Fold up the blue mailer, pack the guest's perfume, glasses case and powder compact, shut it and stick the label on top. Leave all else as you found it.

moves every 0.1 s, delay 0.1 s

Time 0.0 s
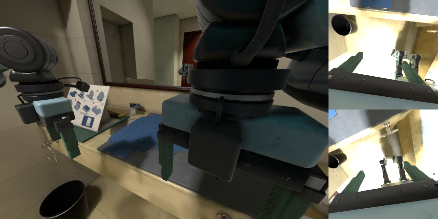C520 R515538271500600500584500446110e579513241 L436544305501600501584500446110e371505266 E533520

hold
R500499500 L500499500
R500495500e499499501 L500495500e499497501
R499490499e498496502 L500490499e499492501
R499486499e497492501 L500486499e498487501
R500482499e497488500 L500483500e498483501
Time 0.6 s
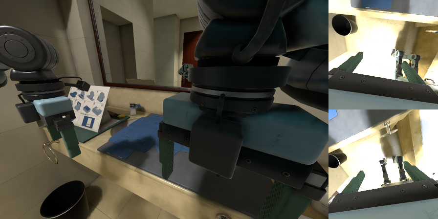C520 R515538271500600500584500446110e579514241 L436544305501600501584500446110e371506267 E533520

R500479500e497484499 L500479500e499480500
R500475500501500500500e495482499 L500475500e500479499
R500476500e496482499 L500476500501500500500e500479499
R500478500e496481498 L500478500e499479499
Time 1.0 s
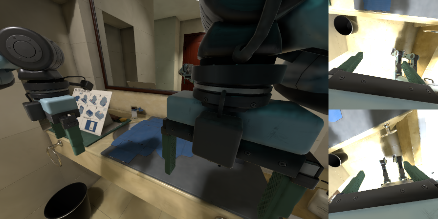C520 R517537273500600501584501446110e579516243 L437543307501600501584500446110e372506269 E533520

R500479500e497481498 L500479500e499479499
R500480500e497482498 L500480500e500479499
R500481500e497482498 L500481500e500480500
R500480500e497482498 L500480500e500480500
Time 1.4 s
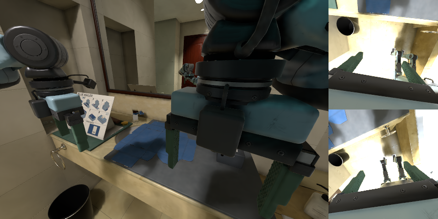C520 R518536275500600501584501446110e579517244 L439543309501600502584500446110e374506271 E533520

R500480500e498481498 L500480500e500480500
R500479500e498479497 L500479500e500479499
R500480500e498479497 L500480500e500480499
R500480500e498480497 L500480500e500480499
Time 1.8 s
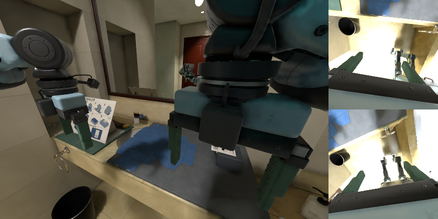C520 R519536277500600501584501446110e579518245 L440543311501600502584500446110e375506273 E533520

R500481500e498481498 L500481500e499481499
R500479500e497480497 L500479500e500480499
R500481500e498481497 L500481500e499481499
R500482500e498481497 L500482500e499480499
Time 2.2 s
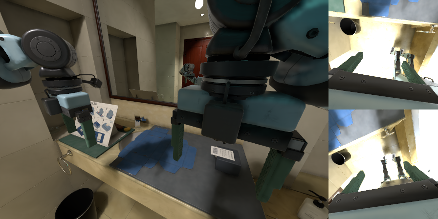C520 R521536279500600501584501445110e580518246 L441543313501600502584500446110e376506274 E533520

R500480500500500499500e498479497 L500480500e499479498
R500479500e497479497 L500480500e499479498
R499481500e498481497 L500481500e498479498
R499480500e498480496 L500479500500500499500e499478498
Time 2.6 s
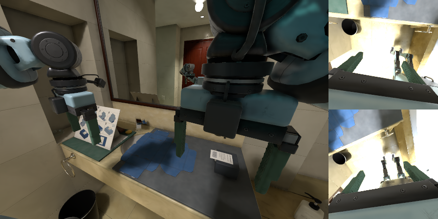C520 R522536282501600501584500446110e580518247 L443543315501600502584500446110e378506276 E533520

R500479500501500500500e498478495 L500478500e498477497
R500480499e499479494 L499480499e499476498
R500479499e498478494 L500480500e499475498
R500479500e496478493 L500480500e500474498
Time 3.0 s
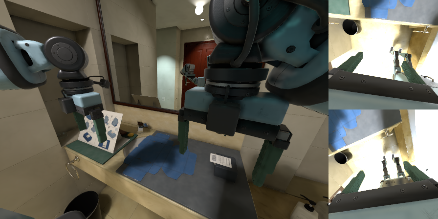C520 R524538285501600502584500446110e582519249 L445545319502600502584500446110e380506279 E533520

R500480501e496479493 L500480500e500474497
R500482501e496480492 L500481500e500474497
R501485500e496482491 L500485500e500474498
R501490501499500500500e497485491 L501490501500500501500e501476499
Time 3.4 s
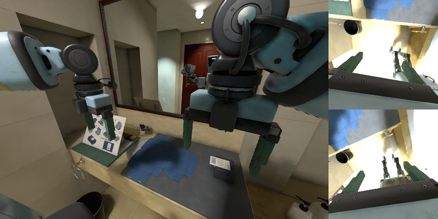C520 R528540291501600502584500446110e584521252 L449547325502600502584500446110e384506284 E533520

R501496502499500501500e498492494 L501495502e502485501
R502501502499500501500 L501500502499500501500
hold
hold
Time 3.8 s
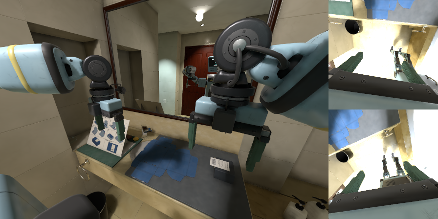C520 R532545297500600500584501446110e586524254 L452552331500600501584500446110e388505290 E533520

hold
R499498499
E499501
L500500500 E483510
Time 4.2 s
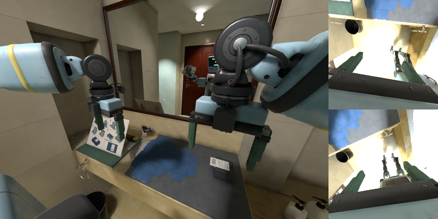C520 R532545297500600500584500446110e586524254 L452551331500600501584500446110e388505290 E533520

E455526
E422545
E400558
E396560
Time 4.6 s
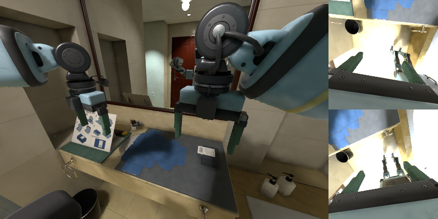C525 R521542301500600500591500459110e580521267 L437549323500600501592500460110e379503272 E524525

E414550
L500499500 E446531
hold
hold
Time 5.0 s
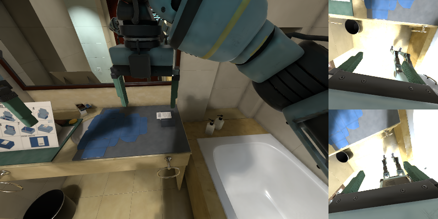C538 R490536305500600500600500496110e558516296 L404543293500600501600500497110e370497225 E502538

hold
hold
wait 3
L499500500500501500500
L498501500501502500500
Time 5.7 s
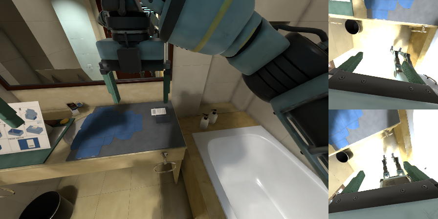C539 R487536305500600500600500499110e556515298 L402542291500600501600500500110e370497221 E500539

L496503501501504499500
L493506501501506499500e496506497
R499500500 L491508501501508500500e495507496
L490509501502511500500e493510496
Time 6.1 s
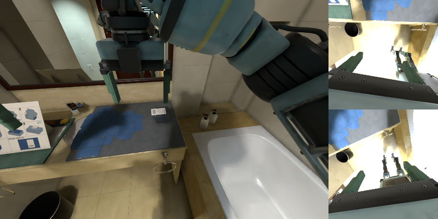C539 R487536305500600500600500499110e556515298 L399544291501600502600500493110e368499220 E500539

R500500500 L489511502502513499500e492512496
L488514502502515499500e492514496
L487516503503517500500e491517496
L488518503503519500500e490519496
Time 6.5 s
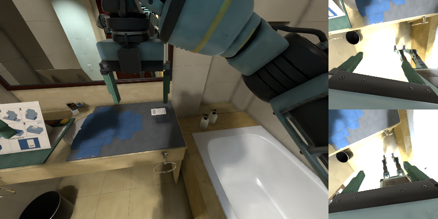C539 R487536305500600500600500499110e556515298 L395550292502600505596499472110e365504219 E500539

L488520503503521500500e490520497
L489522504503523501500e490522498
L491524506504525501500e491523500
L493525506504527501500e491525501
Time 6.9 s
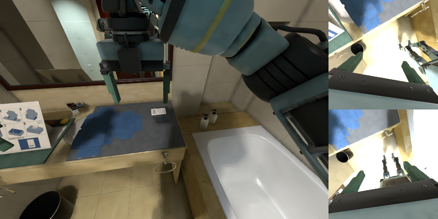C539 R487536305499600500600501499110e556515298 L390559294504600509582502443110e360513218 E500539

L496526507504529501500
L499527508505531502500
L501529509505532503500e493528505
L504528511505533503500e494529509
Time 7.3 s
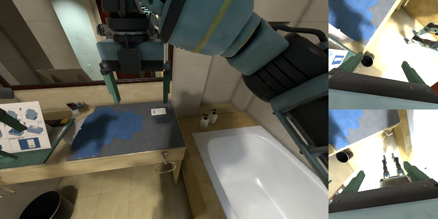C539 R487536305500600500600500499110e556515298 L388571297506599513549509413110e357524219 E500539

L508527512505534503500e495529511
L511526512506535504500e497526512
L514525513506535505500e497525512
L516524513507535505500e500523514
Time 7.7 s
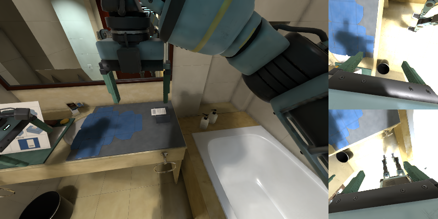C539 R487536305500600500600500499110e556515298 L392583302509598517499517402110e355536223 E500539

L518522513507535505500
L520520514507534506500
L521519513507533506500
L522516513507533506500e503517517
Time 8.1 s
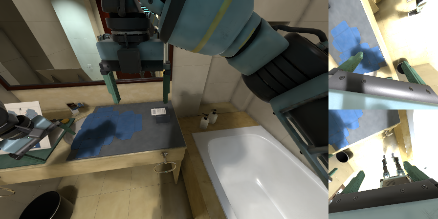C539 R487536305500600500600500499110e556515298 L400592309511597522449524417110e355547230 E500539

L522514511507531506500e504513517
L522511511507529506500e504513516
L522510510506527506500e504511516
L520508509506524506500e504510514
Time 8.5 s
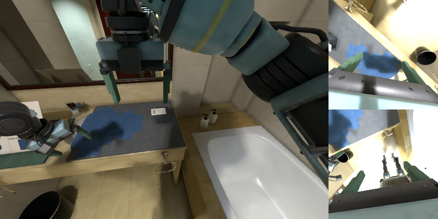C539 R487536305500600500600500499110e556515298 L409598314512596526416524452110e356553237 E500539

L518507508506522505500e504508512
L517506506505519505500e504506512
L514504505505516504500e504504510
L511503504504513503500e503504507
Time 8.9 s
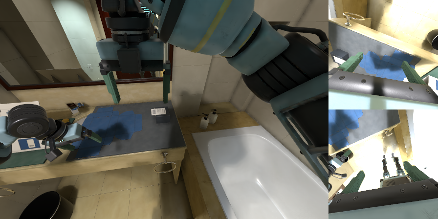C539 R487536305500600500600500499110e556515298 L417601317513595530403519482110e358557243 E500539

L509502503503510503500e502503506
L506502502502507502500e502501505
L503501501
L501500500500501500500
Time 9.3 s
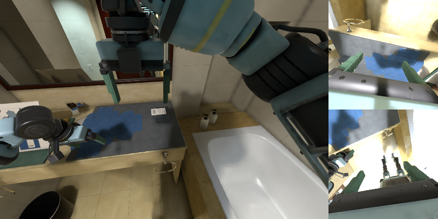C539 R487536305500600500600500499110e556515298 L421602318514594532401516496110e359558246 E500539

hold
hold
B501501500
B505504501
B513509504
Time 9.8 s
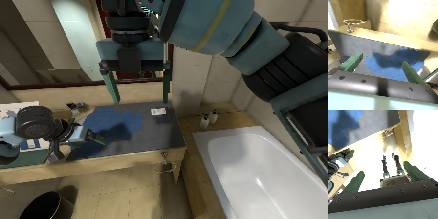C539 R487536305499600500600501499110e556515298 L421601318514594531401516497110e359558246 E500539

B522515506
B529520508
B536525509
B542529511
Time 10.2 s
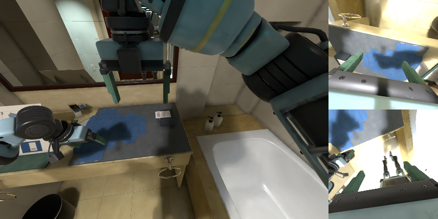C539 R487536305499600500600501499110e557515296 L421601318514594532401516496110e360558245 E500539

B546532512
B549535513
B551536513
B552537514
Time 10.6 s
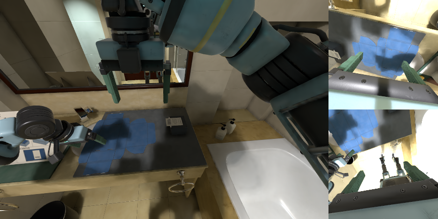C539 R487536305499600500600501499110e558515295 L421601318514594531401516497110e361558244 E500539

B551536514
L500500500 B549535513
B546532512
B541529511
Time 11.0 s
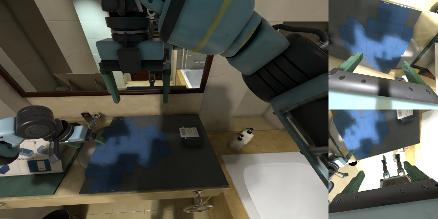C539 R487536305500600500600500499110e558515295 L421602318514594531401516497110e361558244 E500539

B536525510
B529521508
B522515506
B514510504
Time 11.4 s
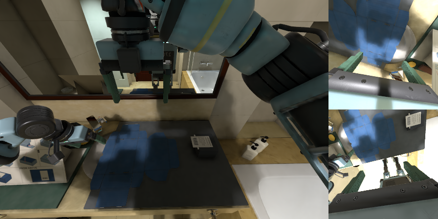C539 R487536305500600500600500499110e557515296 L421602318514594531401516497110e360558244 E500539

B506504502
hold
hold
hold
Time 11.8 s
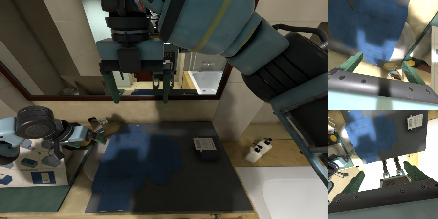C539 R487536305500600500600500499110e556515298 L421602318514594531401516497110e359558246 E500539

hold
hold
hold
hold
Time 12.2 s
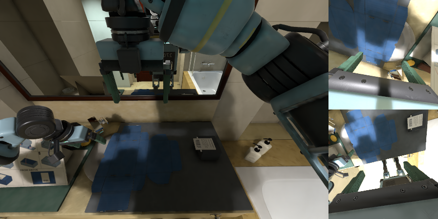C539 R487536305500600500600500499110e556515298 L421602318514594531401516497110e359558246 E500539

hold
hold
R498501499499501501500
R497502498498502503500
R496502496497503504500e504501501
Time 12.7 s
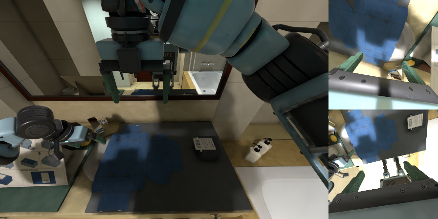C539 R487536305499600500600501498110e556515298 L421602318514594531401516497110e359558246 E500539

R495502494496504505500e506499500
R493503493494505506500e506501501
R491503491492506507500e507502501
R490503490491508509500e509504502
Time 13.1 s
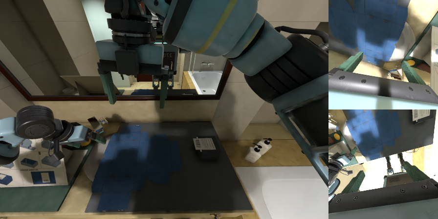C539 R484537302491599494599508492110e558516298 L421601318514594532401516497110e359558246 E500539

R489500488490509510500e510504502
R488501487488510510500e511505502
R487499486485512510500e512505502
R486495484483514511500e514503501
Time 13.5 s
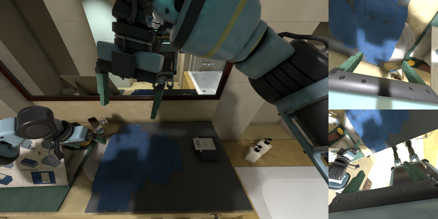C539 R480538297476595481595519477110e562518299 L421602318514594531401516497110e359558246 E500539

R486494484481515511500e515506502
R486490484479516511500e516507502
R486488485476518510500e516509502
R487484487473519510500e518507501
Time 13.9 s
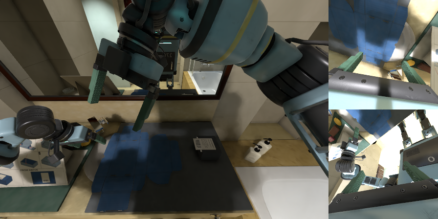C539 R473535290455582464584524451110e568519300 L421602318514594531401516497110e359558246 E500539

R487480490471519510500e519506500
R488478494468521509500e519509500
R490474499466522507500e519509499
R492473504463522506500e520509499
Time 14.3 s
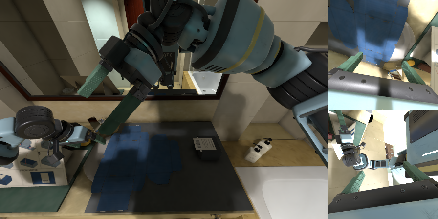C539 R468527286432555451562506422110e576522300 L421601318514594531401516497110e359558246 E500539

R493473511460522506500e520510499
R496473519459522506500e521511498
R499474525458522505500e521509496
R502480532455522504500e521510496
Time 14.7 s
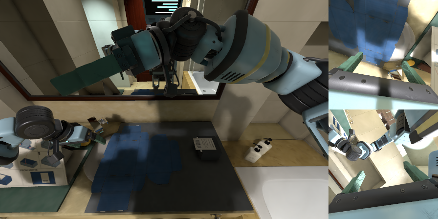C539 R465515290413520455535461415110e584526299 L421601318514594531401516497110e359558246 E500539

R506485539453522504500e521511495
R510492546452522504500e521511495
R514498549452522504500
R518509553451522504500
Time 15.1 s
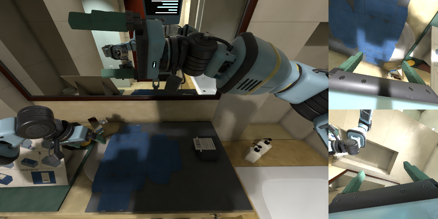C539 R467508307402491483516414452110e593530297 L421602318514594532401516497110e359558246 E500539

R523516553452522505500
R527527553452522505500
R532535549453523505500
R536543544454524505500
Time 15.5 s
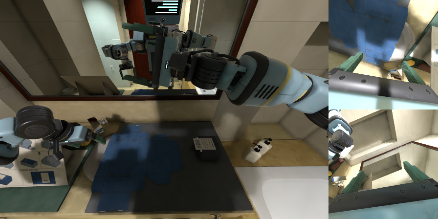C539 R477515329404486525518403518110e602534294 L421601318514594531401516497110e359558246 E500539

R539550538455524505500
R541555531457524504500e517506490
R544558523459525503500e516503489
R546560514461525503500e515504489
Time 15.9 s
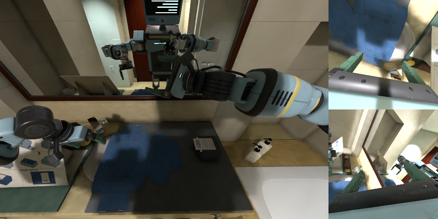C539 R494536346420509559541436565110e610539289 L421601318514594531401516497110e359558246 E500539

R546561505463525502500e513505490
R546560498466525501500e513505490
R546556491468525500500e512504490
R545553485470524499500e511504490
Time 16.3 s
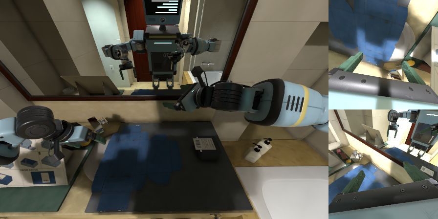C539 R514562349444543571569478569110e617541285 L421602318514594531401516497110e359558246 E500539

R542549480473523498500e510504491
R540543476476521497500
R538538474478520496500
R534533473480518495500
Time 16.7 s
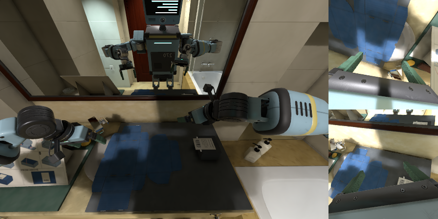C539 R533584341468572562589501545110e622544280 L421602318514594531401516497110e359558246 E500539

R531528473482516495500
R528523474484515496500
R524518476487513496500
R520514479489510495500
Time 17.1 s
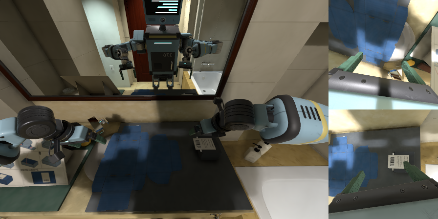C539 R546597329486588546598505520110e625546277 L421602318514594531401516497110e359558246 E500539

R517511482491508496500
R513509485493507497500
R509506489494505498500
R506503493496503498500
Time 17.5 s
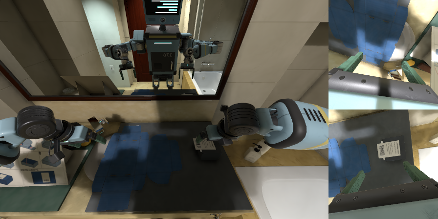C539 R554602321497594534600501506110e627546275 L421602318514594531401516497110e359558246 E500539

hold
hold
R496502500500500500490 L500502501500500500475
R476508500 L498510507
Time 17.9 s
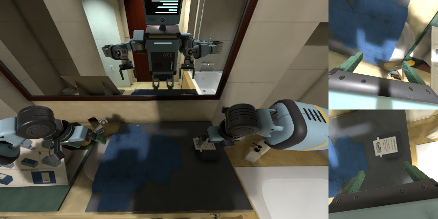C539 R555603319499595531600500503110e627546275 L421602318514594531401516497110e359558246 E500539

R454514500e465506536 L496519514
R443517501e454508541 L495523518
R442517500e450511537 L494523519
R443517499e447512532 L495522518
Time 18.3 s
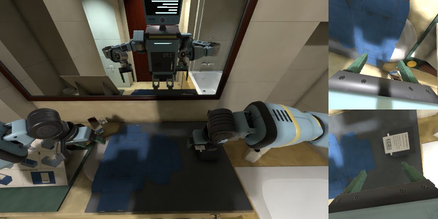C539 R539608319499595530600500503100e614549286 L419608323514594531401516496085e360561248 E500539

R443518499e445514527 L496523517
R442517499e444514522 L496523517
R442517500e444514516 L495523518
R443518500e444514512 L495523517
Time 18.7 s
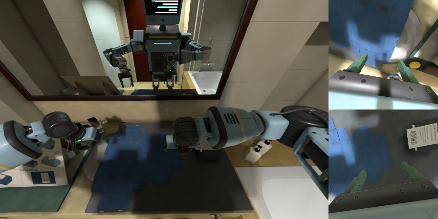C539 R514615319499595530600500503100e590554299 L417618331514594531401516497085e363566252 E500539

R444517499e444514507 L496522517
R443518499e443514503 L497524516
R443517500e443513498 L498523515
R443518500e443513494 L499523512
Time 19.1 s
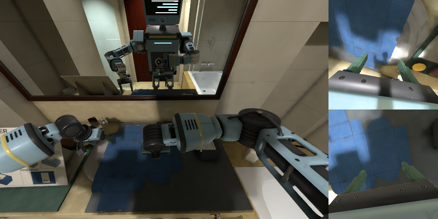C539 R489623319500595530600500503100e565560302 L416628338514594531401516497085e367571256 E500539

R444519500501500501500e444513489 L500520510
R451525502e450515485 L502521508
R461530506e458516483 L503520508
R477537511e472519485 L503521507
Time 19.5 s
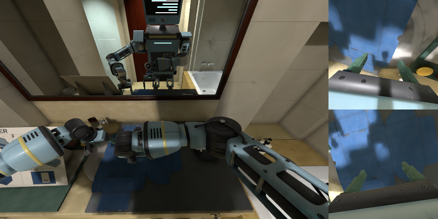C539 R466632319500595531600500503100e541566298 L416638343514594531401516497085e370576259 E500539

R491538513e484520488 L503519507
R500526509 L502512504
hold
hold
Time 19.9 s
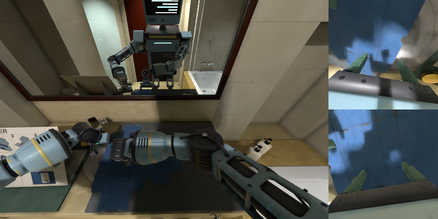C539 R460646323499595530600500503100e532573292 L417645346514594531401516497085e374580261 E500539

hold
R500501501
hold
R500503501 L500505501500501500500
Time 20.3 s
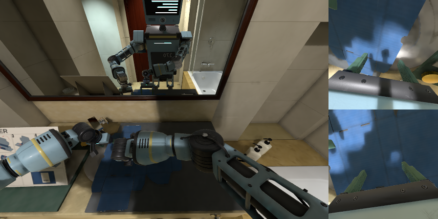C539 R460646324499595531600500503100e533573293 L417645346514594531401516496085e373580261 E500539

R499509501 L499513501
R498514502 L499519501
R498513501 L499520502
R500506501 L500515502501500501500
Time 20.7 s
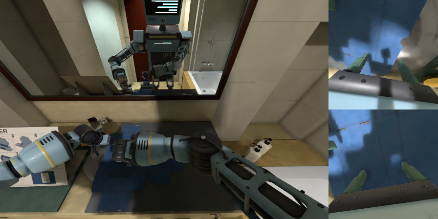C539 R459650324499595531600500503100e531575291 L417650346514594531401516497085e375582262 E500539

L500507500
hold
hold
hold
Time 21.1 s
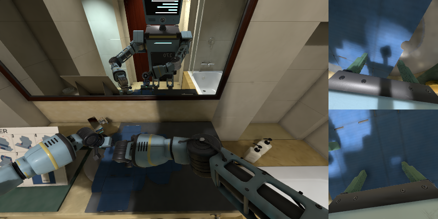C539 R459652324499595531600500503100e531576291 L417654347513594532401515497085e376583262 E500539

R499500500
Re502509496
Re503517494
R501500500500500500500e504518493
Re502516492
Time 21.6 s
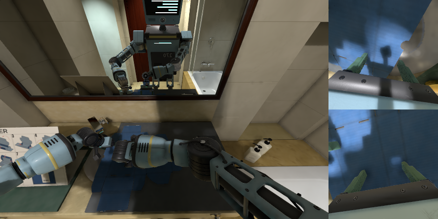C539 R459652324499595531600500503100e532580289 L417654346513594532401515497085e376583262 E500539

R500502501 L501497501
R500505500 L503496500
R500504500 L502496500
hold
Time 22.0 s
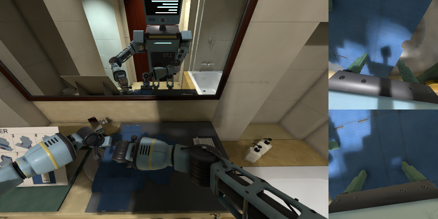C539 R459653324499595531600500503100e532584287 L417653347513594532401515497085e376583262 E500539

hold
hold
R500501500 L502497500499500500500
R500502500 L503495500498500500500
L503496500
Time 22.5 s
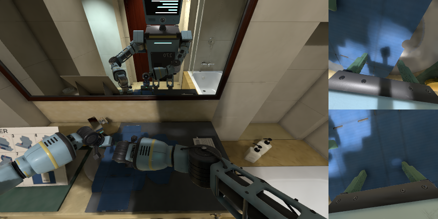C539 R459653324499595531600500503100e532585287 L417652347513594531401515497085e376583262 E500539

hold
hold
hold
L501498500499500501500
L503496500
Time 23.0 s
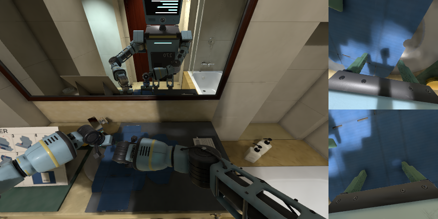C539 R459654324499595531600500503100e532585287 L418651347513594530401515497085e376582263 E500539

L502496500
L500498500499500500500
hold
hold
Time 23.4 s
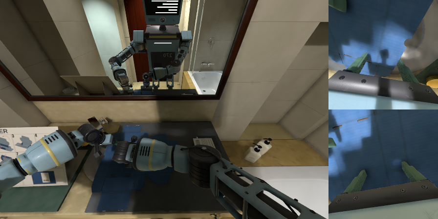C539 R459654324499595531600500503100e532585287 L419650347513595529401514497085e376582264 E500539

L502498500
L503495500499501501500
hold
hold
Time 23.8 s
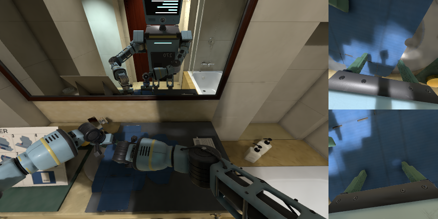C539 R459654324499595531600500503100e532585287 L419649347512595528401513497085e377582264 E500539

hold
R508500500500500500510 L493503499502499498500
R516499501 L487507499504498497500
R513499501 L491512499
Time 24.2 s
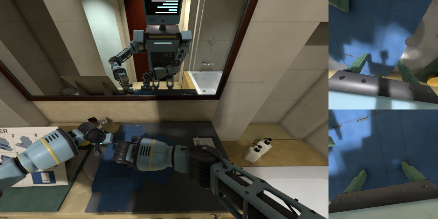C539 R461654324499595531600500503106e533585287 L419649347513595529401514497085e376582264 E500539

R504501500 L499515500
R500505500 L502515500
R500508500 L502511500
R500507500 L506505500
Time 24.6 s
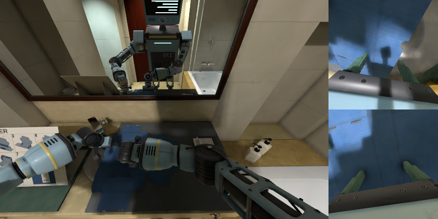C539 R464654325499595531600500503110e537586288 L416655346514594531401516496085e376584262 E500539

R500508500 L510504500
L512504500
L511504501
hold
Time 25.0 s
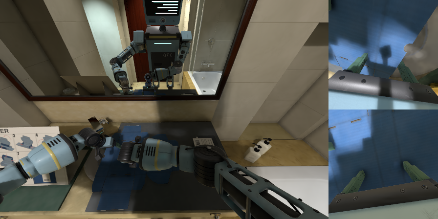C539 R464655325499595531600500503110e536586289 L418655347514594531401516496085e377584263 E500539

L509504501
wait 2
R500510500 L509502501
R500512500 L510500501
L510497501
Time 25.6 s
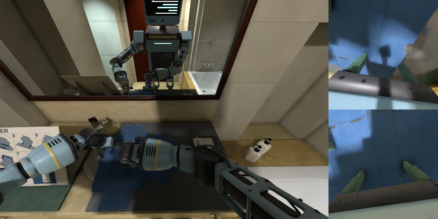C539 R464655325499595531600500503110e537586289 L419655347513594531401515496086e377584263 E500539

L509494501499501499500
L510490501
L511488501499501499500
L511488501
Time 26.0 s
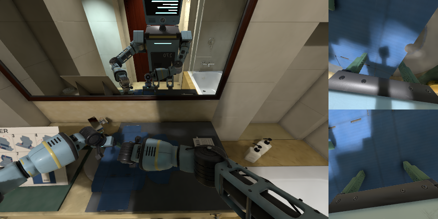C539 R464655325499595531600500503110e537586288 L419653347512594531401514496088e377584264 E500539

L512488501498501498500
L514489501497501498500
L516489501496501499500
L522487502493502500500
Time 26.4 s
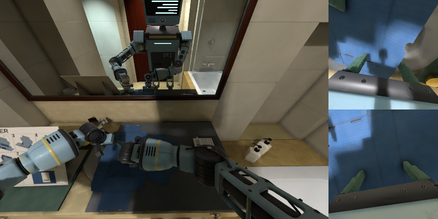C539 R464655325499595531600500503110e537586288 L420648347511595528401512496088e377582265 E500539

L529485502489503501500
L536490503486503502500
L538499503485502502500
L535508503487502500500
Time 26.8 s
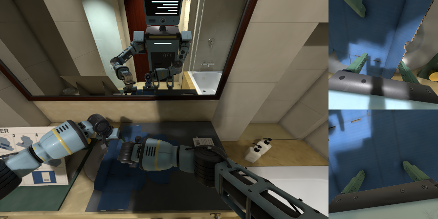C539 R464655326499595532600500503110e536586289 L429642347506599514400507496086e384581275 E500539

L530513503491501499500
L526521502
L520526501
L512522501500501498500
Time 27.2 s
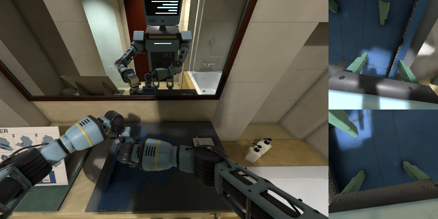C539 R463655325499595532600500503110e536586288 L441647348505600500400505496086e397584283 E500539

L509522500
L508522500
hold
L501510500
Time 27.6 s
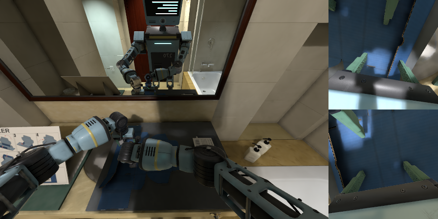C539 R463655326499595532600500503110e536586289 L443649349501600501400501495087e400585285 E500539

L493499500500501493460
L484491500501501494460
L478486500503501495460
L475492500502501498460
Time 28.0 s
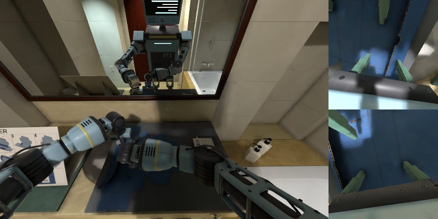C539 R463654325499595531600500503110e536586288 L439647347503600501400503496064e395583282 E500539

L471502500499500501460
L469509500497500503465
L469509500498500503500
L479510500499500502500
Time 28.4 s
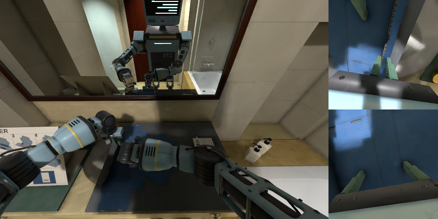C539 R463655325499595532600500503110e536586288 L428645347502600501400502497011e389581279 E500539

hold
hold
hold
hold
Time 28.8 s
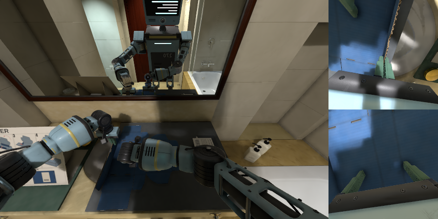C539 R463655326499595532600500503110e536586289 L423644348501600501400501496003e388581279 E500539

R500502500
R501492500
R501482501
R500475501
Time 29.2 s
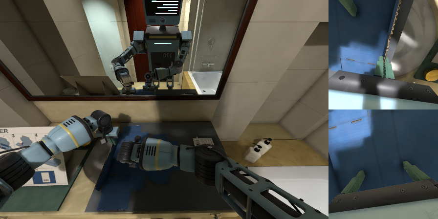C539 R464652325499595531600500503110e537586289 L423644347502600501400502496003e388581278 E500539

R500466495
R500458488e508484511
R500453486e506481512
R504456486499499499460e508483510 L498511498499499502500e501500501
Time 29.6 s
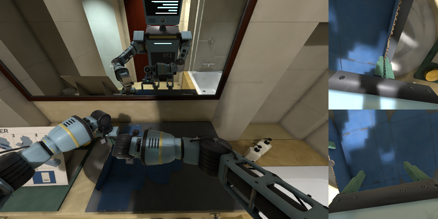C539 R464635321499595531600500503110e540581293 L423644347502600501400502496003e388581278 E500539

R522471490498491499460e528490511 L501509485499490501500
R542488494496482499460e551496512 L504507469499480501500
R554496494495478499464e563498509 L507506459498475501500
R555496492495478499500 L510505458497475500500
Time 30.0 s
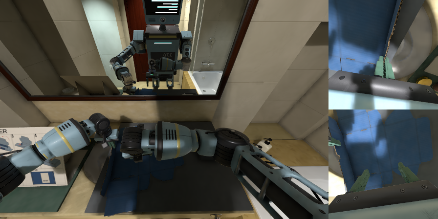C539 R476624316494596528598500521074e553576297 L424644339500600502403501478003e384580274 E500539

R554496493495478499500 L511505460497476500500
R553498494495477498500 L512504462497476500500
R554497494495477498500 L516504462497476499500
R555497494495477499500e559487487 L518504463497477499500
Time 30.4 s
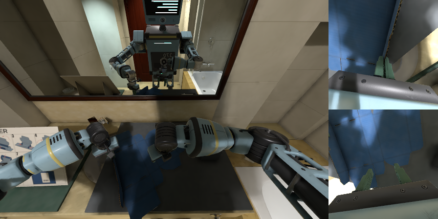C539 R499622313488597519586501552060e579574297 L429644323500600502417501445003e378582266 E500539

R555497493495477499500 L521504465497478499500
R555497493495477499500 L523503467497478499500
R554496494495477499500 L525503467497478499500
R554496494495478499500 L526503469497478499500
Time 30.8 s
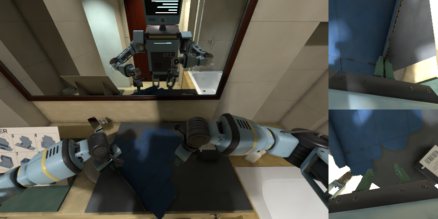C539 R523619310484598508563504578060e604568290 L438644309500600502439502420003e377586261 E500539

R554496493495478499500 L528503471497479499500
R555497493495477499500 L530503473497479499500
R555496494495477499500 L532503475498479499500
R555496494496477499500e528485471 L533503477498479499500
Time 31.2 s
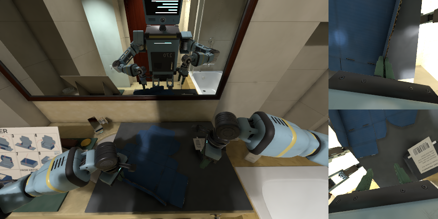C539 R547617307485599496534509594060e622563277 L450645298499600501468501405003e381592261 E500539

R553496494496478499500e525485472 L535502479498479498500
R547497494496480499500 L533502481498481498500
R528499496497487499500 L521502488499488498500
hold
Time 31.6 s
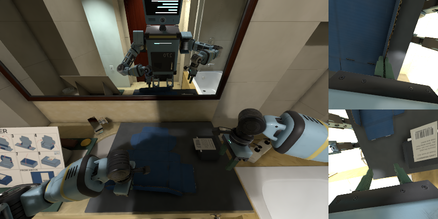C539 R568615305488598487504514599060e633557265 L463645290499600500496500400003e391601262 E500539

R500501501
hold
R497502498
R482507488
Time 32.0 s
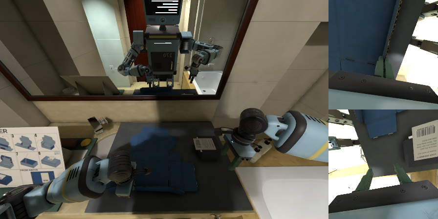C539 R569615305489598486503514599060e634557264 L464645290499600501497501400003e393602262 E500539

R466513478
R458516474
R457516473500501500500
R457516473
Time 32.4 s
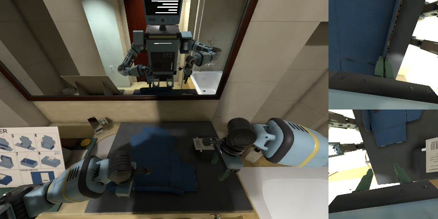C539 R554621296489598486503514599060e630561268 L464645290499600501497501400003e393602262 E500539

R457515473e474516523
R458515473501500500500
R458515473
R458516473500501500500
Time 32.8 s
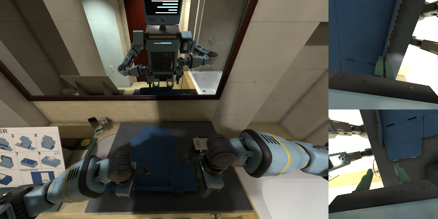C539 R536628284489599487504513599060e619569278 L464645290499600501497501400003e393602262 E500539

R458516474
R458517474
R461520475502500500500
R475529484506500500500
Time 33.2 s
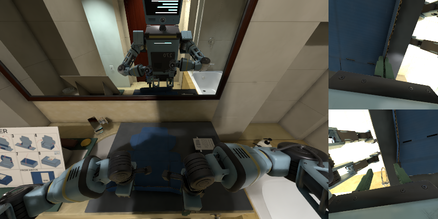C539 R517635273490599487505513599060e602580286 L464645290499600501497501400003e393602262 E500539

R491537495509500500500
R504534505508500500500
R511525513507500500500e511502493
R512513523e513492498
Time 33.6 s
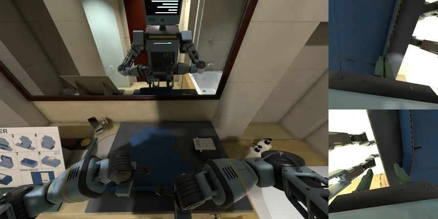C539 R514649272490600498505502600060e594589285 L464645290499600501497501400003e393602262 E500539

R508504531
R499500533
R489500531
R479500525
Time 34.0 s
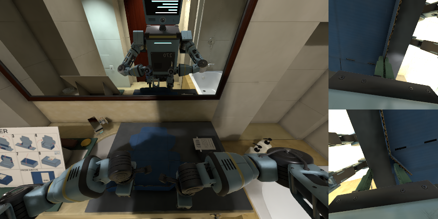C539 R516651284490600501505500600060e598585285 L464645290499600501498501400003e393602262 E500539

R472500517
R468499507
R468499498501500500460
R477500497501500500460
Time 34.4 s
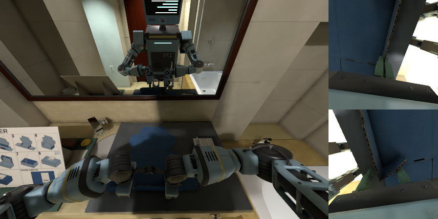C539 R504651290490600500505500600060e587586289 L464645290499600501498501400003e393602262 E500539

R487500499500500500460
R492500501500500501460
R493500501
L501502499499500499500
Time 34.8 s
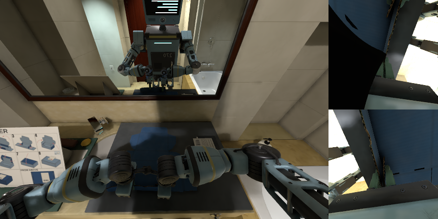C539 R498651290490600501505500600009e580587290 L464645290499600501497501400003e393602262 E500539

hold
hold
L501502498499501499540
L501502498499501499540
L500501500500500499540
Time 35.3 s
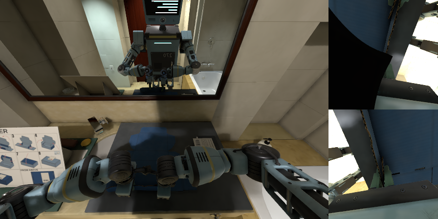C539 R498651290490599501505499600008e579588290 L464645290499600500497500400011e393602262 E500539

R500500500 L500500501500500499535
L500500501500500500500
hold
L499497499
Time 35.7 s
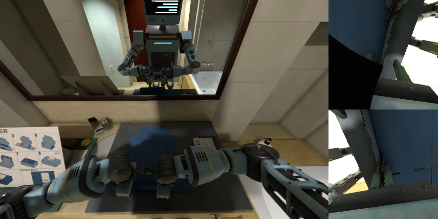C539 R498651290490599501505499600008e579588291 L464645290500600499497500400061e393602262 E500539

L492481496e490490503
L482466492499500499500e478476507
L473472481496500497500e465472493
L466488469492500495500
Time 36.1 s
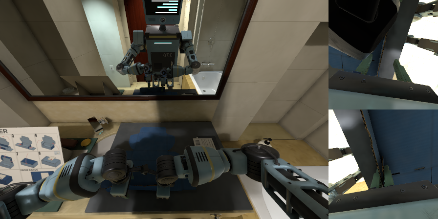C539 R498651290490599501505499600008e579588290 L460638288501600500497500400061e388597263 E500539

L464499463491501494500
L467507466493501494500
L479521478500500496500
L491533492507500498500e490500472
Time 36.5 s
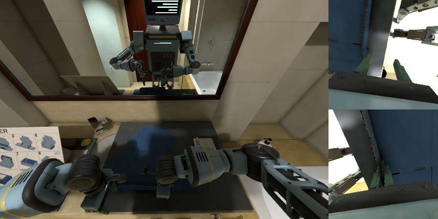C539 R498651290490599501505499600008e579588291 L446636274509599489496489401061e371586249 E500539

L493532506508500499500
L490523516506500500500
L491513525503500500500
L495505531
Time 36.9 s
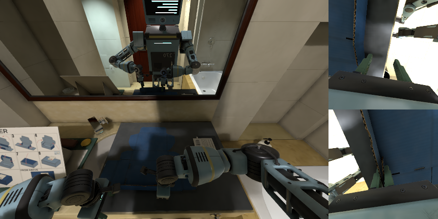C539 R498651290490599501505499600008e579588291 L441648276510599498496499400061e367586241 E500539

L505500533
L512500528
L510500517
L504500506
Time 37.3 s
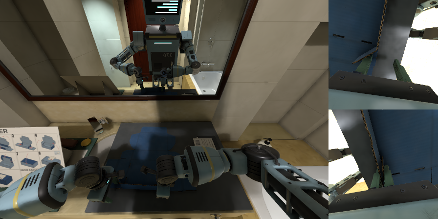C539 R498651290490599501506499600008e579588290 L443650288511599499495499400060e372589247 E500539

hold
hold
L513500505
L527500509
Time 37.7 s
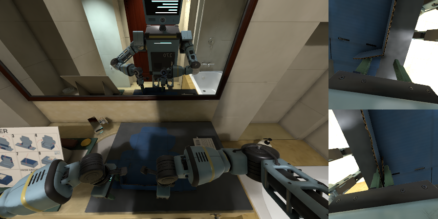C539 R498651290490599501506499600008e579588290 L444649290511599499496499400060e373590248 E500539

L533500503
L532500495501500500460
L523499495501500500460
L512500498500500500460
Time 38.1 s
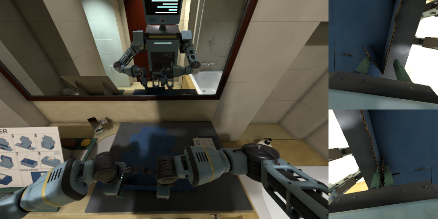C539 R498651290490599501505499600008e579588290 L456649291511599499496500400058e382597254 E500539

L507500500500500500460
L506500500500500500471
L505500500
hold
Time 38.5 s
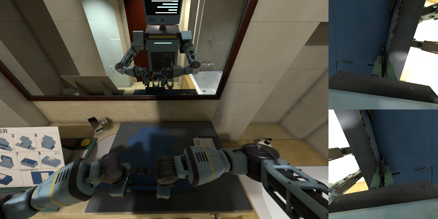C539 R498651290490599501505500600008e580588290 L460649291510600500496500400010e385600256 E500539

hold
L502500499499502499500
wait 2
R499498489 L503498487
R499497477e498501500 L503496475499501499500
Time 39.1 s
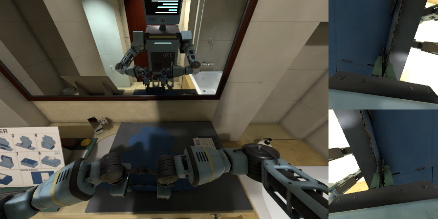C539 R498651290490599501505500600008e580588290 L460649291510600500497500400009e385600256 E500539

R499496471500498500500 L503496468
R499496474500498500540 L503496471499501499540
R499498484500498500540 L503497481499501499540
R500500494500499500534 L501499493499501500532
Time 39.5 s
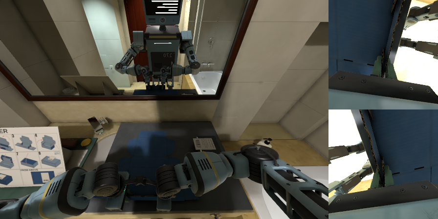C539 R498649279490599501504500600016e579589290 L461648280510599500498500400019e383600252 E500539

hold
hold
hold
R501500500 L500500501
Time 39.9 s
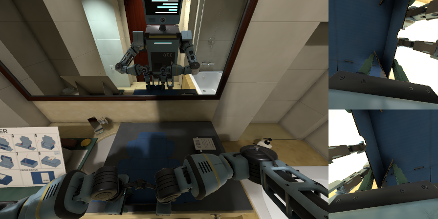C539 R498649278490599501503500600050e579589290 L461648278510599499497500400051e383601251 E500539

R503500502 L497500503
R507500505500500500506 L494500505500500500505
R514500506 L487500506
R520500505500500500520 L479500506500500500520
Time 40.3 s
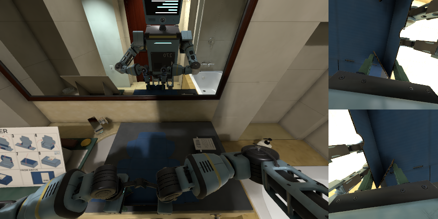C539 R499649279490599501504500600056e581589290 L460648279510599499497500400056e382600251 E500539

R526500502 L473500504
R530498500500500500470 L470499502500500500470
R533491501 L467491503
R534483504500501499460 L465482507500499500500
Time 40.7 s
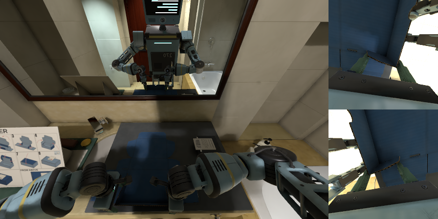C539 R510649280490599501504500600076e592586287 L449647281510599499497500400075e374592247 E500539

R528476514499506500460 L468477517500494500500
R518476524498512500460 L473478526499488501500
R505484527497521500468e507489502 L481488530499478502500
R495494525496529501500e496498503 L488498529498470502500
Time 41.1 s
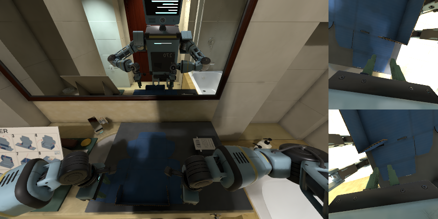C539 R522640285489599501512501599018e604579285 L436639288510599500506499400040e366581244 E500539

R489499524496532501500 L492504527498466502500
R488500523496533501500 L493504526498466502500
R488500522495533501500 L494504526498466503500
R488500522495533502500 L494504526499466503500
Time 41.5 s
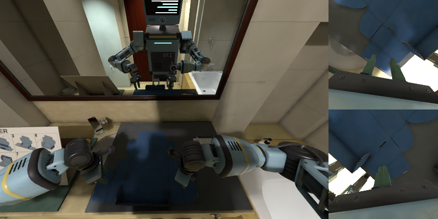C539 R519638296488599500555507583000e601580286 L431639300508600501552497414040e369584248 E500539

R487502523496533502500 L493505526499465503500
R485505524497533501500 L493505526498465502500
R481510525496532501500e479509505 L494504526498466502500
R478515527496532501500 L493506525499467502500
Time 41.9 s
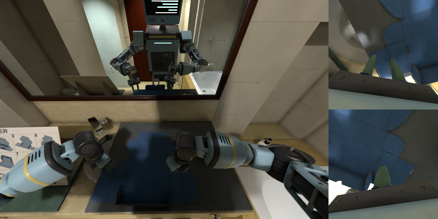C539 R513639306485599499588513546000e595584287 L429641311503600501588498452040e374589253 E500539

R474522528496531501500 L494516522499471502500
R473524527497528502500 L496524517499477502500
R483516517499517501500 L498518509499487501500
R494505506
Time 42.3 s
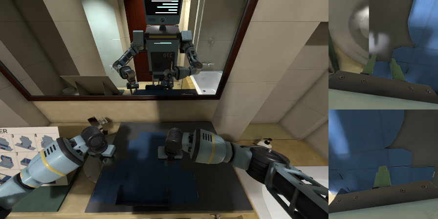C539 R502648317484599500599516501000e582590288 L426647320501600500600499493040e381594257 E500539

hold
L500500499
hold
hold
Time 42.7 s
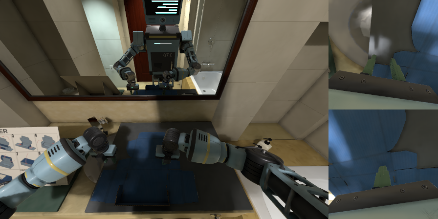C539 R501649319483599501599517496000e580591288 L426648321500600499600500497040e382595257 E500539

R496507500500499501500 L498508499501499501500
R493513500 L497515498
R494514499499499500500 L498516498
R497510500 L500511500
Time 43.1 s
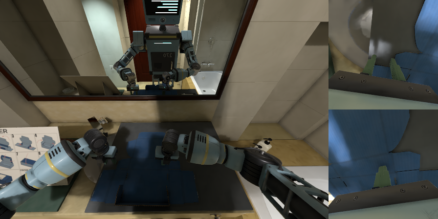C539 R499652319483598501598517497000e579592288 L425651320500600500600500498040e382596256 E500539

R500507500 L505505500
R500505500 L509501500
L510500500
L509500500
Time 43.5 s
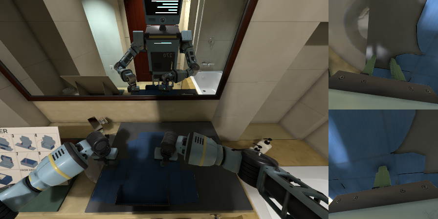C539 R499655319483598500598517498000e577593287 L427654320499600500600501498039e383597256 E500539

L509500500
hold
hold
hold
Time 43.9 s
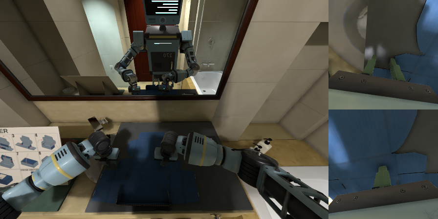C539 R499655319483599500599517498000e578593288 L428654320498600500600502498038e384598257 E500539

hold
L499496500e495495499
L493493500e491492498
R501500500 L491495500500500499500
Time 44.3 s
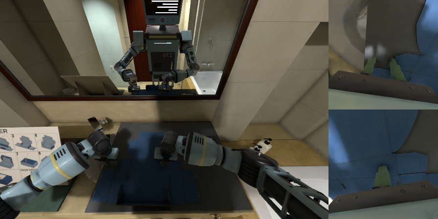C539 R499655319483599500598517498000e577593287 L427653320499600500600501498040e383597257 E500539

R501497500 L494501501
R501501500 L498505501
R500506500 L501507500
R500507499 L505506499
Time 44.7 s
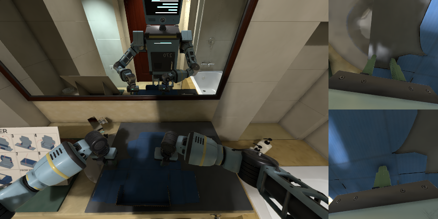C539 R499655319483599500598517498000e578593287 L425654320500600500600500498040e382596256 E500539

R500507499 L508503500
R500507499500500500500 L509501500
L510501500
hold
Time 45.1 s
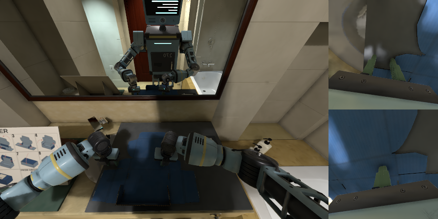C539 R499655320483598501598517498000e578593287 L428655320499600500600501498039e383597257 E500539

hold
R499506499 L506500500
R499505499 L506499500
L506497500
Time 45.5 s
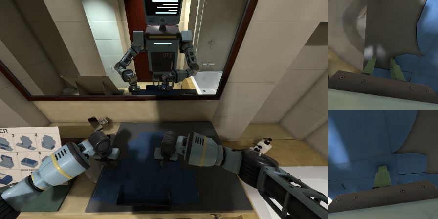C539 R499655319483599501599517498000e578593287 L428655320498600500600502498038e384597257 E500539

L507493500
L507490501
L508489501
L508488500
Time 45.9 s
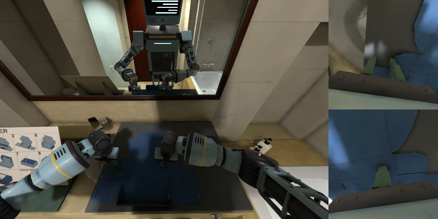C539 R499655319483599501599517498000e578593287 L429652320498600500600502499038e384597258 E500539

L509487500
L510488500
L513488500
L521485500
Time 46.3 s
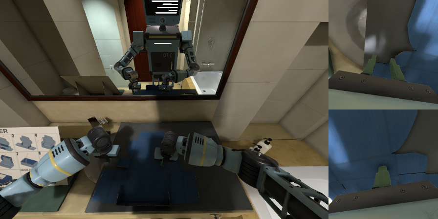C539 R499655319483599501599517498000e578593287 L431646320498600500600502499038e384596259 E500539

L531484500
L537491500
L537498500
R500505499 L532506500
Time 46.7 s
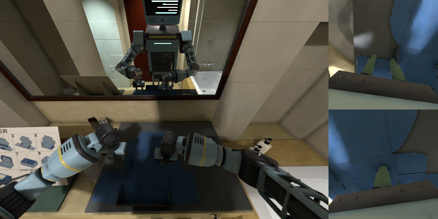C539 R499655319483599501598517498000e577593287 L443641320499600500600501498040e389597264 E500539

L528515500
L522525500
R500504499 L515528500
R500500499 L508520500
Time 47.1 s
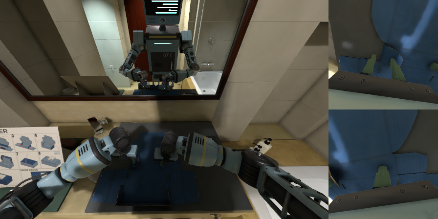C539 R499655319483598501598517498000e578593287 L454649320499600500600501498040e398602267 E500539

R503494499500500500540 L502504500500500500460
R520484499e522490501 L499484500
R539477500500500499500e537484499 L499469500
R550484500499500491500 L502461500e493482514
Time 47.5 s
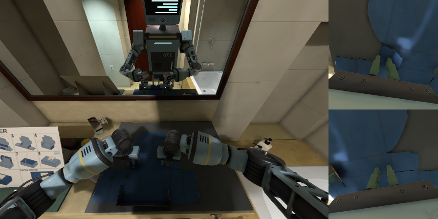C539 R505650319483599501599517498028e582592287 L455647320499600500600501498012e400603267 E500539

R551496499499500483500 L505462500500500499500e489474519
R542503499499500487500 L504477500500500495500e486478512
R534506499 L504494500499500491500e488491499
R532508499 L505502499499500488500
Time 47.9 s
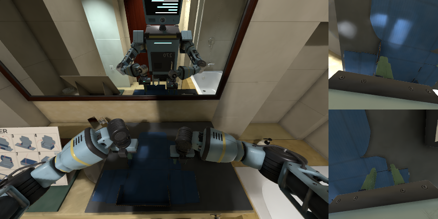C539 R524648318499600500600501498040e593586287 L457634320504600501600496498000e395594272 E500539

R529508499500500499500 L505504500499500489500
R518506499 L504516499500500493500
L503527500
L502532500
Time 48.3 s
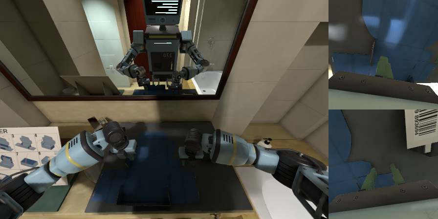C539 R534651318500600500600500498040e601585283 L459639320517599500599483498000e392596269 E500539

L502529500
L502518499
hold
hold
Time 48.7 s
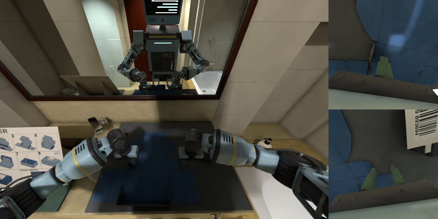C539 R534651318500600500600500498040e601585283 L459649320517599500599483498000e394600266 E500539

hold
R501509502 L501508502499500500500
R503516503 L502515503
R502516502 L501516502499500499500
R499510501500499500500 L500511501
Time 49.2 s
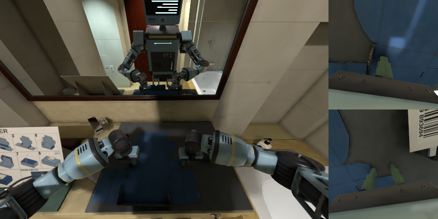C539 R534654319500600500600500498040e601587283 L460652320517599499599483498000e395601266 E500539

R494506499 L500507500
R491505499 L500507499
R488505499 L500507499
R485505499
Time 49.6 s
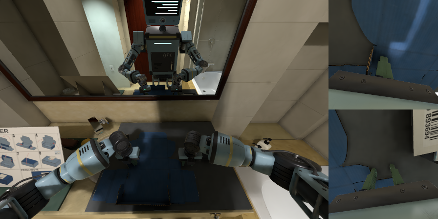C539 R534656320501600500600499498038e599588283 L460654321518598500598482498000e395601266 E500539

hold
hold
hold
R492503499 L500508499
R492502499
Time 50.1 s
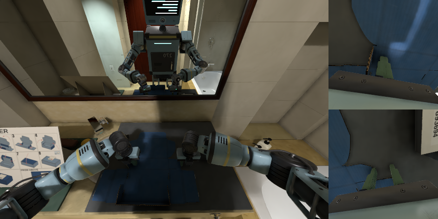C539 R532656320501600500600499498037e597588284 L460654321518598500598482498000e395601266 E500539

hold
L500508499
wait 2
R493501499 L500509499
R493499499
R493497499
R493493499
R492490499
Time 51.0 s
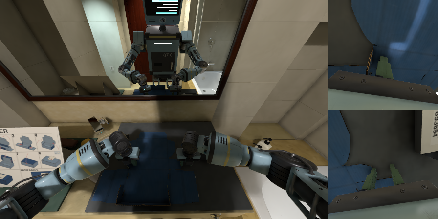C539 R532655320502600500600498498038e597588284 L460654321518598500598482498000e395601266 E500539

R492489499
R491488499
R490487499
R488487500
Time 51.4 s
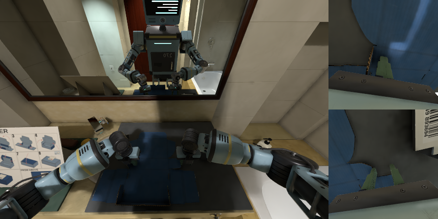C539 R531651320502600500600498498038e598586285 L460654321518598500598482498000e395601266 E500539

R486488500e494494507
R477486500
R468484500
R461490500
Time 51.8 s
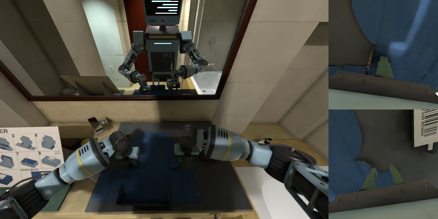C539 R527644320501600500600499498037e595584288 L459654321517598500598483498000e395601266 E500539

R460501500
R465511501
R471515501
R478524500
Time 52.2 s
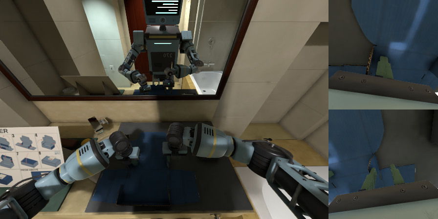C539 R512643320500600500600500499040e583585291 L460654321518598500598482498000e396601266 E500539

R483528501 L500508499
R491520501 L500502499
R498506501 L500493499499500501500
R504492500e506493503 L499479499497500505500
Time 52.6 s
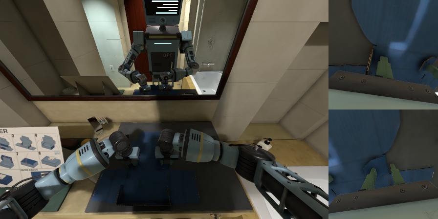C539 R505652319500600499600500499040e575589290 L460654321518598499598482498000e395601266 E500539

R507484500 L499466500496500509500
R509481500 L500461499495501511500
R511482500 L498464499494501511540e509479526
R517484500 L494477498493500508540e502479520
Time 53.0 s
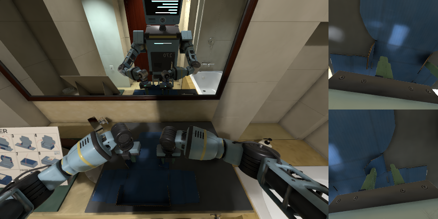C539 R507647320500600500600500499040e578586292 L460641320507600494600493498000e398597272 E500539

R524488499 L490491497493500503539e497486509
R528495498 L488499495492500500500e494491503
R530500496 L489499496492500500500e494491503
R532503490 L488500496493500500500e494492503
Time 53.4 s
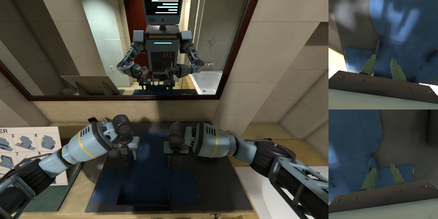C539 R517641319500600500600500499040e588584291 L456635319500599484600499498045e397590278 E500539

R531503483499500500460 L489501497493500500500e495492502
R517503471 L493506499492500500500e501492506
R503504460 L497512503491500501500e507492510
R496505455 L500517504490500501500e512497511
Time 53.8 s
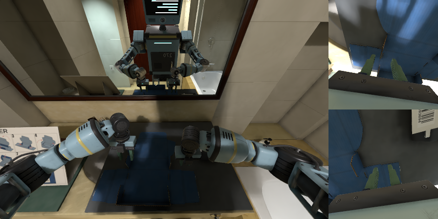C539 R528642312500600500600500499020e600584285 L452635318500596474600499498045e395587280 E500539

R495503456 L500515504491500500500e513498510
R495504455 L500514502492500500500e511498508
R494503454 L500513501493500500500e511498507
R495504454500500500500 L500513498493500500500e510502505
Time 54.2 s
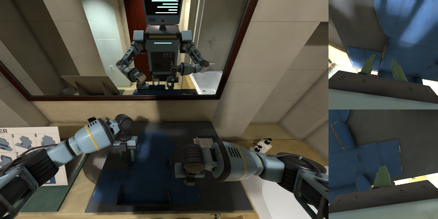C539 R526643293500600500600500499000e602588281 L452642320500592461600500498045e400585284 E500539

R495503455 L500510497494500500500
R495504455 L500510496495500500500
R495503458 L500509496495500500500
R497502473 L500506497
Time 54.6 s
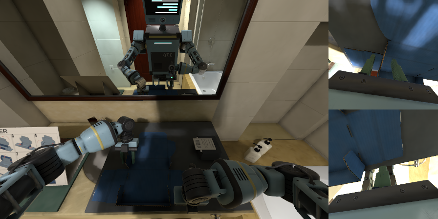C539 R524645273500600500600500499000e600595277 L452646318500588452600500498045e404586285 E500539

hold
hold
hold
R500501500 L500501499500500500460
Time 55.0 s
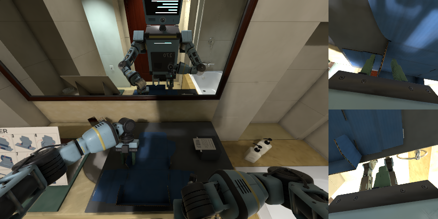C539 R523645266500600500600500499000e598598275 L452648318500586450600500498045e405587285 E500539

R500501499500501500500 L500501499500500500460
L500501499500501501460
R499501499 L500501499500501501470
R499501499 L500500498
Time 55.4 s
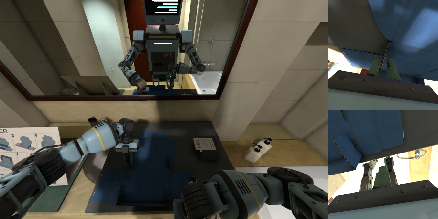C539 R523646266500600500600500498000e599598275 L452648318499586450600500498016e405587285 E500539

R498501499 L500501498501500500500
R491500503 L500500500508500499500
R484501508 L501498501515500499500
R480501511e481500510 L501498503519500499500
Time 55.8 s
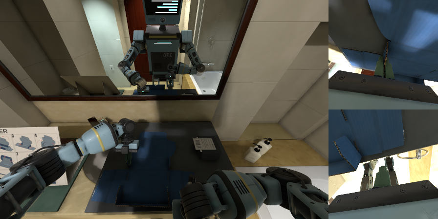C539 R521646266500600500600500498000e596599275 L452648317499589454600500498003e403587284 E500539

R479501512500501500500 L501499504520500499500
R480501512 L501499504520500499500
R480501511 L501500503520501499500
R480501511 L501500503520501499500
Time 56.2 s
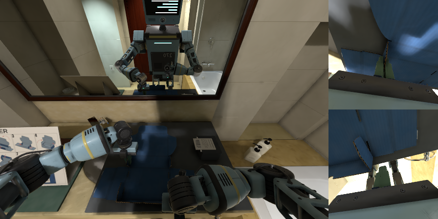C539 R512646271500600500600500497000e588599279 L452647318499598480600500497002e394586279 E500539

R480501512 L500501503520500499500
R482501513 L502501502520500499500
R484503514 L505502501519500497500
R488504513 L507503501519500495500e487503485
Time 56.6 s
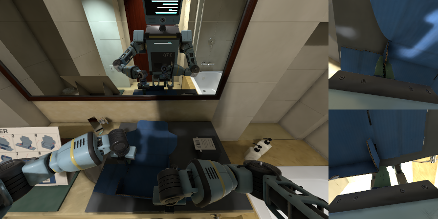C539 R505646276501600499600499497000e580599282 L451647320497599510600504496003e388586273 E500539

R491503513 L507503500518499494500
R494503514 L507505497517500494500
R496503515 L508507493517501494500
R496503515 L510509490516502493500
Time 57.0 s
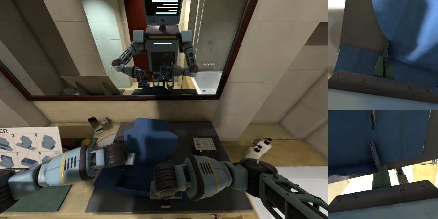C539 R503646279501600499600499497000e578598283 L450647322496592540600505498003e383588267 E500539

R496503516 L510511489514502494500
R495503516 L510512488510503495500
L511513487505504495500
R494503514 L511515486500505495500
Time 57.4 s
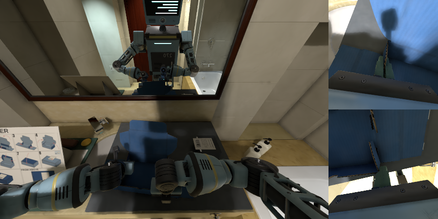C539 R503646282501600497600498498000e579598284 L450648322496577564600504501003e380593259 E500539

R494503515 L512518484
L512520484
R497503514 L512518486
R516503512e521494499 L512515489
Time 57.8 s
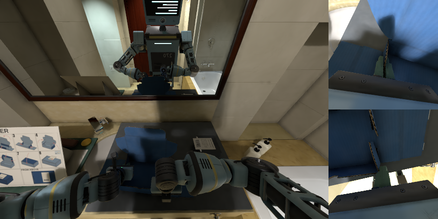C539 R504646283502600497600498498000e579598284 L449651319497573568600503502004e380595256 E500539

R537503510e542491494
R551502509e552488489
R554500513
R550499523
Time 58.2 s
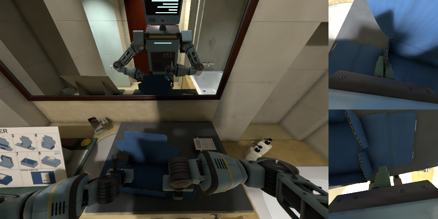C539 R517647285500600499600500497000e594594281 L451652317500574568600501499003e380595255 E500539

R546500529
R544500531
R543502530
R533511523
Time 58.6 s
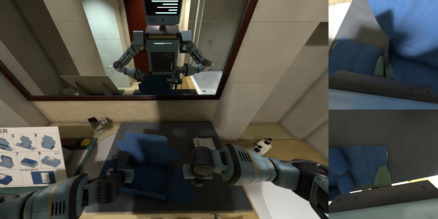C539 R538647297500600500600500497000e611587275 L452652317501574567600501498003e380595255 E500539

R521520515
R509516507
hold
hold
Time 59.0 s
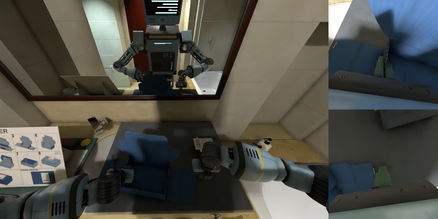C539 R548653304500600500600500497000e616585272 L452652317501574567600501498003e380595255 E500539

R500500500
R500501499500501500500
R497501493499503500500
R494501487500505500500e499502500
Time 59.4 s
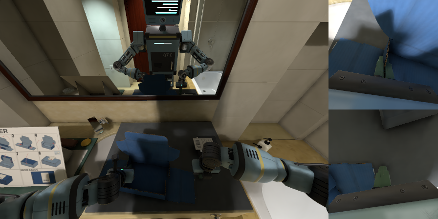C539 R548653303500600500600500496000e616585272 L452652317501574567600501498003e380595255 E500539

R492502484500506500500
R492502483500506500500
R492502483500506500500
R493503485500506500500
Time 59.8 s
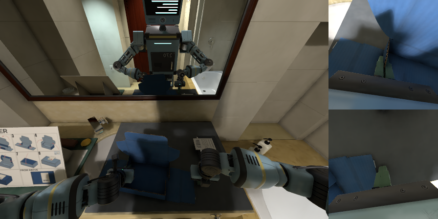C539 R544654296500600500599500487000e616587271 L452652317501574567600501498003e380595255 E500539

R495506490
R497507497
R495505501
R492502502
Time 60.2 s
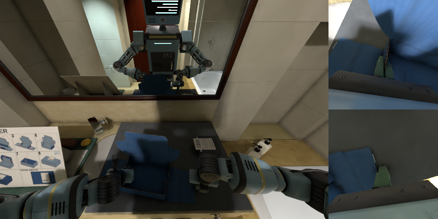C539 R542656292500600500599500483000e615589270 L452652317501574567600501498003e380595255 E500539

R489502503
R490502503
R492502502
hold
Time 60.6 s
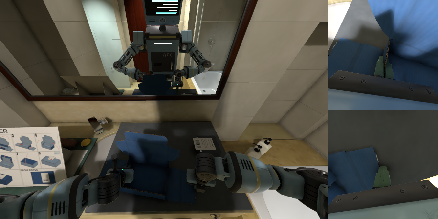C539 R540656293502600500598498483000e612591271 L452652317500574567600501498003e380595255 E500539

hold
R493501502
R494499502
R494496502
R493494502
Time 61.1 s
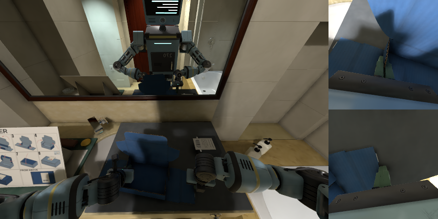C539 R540655293502600499599498483000e612591271 L452652317500574567600501498003e380595255 E500539

R493492502501500506500
R492492503501500510500
R491492503502500512500
R491492503502500512500
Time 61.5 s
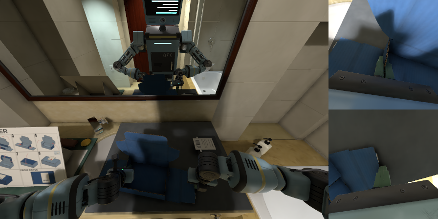C539 R540653293495600500598505483000e614589270 L452652317501574567600501498003e380595255 E500539

R491492503503500514500
R490492503503500517500
R489492503503499519500e519491483
R489492503503500518500
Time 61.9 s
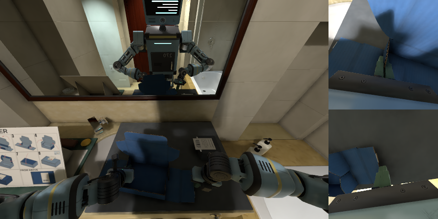C539 R538649293476597503596524483000e621587264 L452652317500574567600501498003e380595255 E500539

R491495502502500512500
R493499502
hold
hold
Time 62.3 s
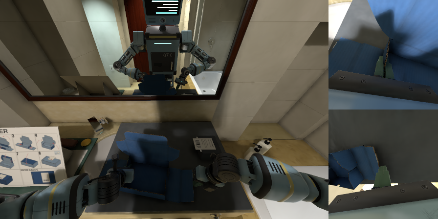C539 R537647293464593505592536484000e626584260 L452652317501574567600501498003e380595255 E500539

R492498501502500507500
R490496501503501512500
R486500501502500511500
R482506502501500508500
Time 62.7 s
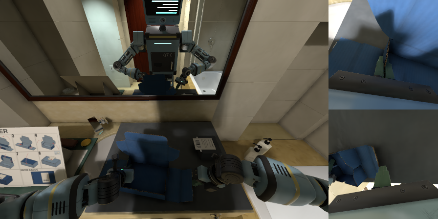C539 R536646294456589508588545484000e628584257 L452652317501574567600501498003e380595255 E500539

R478510502
R482506504500500501520
R483494504501500501500
R480483505503500502540
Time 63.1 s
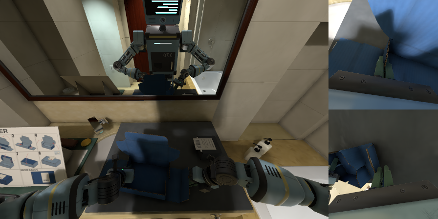C539 R529648294452587508586549484014e625588258 L452652317501574567600501498003e380595255 E500539

R477481506505500502531
R475483507506500502522
R474488508506500501500
R472492508506500500500e478510516
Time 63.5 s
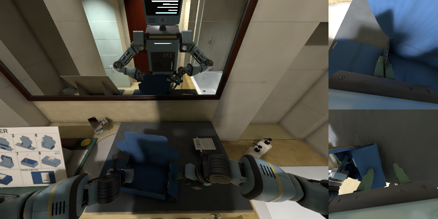C539 R519641296449585514584553488056e620590262 L452652317501574567600501498003e380595255 E500539

R471496508505500499500e475510517
R471499507505500499500e474512515
R471500507505500499500
R473501507504500497500
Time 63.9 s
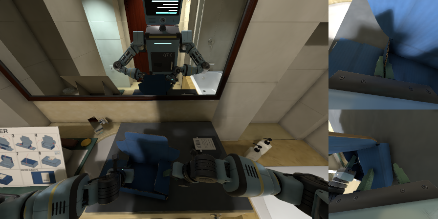C539 R507639299450584521585552493056e610595269 L452652317501574567600501498002e380595255 E500539

R483502505504502489500
R493505504505504481500
R499506503506505477500
R501506503506506476500
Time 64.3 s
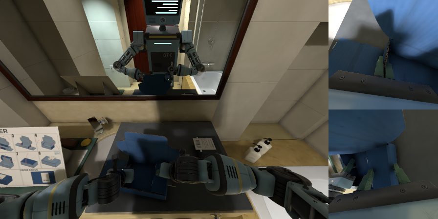C539 R500640301467590528593536493056e596599276 L452652317501574567600501498003e380595255 E500539

R502506503505506479500e461498517
R502507504504506482500e466497513
R502508503505505485500
R502507503505504488500
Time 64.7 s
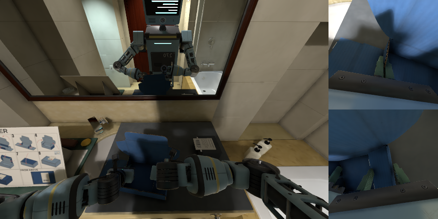C539 R501643302497593536599508486056e580598283 L452652317501574567600501498002e380595255 E500539

R502505501503503492500
hold
hold
hold
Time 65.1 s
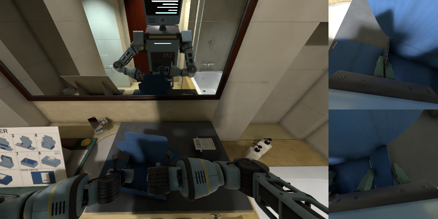C539 R501644302507591540598500482056e573599284 L452652317501574567600501498002e380595255 E500539

R505507502507500499478
R509511503514500498460
R510511503517500497460
R509508504516500497473
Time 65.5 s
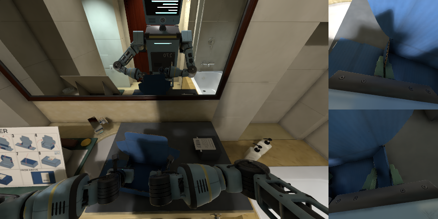C539 R503647303509585552598500482029e574600283 L452652317501574567600501498002e380595255 E500539

R506507503511500498500
R505508503505500499500
R504509503
R504510503
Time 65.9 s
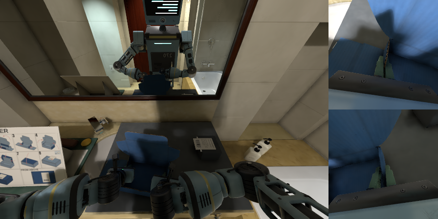C539 R506647304510577563599501483014e575601282 L452652317501574567600501498002e380595255 E500539

R504510503499501499495
R504511503 L502511495495501499528
R503513503e500500500 L501506497e499496504
R503515503 L498501500
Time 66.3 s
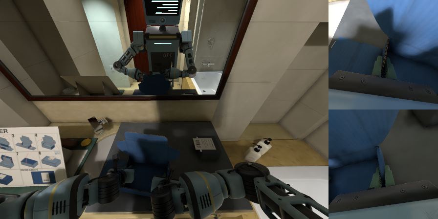C539 R506648303510576564599501483011e575601281 L453652317502575566600500497018e380595255 E500539

R503515502 L497500501
R502514501499500499500
R501513501 L499501501500500500500
R501513501
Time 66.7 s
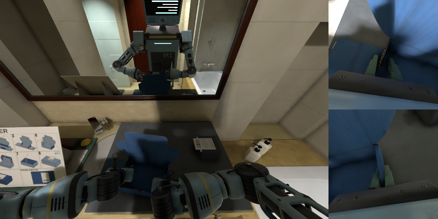C539 R506651304511576564599500483010e575602281 L452652317502577564600500497031e379593256 E500539

hold
R501512501 L500501501
hold
R501511501500500500496
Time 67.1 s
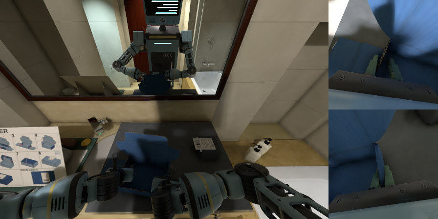C539 R506652304511577563599500483009e575602281 L452652317502577564600500497031e379593256 E500539

R501511501500500500508
hold
hold
L500501501
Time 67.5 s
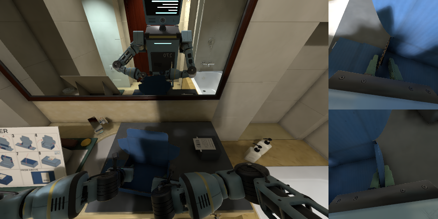C539 R506652304511578562599500483009e575602281 L452652317502577564600500497031e379593256 E500539

hold
hold
L500501501
hold
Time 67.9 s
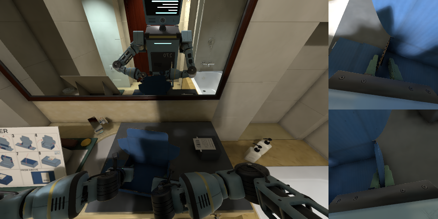C539 R506652304511578562598500483009e576602281 L452652317502577564600500497031e379593256 E500539

hold
hold
R501505502
R501501502501500499490
R501500502
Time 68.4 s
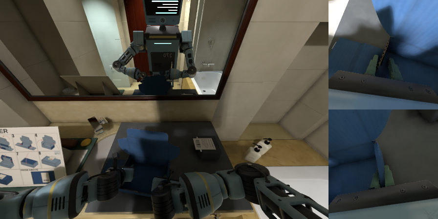C539 R506652303511578562598500483009e576602281 L452652317502577564600500497031e379593256 E500539

hold
hold
hold
hold
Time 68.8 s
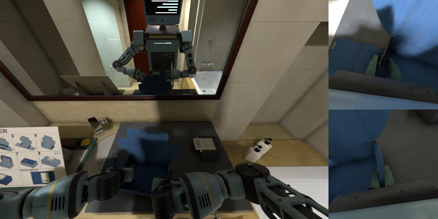C539 R506652304511577563599500483009e576602281 L452652317502577564600500497031e380593256 E500539

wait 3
R500503500
R500505500501500500510
R500506500
R501508499501501499494
R501509499501501499491
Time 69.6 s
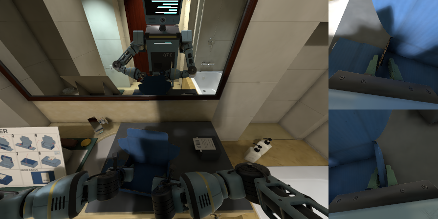C539 R506652304510577562599501483019e576602281 L452652317502577564600500497031e379593256 E500539

hold
R501509500502500499497
hold
R501509500502500499495
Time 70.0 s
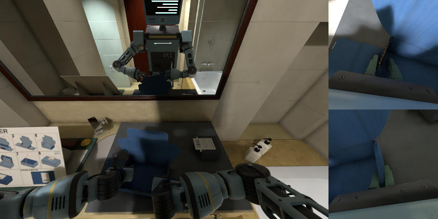C539 R506652304510578562599501483009e576602280 L452652317502577564600500497031e379593256 E500539

hold
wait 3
R501504500
R501500500e498498502
R501499500
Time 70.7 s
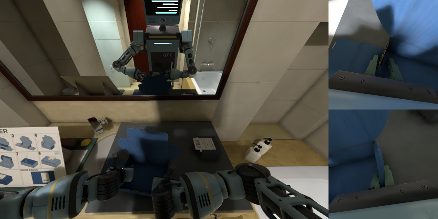C539 R506652304510578562599500483009e576602280 L452652317502577564600500497031e380593256 E500539

hold
hold
R500500500
hold
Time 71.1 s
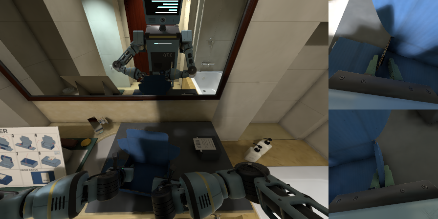C539 R506652304511577563599500483009e576601281 L452652317502577564600500497031e380593256 E500539

R500501500
R500503500
R500504500500501499510
R500506500
R500508499
R500509499
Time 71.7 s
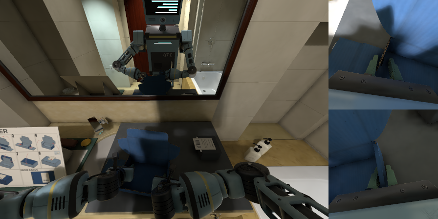C539 R506652304511578562599500483019e576601281 L452652317502577564600500497031e379593256 E500539

hold
R500509500502500499491
hold
hold
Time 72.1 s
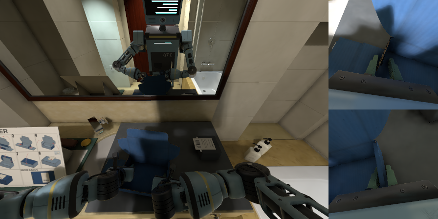C539 R506653304510578561599501483018e576602281 L452652317502577564600500497031e379593256 E500539

R501508500503501498497
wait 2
R501508500503500498495
hold
R500508500503500499510
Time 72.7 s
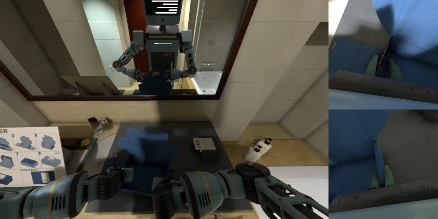C539 R506653304510579561599501483009e576602281 L452652317502577564600500497031e379593256 E500539

hold
R501508500503501499497
hold
hold
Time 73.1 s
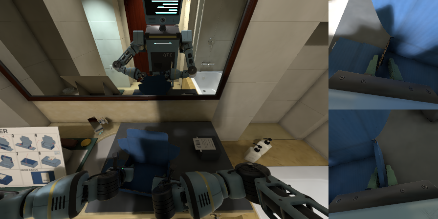C539 R506653304510579561599501483017e576602281 L452652317502577564600500497031e379593256 E500539

R501507500503500498497
hold
R500507500503500499495
hold
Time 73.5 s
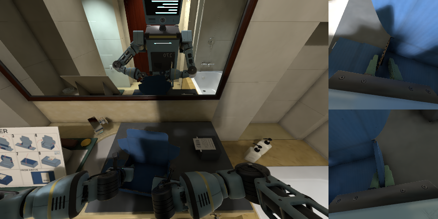C539 R506653304510579561599500483009e576602281 L452652317502577564600500497031e380593256 E500539

R500505500
R500501500
R500500500
R500500500
hold
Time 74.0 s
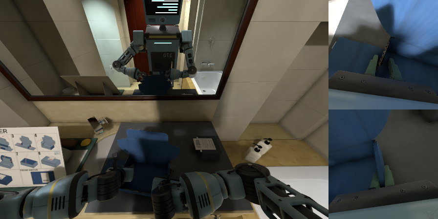C539 R506653303511578562599500483009e576602280 L452652317502577564600500497031e380593256 E500539

hold
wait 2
R500502501
R500504501501500499510
R500506501
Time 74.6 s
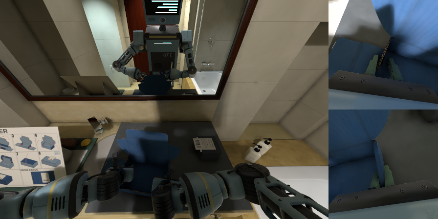C539 R506653304511578562599500483009e576602280 L452652317502577564600500497031e379593256 E500539

R500508500
R501509499
R501509499
R501509500502501499491
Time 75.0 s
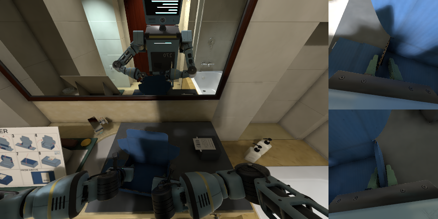C539 R506653304510578561599500483019e576602280 L452652317502577564600500497031e379593256 E500539

R501509500
R501509500
hold
hold
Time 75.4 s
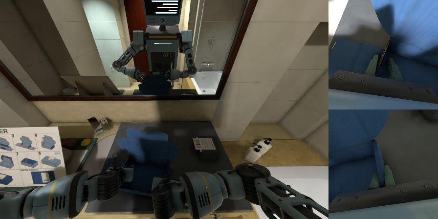C539 R506653304510579561598501483010e576602280 L452652317502577564600500497031e379593256 E500539

hold
hold
R501506501504500498490 L500489500
R501504501 L500478501
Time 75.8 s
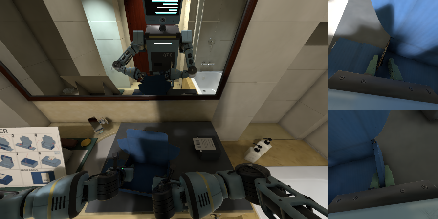C539 R506653304510579561598501483010e576602280 L452652317502577564600500497031e379593256 E500539

R500501501 L499472502
R500500501e497498502 L498472501500500500470
R500500501 L491470499497500500500
R501501502502500500500 L482471497494500501500
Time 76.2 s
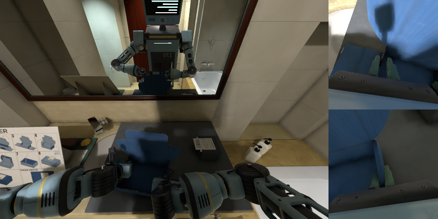C539 R506652304511578562599500483009e576602281 L451640317502577563600500496013e377590257 E500539

R505501506501498500500 L471482492489499501500
R510501511501495499500 L463496488484499501500e476467488
R513502513501493499500 L460505486481499500500
R514502513501493500500 L461510487479499500500
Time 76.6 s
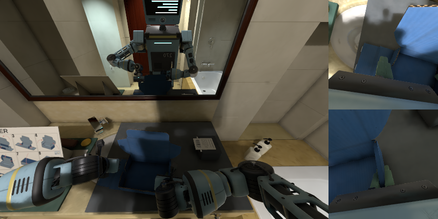C539 R509652307508577563599500488009e579600282 L438634313501588548600501497000e369579255 E500539

R513502512500493500500 L464516488476499501500
R512502512501493499509 L467520491474499501500
R508505509501495499500 L473524493476499500500
R504509504 L480527494480499500500
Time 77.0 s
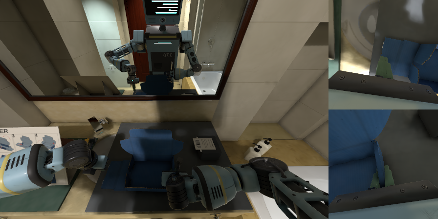C539 R514653311502578563600500497010e587596283 L423641309500599515600500499000e364571252 E500539

R502509502502499500507 L489529496488500501500
L497527498
L501517500
L501506500500500500500
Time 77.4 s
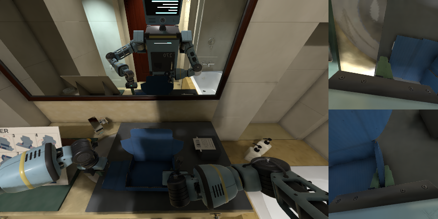C539 R514653312501578562600501498010e588595283 L419653307500600500600500499000e367575254 E500539

L500500501
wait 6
L500499501
hold
hold
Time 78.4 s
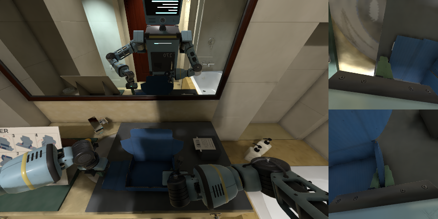C539 R514653312501578562600501498010e588595283 L419653307500600500600500499000e367575254 E500539

hold
L501504503
L501507505
L501509504
L502508502
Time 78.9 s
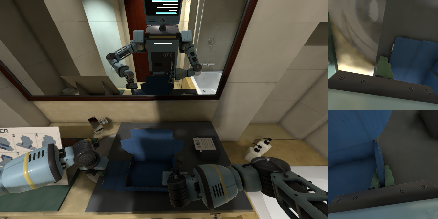C539 R514653312501578562600501498010e588595283 L419654308500600500600500499000e368576255 E500539

L505505501
L509504501499501499500
L513504500
L513504500
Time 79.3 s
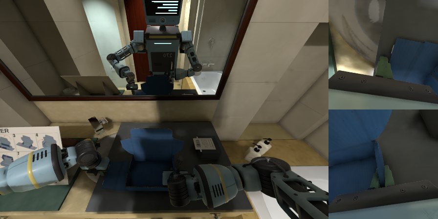C539 R514653312501578562600501498010e589595283 L420655309499600500600501499000e369577256 E500539

L508504500500500499500
hold
hold
L508503500
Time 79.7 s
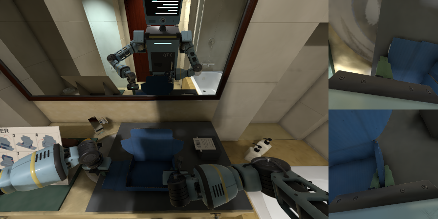C539 R514653312501578562600501498010e589595283 L422655309498600500600502499000e370578257 E500539

L508502500
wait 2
L508500500
L509499500
L509496500
L509494500
L510493500499501494500
L510492500499501490500
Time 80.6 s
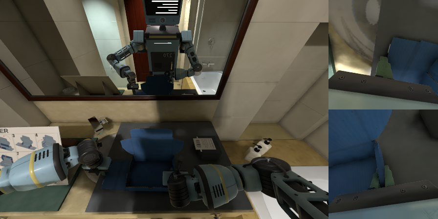C539 R514653312501578562600501498010e589595283 L422654308498600500600502499000e370577257 E500539

L510492500500500488500
L509493500500500488500
L509493500500501486500
L509494500499501483500e492491491
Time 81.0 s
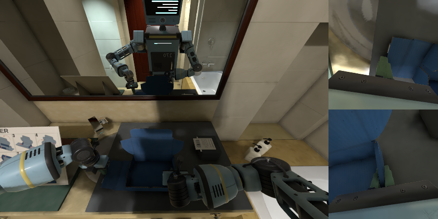C539 R514653312501578562600500498010e589595283 L423651308511599500599489499000e367575254 E500539

L510493500499500482500
L510493500500500483500
L508496500500500489500
L506499500
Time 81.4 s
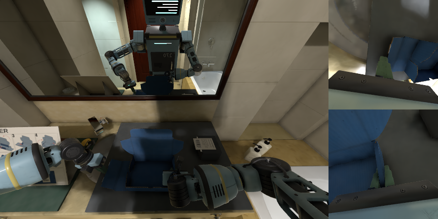C539 R514653312501578562600500498010e589595283 L425647308534594499594466499000e364571249 E500539

hold
hold
L506498499500500493500
L508496499500500488500
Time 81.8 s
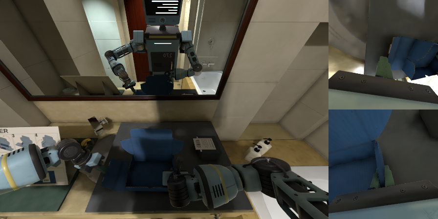C539 R514653312501578562600500498010e589595283 L425647308537593499593463499000e363571249 E500539

L512500499499500489500
L516505500500500493500
L518507500
L518505500500500498520
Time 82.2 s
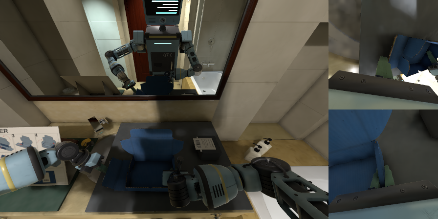C539 R514653312501578562600500498010e589595283 L429646308549587499587451499000e363572247 E500539

L519495500
L521485500501500498540
L526482501504501497531
L527484501506500497523
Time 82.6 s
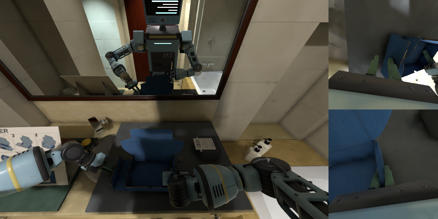C539 R514653312501578562600501498010e589595283 L437644308551586500586449499033e364573249 E500539

L528488502506500498500
L529493502505500499500
L530496502505500500500
L531498501505501500500
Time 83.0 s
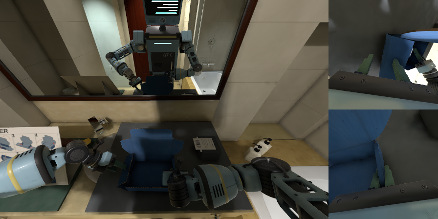C539 R514653312501578562600501498010e589595283 L448639308553584508585447494056e366575251 E500539

L530499501504501500500e510510513
L528501501504500501500
L518503501506498509500
L508505501508497518500
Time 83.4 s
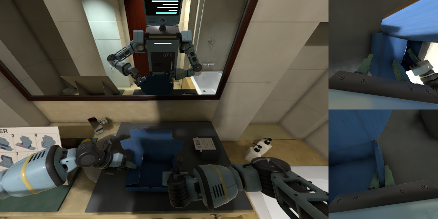C539 R514653312501578562600501498010e589595283 L460638309553584513585448490056e370580256 E500539

L502506503509495522500
L500507504510494522500
L500507504509494520500
L499507504508494517500
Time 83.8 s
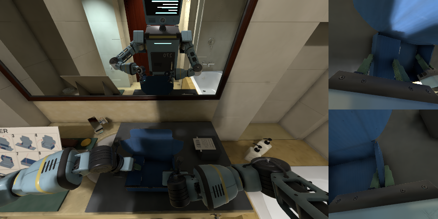C539 R514653312501578562600501498010e588595283 L463640309526592528597476491056e378585263 E500539

L499508504507495514500
L499509503506496512500e517509510
L499506502504497507500e510504507
hold
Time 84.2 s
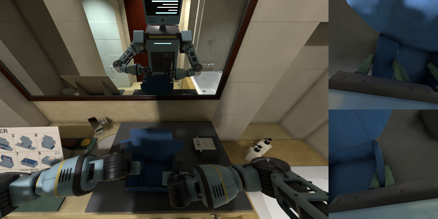C539 R514653312501578562600501498010e588595283 L462643310503592539600498497056e386591268 E500539

hold
hold
L496506503507500500478
L492510505515500500460
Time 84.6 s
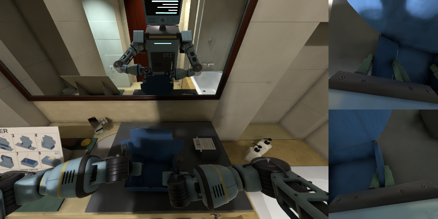C539 R514653312501578562600501498010e589595283 L462643310501591541600499499056e387591269 E500539

L491511505517500500461
L492510505516500500500
L496508503510501499500
L495510504505500501500
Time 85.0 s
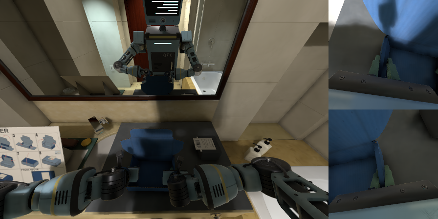C539 R514653312501578562600501498010e589595283 L459646312501580561600499499020e383593262 E500539

L495511504
L495513504
L495514504
L495516504
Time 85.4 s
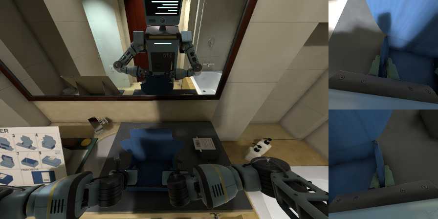C539 R514653312501578562600501498010e588595283 L458646313503576565600498498019e382594260 E500539

L495518504
L494521504
L494524504
L494526504
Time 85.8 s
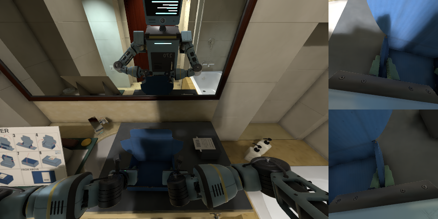C539 R514653313501578562600501498010e588595284 L458646313503575566600497498019e382594260 E500539

L494529503
L494530503
R500502503500500500500 L500502503500500500500
hold
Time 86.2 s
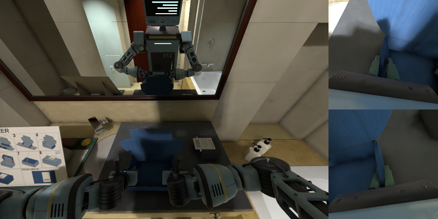C539 R514653313501578562600501498010e588595284 L458646313503573568600497499021e382595260 E500539

R500501504501500500500
L500501501
hold
hold
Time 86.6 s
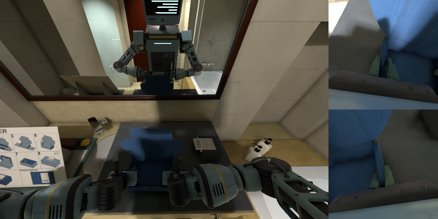C539 R514652312501579561600501498010e589595283 L458646312504573568600496499019e382595258 E500539

R499503500 L500502499498501502514
R500504500 L501502498496501503500
R500505500 L501501499496501504500
R500506500 L500502499496501503477
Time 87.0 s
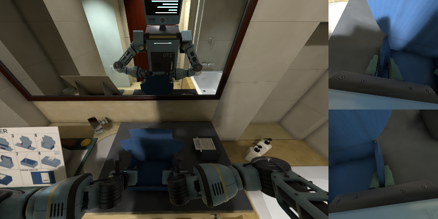C539 R514653312501579561600501498010e588595283 L459646313503575566600498498033e382595259 E500539

L498504500
L496505500499500501500
L496504500
L496504500
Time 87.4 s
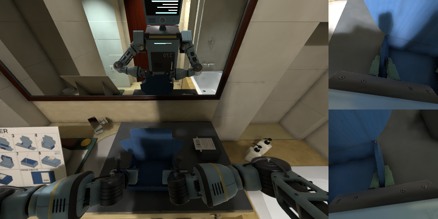C539 R514653313501579561600501498010e589595283 L458646313502577564600499498019e383594260 E500539

L496504500
L495504500
hold
hold
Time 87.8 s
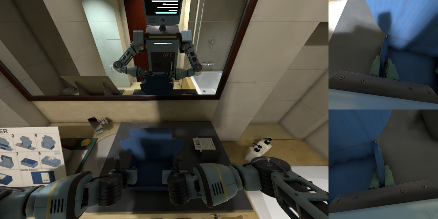C539 R513653312500579561600501498010e588595283 L458646313503577564600498498017e382594259 E500539

hold
R500507500 L498503500498500503529
L500503499496500503500
R500508500 L502501499495500502500
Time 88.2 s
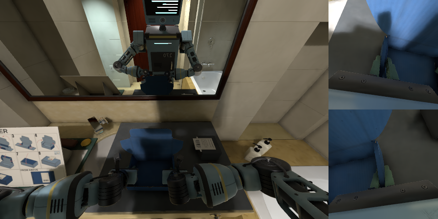C539 R513653312500579561600501498010e588595283 L458646312502577563600499498021e382594259 E500539

L503501499494500502500
L502506498492500501500e505497509
R500509500 L501512497489500501500
L500515497487500501500
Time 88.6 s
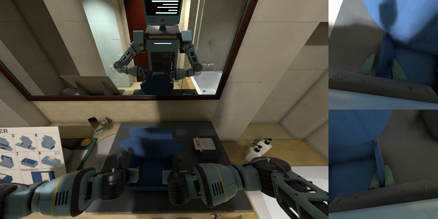C539 R514653313501579561600501498010e588595283 L459647312501583556600501498046e384594262 E500539

L499514498487500500460
L497508499492500500460
L495503500497500500460
L495500500500500500470
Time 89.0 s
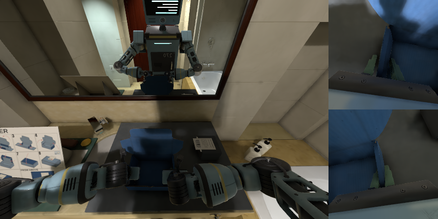C539 R514653312501579561600501498010e588595283 L459652310500591542600501498030e385593265 E500539

L496500501
hold
L501499501
L500498501
hold
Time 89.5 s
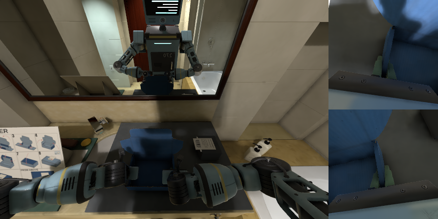C539 R514653313501579561600501498010e588595283 L457652310499591541600501499009e384593264 E500539

hold
hold
L499500503507501499500
L499501505515501499500
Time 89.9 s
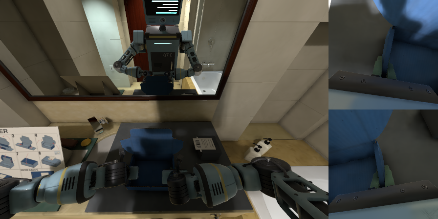C539 R514653313501579561600501498010e588595283 L457652310499591542600502499009e384593264 E500539

L499500506520502499500
L499500505520503500500
L499502503514502499500
L499505501507502500510
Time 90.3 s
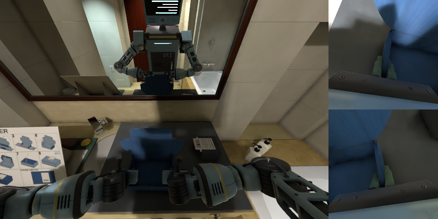C539 R514653313501579561600501498010e588595283 L457651313500579561600501500010e383595260 E500539

L499507499
L500507500
L499507499501501500500
L499507499
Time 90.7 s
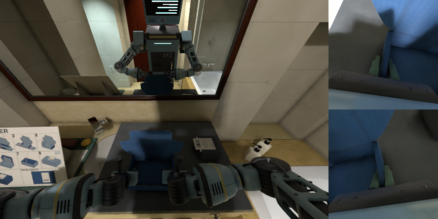C539 R514653313501579561600501498010e588595283 L457652313500578563600501498020e383596259 E500539

L499507500501500500491
hold
L498507500
Le500500499
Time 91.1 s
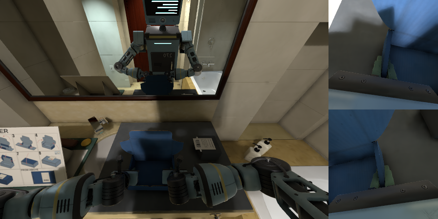C539 R514653313501579561600501498010e588595283 L457652313501578562600501498011e383596259 E500539

hold
hold
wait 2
R501501502504500499526
R501491503
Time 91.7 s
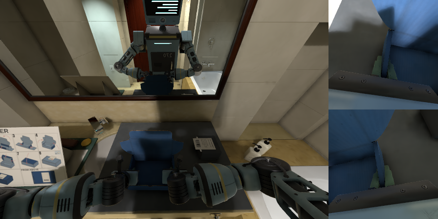C539 R514653313501579561600501498010e588595283 L457652313501578562600501498011e383596260 E500539

R501474499500500499500e502490507
R500459492493499500540e504482512
R499454488488495499500e505477513
R499454489487490497500e505474514
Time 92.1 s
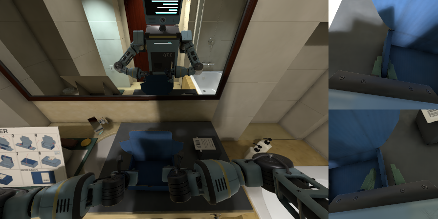C539 R514643311501581559600500498050e589591285 L457652312501578562600501498011e383595259 E500539

R498455493489481494500e506469515
R498459495490472492500e508465515
R497460496491468492500e509462513
R497461497491468492500
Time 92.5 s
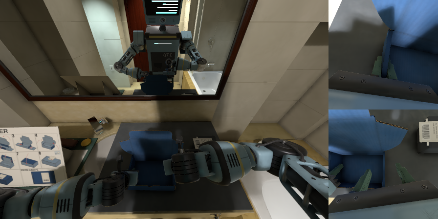C539 R513623308494590544597494525069e593578292 L457652313501578562600501498011e383595259 E500539

R497460497491469492500
R497461497491468491500
R497461498491468491500
R497462500491469492500
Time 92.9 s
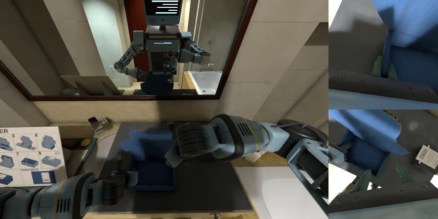C539 R512606306488595528573489568069e594563296 L457652313501578562600501498011e383595259 E500539

R494465507491469492500
R489469516491470492500
R484478528491474492500
R481487538492478493500
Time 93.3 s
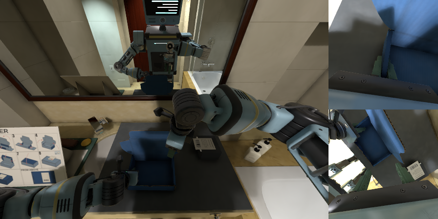C539 R509590309491599510534494594069e589551300 L457652313501578562600501498011e383595259 E500539

R480493542493481494500
R481496540495484495500
R488499526497491496500
hold
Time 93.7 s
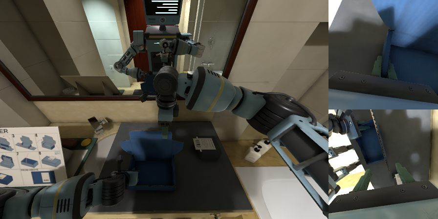C539 R501586326499600497505503600069e573546303 L457652313501578562600501498011e383595259 E500539

R500501502
L499507500502501500497
hold
L499507500502500500503
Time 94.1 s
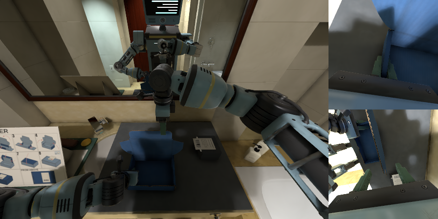C539 R500586328500600496502504600069e570546304 L457652313501578562600501498010e383595259 E500539

hold
L498507500502500501497
hold
hold
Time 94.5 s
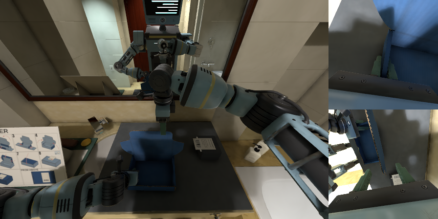C539 R500586328500600497502503600069e570546304 L457652313501578562600501498013e383595259 E500539

hold
hold
hold
R499501501
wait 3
R500510500500500500471
R499521500
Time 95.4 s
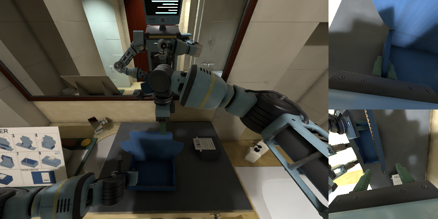C539 R500586328500600497502503600069e570546304 L457652313501578562600501498010e383595259 E500539

R500526500499500501500 L498507500502500500500
R500525500e503511499
R500524500499500500500e502510499
R499523499e500510499
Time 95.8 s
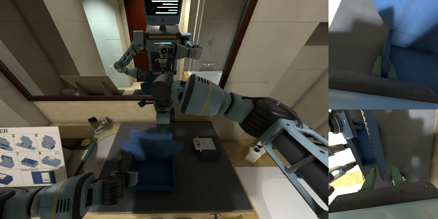C539 R500596328500600496502504600040e571551303 L457652313501578562600501498010e383595259 E500539

R499515499
R499505500
hold
R500500501499500500460
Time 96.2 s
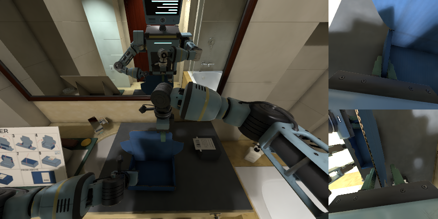C539 R500602328500600495502505600040e571554303 L457652313501578562600501498010e383595259 E500539

R500500501
hold
hold
hold
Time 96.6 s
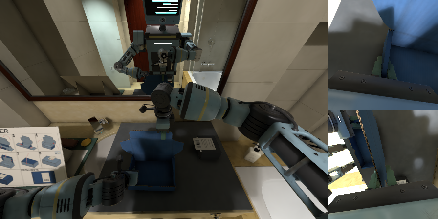C539 R500602328500600495502505600011e571554303 L457652313501578562600501498010e383595259 E500539

hold
hold
hold
R499500500502499500500
R499500500508499500500
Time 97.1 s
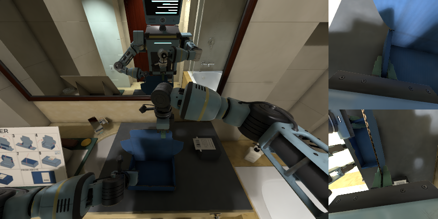C539 R500602328500600495503505600002e571554303 L457652313501578562600501498010e383595259 E500539

R499501501515499500500
R500501501518499500500
R500501501518500500500
R500501502519500500500
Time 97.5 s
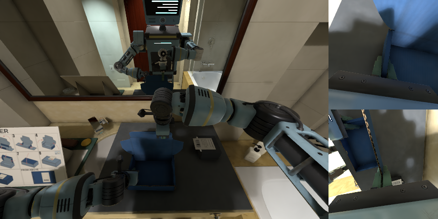C539 R500602328500599516502484599002e574553303 L457652313501578562600501498011e383595259 E500539

R500501503519500500500
R500503511519500500500
R500506520519499500500
R500509525519499499500
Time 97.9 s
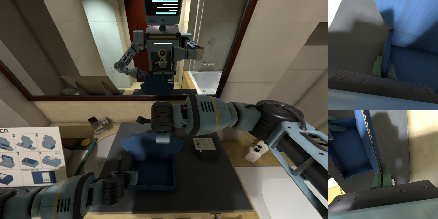C539 R500603330501591542503458591002e576552303 L457652313501578562600501498011e383596259 E500539

R500511526519500500500
R500515527519500500500e497506500
R500518527519500500500
R499520524518500499500
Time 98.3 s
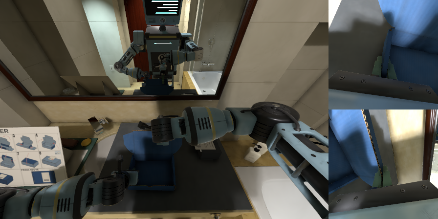C539 R500607341501575566502434575002e576554303 L457652313501579562600501498011e383595259 E500539

R499521520517500499500
R499522517517500499500
R499523516517500500500
R499523514518500500500
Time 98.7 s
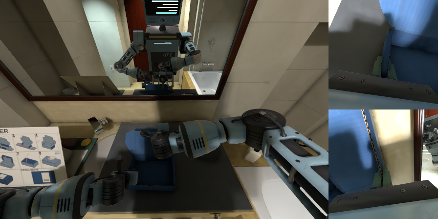C539 R501614349502554584502416554002e573560302 L457652313501579562600501498011e383595259 E500539

R499521511516500499533
R499507501505500499500
R499492490494500500500e504489503
R499483484489500500500
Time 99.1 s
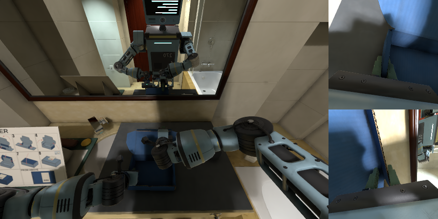C539 R501618352502541591501409541033e570567301 L457652313501578562600501498011e383595259 E500539

R500481483487500499500
R501478480488500500500
R500477475489500500500
R500476473489501499500
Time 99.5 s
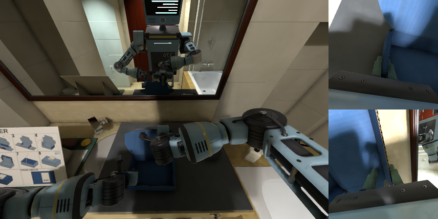C539 R500609343501556583502417556035e573559302 L457652313501578562600501498011e383595259 E500539

R500475472489501499500e501483502
R500475472490500500500
R500476474490500500500
R500486484
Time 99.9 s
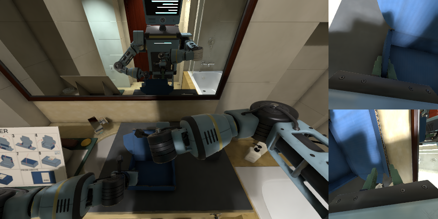C539 R500598330501568574502426568035e575553303 L457652313501578562600501498011e383595259 E500539

R499496495
R499501500
hold
R500500501499500500500 L499506501502500500525
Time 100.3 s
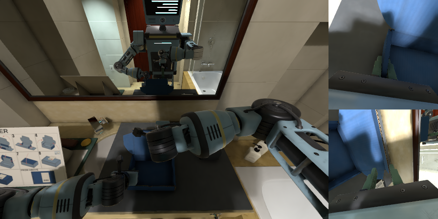C539 R500595328501570571502429570035e574551303 L457652313501578562600501498011e383595259 E500539

L498500503
L498492505501500500500
L498479501491500501500
L499468492479500501500
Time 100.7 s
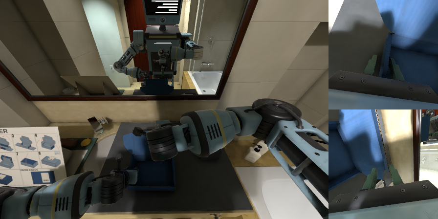C539 R500595328501571571502429571035e575551303 L457650313501580561600501498036e383595259 E500539

L500462487472500501500
R502501499500501500525 L499462486471500501500
R517495495496508504500 L488467486480500501500
R535488490492516508500e528493495 L475474486
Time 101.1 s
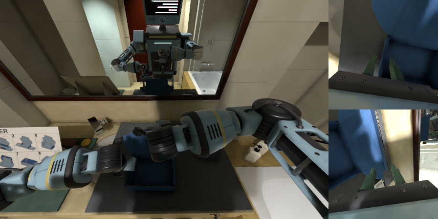C539 R501595327502571570503430571049e575551303 L456634308500596527600501498036e383586268 E500539

R545485487490520510500e537477493 L469477486497500500500
R546484486490521511500e539470490 L467478488498500500540
R546485486489522511500e541471486 L465480491497500501540
R546485487489522511500e543479482 L464481495496499502540
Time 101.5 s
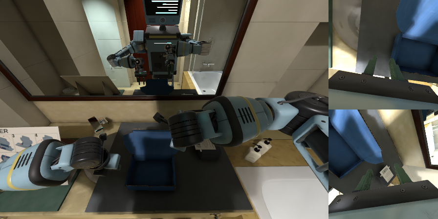C539 R520588322508581558535443574060e589544300 L442624303499597522600501497043e373577262 E500539

R545485487489521511500e544490479 L464482497495499503530
R546485486489521510500e544497476 L463483499494499503500
R545484486489521510500e543498472 L463482500494499503500
R544484487489521510500e542498469 L462482501494499503500
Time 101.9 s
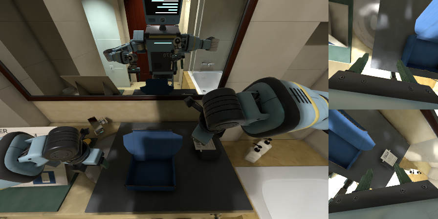C539 R539581315510590542565463566060e608538291 L426615301496599515600504499080e364566253 E500539

R545486487489521511500e541499465 L462483500493499503500
R545485487489521510500 L462483501493499503500
R544484487490520510500 L462483501493499504500
R541485488490519510500 L464483501494499504500
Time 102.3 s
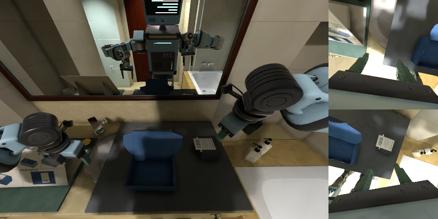C539 R559574309505597524587484546060e625537276 L410607301492600505600508499080e359558246 E500539

R526491492493513506500 L477490500496500502500
R510497497
hold
hold
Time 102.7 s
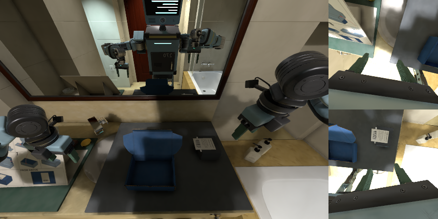C539 R568571306500599516594494533060e634538265 L402604301489599500599511499080e358554243 E500539

L500500500
hold
hold
R501500500 L500500499
hold
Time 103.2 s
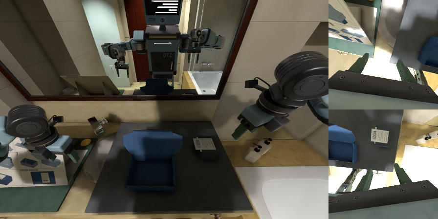C539 R568571307500599516594494534060e634538265 L402604301489599500599511499080e358554243 E500539

hold
hold
B500501499
B499503494
B497507487
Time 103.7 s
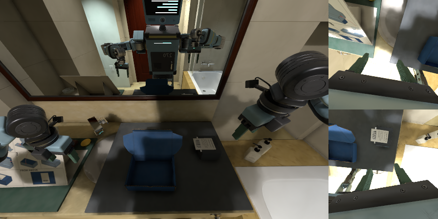C539 R568571306500599516594494534060e634538265 L402603301489599500599511499080e357554242 E500539

B495512480
B493516474
B492519467
B491523460
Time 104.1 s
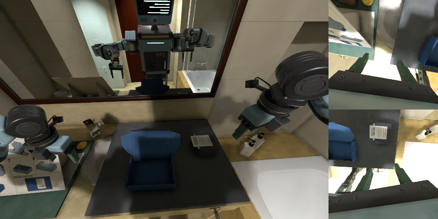C539 R568571306500599516594494534060e634538267 L402603301489599500599511499080e358554241 E500539

B489526454
B488529450
B488532446
B487534441
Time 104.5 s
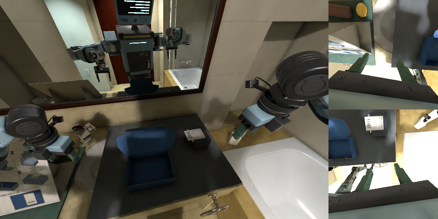C539 R568571307500599516594494534060e634538268 L402603301489599500599511499080e358554240 E500539

L499501501 B486536438
B486538435
B486539434
B486539433
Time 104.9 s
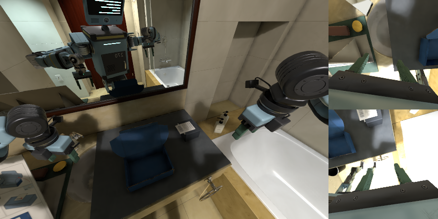C539 R568571307500599517594494534060e634538269 L402603301489599500599511499080e359554240 E500539

B485539432
B485539433
B486538434
B486537436
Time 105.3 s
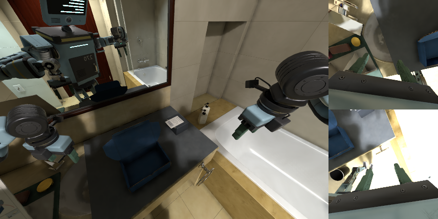C539 R568571307500599517594494534060e634538269 L402604301489599500599511499080e359554240 E500539

B487535439
B487533443
B488531447
L500500500 B489528452
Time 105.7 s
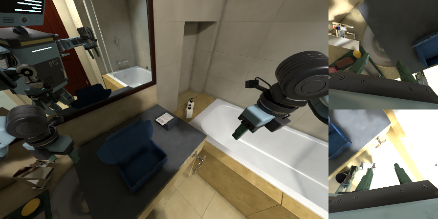C539 R568571306500599517594494534060e635538268 L402604301489599500599511499080e359554240 E500539

B490525457
B491521463
B493518469
B494514475
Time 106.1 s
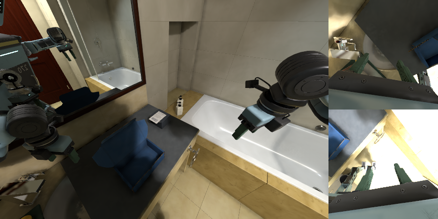C539 R568571306501599517594494534060e635538267 L402604301489599500599511499080e358554241 E500539

B496510482
B498506490
hold
hold
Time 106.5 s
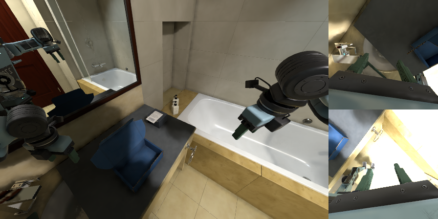C539 R568571307501599516594494534060e634538265 L402604301489599500599511499080e358554242 E500539

hold
hold
hold
R499500500
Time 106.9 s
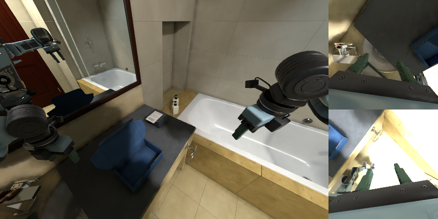C539 R568571306500599516594494534060e634538265 L402604301489599500599511499080e357554242 E500539

hold
hold
L487506484502509495500
L473511467504518490500
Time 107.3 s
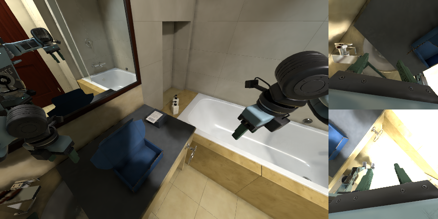C539 R568571306500599516594494534060e634538265 L402604301490600501599510497080e357554242 E500539

L466511459506521488500
L468511460506521488500
L469512462505521488500e510458442
L469511464505521488500e513470452
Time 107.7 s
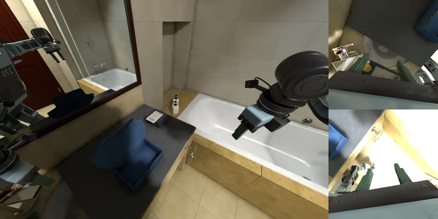C539 R568571307500599516594494534060e634538265 L388610284509599509594495467080e355535214 E500539

L468511465506520489500e513483459
L469512465506520490500e511493466
L470514464506521490500e508501475
L470518464507521491500e506506480
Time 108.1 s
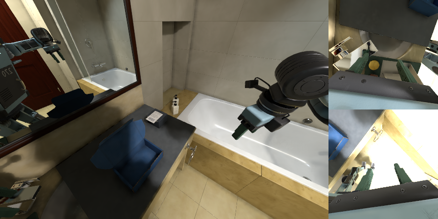C539 R568571307500599516594494534060e634538265 L374615268528595511578484439080e360526195 E500539

L474524469508519494500
L482529477510516498500
L491534487511511502500
L497538495512507505500
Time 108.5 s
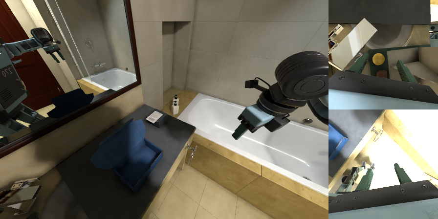C539 R568571307500599516594494534060e634538265 L365626257538591515559489420080e362530189 E500539

L501527499509504505500
L500511500
hold
hold
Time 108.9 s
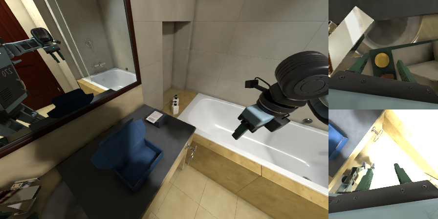C539 R568571307500599516594494534060e634538265 L364635256534591523555500416080e361534188 E500539

L498509498499500501500
L496520496499500501496
L497526496
L500527497
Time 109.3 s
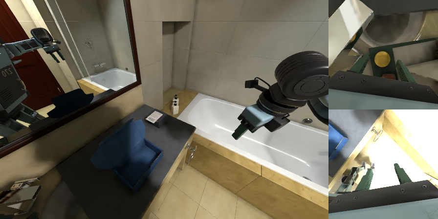C539 R568571307500599516594494534060e634538265 L363641255534592522555500416076e360535190 E500539

L501526498
L500524499
L500514499
hold
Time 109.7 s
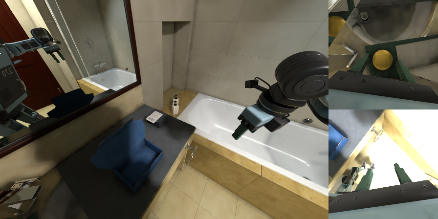C539 R568571307500599516594494534060e634538265 L364652254534592522555500416076e358540196 E500539

L500500499
L500500500500500500477
L500501500
hold
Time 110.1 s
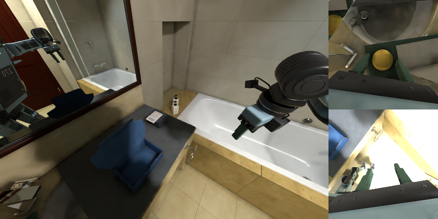C539 R568571307500599516594494534060e634538265 L364652254534592522555500416065e358541196 E500539

hold
L500501500500500500493
hold
L500502500
hold
L500501500
L499492501
L499481501
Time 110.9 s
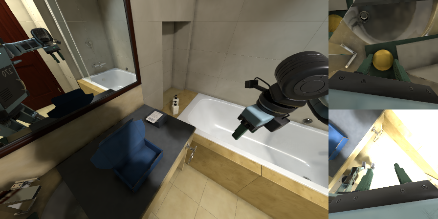C539 R568571307500599516594494534060e634538265 L363652254534592522555500416057e358541196 E500539

L499474501
L500475501
L500485501
hold
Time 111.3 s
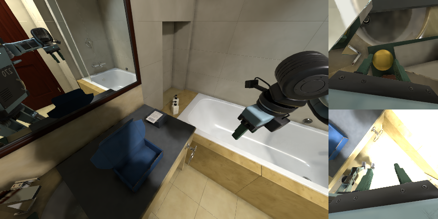C539 R568571307500599516594494534060e634538265 L363643255533592522555500416057e360536192 E500539

hold
L500500500
L501495500500499499500
L506476497499497492500
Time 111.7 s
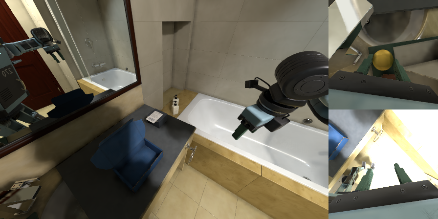C539 R568571307500599516594494534060e634538265 L363642255534592522555500416057e360536191 E500539

L512456497497494486500
L518448505494490485500
L521451517490487488500
L523459528487485492500
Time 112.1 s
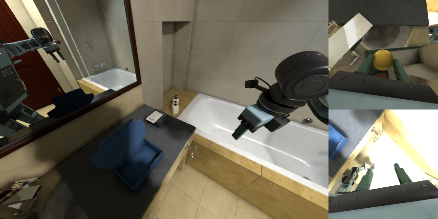C539 R568571307500599516594494534060e634538265 L368626255546586522561487422057e363531185 E500539

L524465536485484495500
L525469539484484497500e491497525
L527471538484483498500e490502527
L533474535484481500500
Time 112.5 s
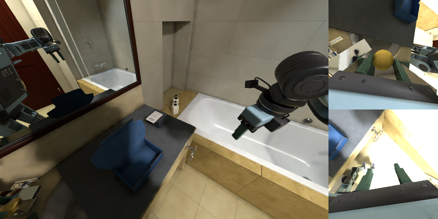C539 R568571306501599516594494534060e634538265 L378610268548586514575467443057e361527192 E500539

L538476530484481502500
L544482521484481504500
L547486514485480506500
L550490508486481507500
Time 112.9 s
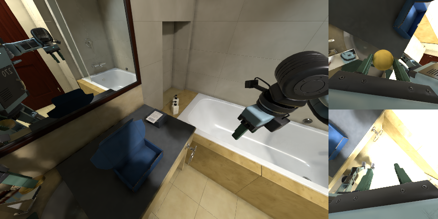C539 R568571306501599516594494534060e634538265 L394599281543590505588460475057e357529205 E500539

L551492504486482507500
L551493502486482508500
L551493502486481508500
L551494503487481508500
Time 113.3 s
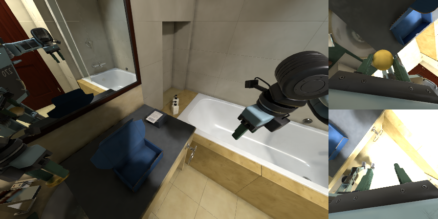C539 R568571307501599516594494534060e634538265 L416596284531595496595469508057e354540222 E500539

L552494503487482509500e521550576
L553495504487481509500e533539579
L553497507488481510500
L549505512491482510500e543517566
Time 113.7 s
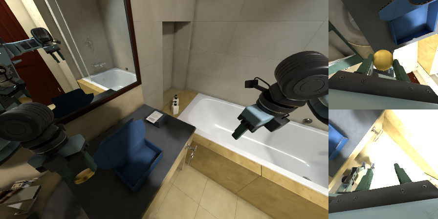C539 R568571307501599516594494534060e634538265 L438593285521597486591486539057e363561254 E500539

L541511520497483510500e539502552
L530519526502486510500e531494537
L520524530506490509500e526498526
L513527532508492509500e522504519
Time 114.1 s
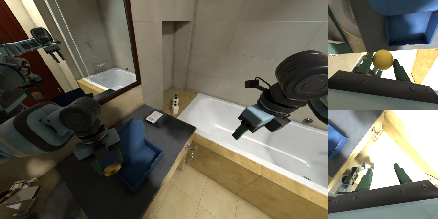C539 R568571306501599516594494534060e634538265 L456597293510598483580503560057e380564278 E500539

L509530533509493508500
L508529534511494508500
L507530534511495509500
L507530533510495509500
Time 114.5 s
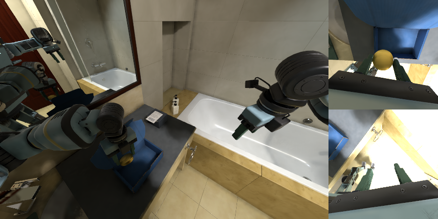C539 R568571306501599516594494534060e634538265 L461609307497600496572504569057e390567285 E500539

L507530533510494509500
L507530534510494509500
L506530534510495509500
L506530533511495509500e527507510
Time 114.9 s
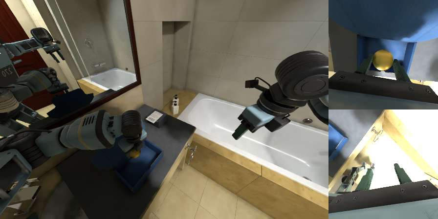C539 R568571306501599516594494534060e634538265 L464621322483598510565504576057e401571291 E500539

L506530533511495509500e529507509
L505521525508496506500e522506506
L502511511
hold
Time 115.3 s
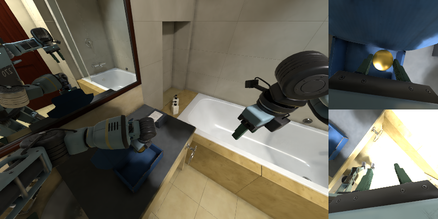C539 R568571306501599516594494534060e634538265 L467633334470593521559501581057e412574294 E500539

hold
hold
hold
hold
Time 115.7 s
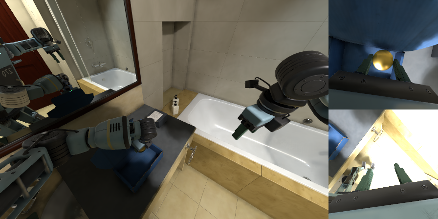C539 R568571306500599516594494534060e634538265 L467633335470593522559500581057e412575294 E500539

hold
hold
L499509502
L498518504
L498522503
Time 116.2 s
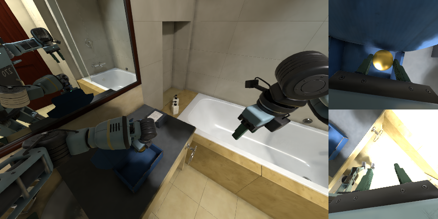C539 R568571306500599516594494534060e634538265 L467635336470593522559500581057e412575294 E500539

L499520502
L500520500
L501520499
L501520500
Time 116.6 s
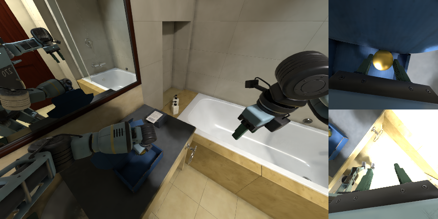C539 R568571306500599516594494534060e634538265 L466644336470593522559500581057e414579293 E500539

L500520500e505506498
L499515500
L500510499500500500500
L500510499499500500504
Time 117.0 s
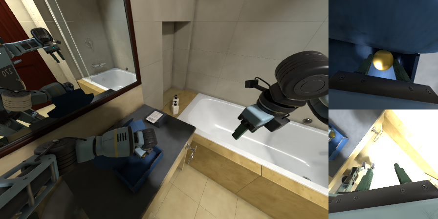C539 R568571307500599517594494534060e634538265 L466651337469593522559500581057e416582292 E500539

L500509499
hold
hold
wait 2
L500500501500500500500
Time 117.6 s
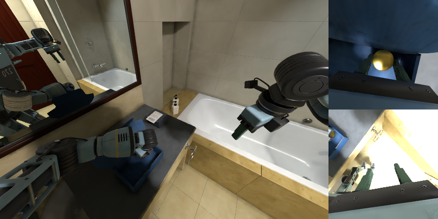C539 R568571307500599516594494534060e634538266 L467652337469592522559501581057e416582292 E500539

hold
hold
hold
L500501500500500500510
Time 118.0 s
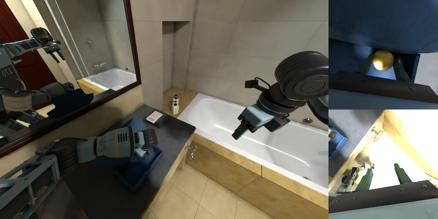C539 R568571306500599516594494534060e634538265 L467651337469592522559501581057e416582292 E500539

L500503499500500500508
L499506499
L500506499499500499500
L500503499
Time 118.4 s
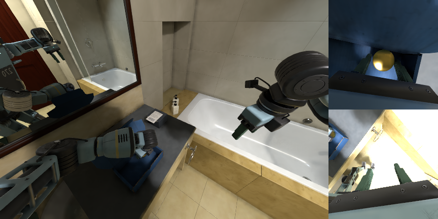C539 R568571307500599516594494534060e634538265 L466653337469592522559501581065e416583292 E500539

L500502499
hold
L500488500
L500469500
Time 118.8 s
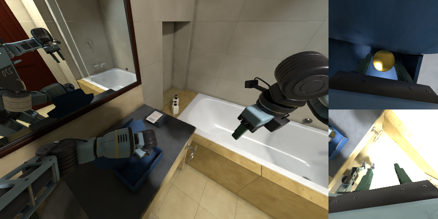C539 R568571307500599516594494534060e634538265 L466653337469593522558500581065e416583292 E500539

L500455501e492479507
L500454500500500500515e492477507
L495455489495501496500
L488457473488503490500
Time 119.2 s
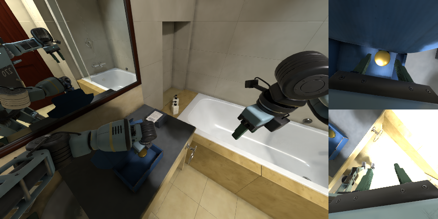C539 R568571307500599516594494534060e634538265 L467636337470593522559500581074e413576294 E500539

L484457463484504487500
L483457459483504486500
L483456459483504485500e461485482
L483456460482504485500e463484481
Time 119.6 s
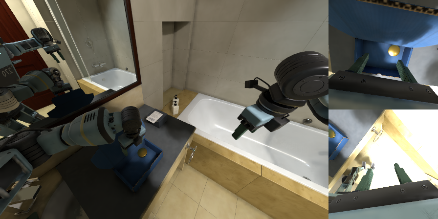C539 R568571307500599516594494534060e634538265 L461618323487599504564505577080e397570289 E500539

L483455459482504485500e464477480
L483456459482504484500e466477477
L477460461484506484500
L468468464487509483500
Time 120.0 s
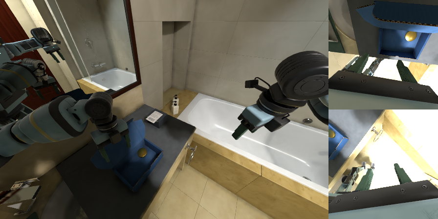C539 R568571307500599516594494534060e634538265 L453599305509597479570508571080e381561280 E500539

L458485473494513483500
L450503486502516485500
L447518496508516487500
L447525502511516488500
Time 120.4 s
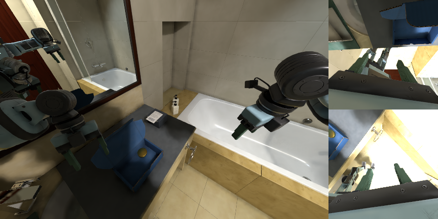C539 R568571307500599516594494534060e634538265 L436592294526591468583495556080e365558261 E500539

L447527504512516489500
L448527503513516490500
L447526496512517492500
L448525488509518494500
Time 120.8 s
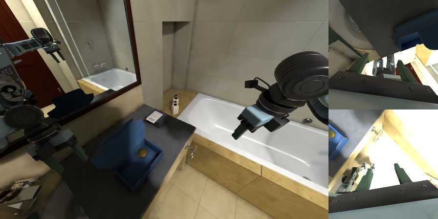C539 R568571307500599516594494534060e634538265 L413603295536590477591473532080e357553240 E500539

L450521477506519497500
L453517466503520500500
L457513457500520503500
L460512453498519505500
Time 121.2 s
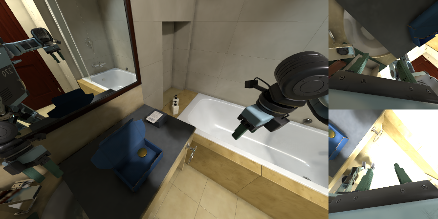C539 R568571307500599516594494534060e634538265 L392612285534591475594466503080e354545226 E500539

L461511451497519505500
L462510451497518505500
L461510451497518506500e505477475
L461510451498519506500e506480476
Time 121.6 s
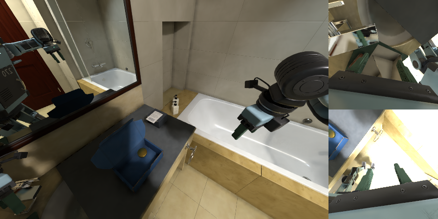C539 R568571307500599516594494534060e634538265 L374617264519592465593472478080e355534214 E500539

L462510452498519505500e507479478
L462509452498518505500
L463512453498518505500
L464514456500518505500
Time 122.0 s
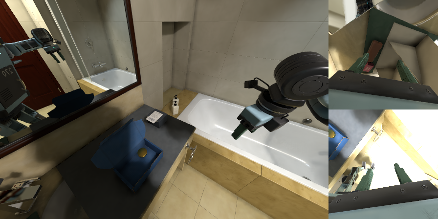C539 R568572307500599516594494534060e634538265 L357622244501591459586478453080e358525205 E500539

L469522467504516503500
L477529479509513500500
L486524489508509499500
hold
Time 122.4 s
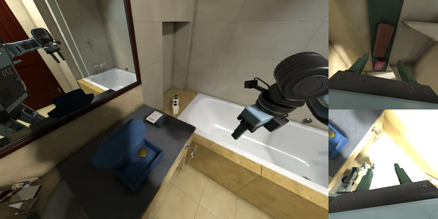C539 R568571307500599516594494534060e634538265 L344632229488593466573485433080e360520201 E500539

L499501500501501500500
hold
hold
L502511499500497500500
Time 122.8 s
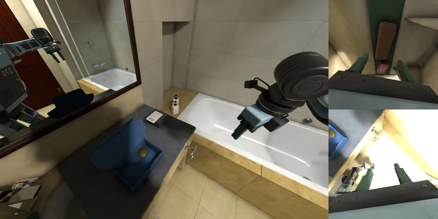C539 R568571307500599516594494534060e634538265 L342634228487594469570487430080e360520200 E500539

L504521499500496500500
L505527498500497499500
L504527498
L502526498500499500500e494519510
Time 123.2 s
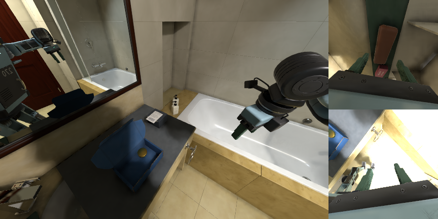C539 R568571307500599516594494534060e634538265 L344642228489594469573486433080e358525204 E500539

L501524499
L500514500
L500504500
L500500500
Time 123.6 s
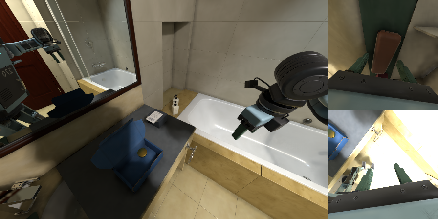C539 R568571307500599516594494534060e634538265 L345651227490594469574486434080e356531208 E500539

L500500500500500500466
L500501500
hold
hold
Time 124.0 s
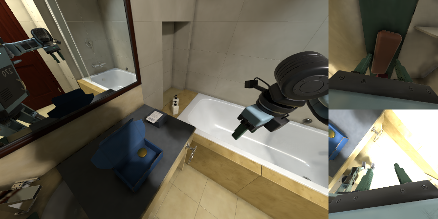C539 R568571307500599516594494534060e634538265 L344651227490594469574486434057e356531208 E500539

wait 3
L500501500500500500490
hold
L500502500
L500500500
L500491501
L499481501
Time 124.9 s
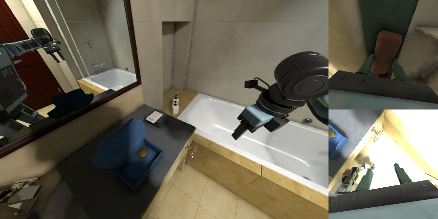C539 R568571307500599516594494534060e634538265 L345651227490594469573486434052e356531208 E500539

L499475501
L499475501
L499484501
hold
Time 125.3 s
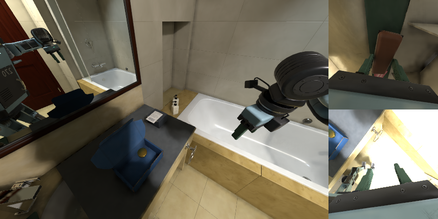C539 R568571307500599516594494534060e634538265 L344641227489594469574486434052e358525204 E500539

hold
hold
L508477505494499495500e502497496
L517456513489499490500e504493494
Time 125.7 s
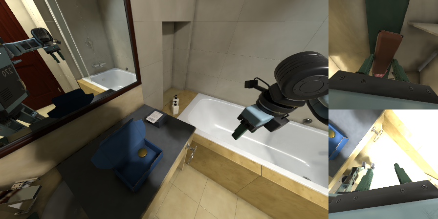C539 R568571307501599516594494534060e634538265 L344640227491594467574485434052e359524203 E500539

L526456525492498489500
L533468535497498489500
L536476542502497490500
L537482544505497491500
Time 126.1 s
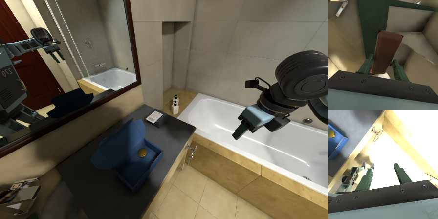C539 R568571306500599516594494534060e634538265 L356622239506591460571468438052e359522202 E500539

L538484545506497492500
L538484546506497492500
L538484546506497491500
L537484546506498491500
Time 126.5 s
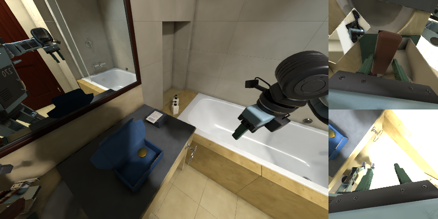C539 R568571306501599516594494534060e634538265 L373615259519593468570465438052e357528207 E500539

L537484546506498492500
L537485545506497492500
L539485544506497492500
L541484540506497493500
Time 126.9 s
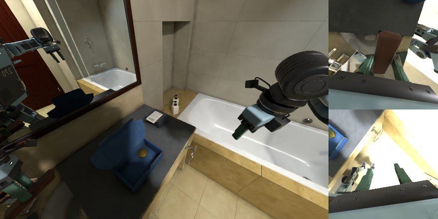C539 R568571306501599516594494534060e634538265 L389608278531592477568462437052e355537216 E500539

L547483533504497495500
L551483523502497497500
L554485512
L555485504499498501500e506518532
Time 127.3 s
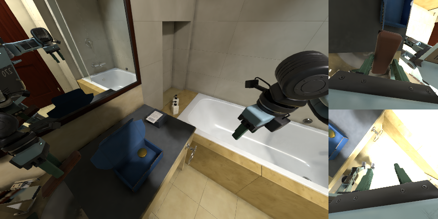C539 R568571306501599516594494534060e634538265 L410601291537591483568461438052e355547229 E500539

L556486498498498503500e508516536
L556486495497498503500
L556490496497498504500
L555492499497498505500
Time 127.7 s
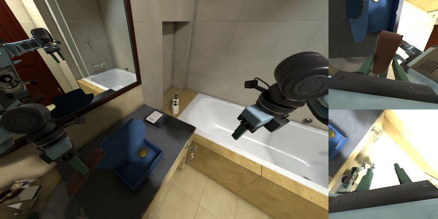C539 R568571307501599516594494534060e634538265 L434595290534592482571462441052e358555245 E500539

L550502505497499507500
L544512512497500509500
L534522517498500510500
L525528521499500511500
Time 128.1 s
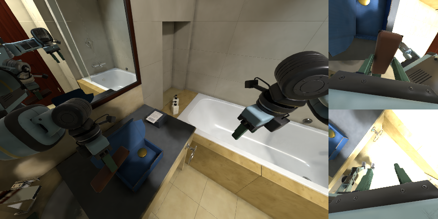C539 R568571307501599516594494534060e634538265 L455598293523595478576469443052e373564269 E500539

L519531523499501511500
L516532524500501511500
L515533524500501511500e533508522
L514534524499501511500e535507521
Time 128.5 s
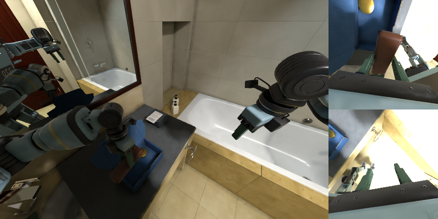C539 R568571307501599516594494534060e634538265 L463611303506597476580481443052e388570283 E500539

L514534524499501511500e536508519
L515534524500501511500e537502519
L515532524500501511500e539497519
L513530523500501511500e539499515
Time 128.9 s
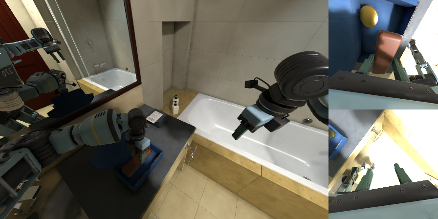C539 R568571307501599516594494534060e634538265 L470626314489596474581494442052e404573292 E500539

L508519514
L502506505
L499501501500500500500
hold
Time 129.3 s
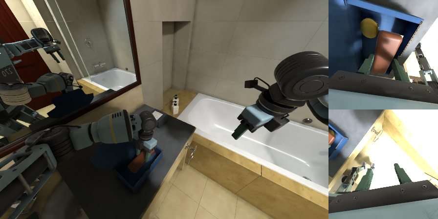C539 R568571307500599516594494534060e634538265 L472632319482595474581500442052e415573296 E500539

hold
L500508497
L499516494500501500500
L499520494
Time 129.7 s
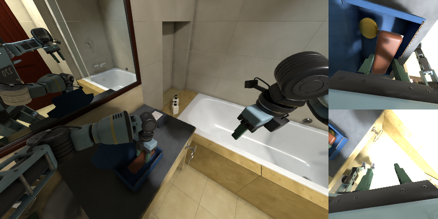C539 R568571307500599516594494534060e634538265 L472635318481595474581500442052e415573296 E500539

L499520498
L500521499
L500520500
L500520500
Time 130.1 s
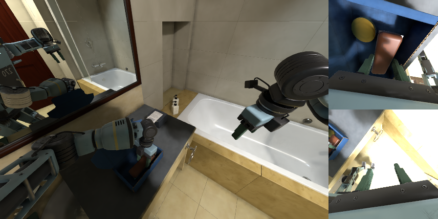C539 R568571307500599516594494534060e634538265 L472644317481595474581500441052e416578294 E500539

L500520500
L500515500
L500512500
L501512499
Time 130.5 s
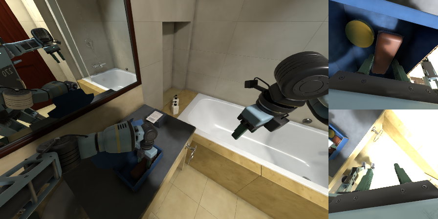C539 R568571307501599517594494534060e634538266 L472650318481595474581499441052e418581294 E500539

hold
hold
L500500501500500500500
hold
hold
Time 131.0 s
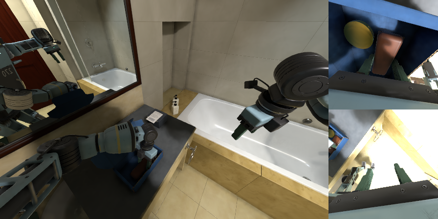C539 R568571307500599516594494534060e634538265 L472650317481595474581499441052e418581293 E500539

hold
hold
L500501499500500500510
L500504499500500500508
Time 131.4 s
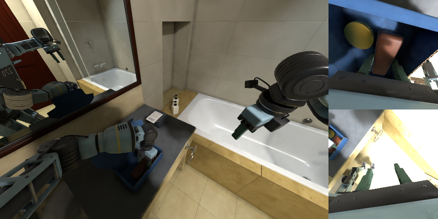C539 R568571307500599516594494534060e634538265 L472650318481595474581500441052e418581293 E500539

L500506498501500500500
L500504499
hold
hold
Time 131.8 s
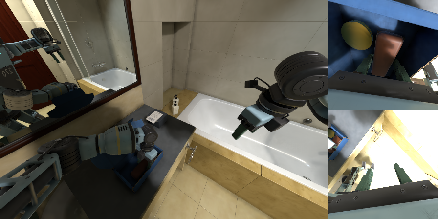C539 R568571307500599516594494534060e634538265 L472652317481595474581500441060e418582293 E500539

L500494500
L500477500
L500460501
L501454501
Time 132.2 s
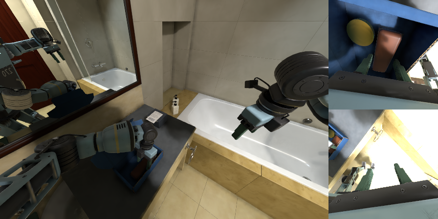C539 R568571307500599516594494534060e634538265 L472645317481595475581500441060e417580293 E500539

L497454497499497500540e489479505
L488453487497490497540e472471500
L479452478496485494540e458472492
L475451473495482493534e453479484
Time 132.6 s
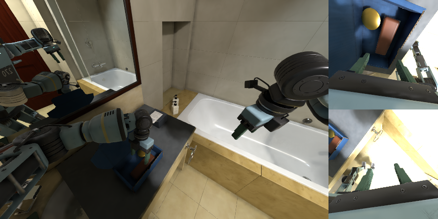C539 R568571307500599516594494534060e633538265 L469625314487595472586497449084e409571295 E500539

L475452472494482493500e454484480
L476451473495482493500
L476452473495481493500
L472453474495479494500
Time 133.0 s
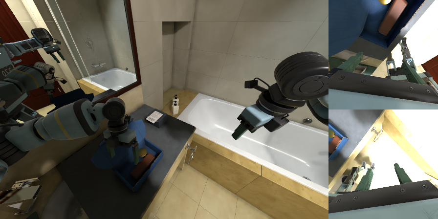C539 R568571307500599516594494534060e634538265 L458604302506594465595484473110e389562287 E500539

L466461477494476494500
L457477482495471496500
L449494489495467498500
L446510496496466500500
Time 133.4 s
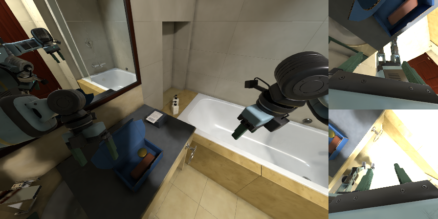C539 R568571307500599516594494534060e634538265 L442591293526590466596477512110e370555268 E500539

L446521502497466502500
L447526504497467503500
L447527503497467504500
L447526500497466505500
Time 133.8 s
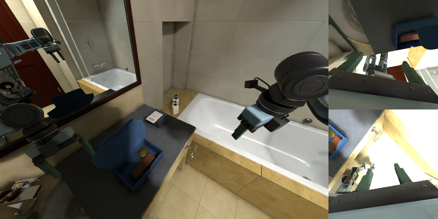C539 R568571307500599516594494534060e634538265 L419599294539589478578480559110e357551242 E500539

L448524493495465506500
L451520483493465507500
L455516475492466508500
L460512467490467509500
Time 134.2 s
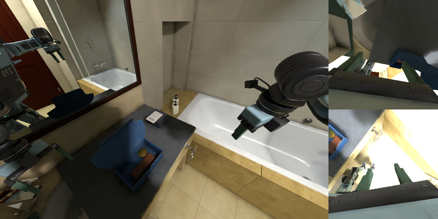C539 R568571307500599516594494534060e634538265 L397609289539592491539492592110e354544223 E500539

L463509460488468510500
L465507457487468510500e507479464
L466507455486468510500e509481467
L466507455486468510500e510480471
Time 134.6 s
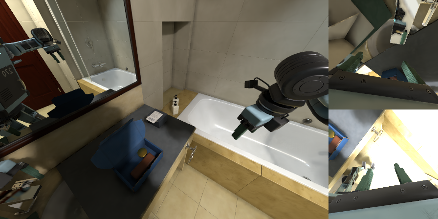C539 R568571307500599516594494534060e634538265 L380613272529595492490512599110e356534206 E500539

L466507455486468510500e510479476
L465506456487468510500e510480479
L465508455487468510500e510482484
L466508455486468510500e509484489
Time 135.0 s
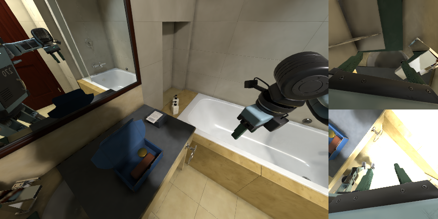C539 R568572307500599516594494534060e634538265 L365617252521596485443525578110e360525196 E500539

L466507456486468510500e507487492
L466506456486468510500
L465507455487468510500
L465507455487468510500
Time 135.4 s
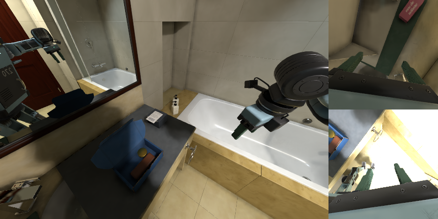C539 R568571307500599516594494534060e634538265 L350620233518595474410526536110e364519192 E500539

L465507455486468511500
L466507455486468510500e497503505
L466508456487468510500e496507505
L466510458489468510500e494511506
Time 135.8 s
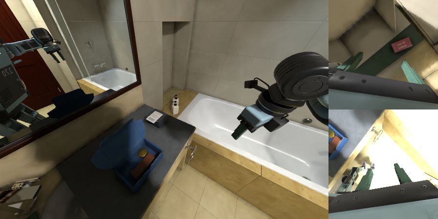C539 R568571307500599516594494534060e634538265 L335623213520591464402515484110e363518193 E500539

L469516463493469510500
L476525474503472511500
L483529484508478511500
L492518493506489507500
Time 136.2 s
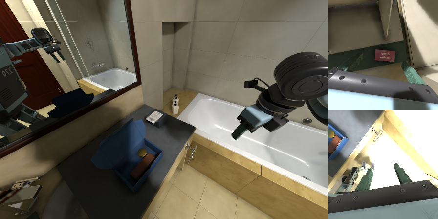C539 R568571307500599516594494534060e634538265 L324632199522593471418501442110e361524194 E500539

L498506499503497502500
hold
hold
hold
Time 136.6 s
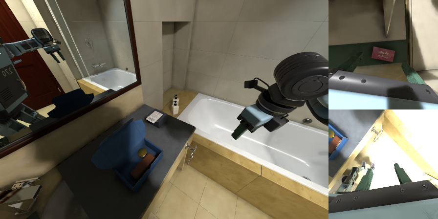C539 R568572307500599516594494534060e634538265 L322635199520595476422501437110e361527193 E500539

L502510496499501500500
L503520493499502500500
L503526494
L503527496
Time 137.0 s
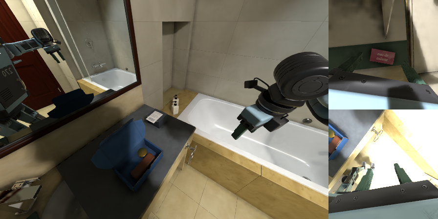C539 R568571307500599516594494534060e634538265 L323641197520595475421500439110e360529194 E500539

L502527498
L501524499500500500469
L500515500
hold
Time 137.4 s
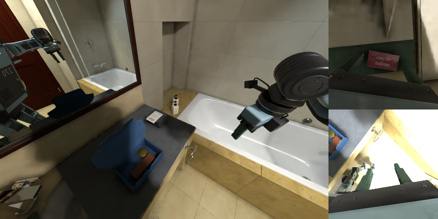C539 R568571307500599516594494534060e634538265 L324651196520595475421500439098e358536198 E500539

L500501500
hold
L500502500
L500500500
L500491500500500500490
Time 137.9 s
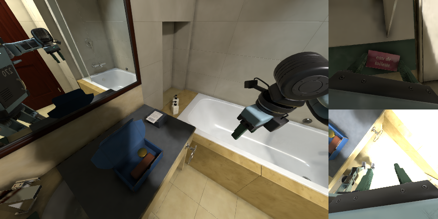C539 R568572307500599516594494534060e634538265 L324652196520595475421500439085e357537199 E500539

L499480500
L499474501
L499475502
L499484501
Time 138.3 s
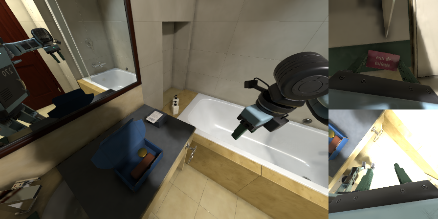C539 R568571307501599516594494534060e634538265 L323644197520595475421500439085e359532196 E500539

L500494500500500500500
L500500500
hold
L501496501499501499500
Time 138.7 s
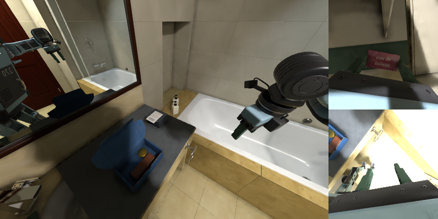C539 R568571307501599516594494534060e634538265 L323641197520595475421500439085e360529195 E500539

L507477505492506492500
L513458512487511485500
L522459525492516484500
L531470537500519486500
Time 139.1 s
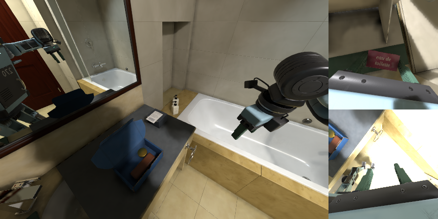C539 R568571307501599516594494534060e634538265 L327630200528588461415505448085e360526198 E500539

L536480543507521489500
L537486545511521491500e505492492
L537489547512520492500e504497492
L537490547513520492500
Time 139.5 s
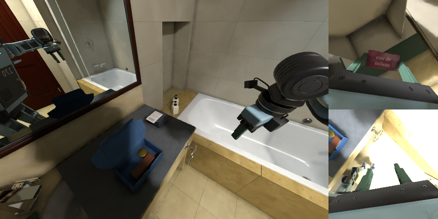C539 R568571307501599516594494534060e634538265 L342621219529588462405522479085e362520196 E500539

L537490547513521491500
L537489547513521491500
L538489548513521491500
L537490547513520491500e494513507
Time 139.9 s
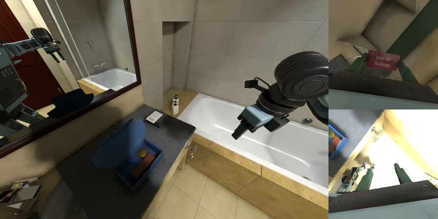C539 R568571307501599516594494534060e634538265 L358616239529591470407534514085e362520196 E500539

L537490547513520492500e492517510
L537490547513521492500
L537489547513521492500
L537490547513521491500
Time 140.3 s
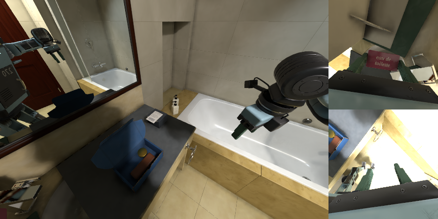C539 R568571307501599516594494534060e634538265 L374612259531592478422538549085e359527201 E500539

L537490547513520491500
L537490546513520492500
L539489544513521492500
L542488540512522492500
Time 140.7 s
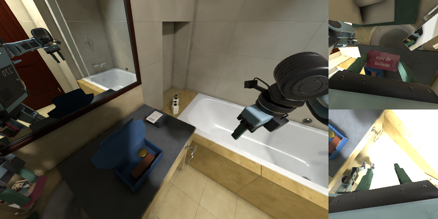C539 R568571307501599516594494534060e634538265 L391607279536592485446534577085e355536213 E500539

L547487532511523494500
L552486521509523495500
L555486509507522497500
L556486500506521498500
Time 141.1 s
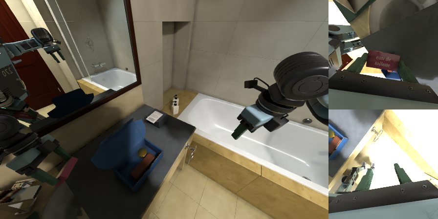C539 R568571307501599516594494534060e634538265 L412602291539591485479524595085e355546229 E500539

L556486495505520499500e509515539
L556486494505520500500
L556489495506521502500
L555495499506522503500
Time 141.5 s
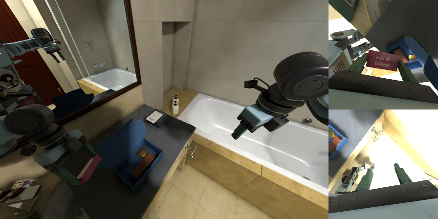C539 R568571307501599516594494534060e634538265 L436596290533592482509516598085e359554246 E500539

L545508509508521507500
L532522518510519511500
L518531524511515513500e532512538
L507535527511511514500
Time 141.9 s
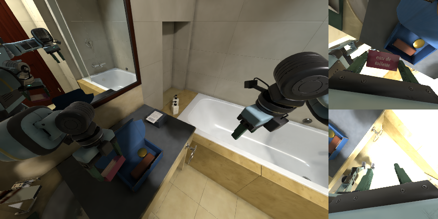C539 R568572307501599516594494534060e634538265 L454601295516598486536507593085e373562271 E500539

L501536528511509514500
L499537529511509514500
L499538529511509514500
L499538528510509514500
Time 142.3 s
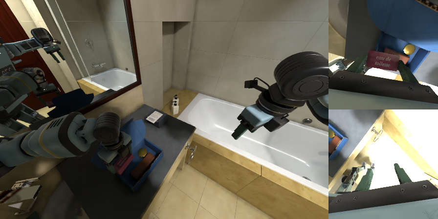C539 R568571307501599516594494534060e634538265 L455617307494600501548502588085e384567281 E500539

L498538528510509513500
L498535526510508512500e519509510
L498522516507505508500
L499507506
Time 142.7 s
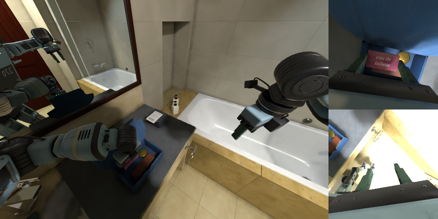C539 R568571307501599516594494534060e634538265 L455632318476596517558501581085e393572286 E500539

hold
hold
hold
hold
L498510501
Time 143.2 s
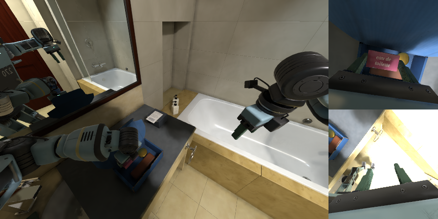C539 R568571307500599516594494534060e634538265 L455633319475595518559500581085e395573287 E500539

L496520502
L497524501
L499523500
L500523500
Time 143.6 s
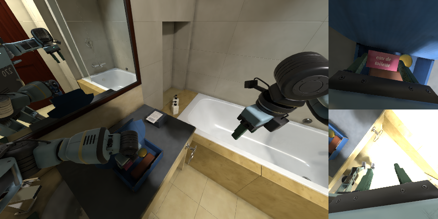C539 R568571307500599516594494534060e634538265 L453640319475595518559500581085e395576285 E500539

L500523500
L500518499e503505499
L500511499
L500504500
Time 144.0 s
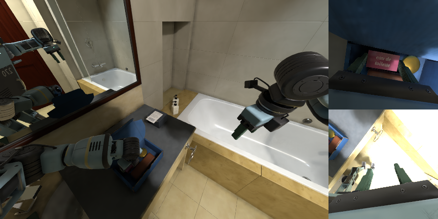C539 R568571307500599516594494534060e634538265 L453649319475595518559500581085e396580284 E500539

hold
L500502500
hold
L500500500500500500500
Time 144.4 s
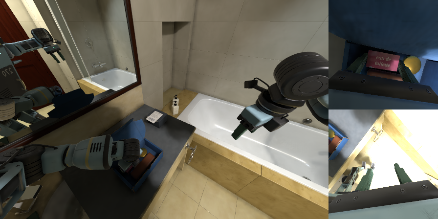C539 R568571307500599516594494534060e634538265 L453650320475595519559499581085e396580284 E500539

hold
hold
hold
L500500500500500500510
L500501500500500500507
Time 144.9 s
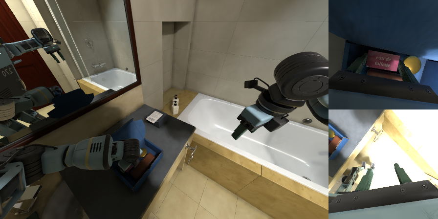C539 R568571307500599516594494534060e634538265 L454650319475595519559499581085e396580284 E500539

L500502500499500500500
hold
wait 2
L500499500
L500486500
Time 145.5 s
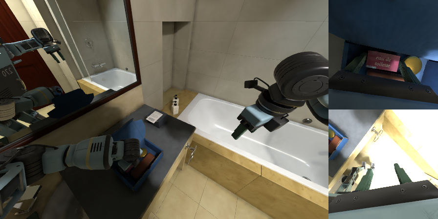C539 R568571307500599516594494534060e634538265 L453650319475595518559500581092e396580284 E500539

L500470500
L500460501
L499459500500501500460e494480505
L499459494499505497460e487478500
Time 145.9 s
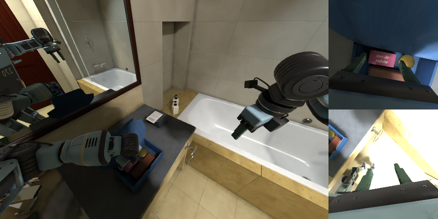C539 R568571307500599516594494534060e634538265 L454640319475595518559500581092e395576285 E500539

L499460485499511493460e478480492
L499461477499516490467e470481484
L499462472499520488500e466481478
L499461471499522486500e464479472
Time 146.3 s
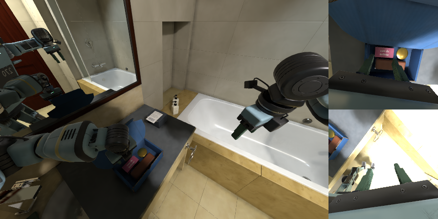C539 R568572307500599516594494534060e634538265 L453622313487597520570495571045e386567282 E500539

L499463470498521486500
L499475479499514490500
L500490492
L501499499499502499500
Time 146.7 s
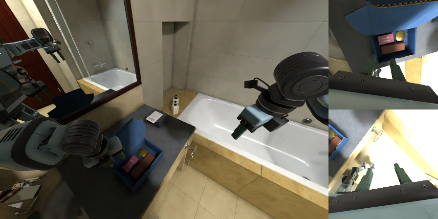C539 R568571307500599516594494534060e634538265 L453608302510597520585481549040e373560271 E500539

hold
hold
hold
B501498504
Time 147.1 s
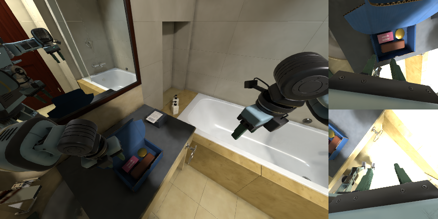C539 R568572307500599516594494534060e634538265 L453607302511598519586481548040e372559270 E500539

B502494511
B504490521
B506485531
L501500501 B509481540
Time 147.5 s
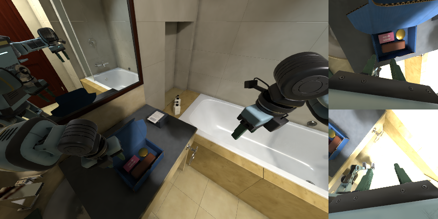C539 R568571307501599516594494534060e634538265 L453607302511598519586481548040e373560271 E500539

B511477549
B512473556
B513470562
B515468567
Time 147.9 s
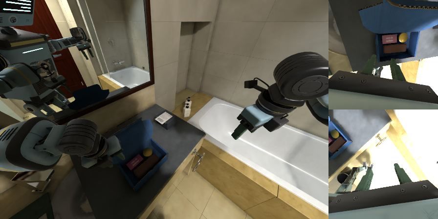C539 R568571307501599516594494534060e634538265 L453607302511598519586481548040e373559271 E500539

B517466572
B517465575
B517464577
B518464577
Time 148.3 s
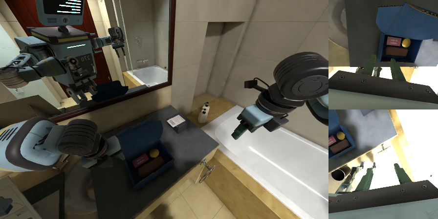C539 R568572307500599516594494534060e634538265 L453607302511597519586481548040e372560271 E500539

B518464576
B517465574
B516466572
B515469567
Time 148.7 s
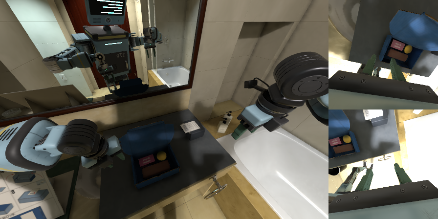C539 R568572307500599516594494534060e634538265 L453607302511598519586481548040e372560271 E500539

B513471562
B512474555
B510477547
B508481539
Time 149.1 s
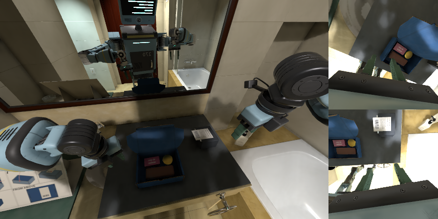C539 R568572307500599516594494534060e634538265 L453607302511598519586481548040e372559271 E500539

B506486531
B504490521
B502495511
hold
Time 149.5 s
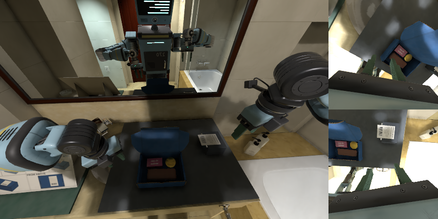C539 R568572307500599516594494534060e633538265 L453607302511598519586481548040e372559271 E500539

hold
hold
hold
hold
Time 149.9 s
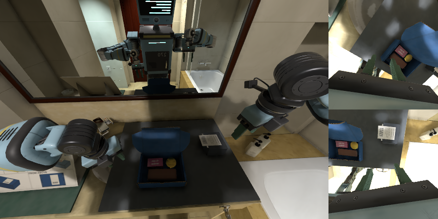C539 R568571307501599516594494534060e634538265 L453607302511598519586481548040e372560271 E500539

R479501510507502508460 L496500507507506500460
R458502520515504516460 L491500514514512500500
R454509525517504518460 L489501517516514500500
R461519526516504517460 L490502518516514500500
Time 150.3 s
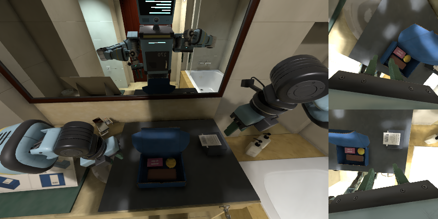C539 R559572311490596527595501531045e632539267 L451607305513595528589477538025e370559267 E500539

R474531526513503514470 L493504523516514500500
R485539524510502511500 L496507527516514499500
R492543522508502509500e503523494 L498511530516513499500
R495544521507502507500e504521493 L499513532515512500500
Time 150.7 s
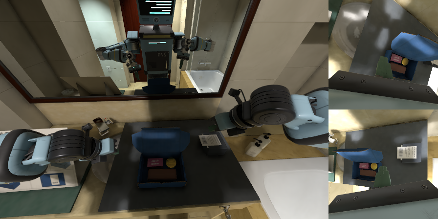C539 R548584322474585545595515528000e632549268 L448609315521586546595471512000e365560259 E500539

R497544521507501507500 L501515533514511500500
R497545521507501507500 L503515534513511499500
R498546521507502507500 L504516533511510499500
R496544521506502507500 L505513532510509500500e507508510
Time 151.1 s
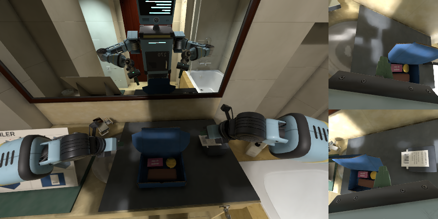C539 R546603332466577554594522527000e632559266 L448616329530576558595471489000e365564258 E500539

R494538523505501506500 L507510528507506500500e509506513
R491531525505501504500 L509506524504502499500e510506514
R488519526503501502500 L510503521
R486511524 L510504518500500500500
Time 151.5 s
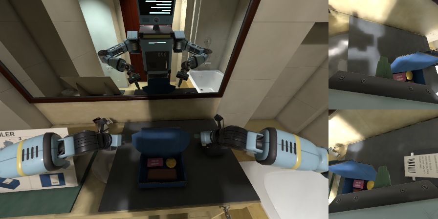C539 R543619342461570560592527528000e628569268 L451620341536569563593472477000e369567263 E500539

R490502516 L506501512
hold
hold
hold
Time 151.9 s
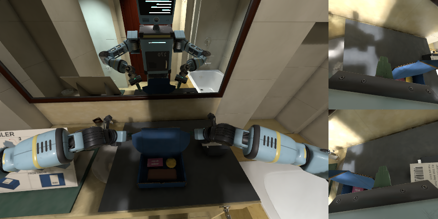C539 R539621348461569561592528527000e623571272 L454621346536569563593472477000e372568267 E500539

R500501500
hold
hold
R500501501
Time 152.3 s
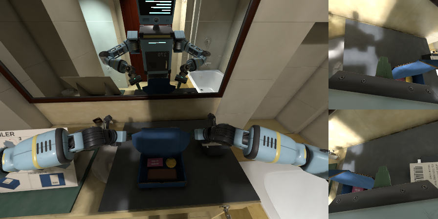C539 R540621348461569561592528527000e623571272 L453620346536569563593472477000e372568267 E500539

hold
hold
hold
R494497499501500501500 L507500502
R489495497e496499505 L513500502500501500500
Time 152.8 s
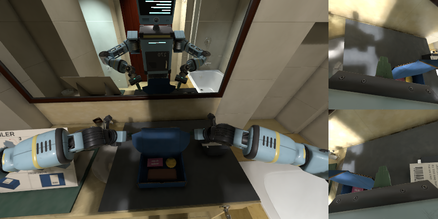C539 R540622349461569561592528527000e623572273 L453620346536569563593472477000e372568267 E500539

R489495495 L513499499
R491495494 L509497495
R490493490 L511494490
R487492486 L514492486
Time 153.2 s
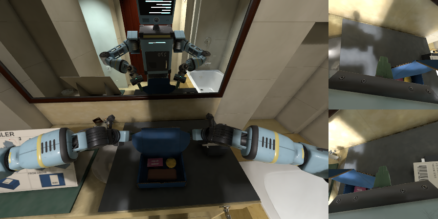C539 R537620347462569562592527527000e622571273 L457620346535569563594473477000e374569269 E500539

R485492484 L517492485
R486494485 L516494486
R485496488 L516495488
R483496490 L517496491
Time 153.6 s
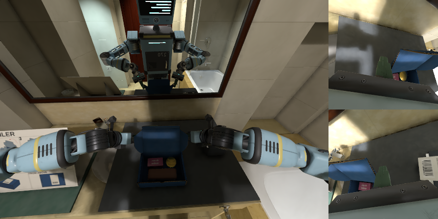C539 R532616341461568562592528527000e622572274 L462617340536569563593473476000e374570269 E500539

R482498494 L517498495
R484499498 L516499498
R490500500 L510500499e506500507
L506500499
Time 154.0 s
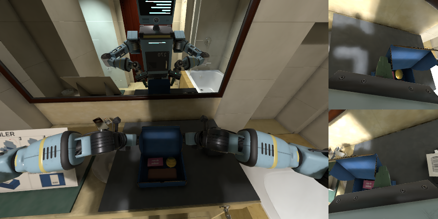C539 R526615338461569562592528527000e618574277 L468616338536569563593473477000e378572272 E500539

hold
hold
hold
R499497488502496498500 L503497487501503502500
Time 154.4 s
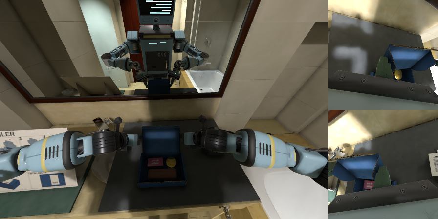C539 R525615338461569562592528527000e618574277 L469616338535569563593473477000e378571273 E500539

R499495476503493495500 L503494475503505504500
R499496470502493495500e507495495 L503495469502506504500
R499499470500495496500e506496496 L504499468500506504500
R500504470496497498500e505498496 L504503468496504502500
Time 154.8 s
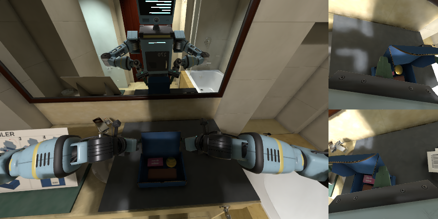C539 R525614330461569561591522534000e620573275 L469614330535569563594478472000e376571271 E500539

R500507470491498499500 L504507468491502500500
R500512470488499499500 L503512468487501500500
R500515471486499500500 L503515469485501500500
R500519473485500500500 L502519471485501499500
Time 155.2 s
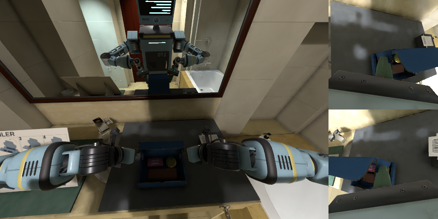C539 R525616318461576553591523534000e622573274 L470616317535576555593477472000e375571270 E500539

R500521475484500499500 L502521474484501499500e500501499
R500524478484499499500 L502525477484500499500e502501501
R500527481485499500500 L502527480485500499500
R500529485485500500500 L501529484485500500500
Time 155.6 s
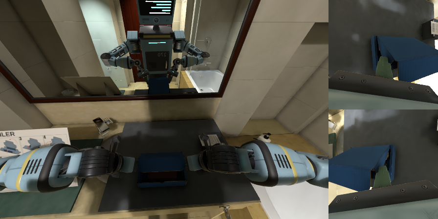C539 R525625307461586535591530529000e622574273 L470625306536585537593470478000e375572269 E500539

R499528488486500499500 L501528488486501500500
R499517494 L501518494491501499500
R499507498497500500500 L501507497
hold
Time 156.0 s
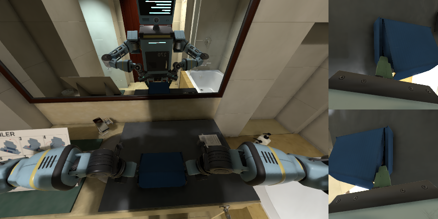C539 R525635302462591519591533523000e620577273 L470635301537591521592466483000e376574269 E500539

hold
hold
R511499500 L489498499500500500500
R521495501500498500540e517485490 L479496502
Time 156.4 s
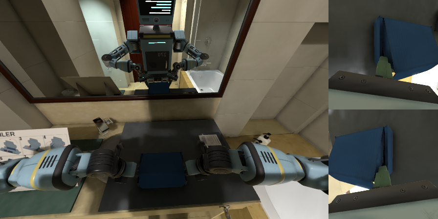C539 R526635302462591519591534523000e620577273 L470636301537591521592466483000e376575269 E500539

R520482505502488496540 L480491519
R512469508503478492540 L487487537499500501500
R507464510503474490500 L491486548496499501500
R504466508503473489500 L495490547491498502500
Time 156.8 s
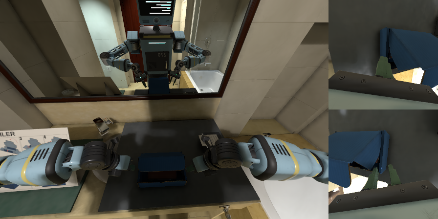C539 R533628304464592515588528538037e625568273 L463632309537591520593466483000e373570268 E500539

R501469505503473490500 L499495544484496504500e527492534
R498472503504475491500 L504499541479495505500
R496476502503477491500 L509502536478495505500
R494480501503479491500 L513505530478496505500
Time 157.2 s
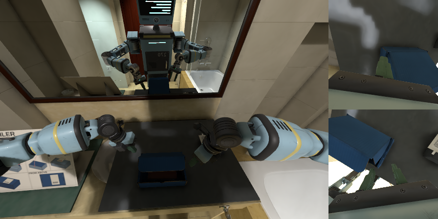C539 R533614306474596508569513571048e621559280 L463629328532595501595468495000e384567281 E500539

R492482500503479492500 L518506525481496505500
R487484499503477491500 L529508513487497504500
R480487498504475490500 L539513500493498502500
R470495496504475491500e459489527 L540518492
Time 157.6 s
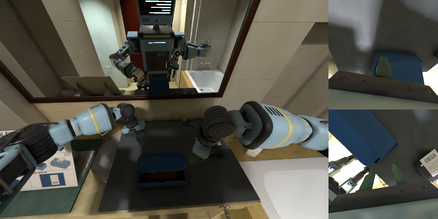C539 R529606306485599505543502590048e613553287 L471631337527593476596474508000e405569294 E500539

R462502496503476491500e452492527 L533521489e522510504
R459506496503477491500e447496524 L518525489e512510500
R463506496503480492500e451497518 L506525491
R478505497502488496500 L500518494
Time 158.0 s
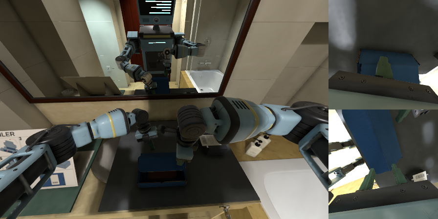C539 R514606305496600507507493599048e593550299 L485640334527593474596475510000e415573296 E500539

R493501499501496499500
hold
R501500500
R499502501
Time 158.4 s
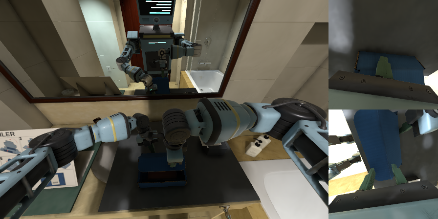C539 R509607304500600509496491600048e585550301 L485644332527593474596475510000e415575295 E500539

R498511505496500500500
R498519507494500500500
R499522501499500501500
R500520494507500501500
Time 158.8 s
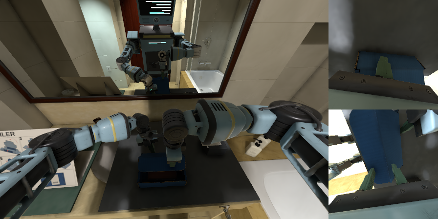C539 R508611306500600504497496600048e585552301 L485644332527593474596475510000e415575295 E500539

R501519489513500500500
R501519488516500500500
R500519489517500501500
R500518491518500501493
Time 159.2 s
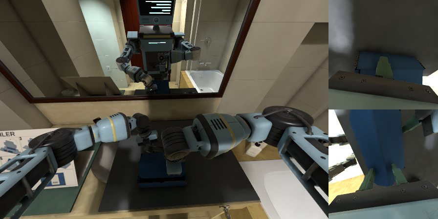C539 R509619302499598520497480598048e584557301 L485644332527593475596475510000e415575295 E500539

R500513497519500501500
R499509503519500501500
R499508507519500501500e486507502
R499509507518500501500e485507501
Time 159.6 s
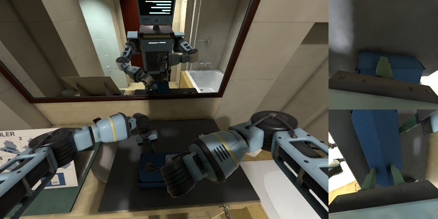C539 R508625300498589546497454589041e580561301 L485644332527593475596475510000e415575295 E500539

R500510506511500501500
R500513502504500500500
R500517499
R500516497
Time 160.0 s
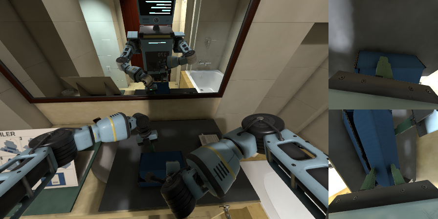C539 R508630301497580560498440580041e576565301 L485644333527593475596475510000e415575295 E500539

R501510498
hold
hold
R501503500493500499505
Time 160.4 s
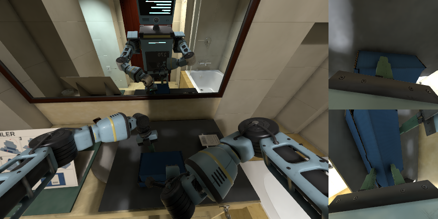C539 R508633300497579561498439579041e575568300 L485644332527593475596475510000e415575295 E500539

R502505500486500499500
R502504500483500499500
R502504499483500499500
R502505498484499499500
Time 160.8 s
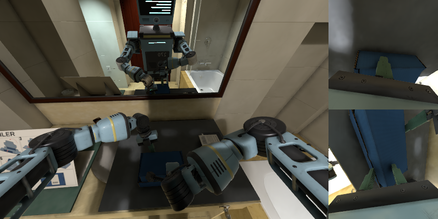C539 R509634300498588548497452588047e579566300 L485644332527593475596475510000e415575295 E500539

R502506498484500499500e509494500
R501506498483500499500
R501507498484500499500
R500510499490500500500
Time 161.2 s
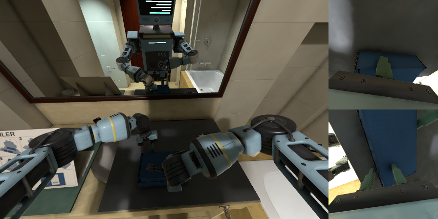C539 R509636299499597526496474597047e582564300 L485644332527593475596475510000e415575295 E500539

R500513499
R500511500
R500508500
hold
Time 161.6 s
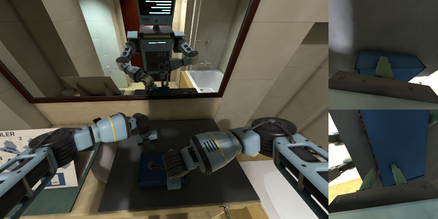C539 R509640298498598517496482598046e583566299 L485644332527593475596475510000e415575295 E500539

hold
hold
R501478501509508500488 L500491502
R503457503519517501500 L500483503
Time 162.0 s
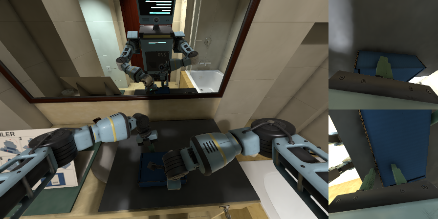C539 R509641298499598518496482598046e583567299 L485644332527593475596475510000e415575295 E500539

R511452510524521502500 L500478503
R523461518525523502500e502484503 L499480502
R535472528525523502500 L499479502501501501500
R541482534525522502500 L499480500504503503524
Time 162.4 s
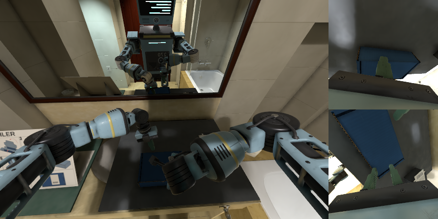C539 R514624302506588547523453585034e582560301 L485636334527593475596475510000e414572296 E500539

R545493536525522501500 L497484496507506505500
R544500535524521501500 L496487493509507506500
R543507534523520501500e513510494 L495490492511508506500
R541512534522520502500e509513494 L495493492511508507500
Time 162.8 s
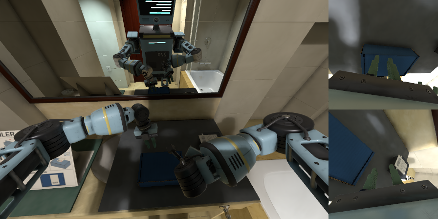C539 R533620317524567571548429551034e590561298 L484628332519597482598481501024e411567297 E500539

R537517532520517501500e507516494 L495494492510508507500
R532518529516513501500e504515494 L495494492510508507500
R523521525509508501500e503512495 L495494492511508507500e496487501
R516522522504504500500e502509496 L495495492510507506500e497488501
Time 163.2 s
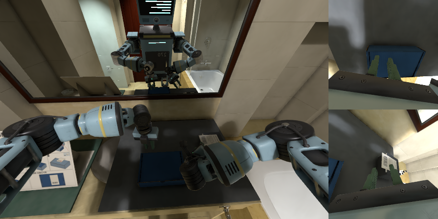C539 R549626331542545579558420515034e594566295 L482625328507600497599492486024e408562297 E500539

R509515513 L497496495506504504500
hold
L500500500500501500500
hold
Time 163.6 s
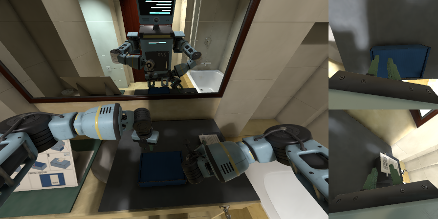C539 R554632337545542579558419510034e594569294 L480624326501600507598500480024e407559297 E500539

R500500500
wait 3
R500499499
hold
hold
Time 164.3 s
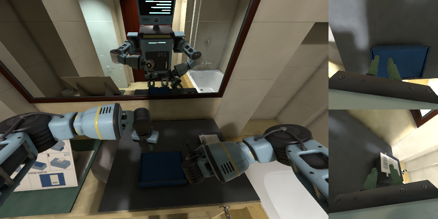C539 R554632337545542579558419511034e595569294 L480624326502600506598500479024e407559297 E500539

hold
R503504507
R506507513
R508508515
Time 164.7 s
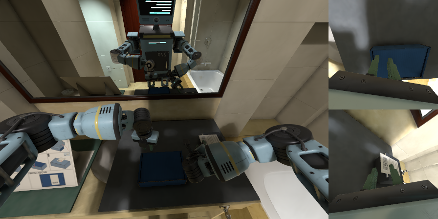C539 R555633339545542579558419510034e595569294 L480624326502600506598500479024e407559297 E500539

R508508515
R508508515500499500500
R507508514
R504505509
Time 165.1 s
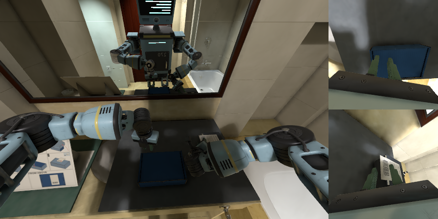C539 R558636345544542579558419511034e596569294 L480624326502600506598500479024e407559297 E500539

hold
hold
R500499499500500500466
hold
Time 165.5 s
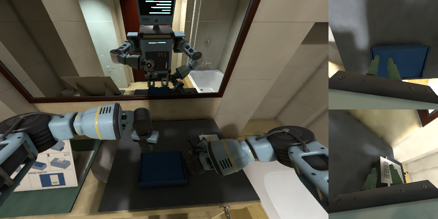C539 R559637346544542579558419511034e596570293 L480624326502600506598500479024e407559297 E500539

hold
hold
hold
R502507501
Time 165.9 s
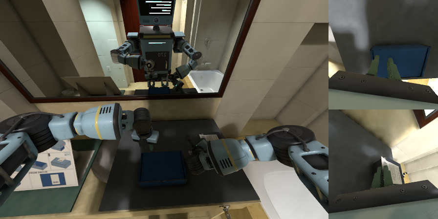C539 R559635347545541580557419510005e596569294 L481624327502600507598500479024e408559298 E500539

hold
R503506501 L501500501
hold
Re501497500
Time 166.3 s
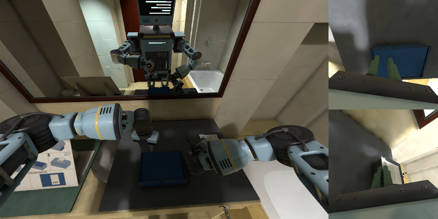C539 R558635347545540580557418509005e596569294 L481624326502600506598500479024e408559298 E500539

R504504501
R506496501
R508488502
R510484502
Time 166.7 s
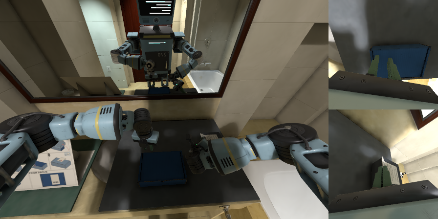C539 R559633347545541579557418510001e597567294 L481624327502600506598500479024e408559298 E500539

R514478502
R513478500
R513480500e514483496
R511479501e512482497
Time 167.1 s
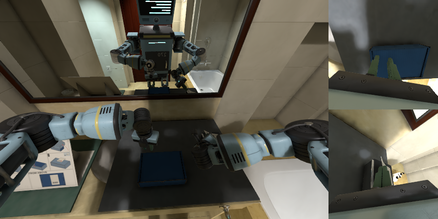C539 R564624347544542579558419511000e603562292 L481624327502600506598500479024e407559297 E500539

R509478501
R508477501
R507479500
R504487500
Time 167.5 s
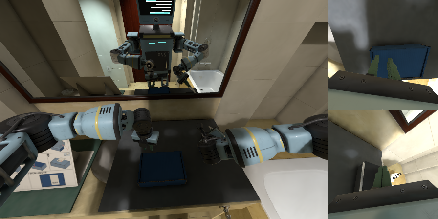C539 R568614347544542579558419511000e609554290 L481624326502600506598500479024e407559297 E500539

hold
hold
hold
R483499490500489500500
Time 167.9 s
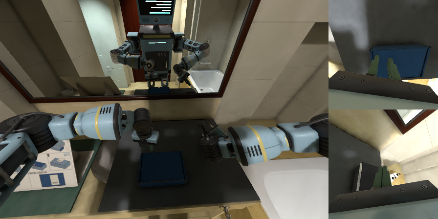C539 R569612347544542579558419511000e611552289 L481624326502600506598500479024e407559297 E500539

R466497479500477500500e505493497
R459496473500472500500
R457497473500471500500e511502492 L499500500
R457498474500470500500e513507490
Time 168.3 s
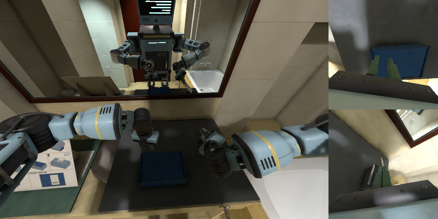C539 R555611338517542589551419529000e612550288 L481624326502600506598500479024e407559297 E500539

R457499474500470500500e514510488
R456500473500470500500e512509489
R455502473500470501500e511510489
R456505473500469501500 L500501500
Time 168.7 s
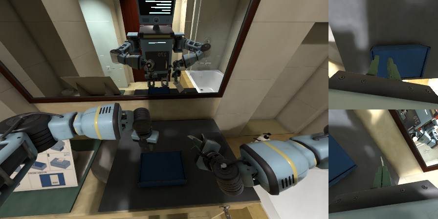C539 R536610327477542588534419548000e617554284 L480624327502600507598500479024e407559297 E500539

R456507472500469500500
R456509473500469500500e500507498
R456510473500469500500e497508501
R457509473500470500500e491503507
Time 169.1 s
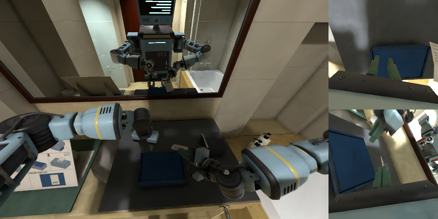C539 R517614315441542569509419558000e619557282 L480624327502600506598500479024e407559297 E500539

R460509475499472500500e486500512
R475506485500482500500e490500508 L499500501
R491503495500493500500 L499501500500499500500
hold
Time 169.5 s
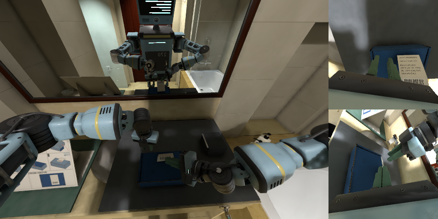C539 R504616307422542547490419557000e614558286 L480624327502600506598500479024e407559297 E500539

hold
R500508499 L511502500
R500515498499500500500 L521504499
R501517496 L525505498
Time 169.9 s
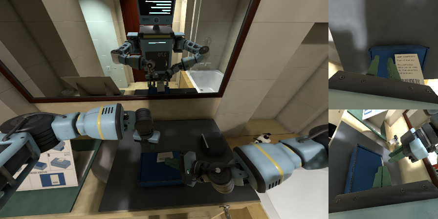C539 R503619307422542546490419558000e614559286 L483625327502600506598500480024e409559298 E500539

R502515494 L525504498
R501515491 L525504498
R501515491 L524505498
R501515492e500513496 L523507497
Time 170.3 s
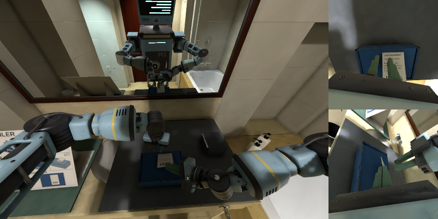C539 R504625304422543546490419558000e614565284 L494627326501600506598500480024e418561300 E500539

R502516493e499512496 L521510496
R501517494e499513496 L514515495501501500500
R500515495500500501514e499513496 L507519494
R500511498 L502519495500500500500
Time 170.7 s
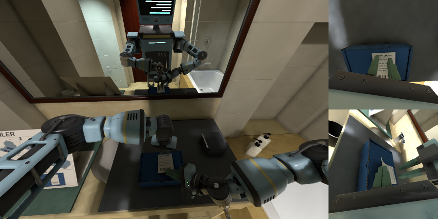C539 R504632301422543546490419558000e614571282 L501632324501600507598500479024e426564301 E500539

R500505501 L500513498
R500502502 L500511500e502502499
R499502502 L500512500
R499502502 L500508501
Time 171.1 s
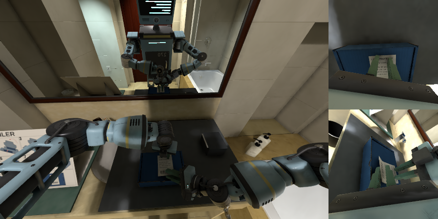C539 R504634301422542546491419558014e614573281 L502638323501600507598500479024e428568301 E500539

R501501500 L499506500
R507499497
R513499493
R515499492
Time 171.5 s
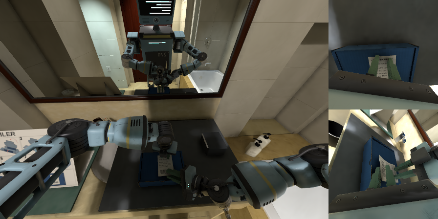C539 R506635300422542546491419558014e615573281 L502639323501600507598500479024e428568301 E500539

R515498492
R515494492
R515490493
R513485493
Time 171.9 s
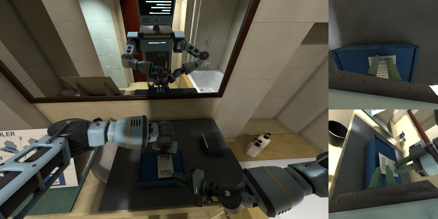C539 R513633296422542546491419558014e621572275 L502639323501600507598500479024e428568301 E500539

R511482494
R506488497
hold
R500500501
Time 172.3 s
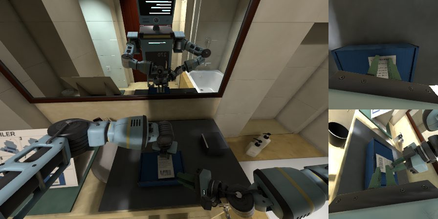C539 R516627294422542546491419558014e627567271 L502639323501600507598500479024e428568301 E500539

hold
hold
hold
R500500502
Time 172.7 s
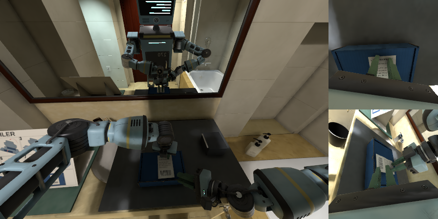C539 R516627294422542546491419558014e627567271 L502639323501600507598500479024e428568301 E500539

hold
hold
R500499501
hold
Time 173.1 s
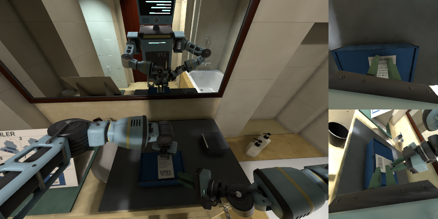C539 R516627294422542546491419558014e627567271 L502639323501600507598500479024e428568301 E500539

hold
R511496497500500500540 L499501488
R521491494500500500540e521491474 L500497476
R525488493500500500540e525490466 L501499474
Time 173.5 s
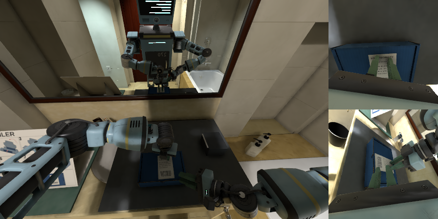C539 R520626293422542546490419558023e629566268 L502638320501600507598500479024e428568300 E500539

R525488492500500500530e523489465 L501502480
R525489493 L500505489
R525488494 L500503498
R524489494 L500504500
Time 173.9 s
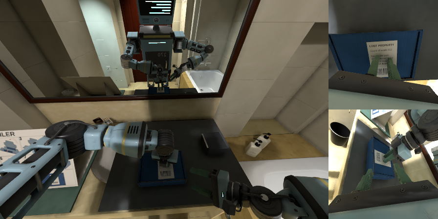C539 R531621290422542546490419558060e639561254 L502639313501600508598500479024e426569300 E500539

R523490494 L500504498
R514494496 L500500488
R505498499 L501496476
L501498476
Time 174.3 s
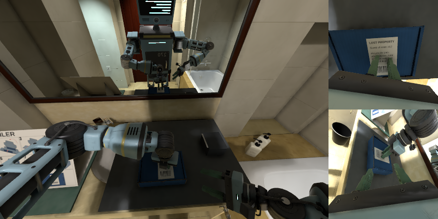C539 R538617288422542546490419558060e644556240 L502639310501600507598501479024e426570300 E500539

L501503482
L500505490
L501503497
L500503500
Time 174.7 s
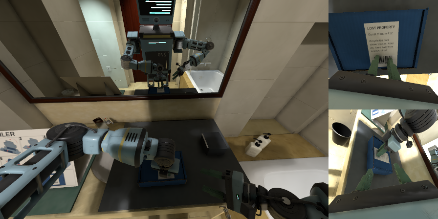C539 R538617288422542546490419558060e644556240 L502639303501600507598500479025e426571299 E500539

L499501500499500500540
L496487500499500500540e496489503
L490472500500500500540
L479469499500500500539
L468476497
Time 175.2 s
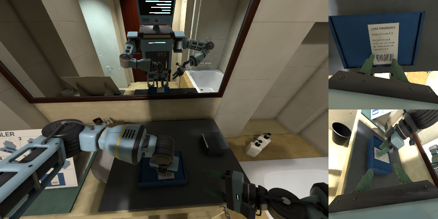C539 R538617288422542546490419558060e644556240 L500633303501600507598500479056e423567300 E500539

L462481498500500500500
L461483498
L461484498
L464485498e465485487
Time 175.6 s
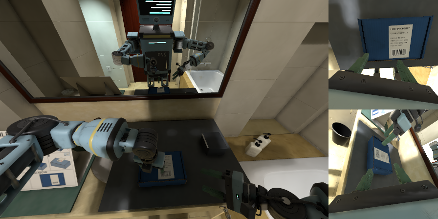C539 R538617288422542546490419558060e644556240 L485624302501600507598500479080e408561297 E500539

L477491499
hold
hold
hold
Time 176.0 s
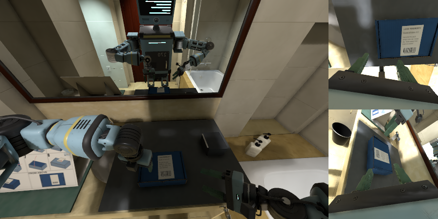C539 R538617288422542546490419558060e644556240 L475620302501600507598500479080e398557293 E500539

hold
hold
hold
hold
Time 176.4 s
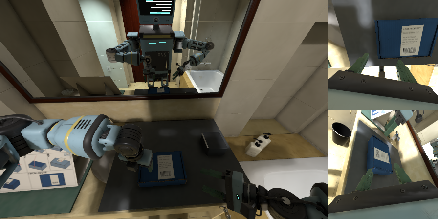C539 R538617288422542546490419558060e644556240 L475620302501600507598500479080e398557293 E500539

hold
hold
hold
hold
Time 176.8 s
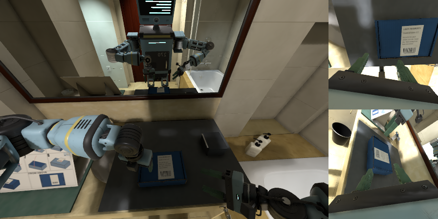C539 R538617288422542546490419558060e644556240 L475620302501600507598500479080e398557293 E500539

done
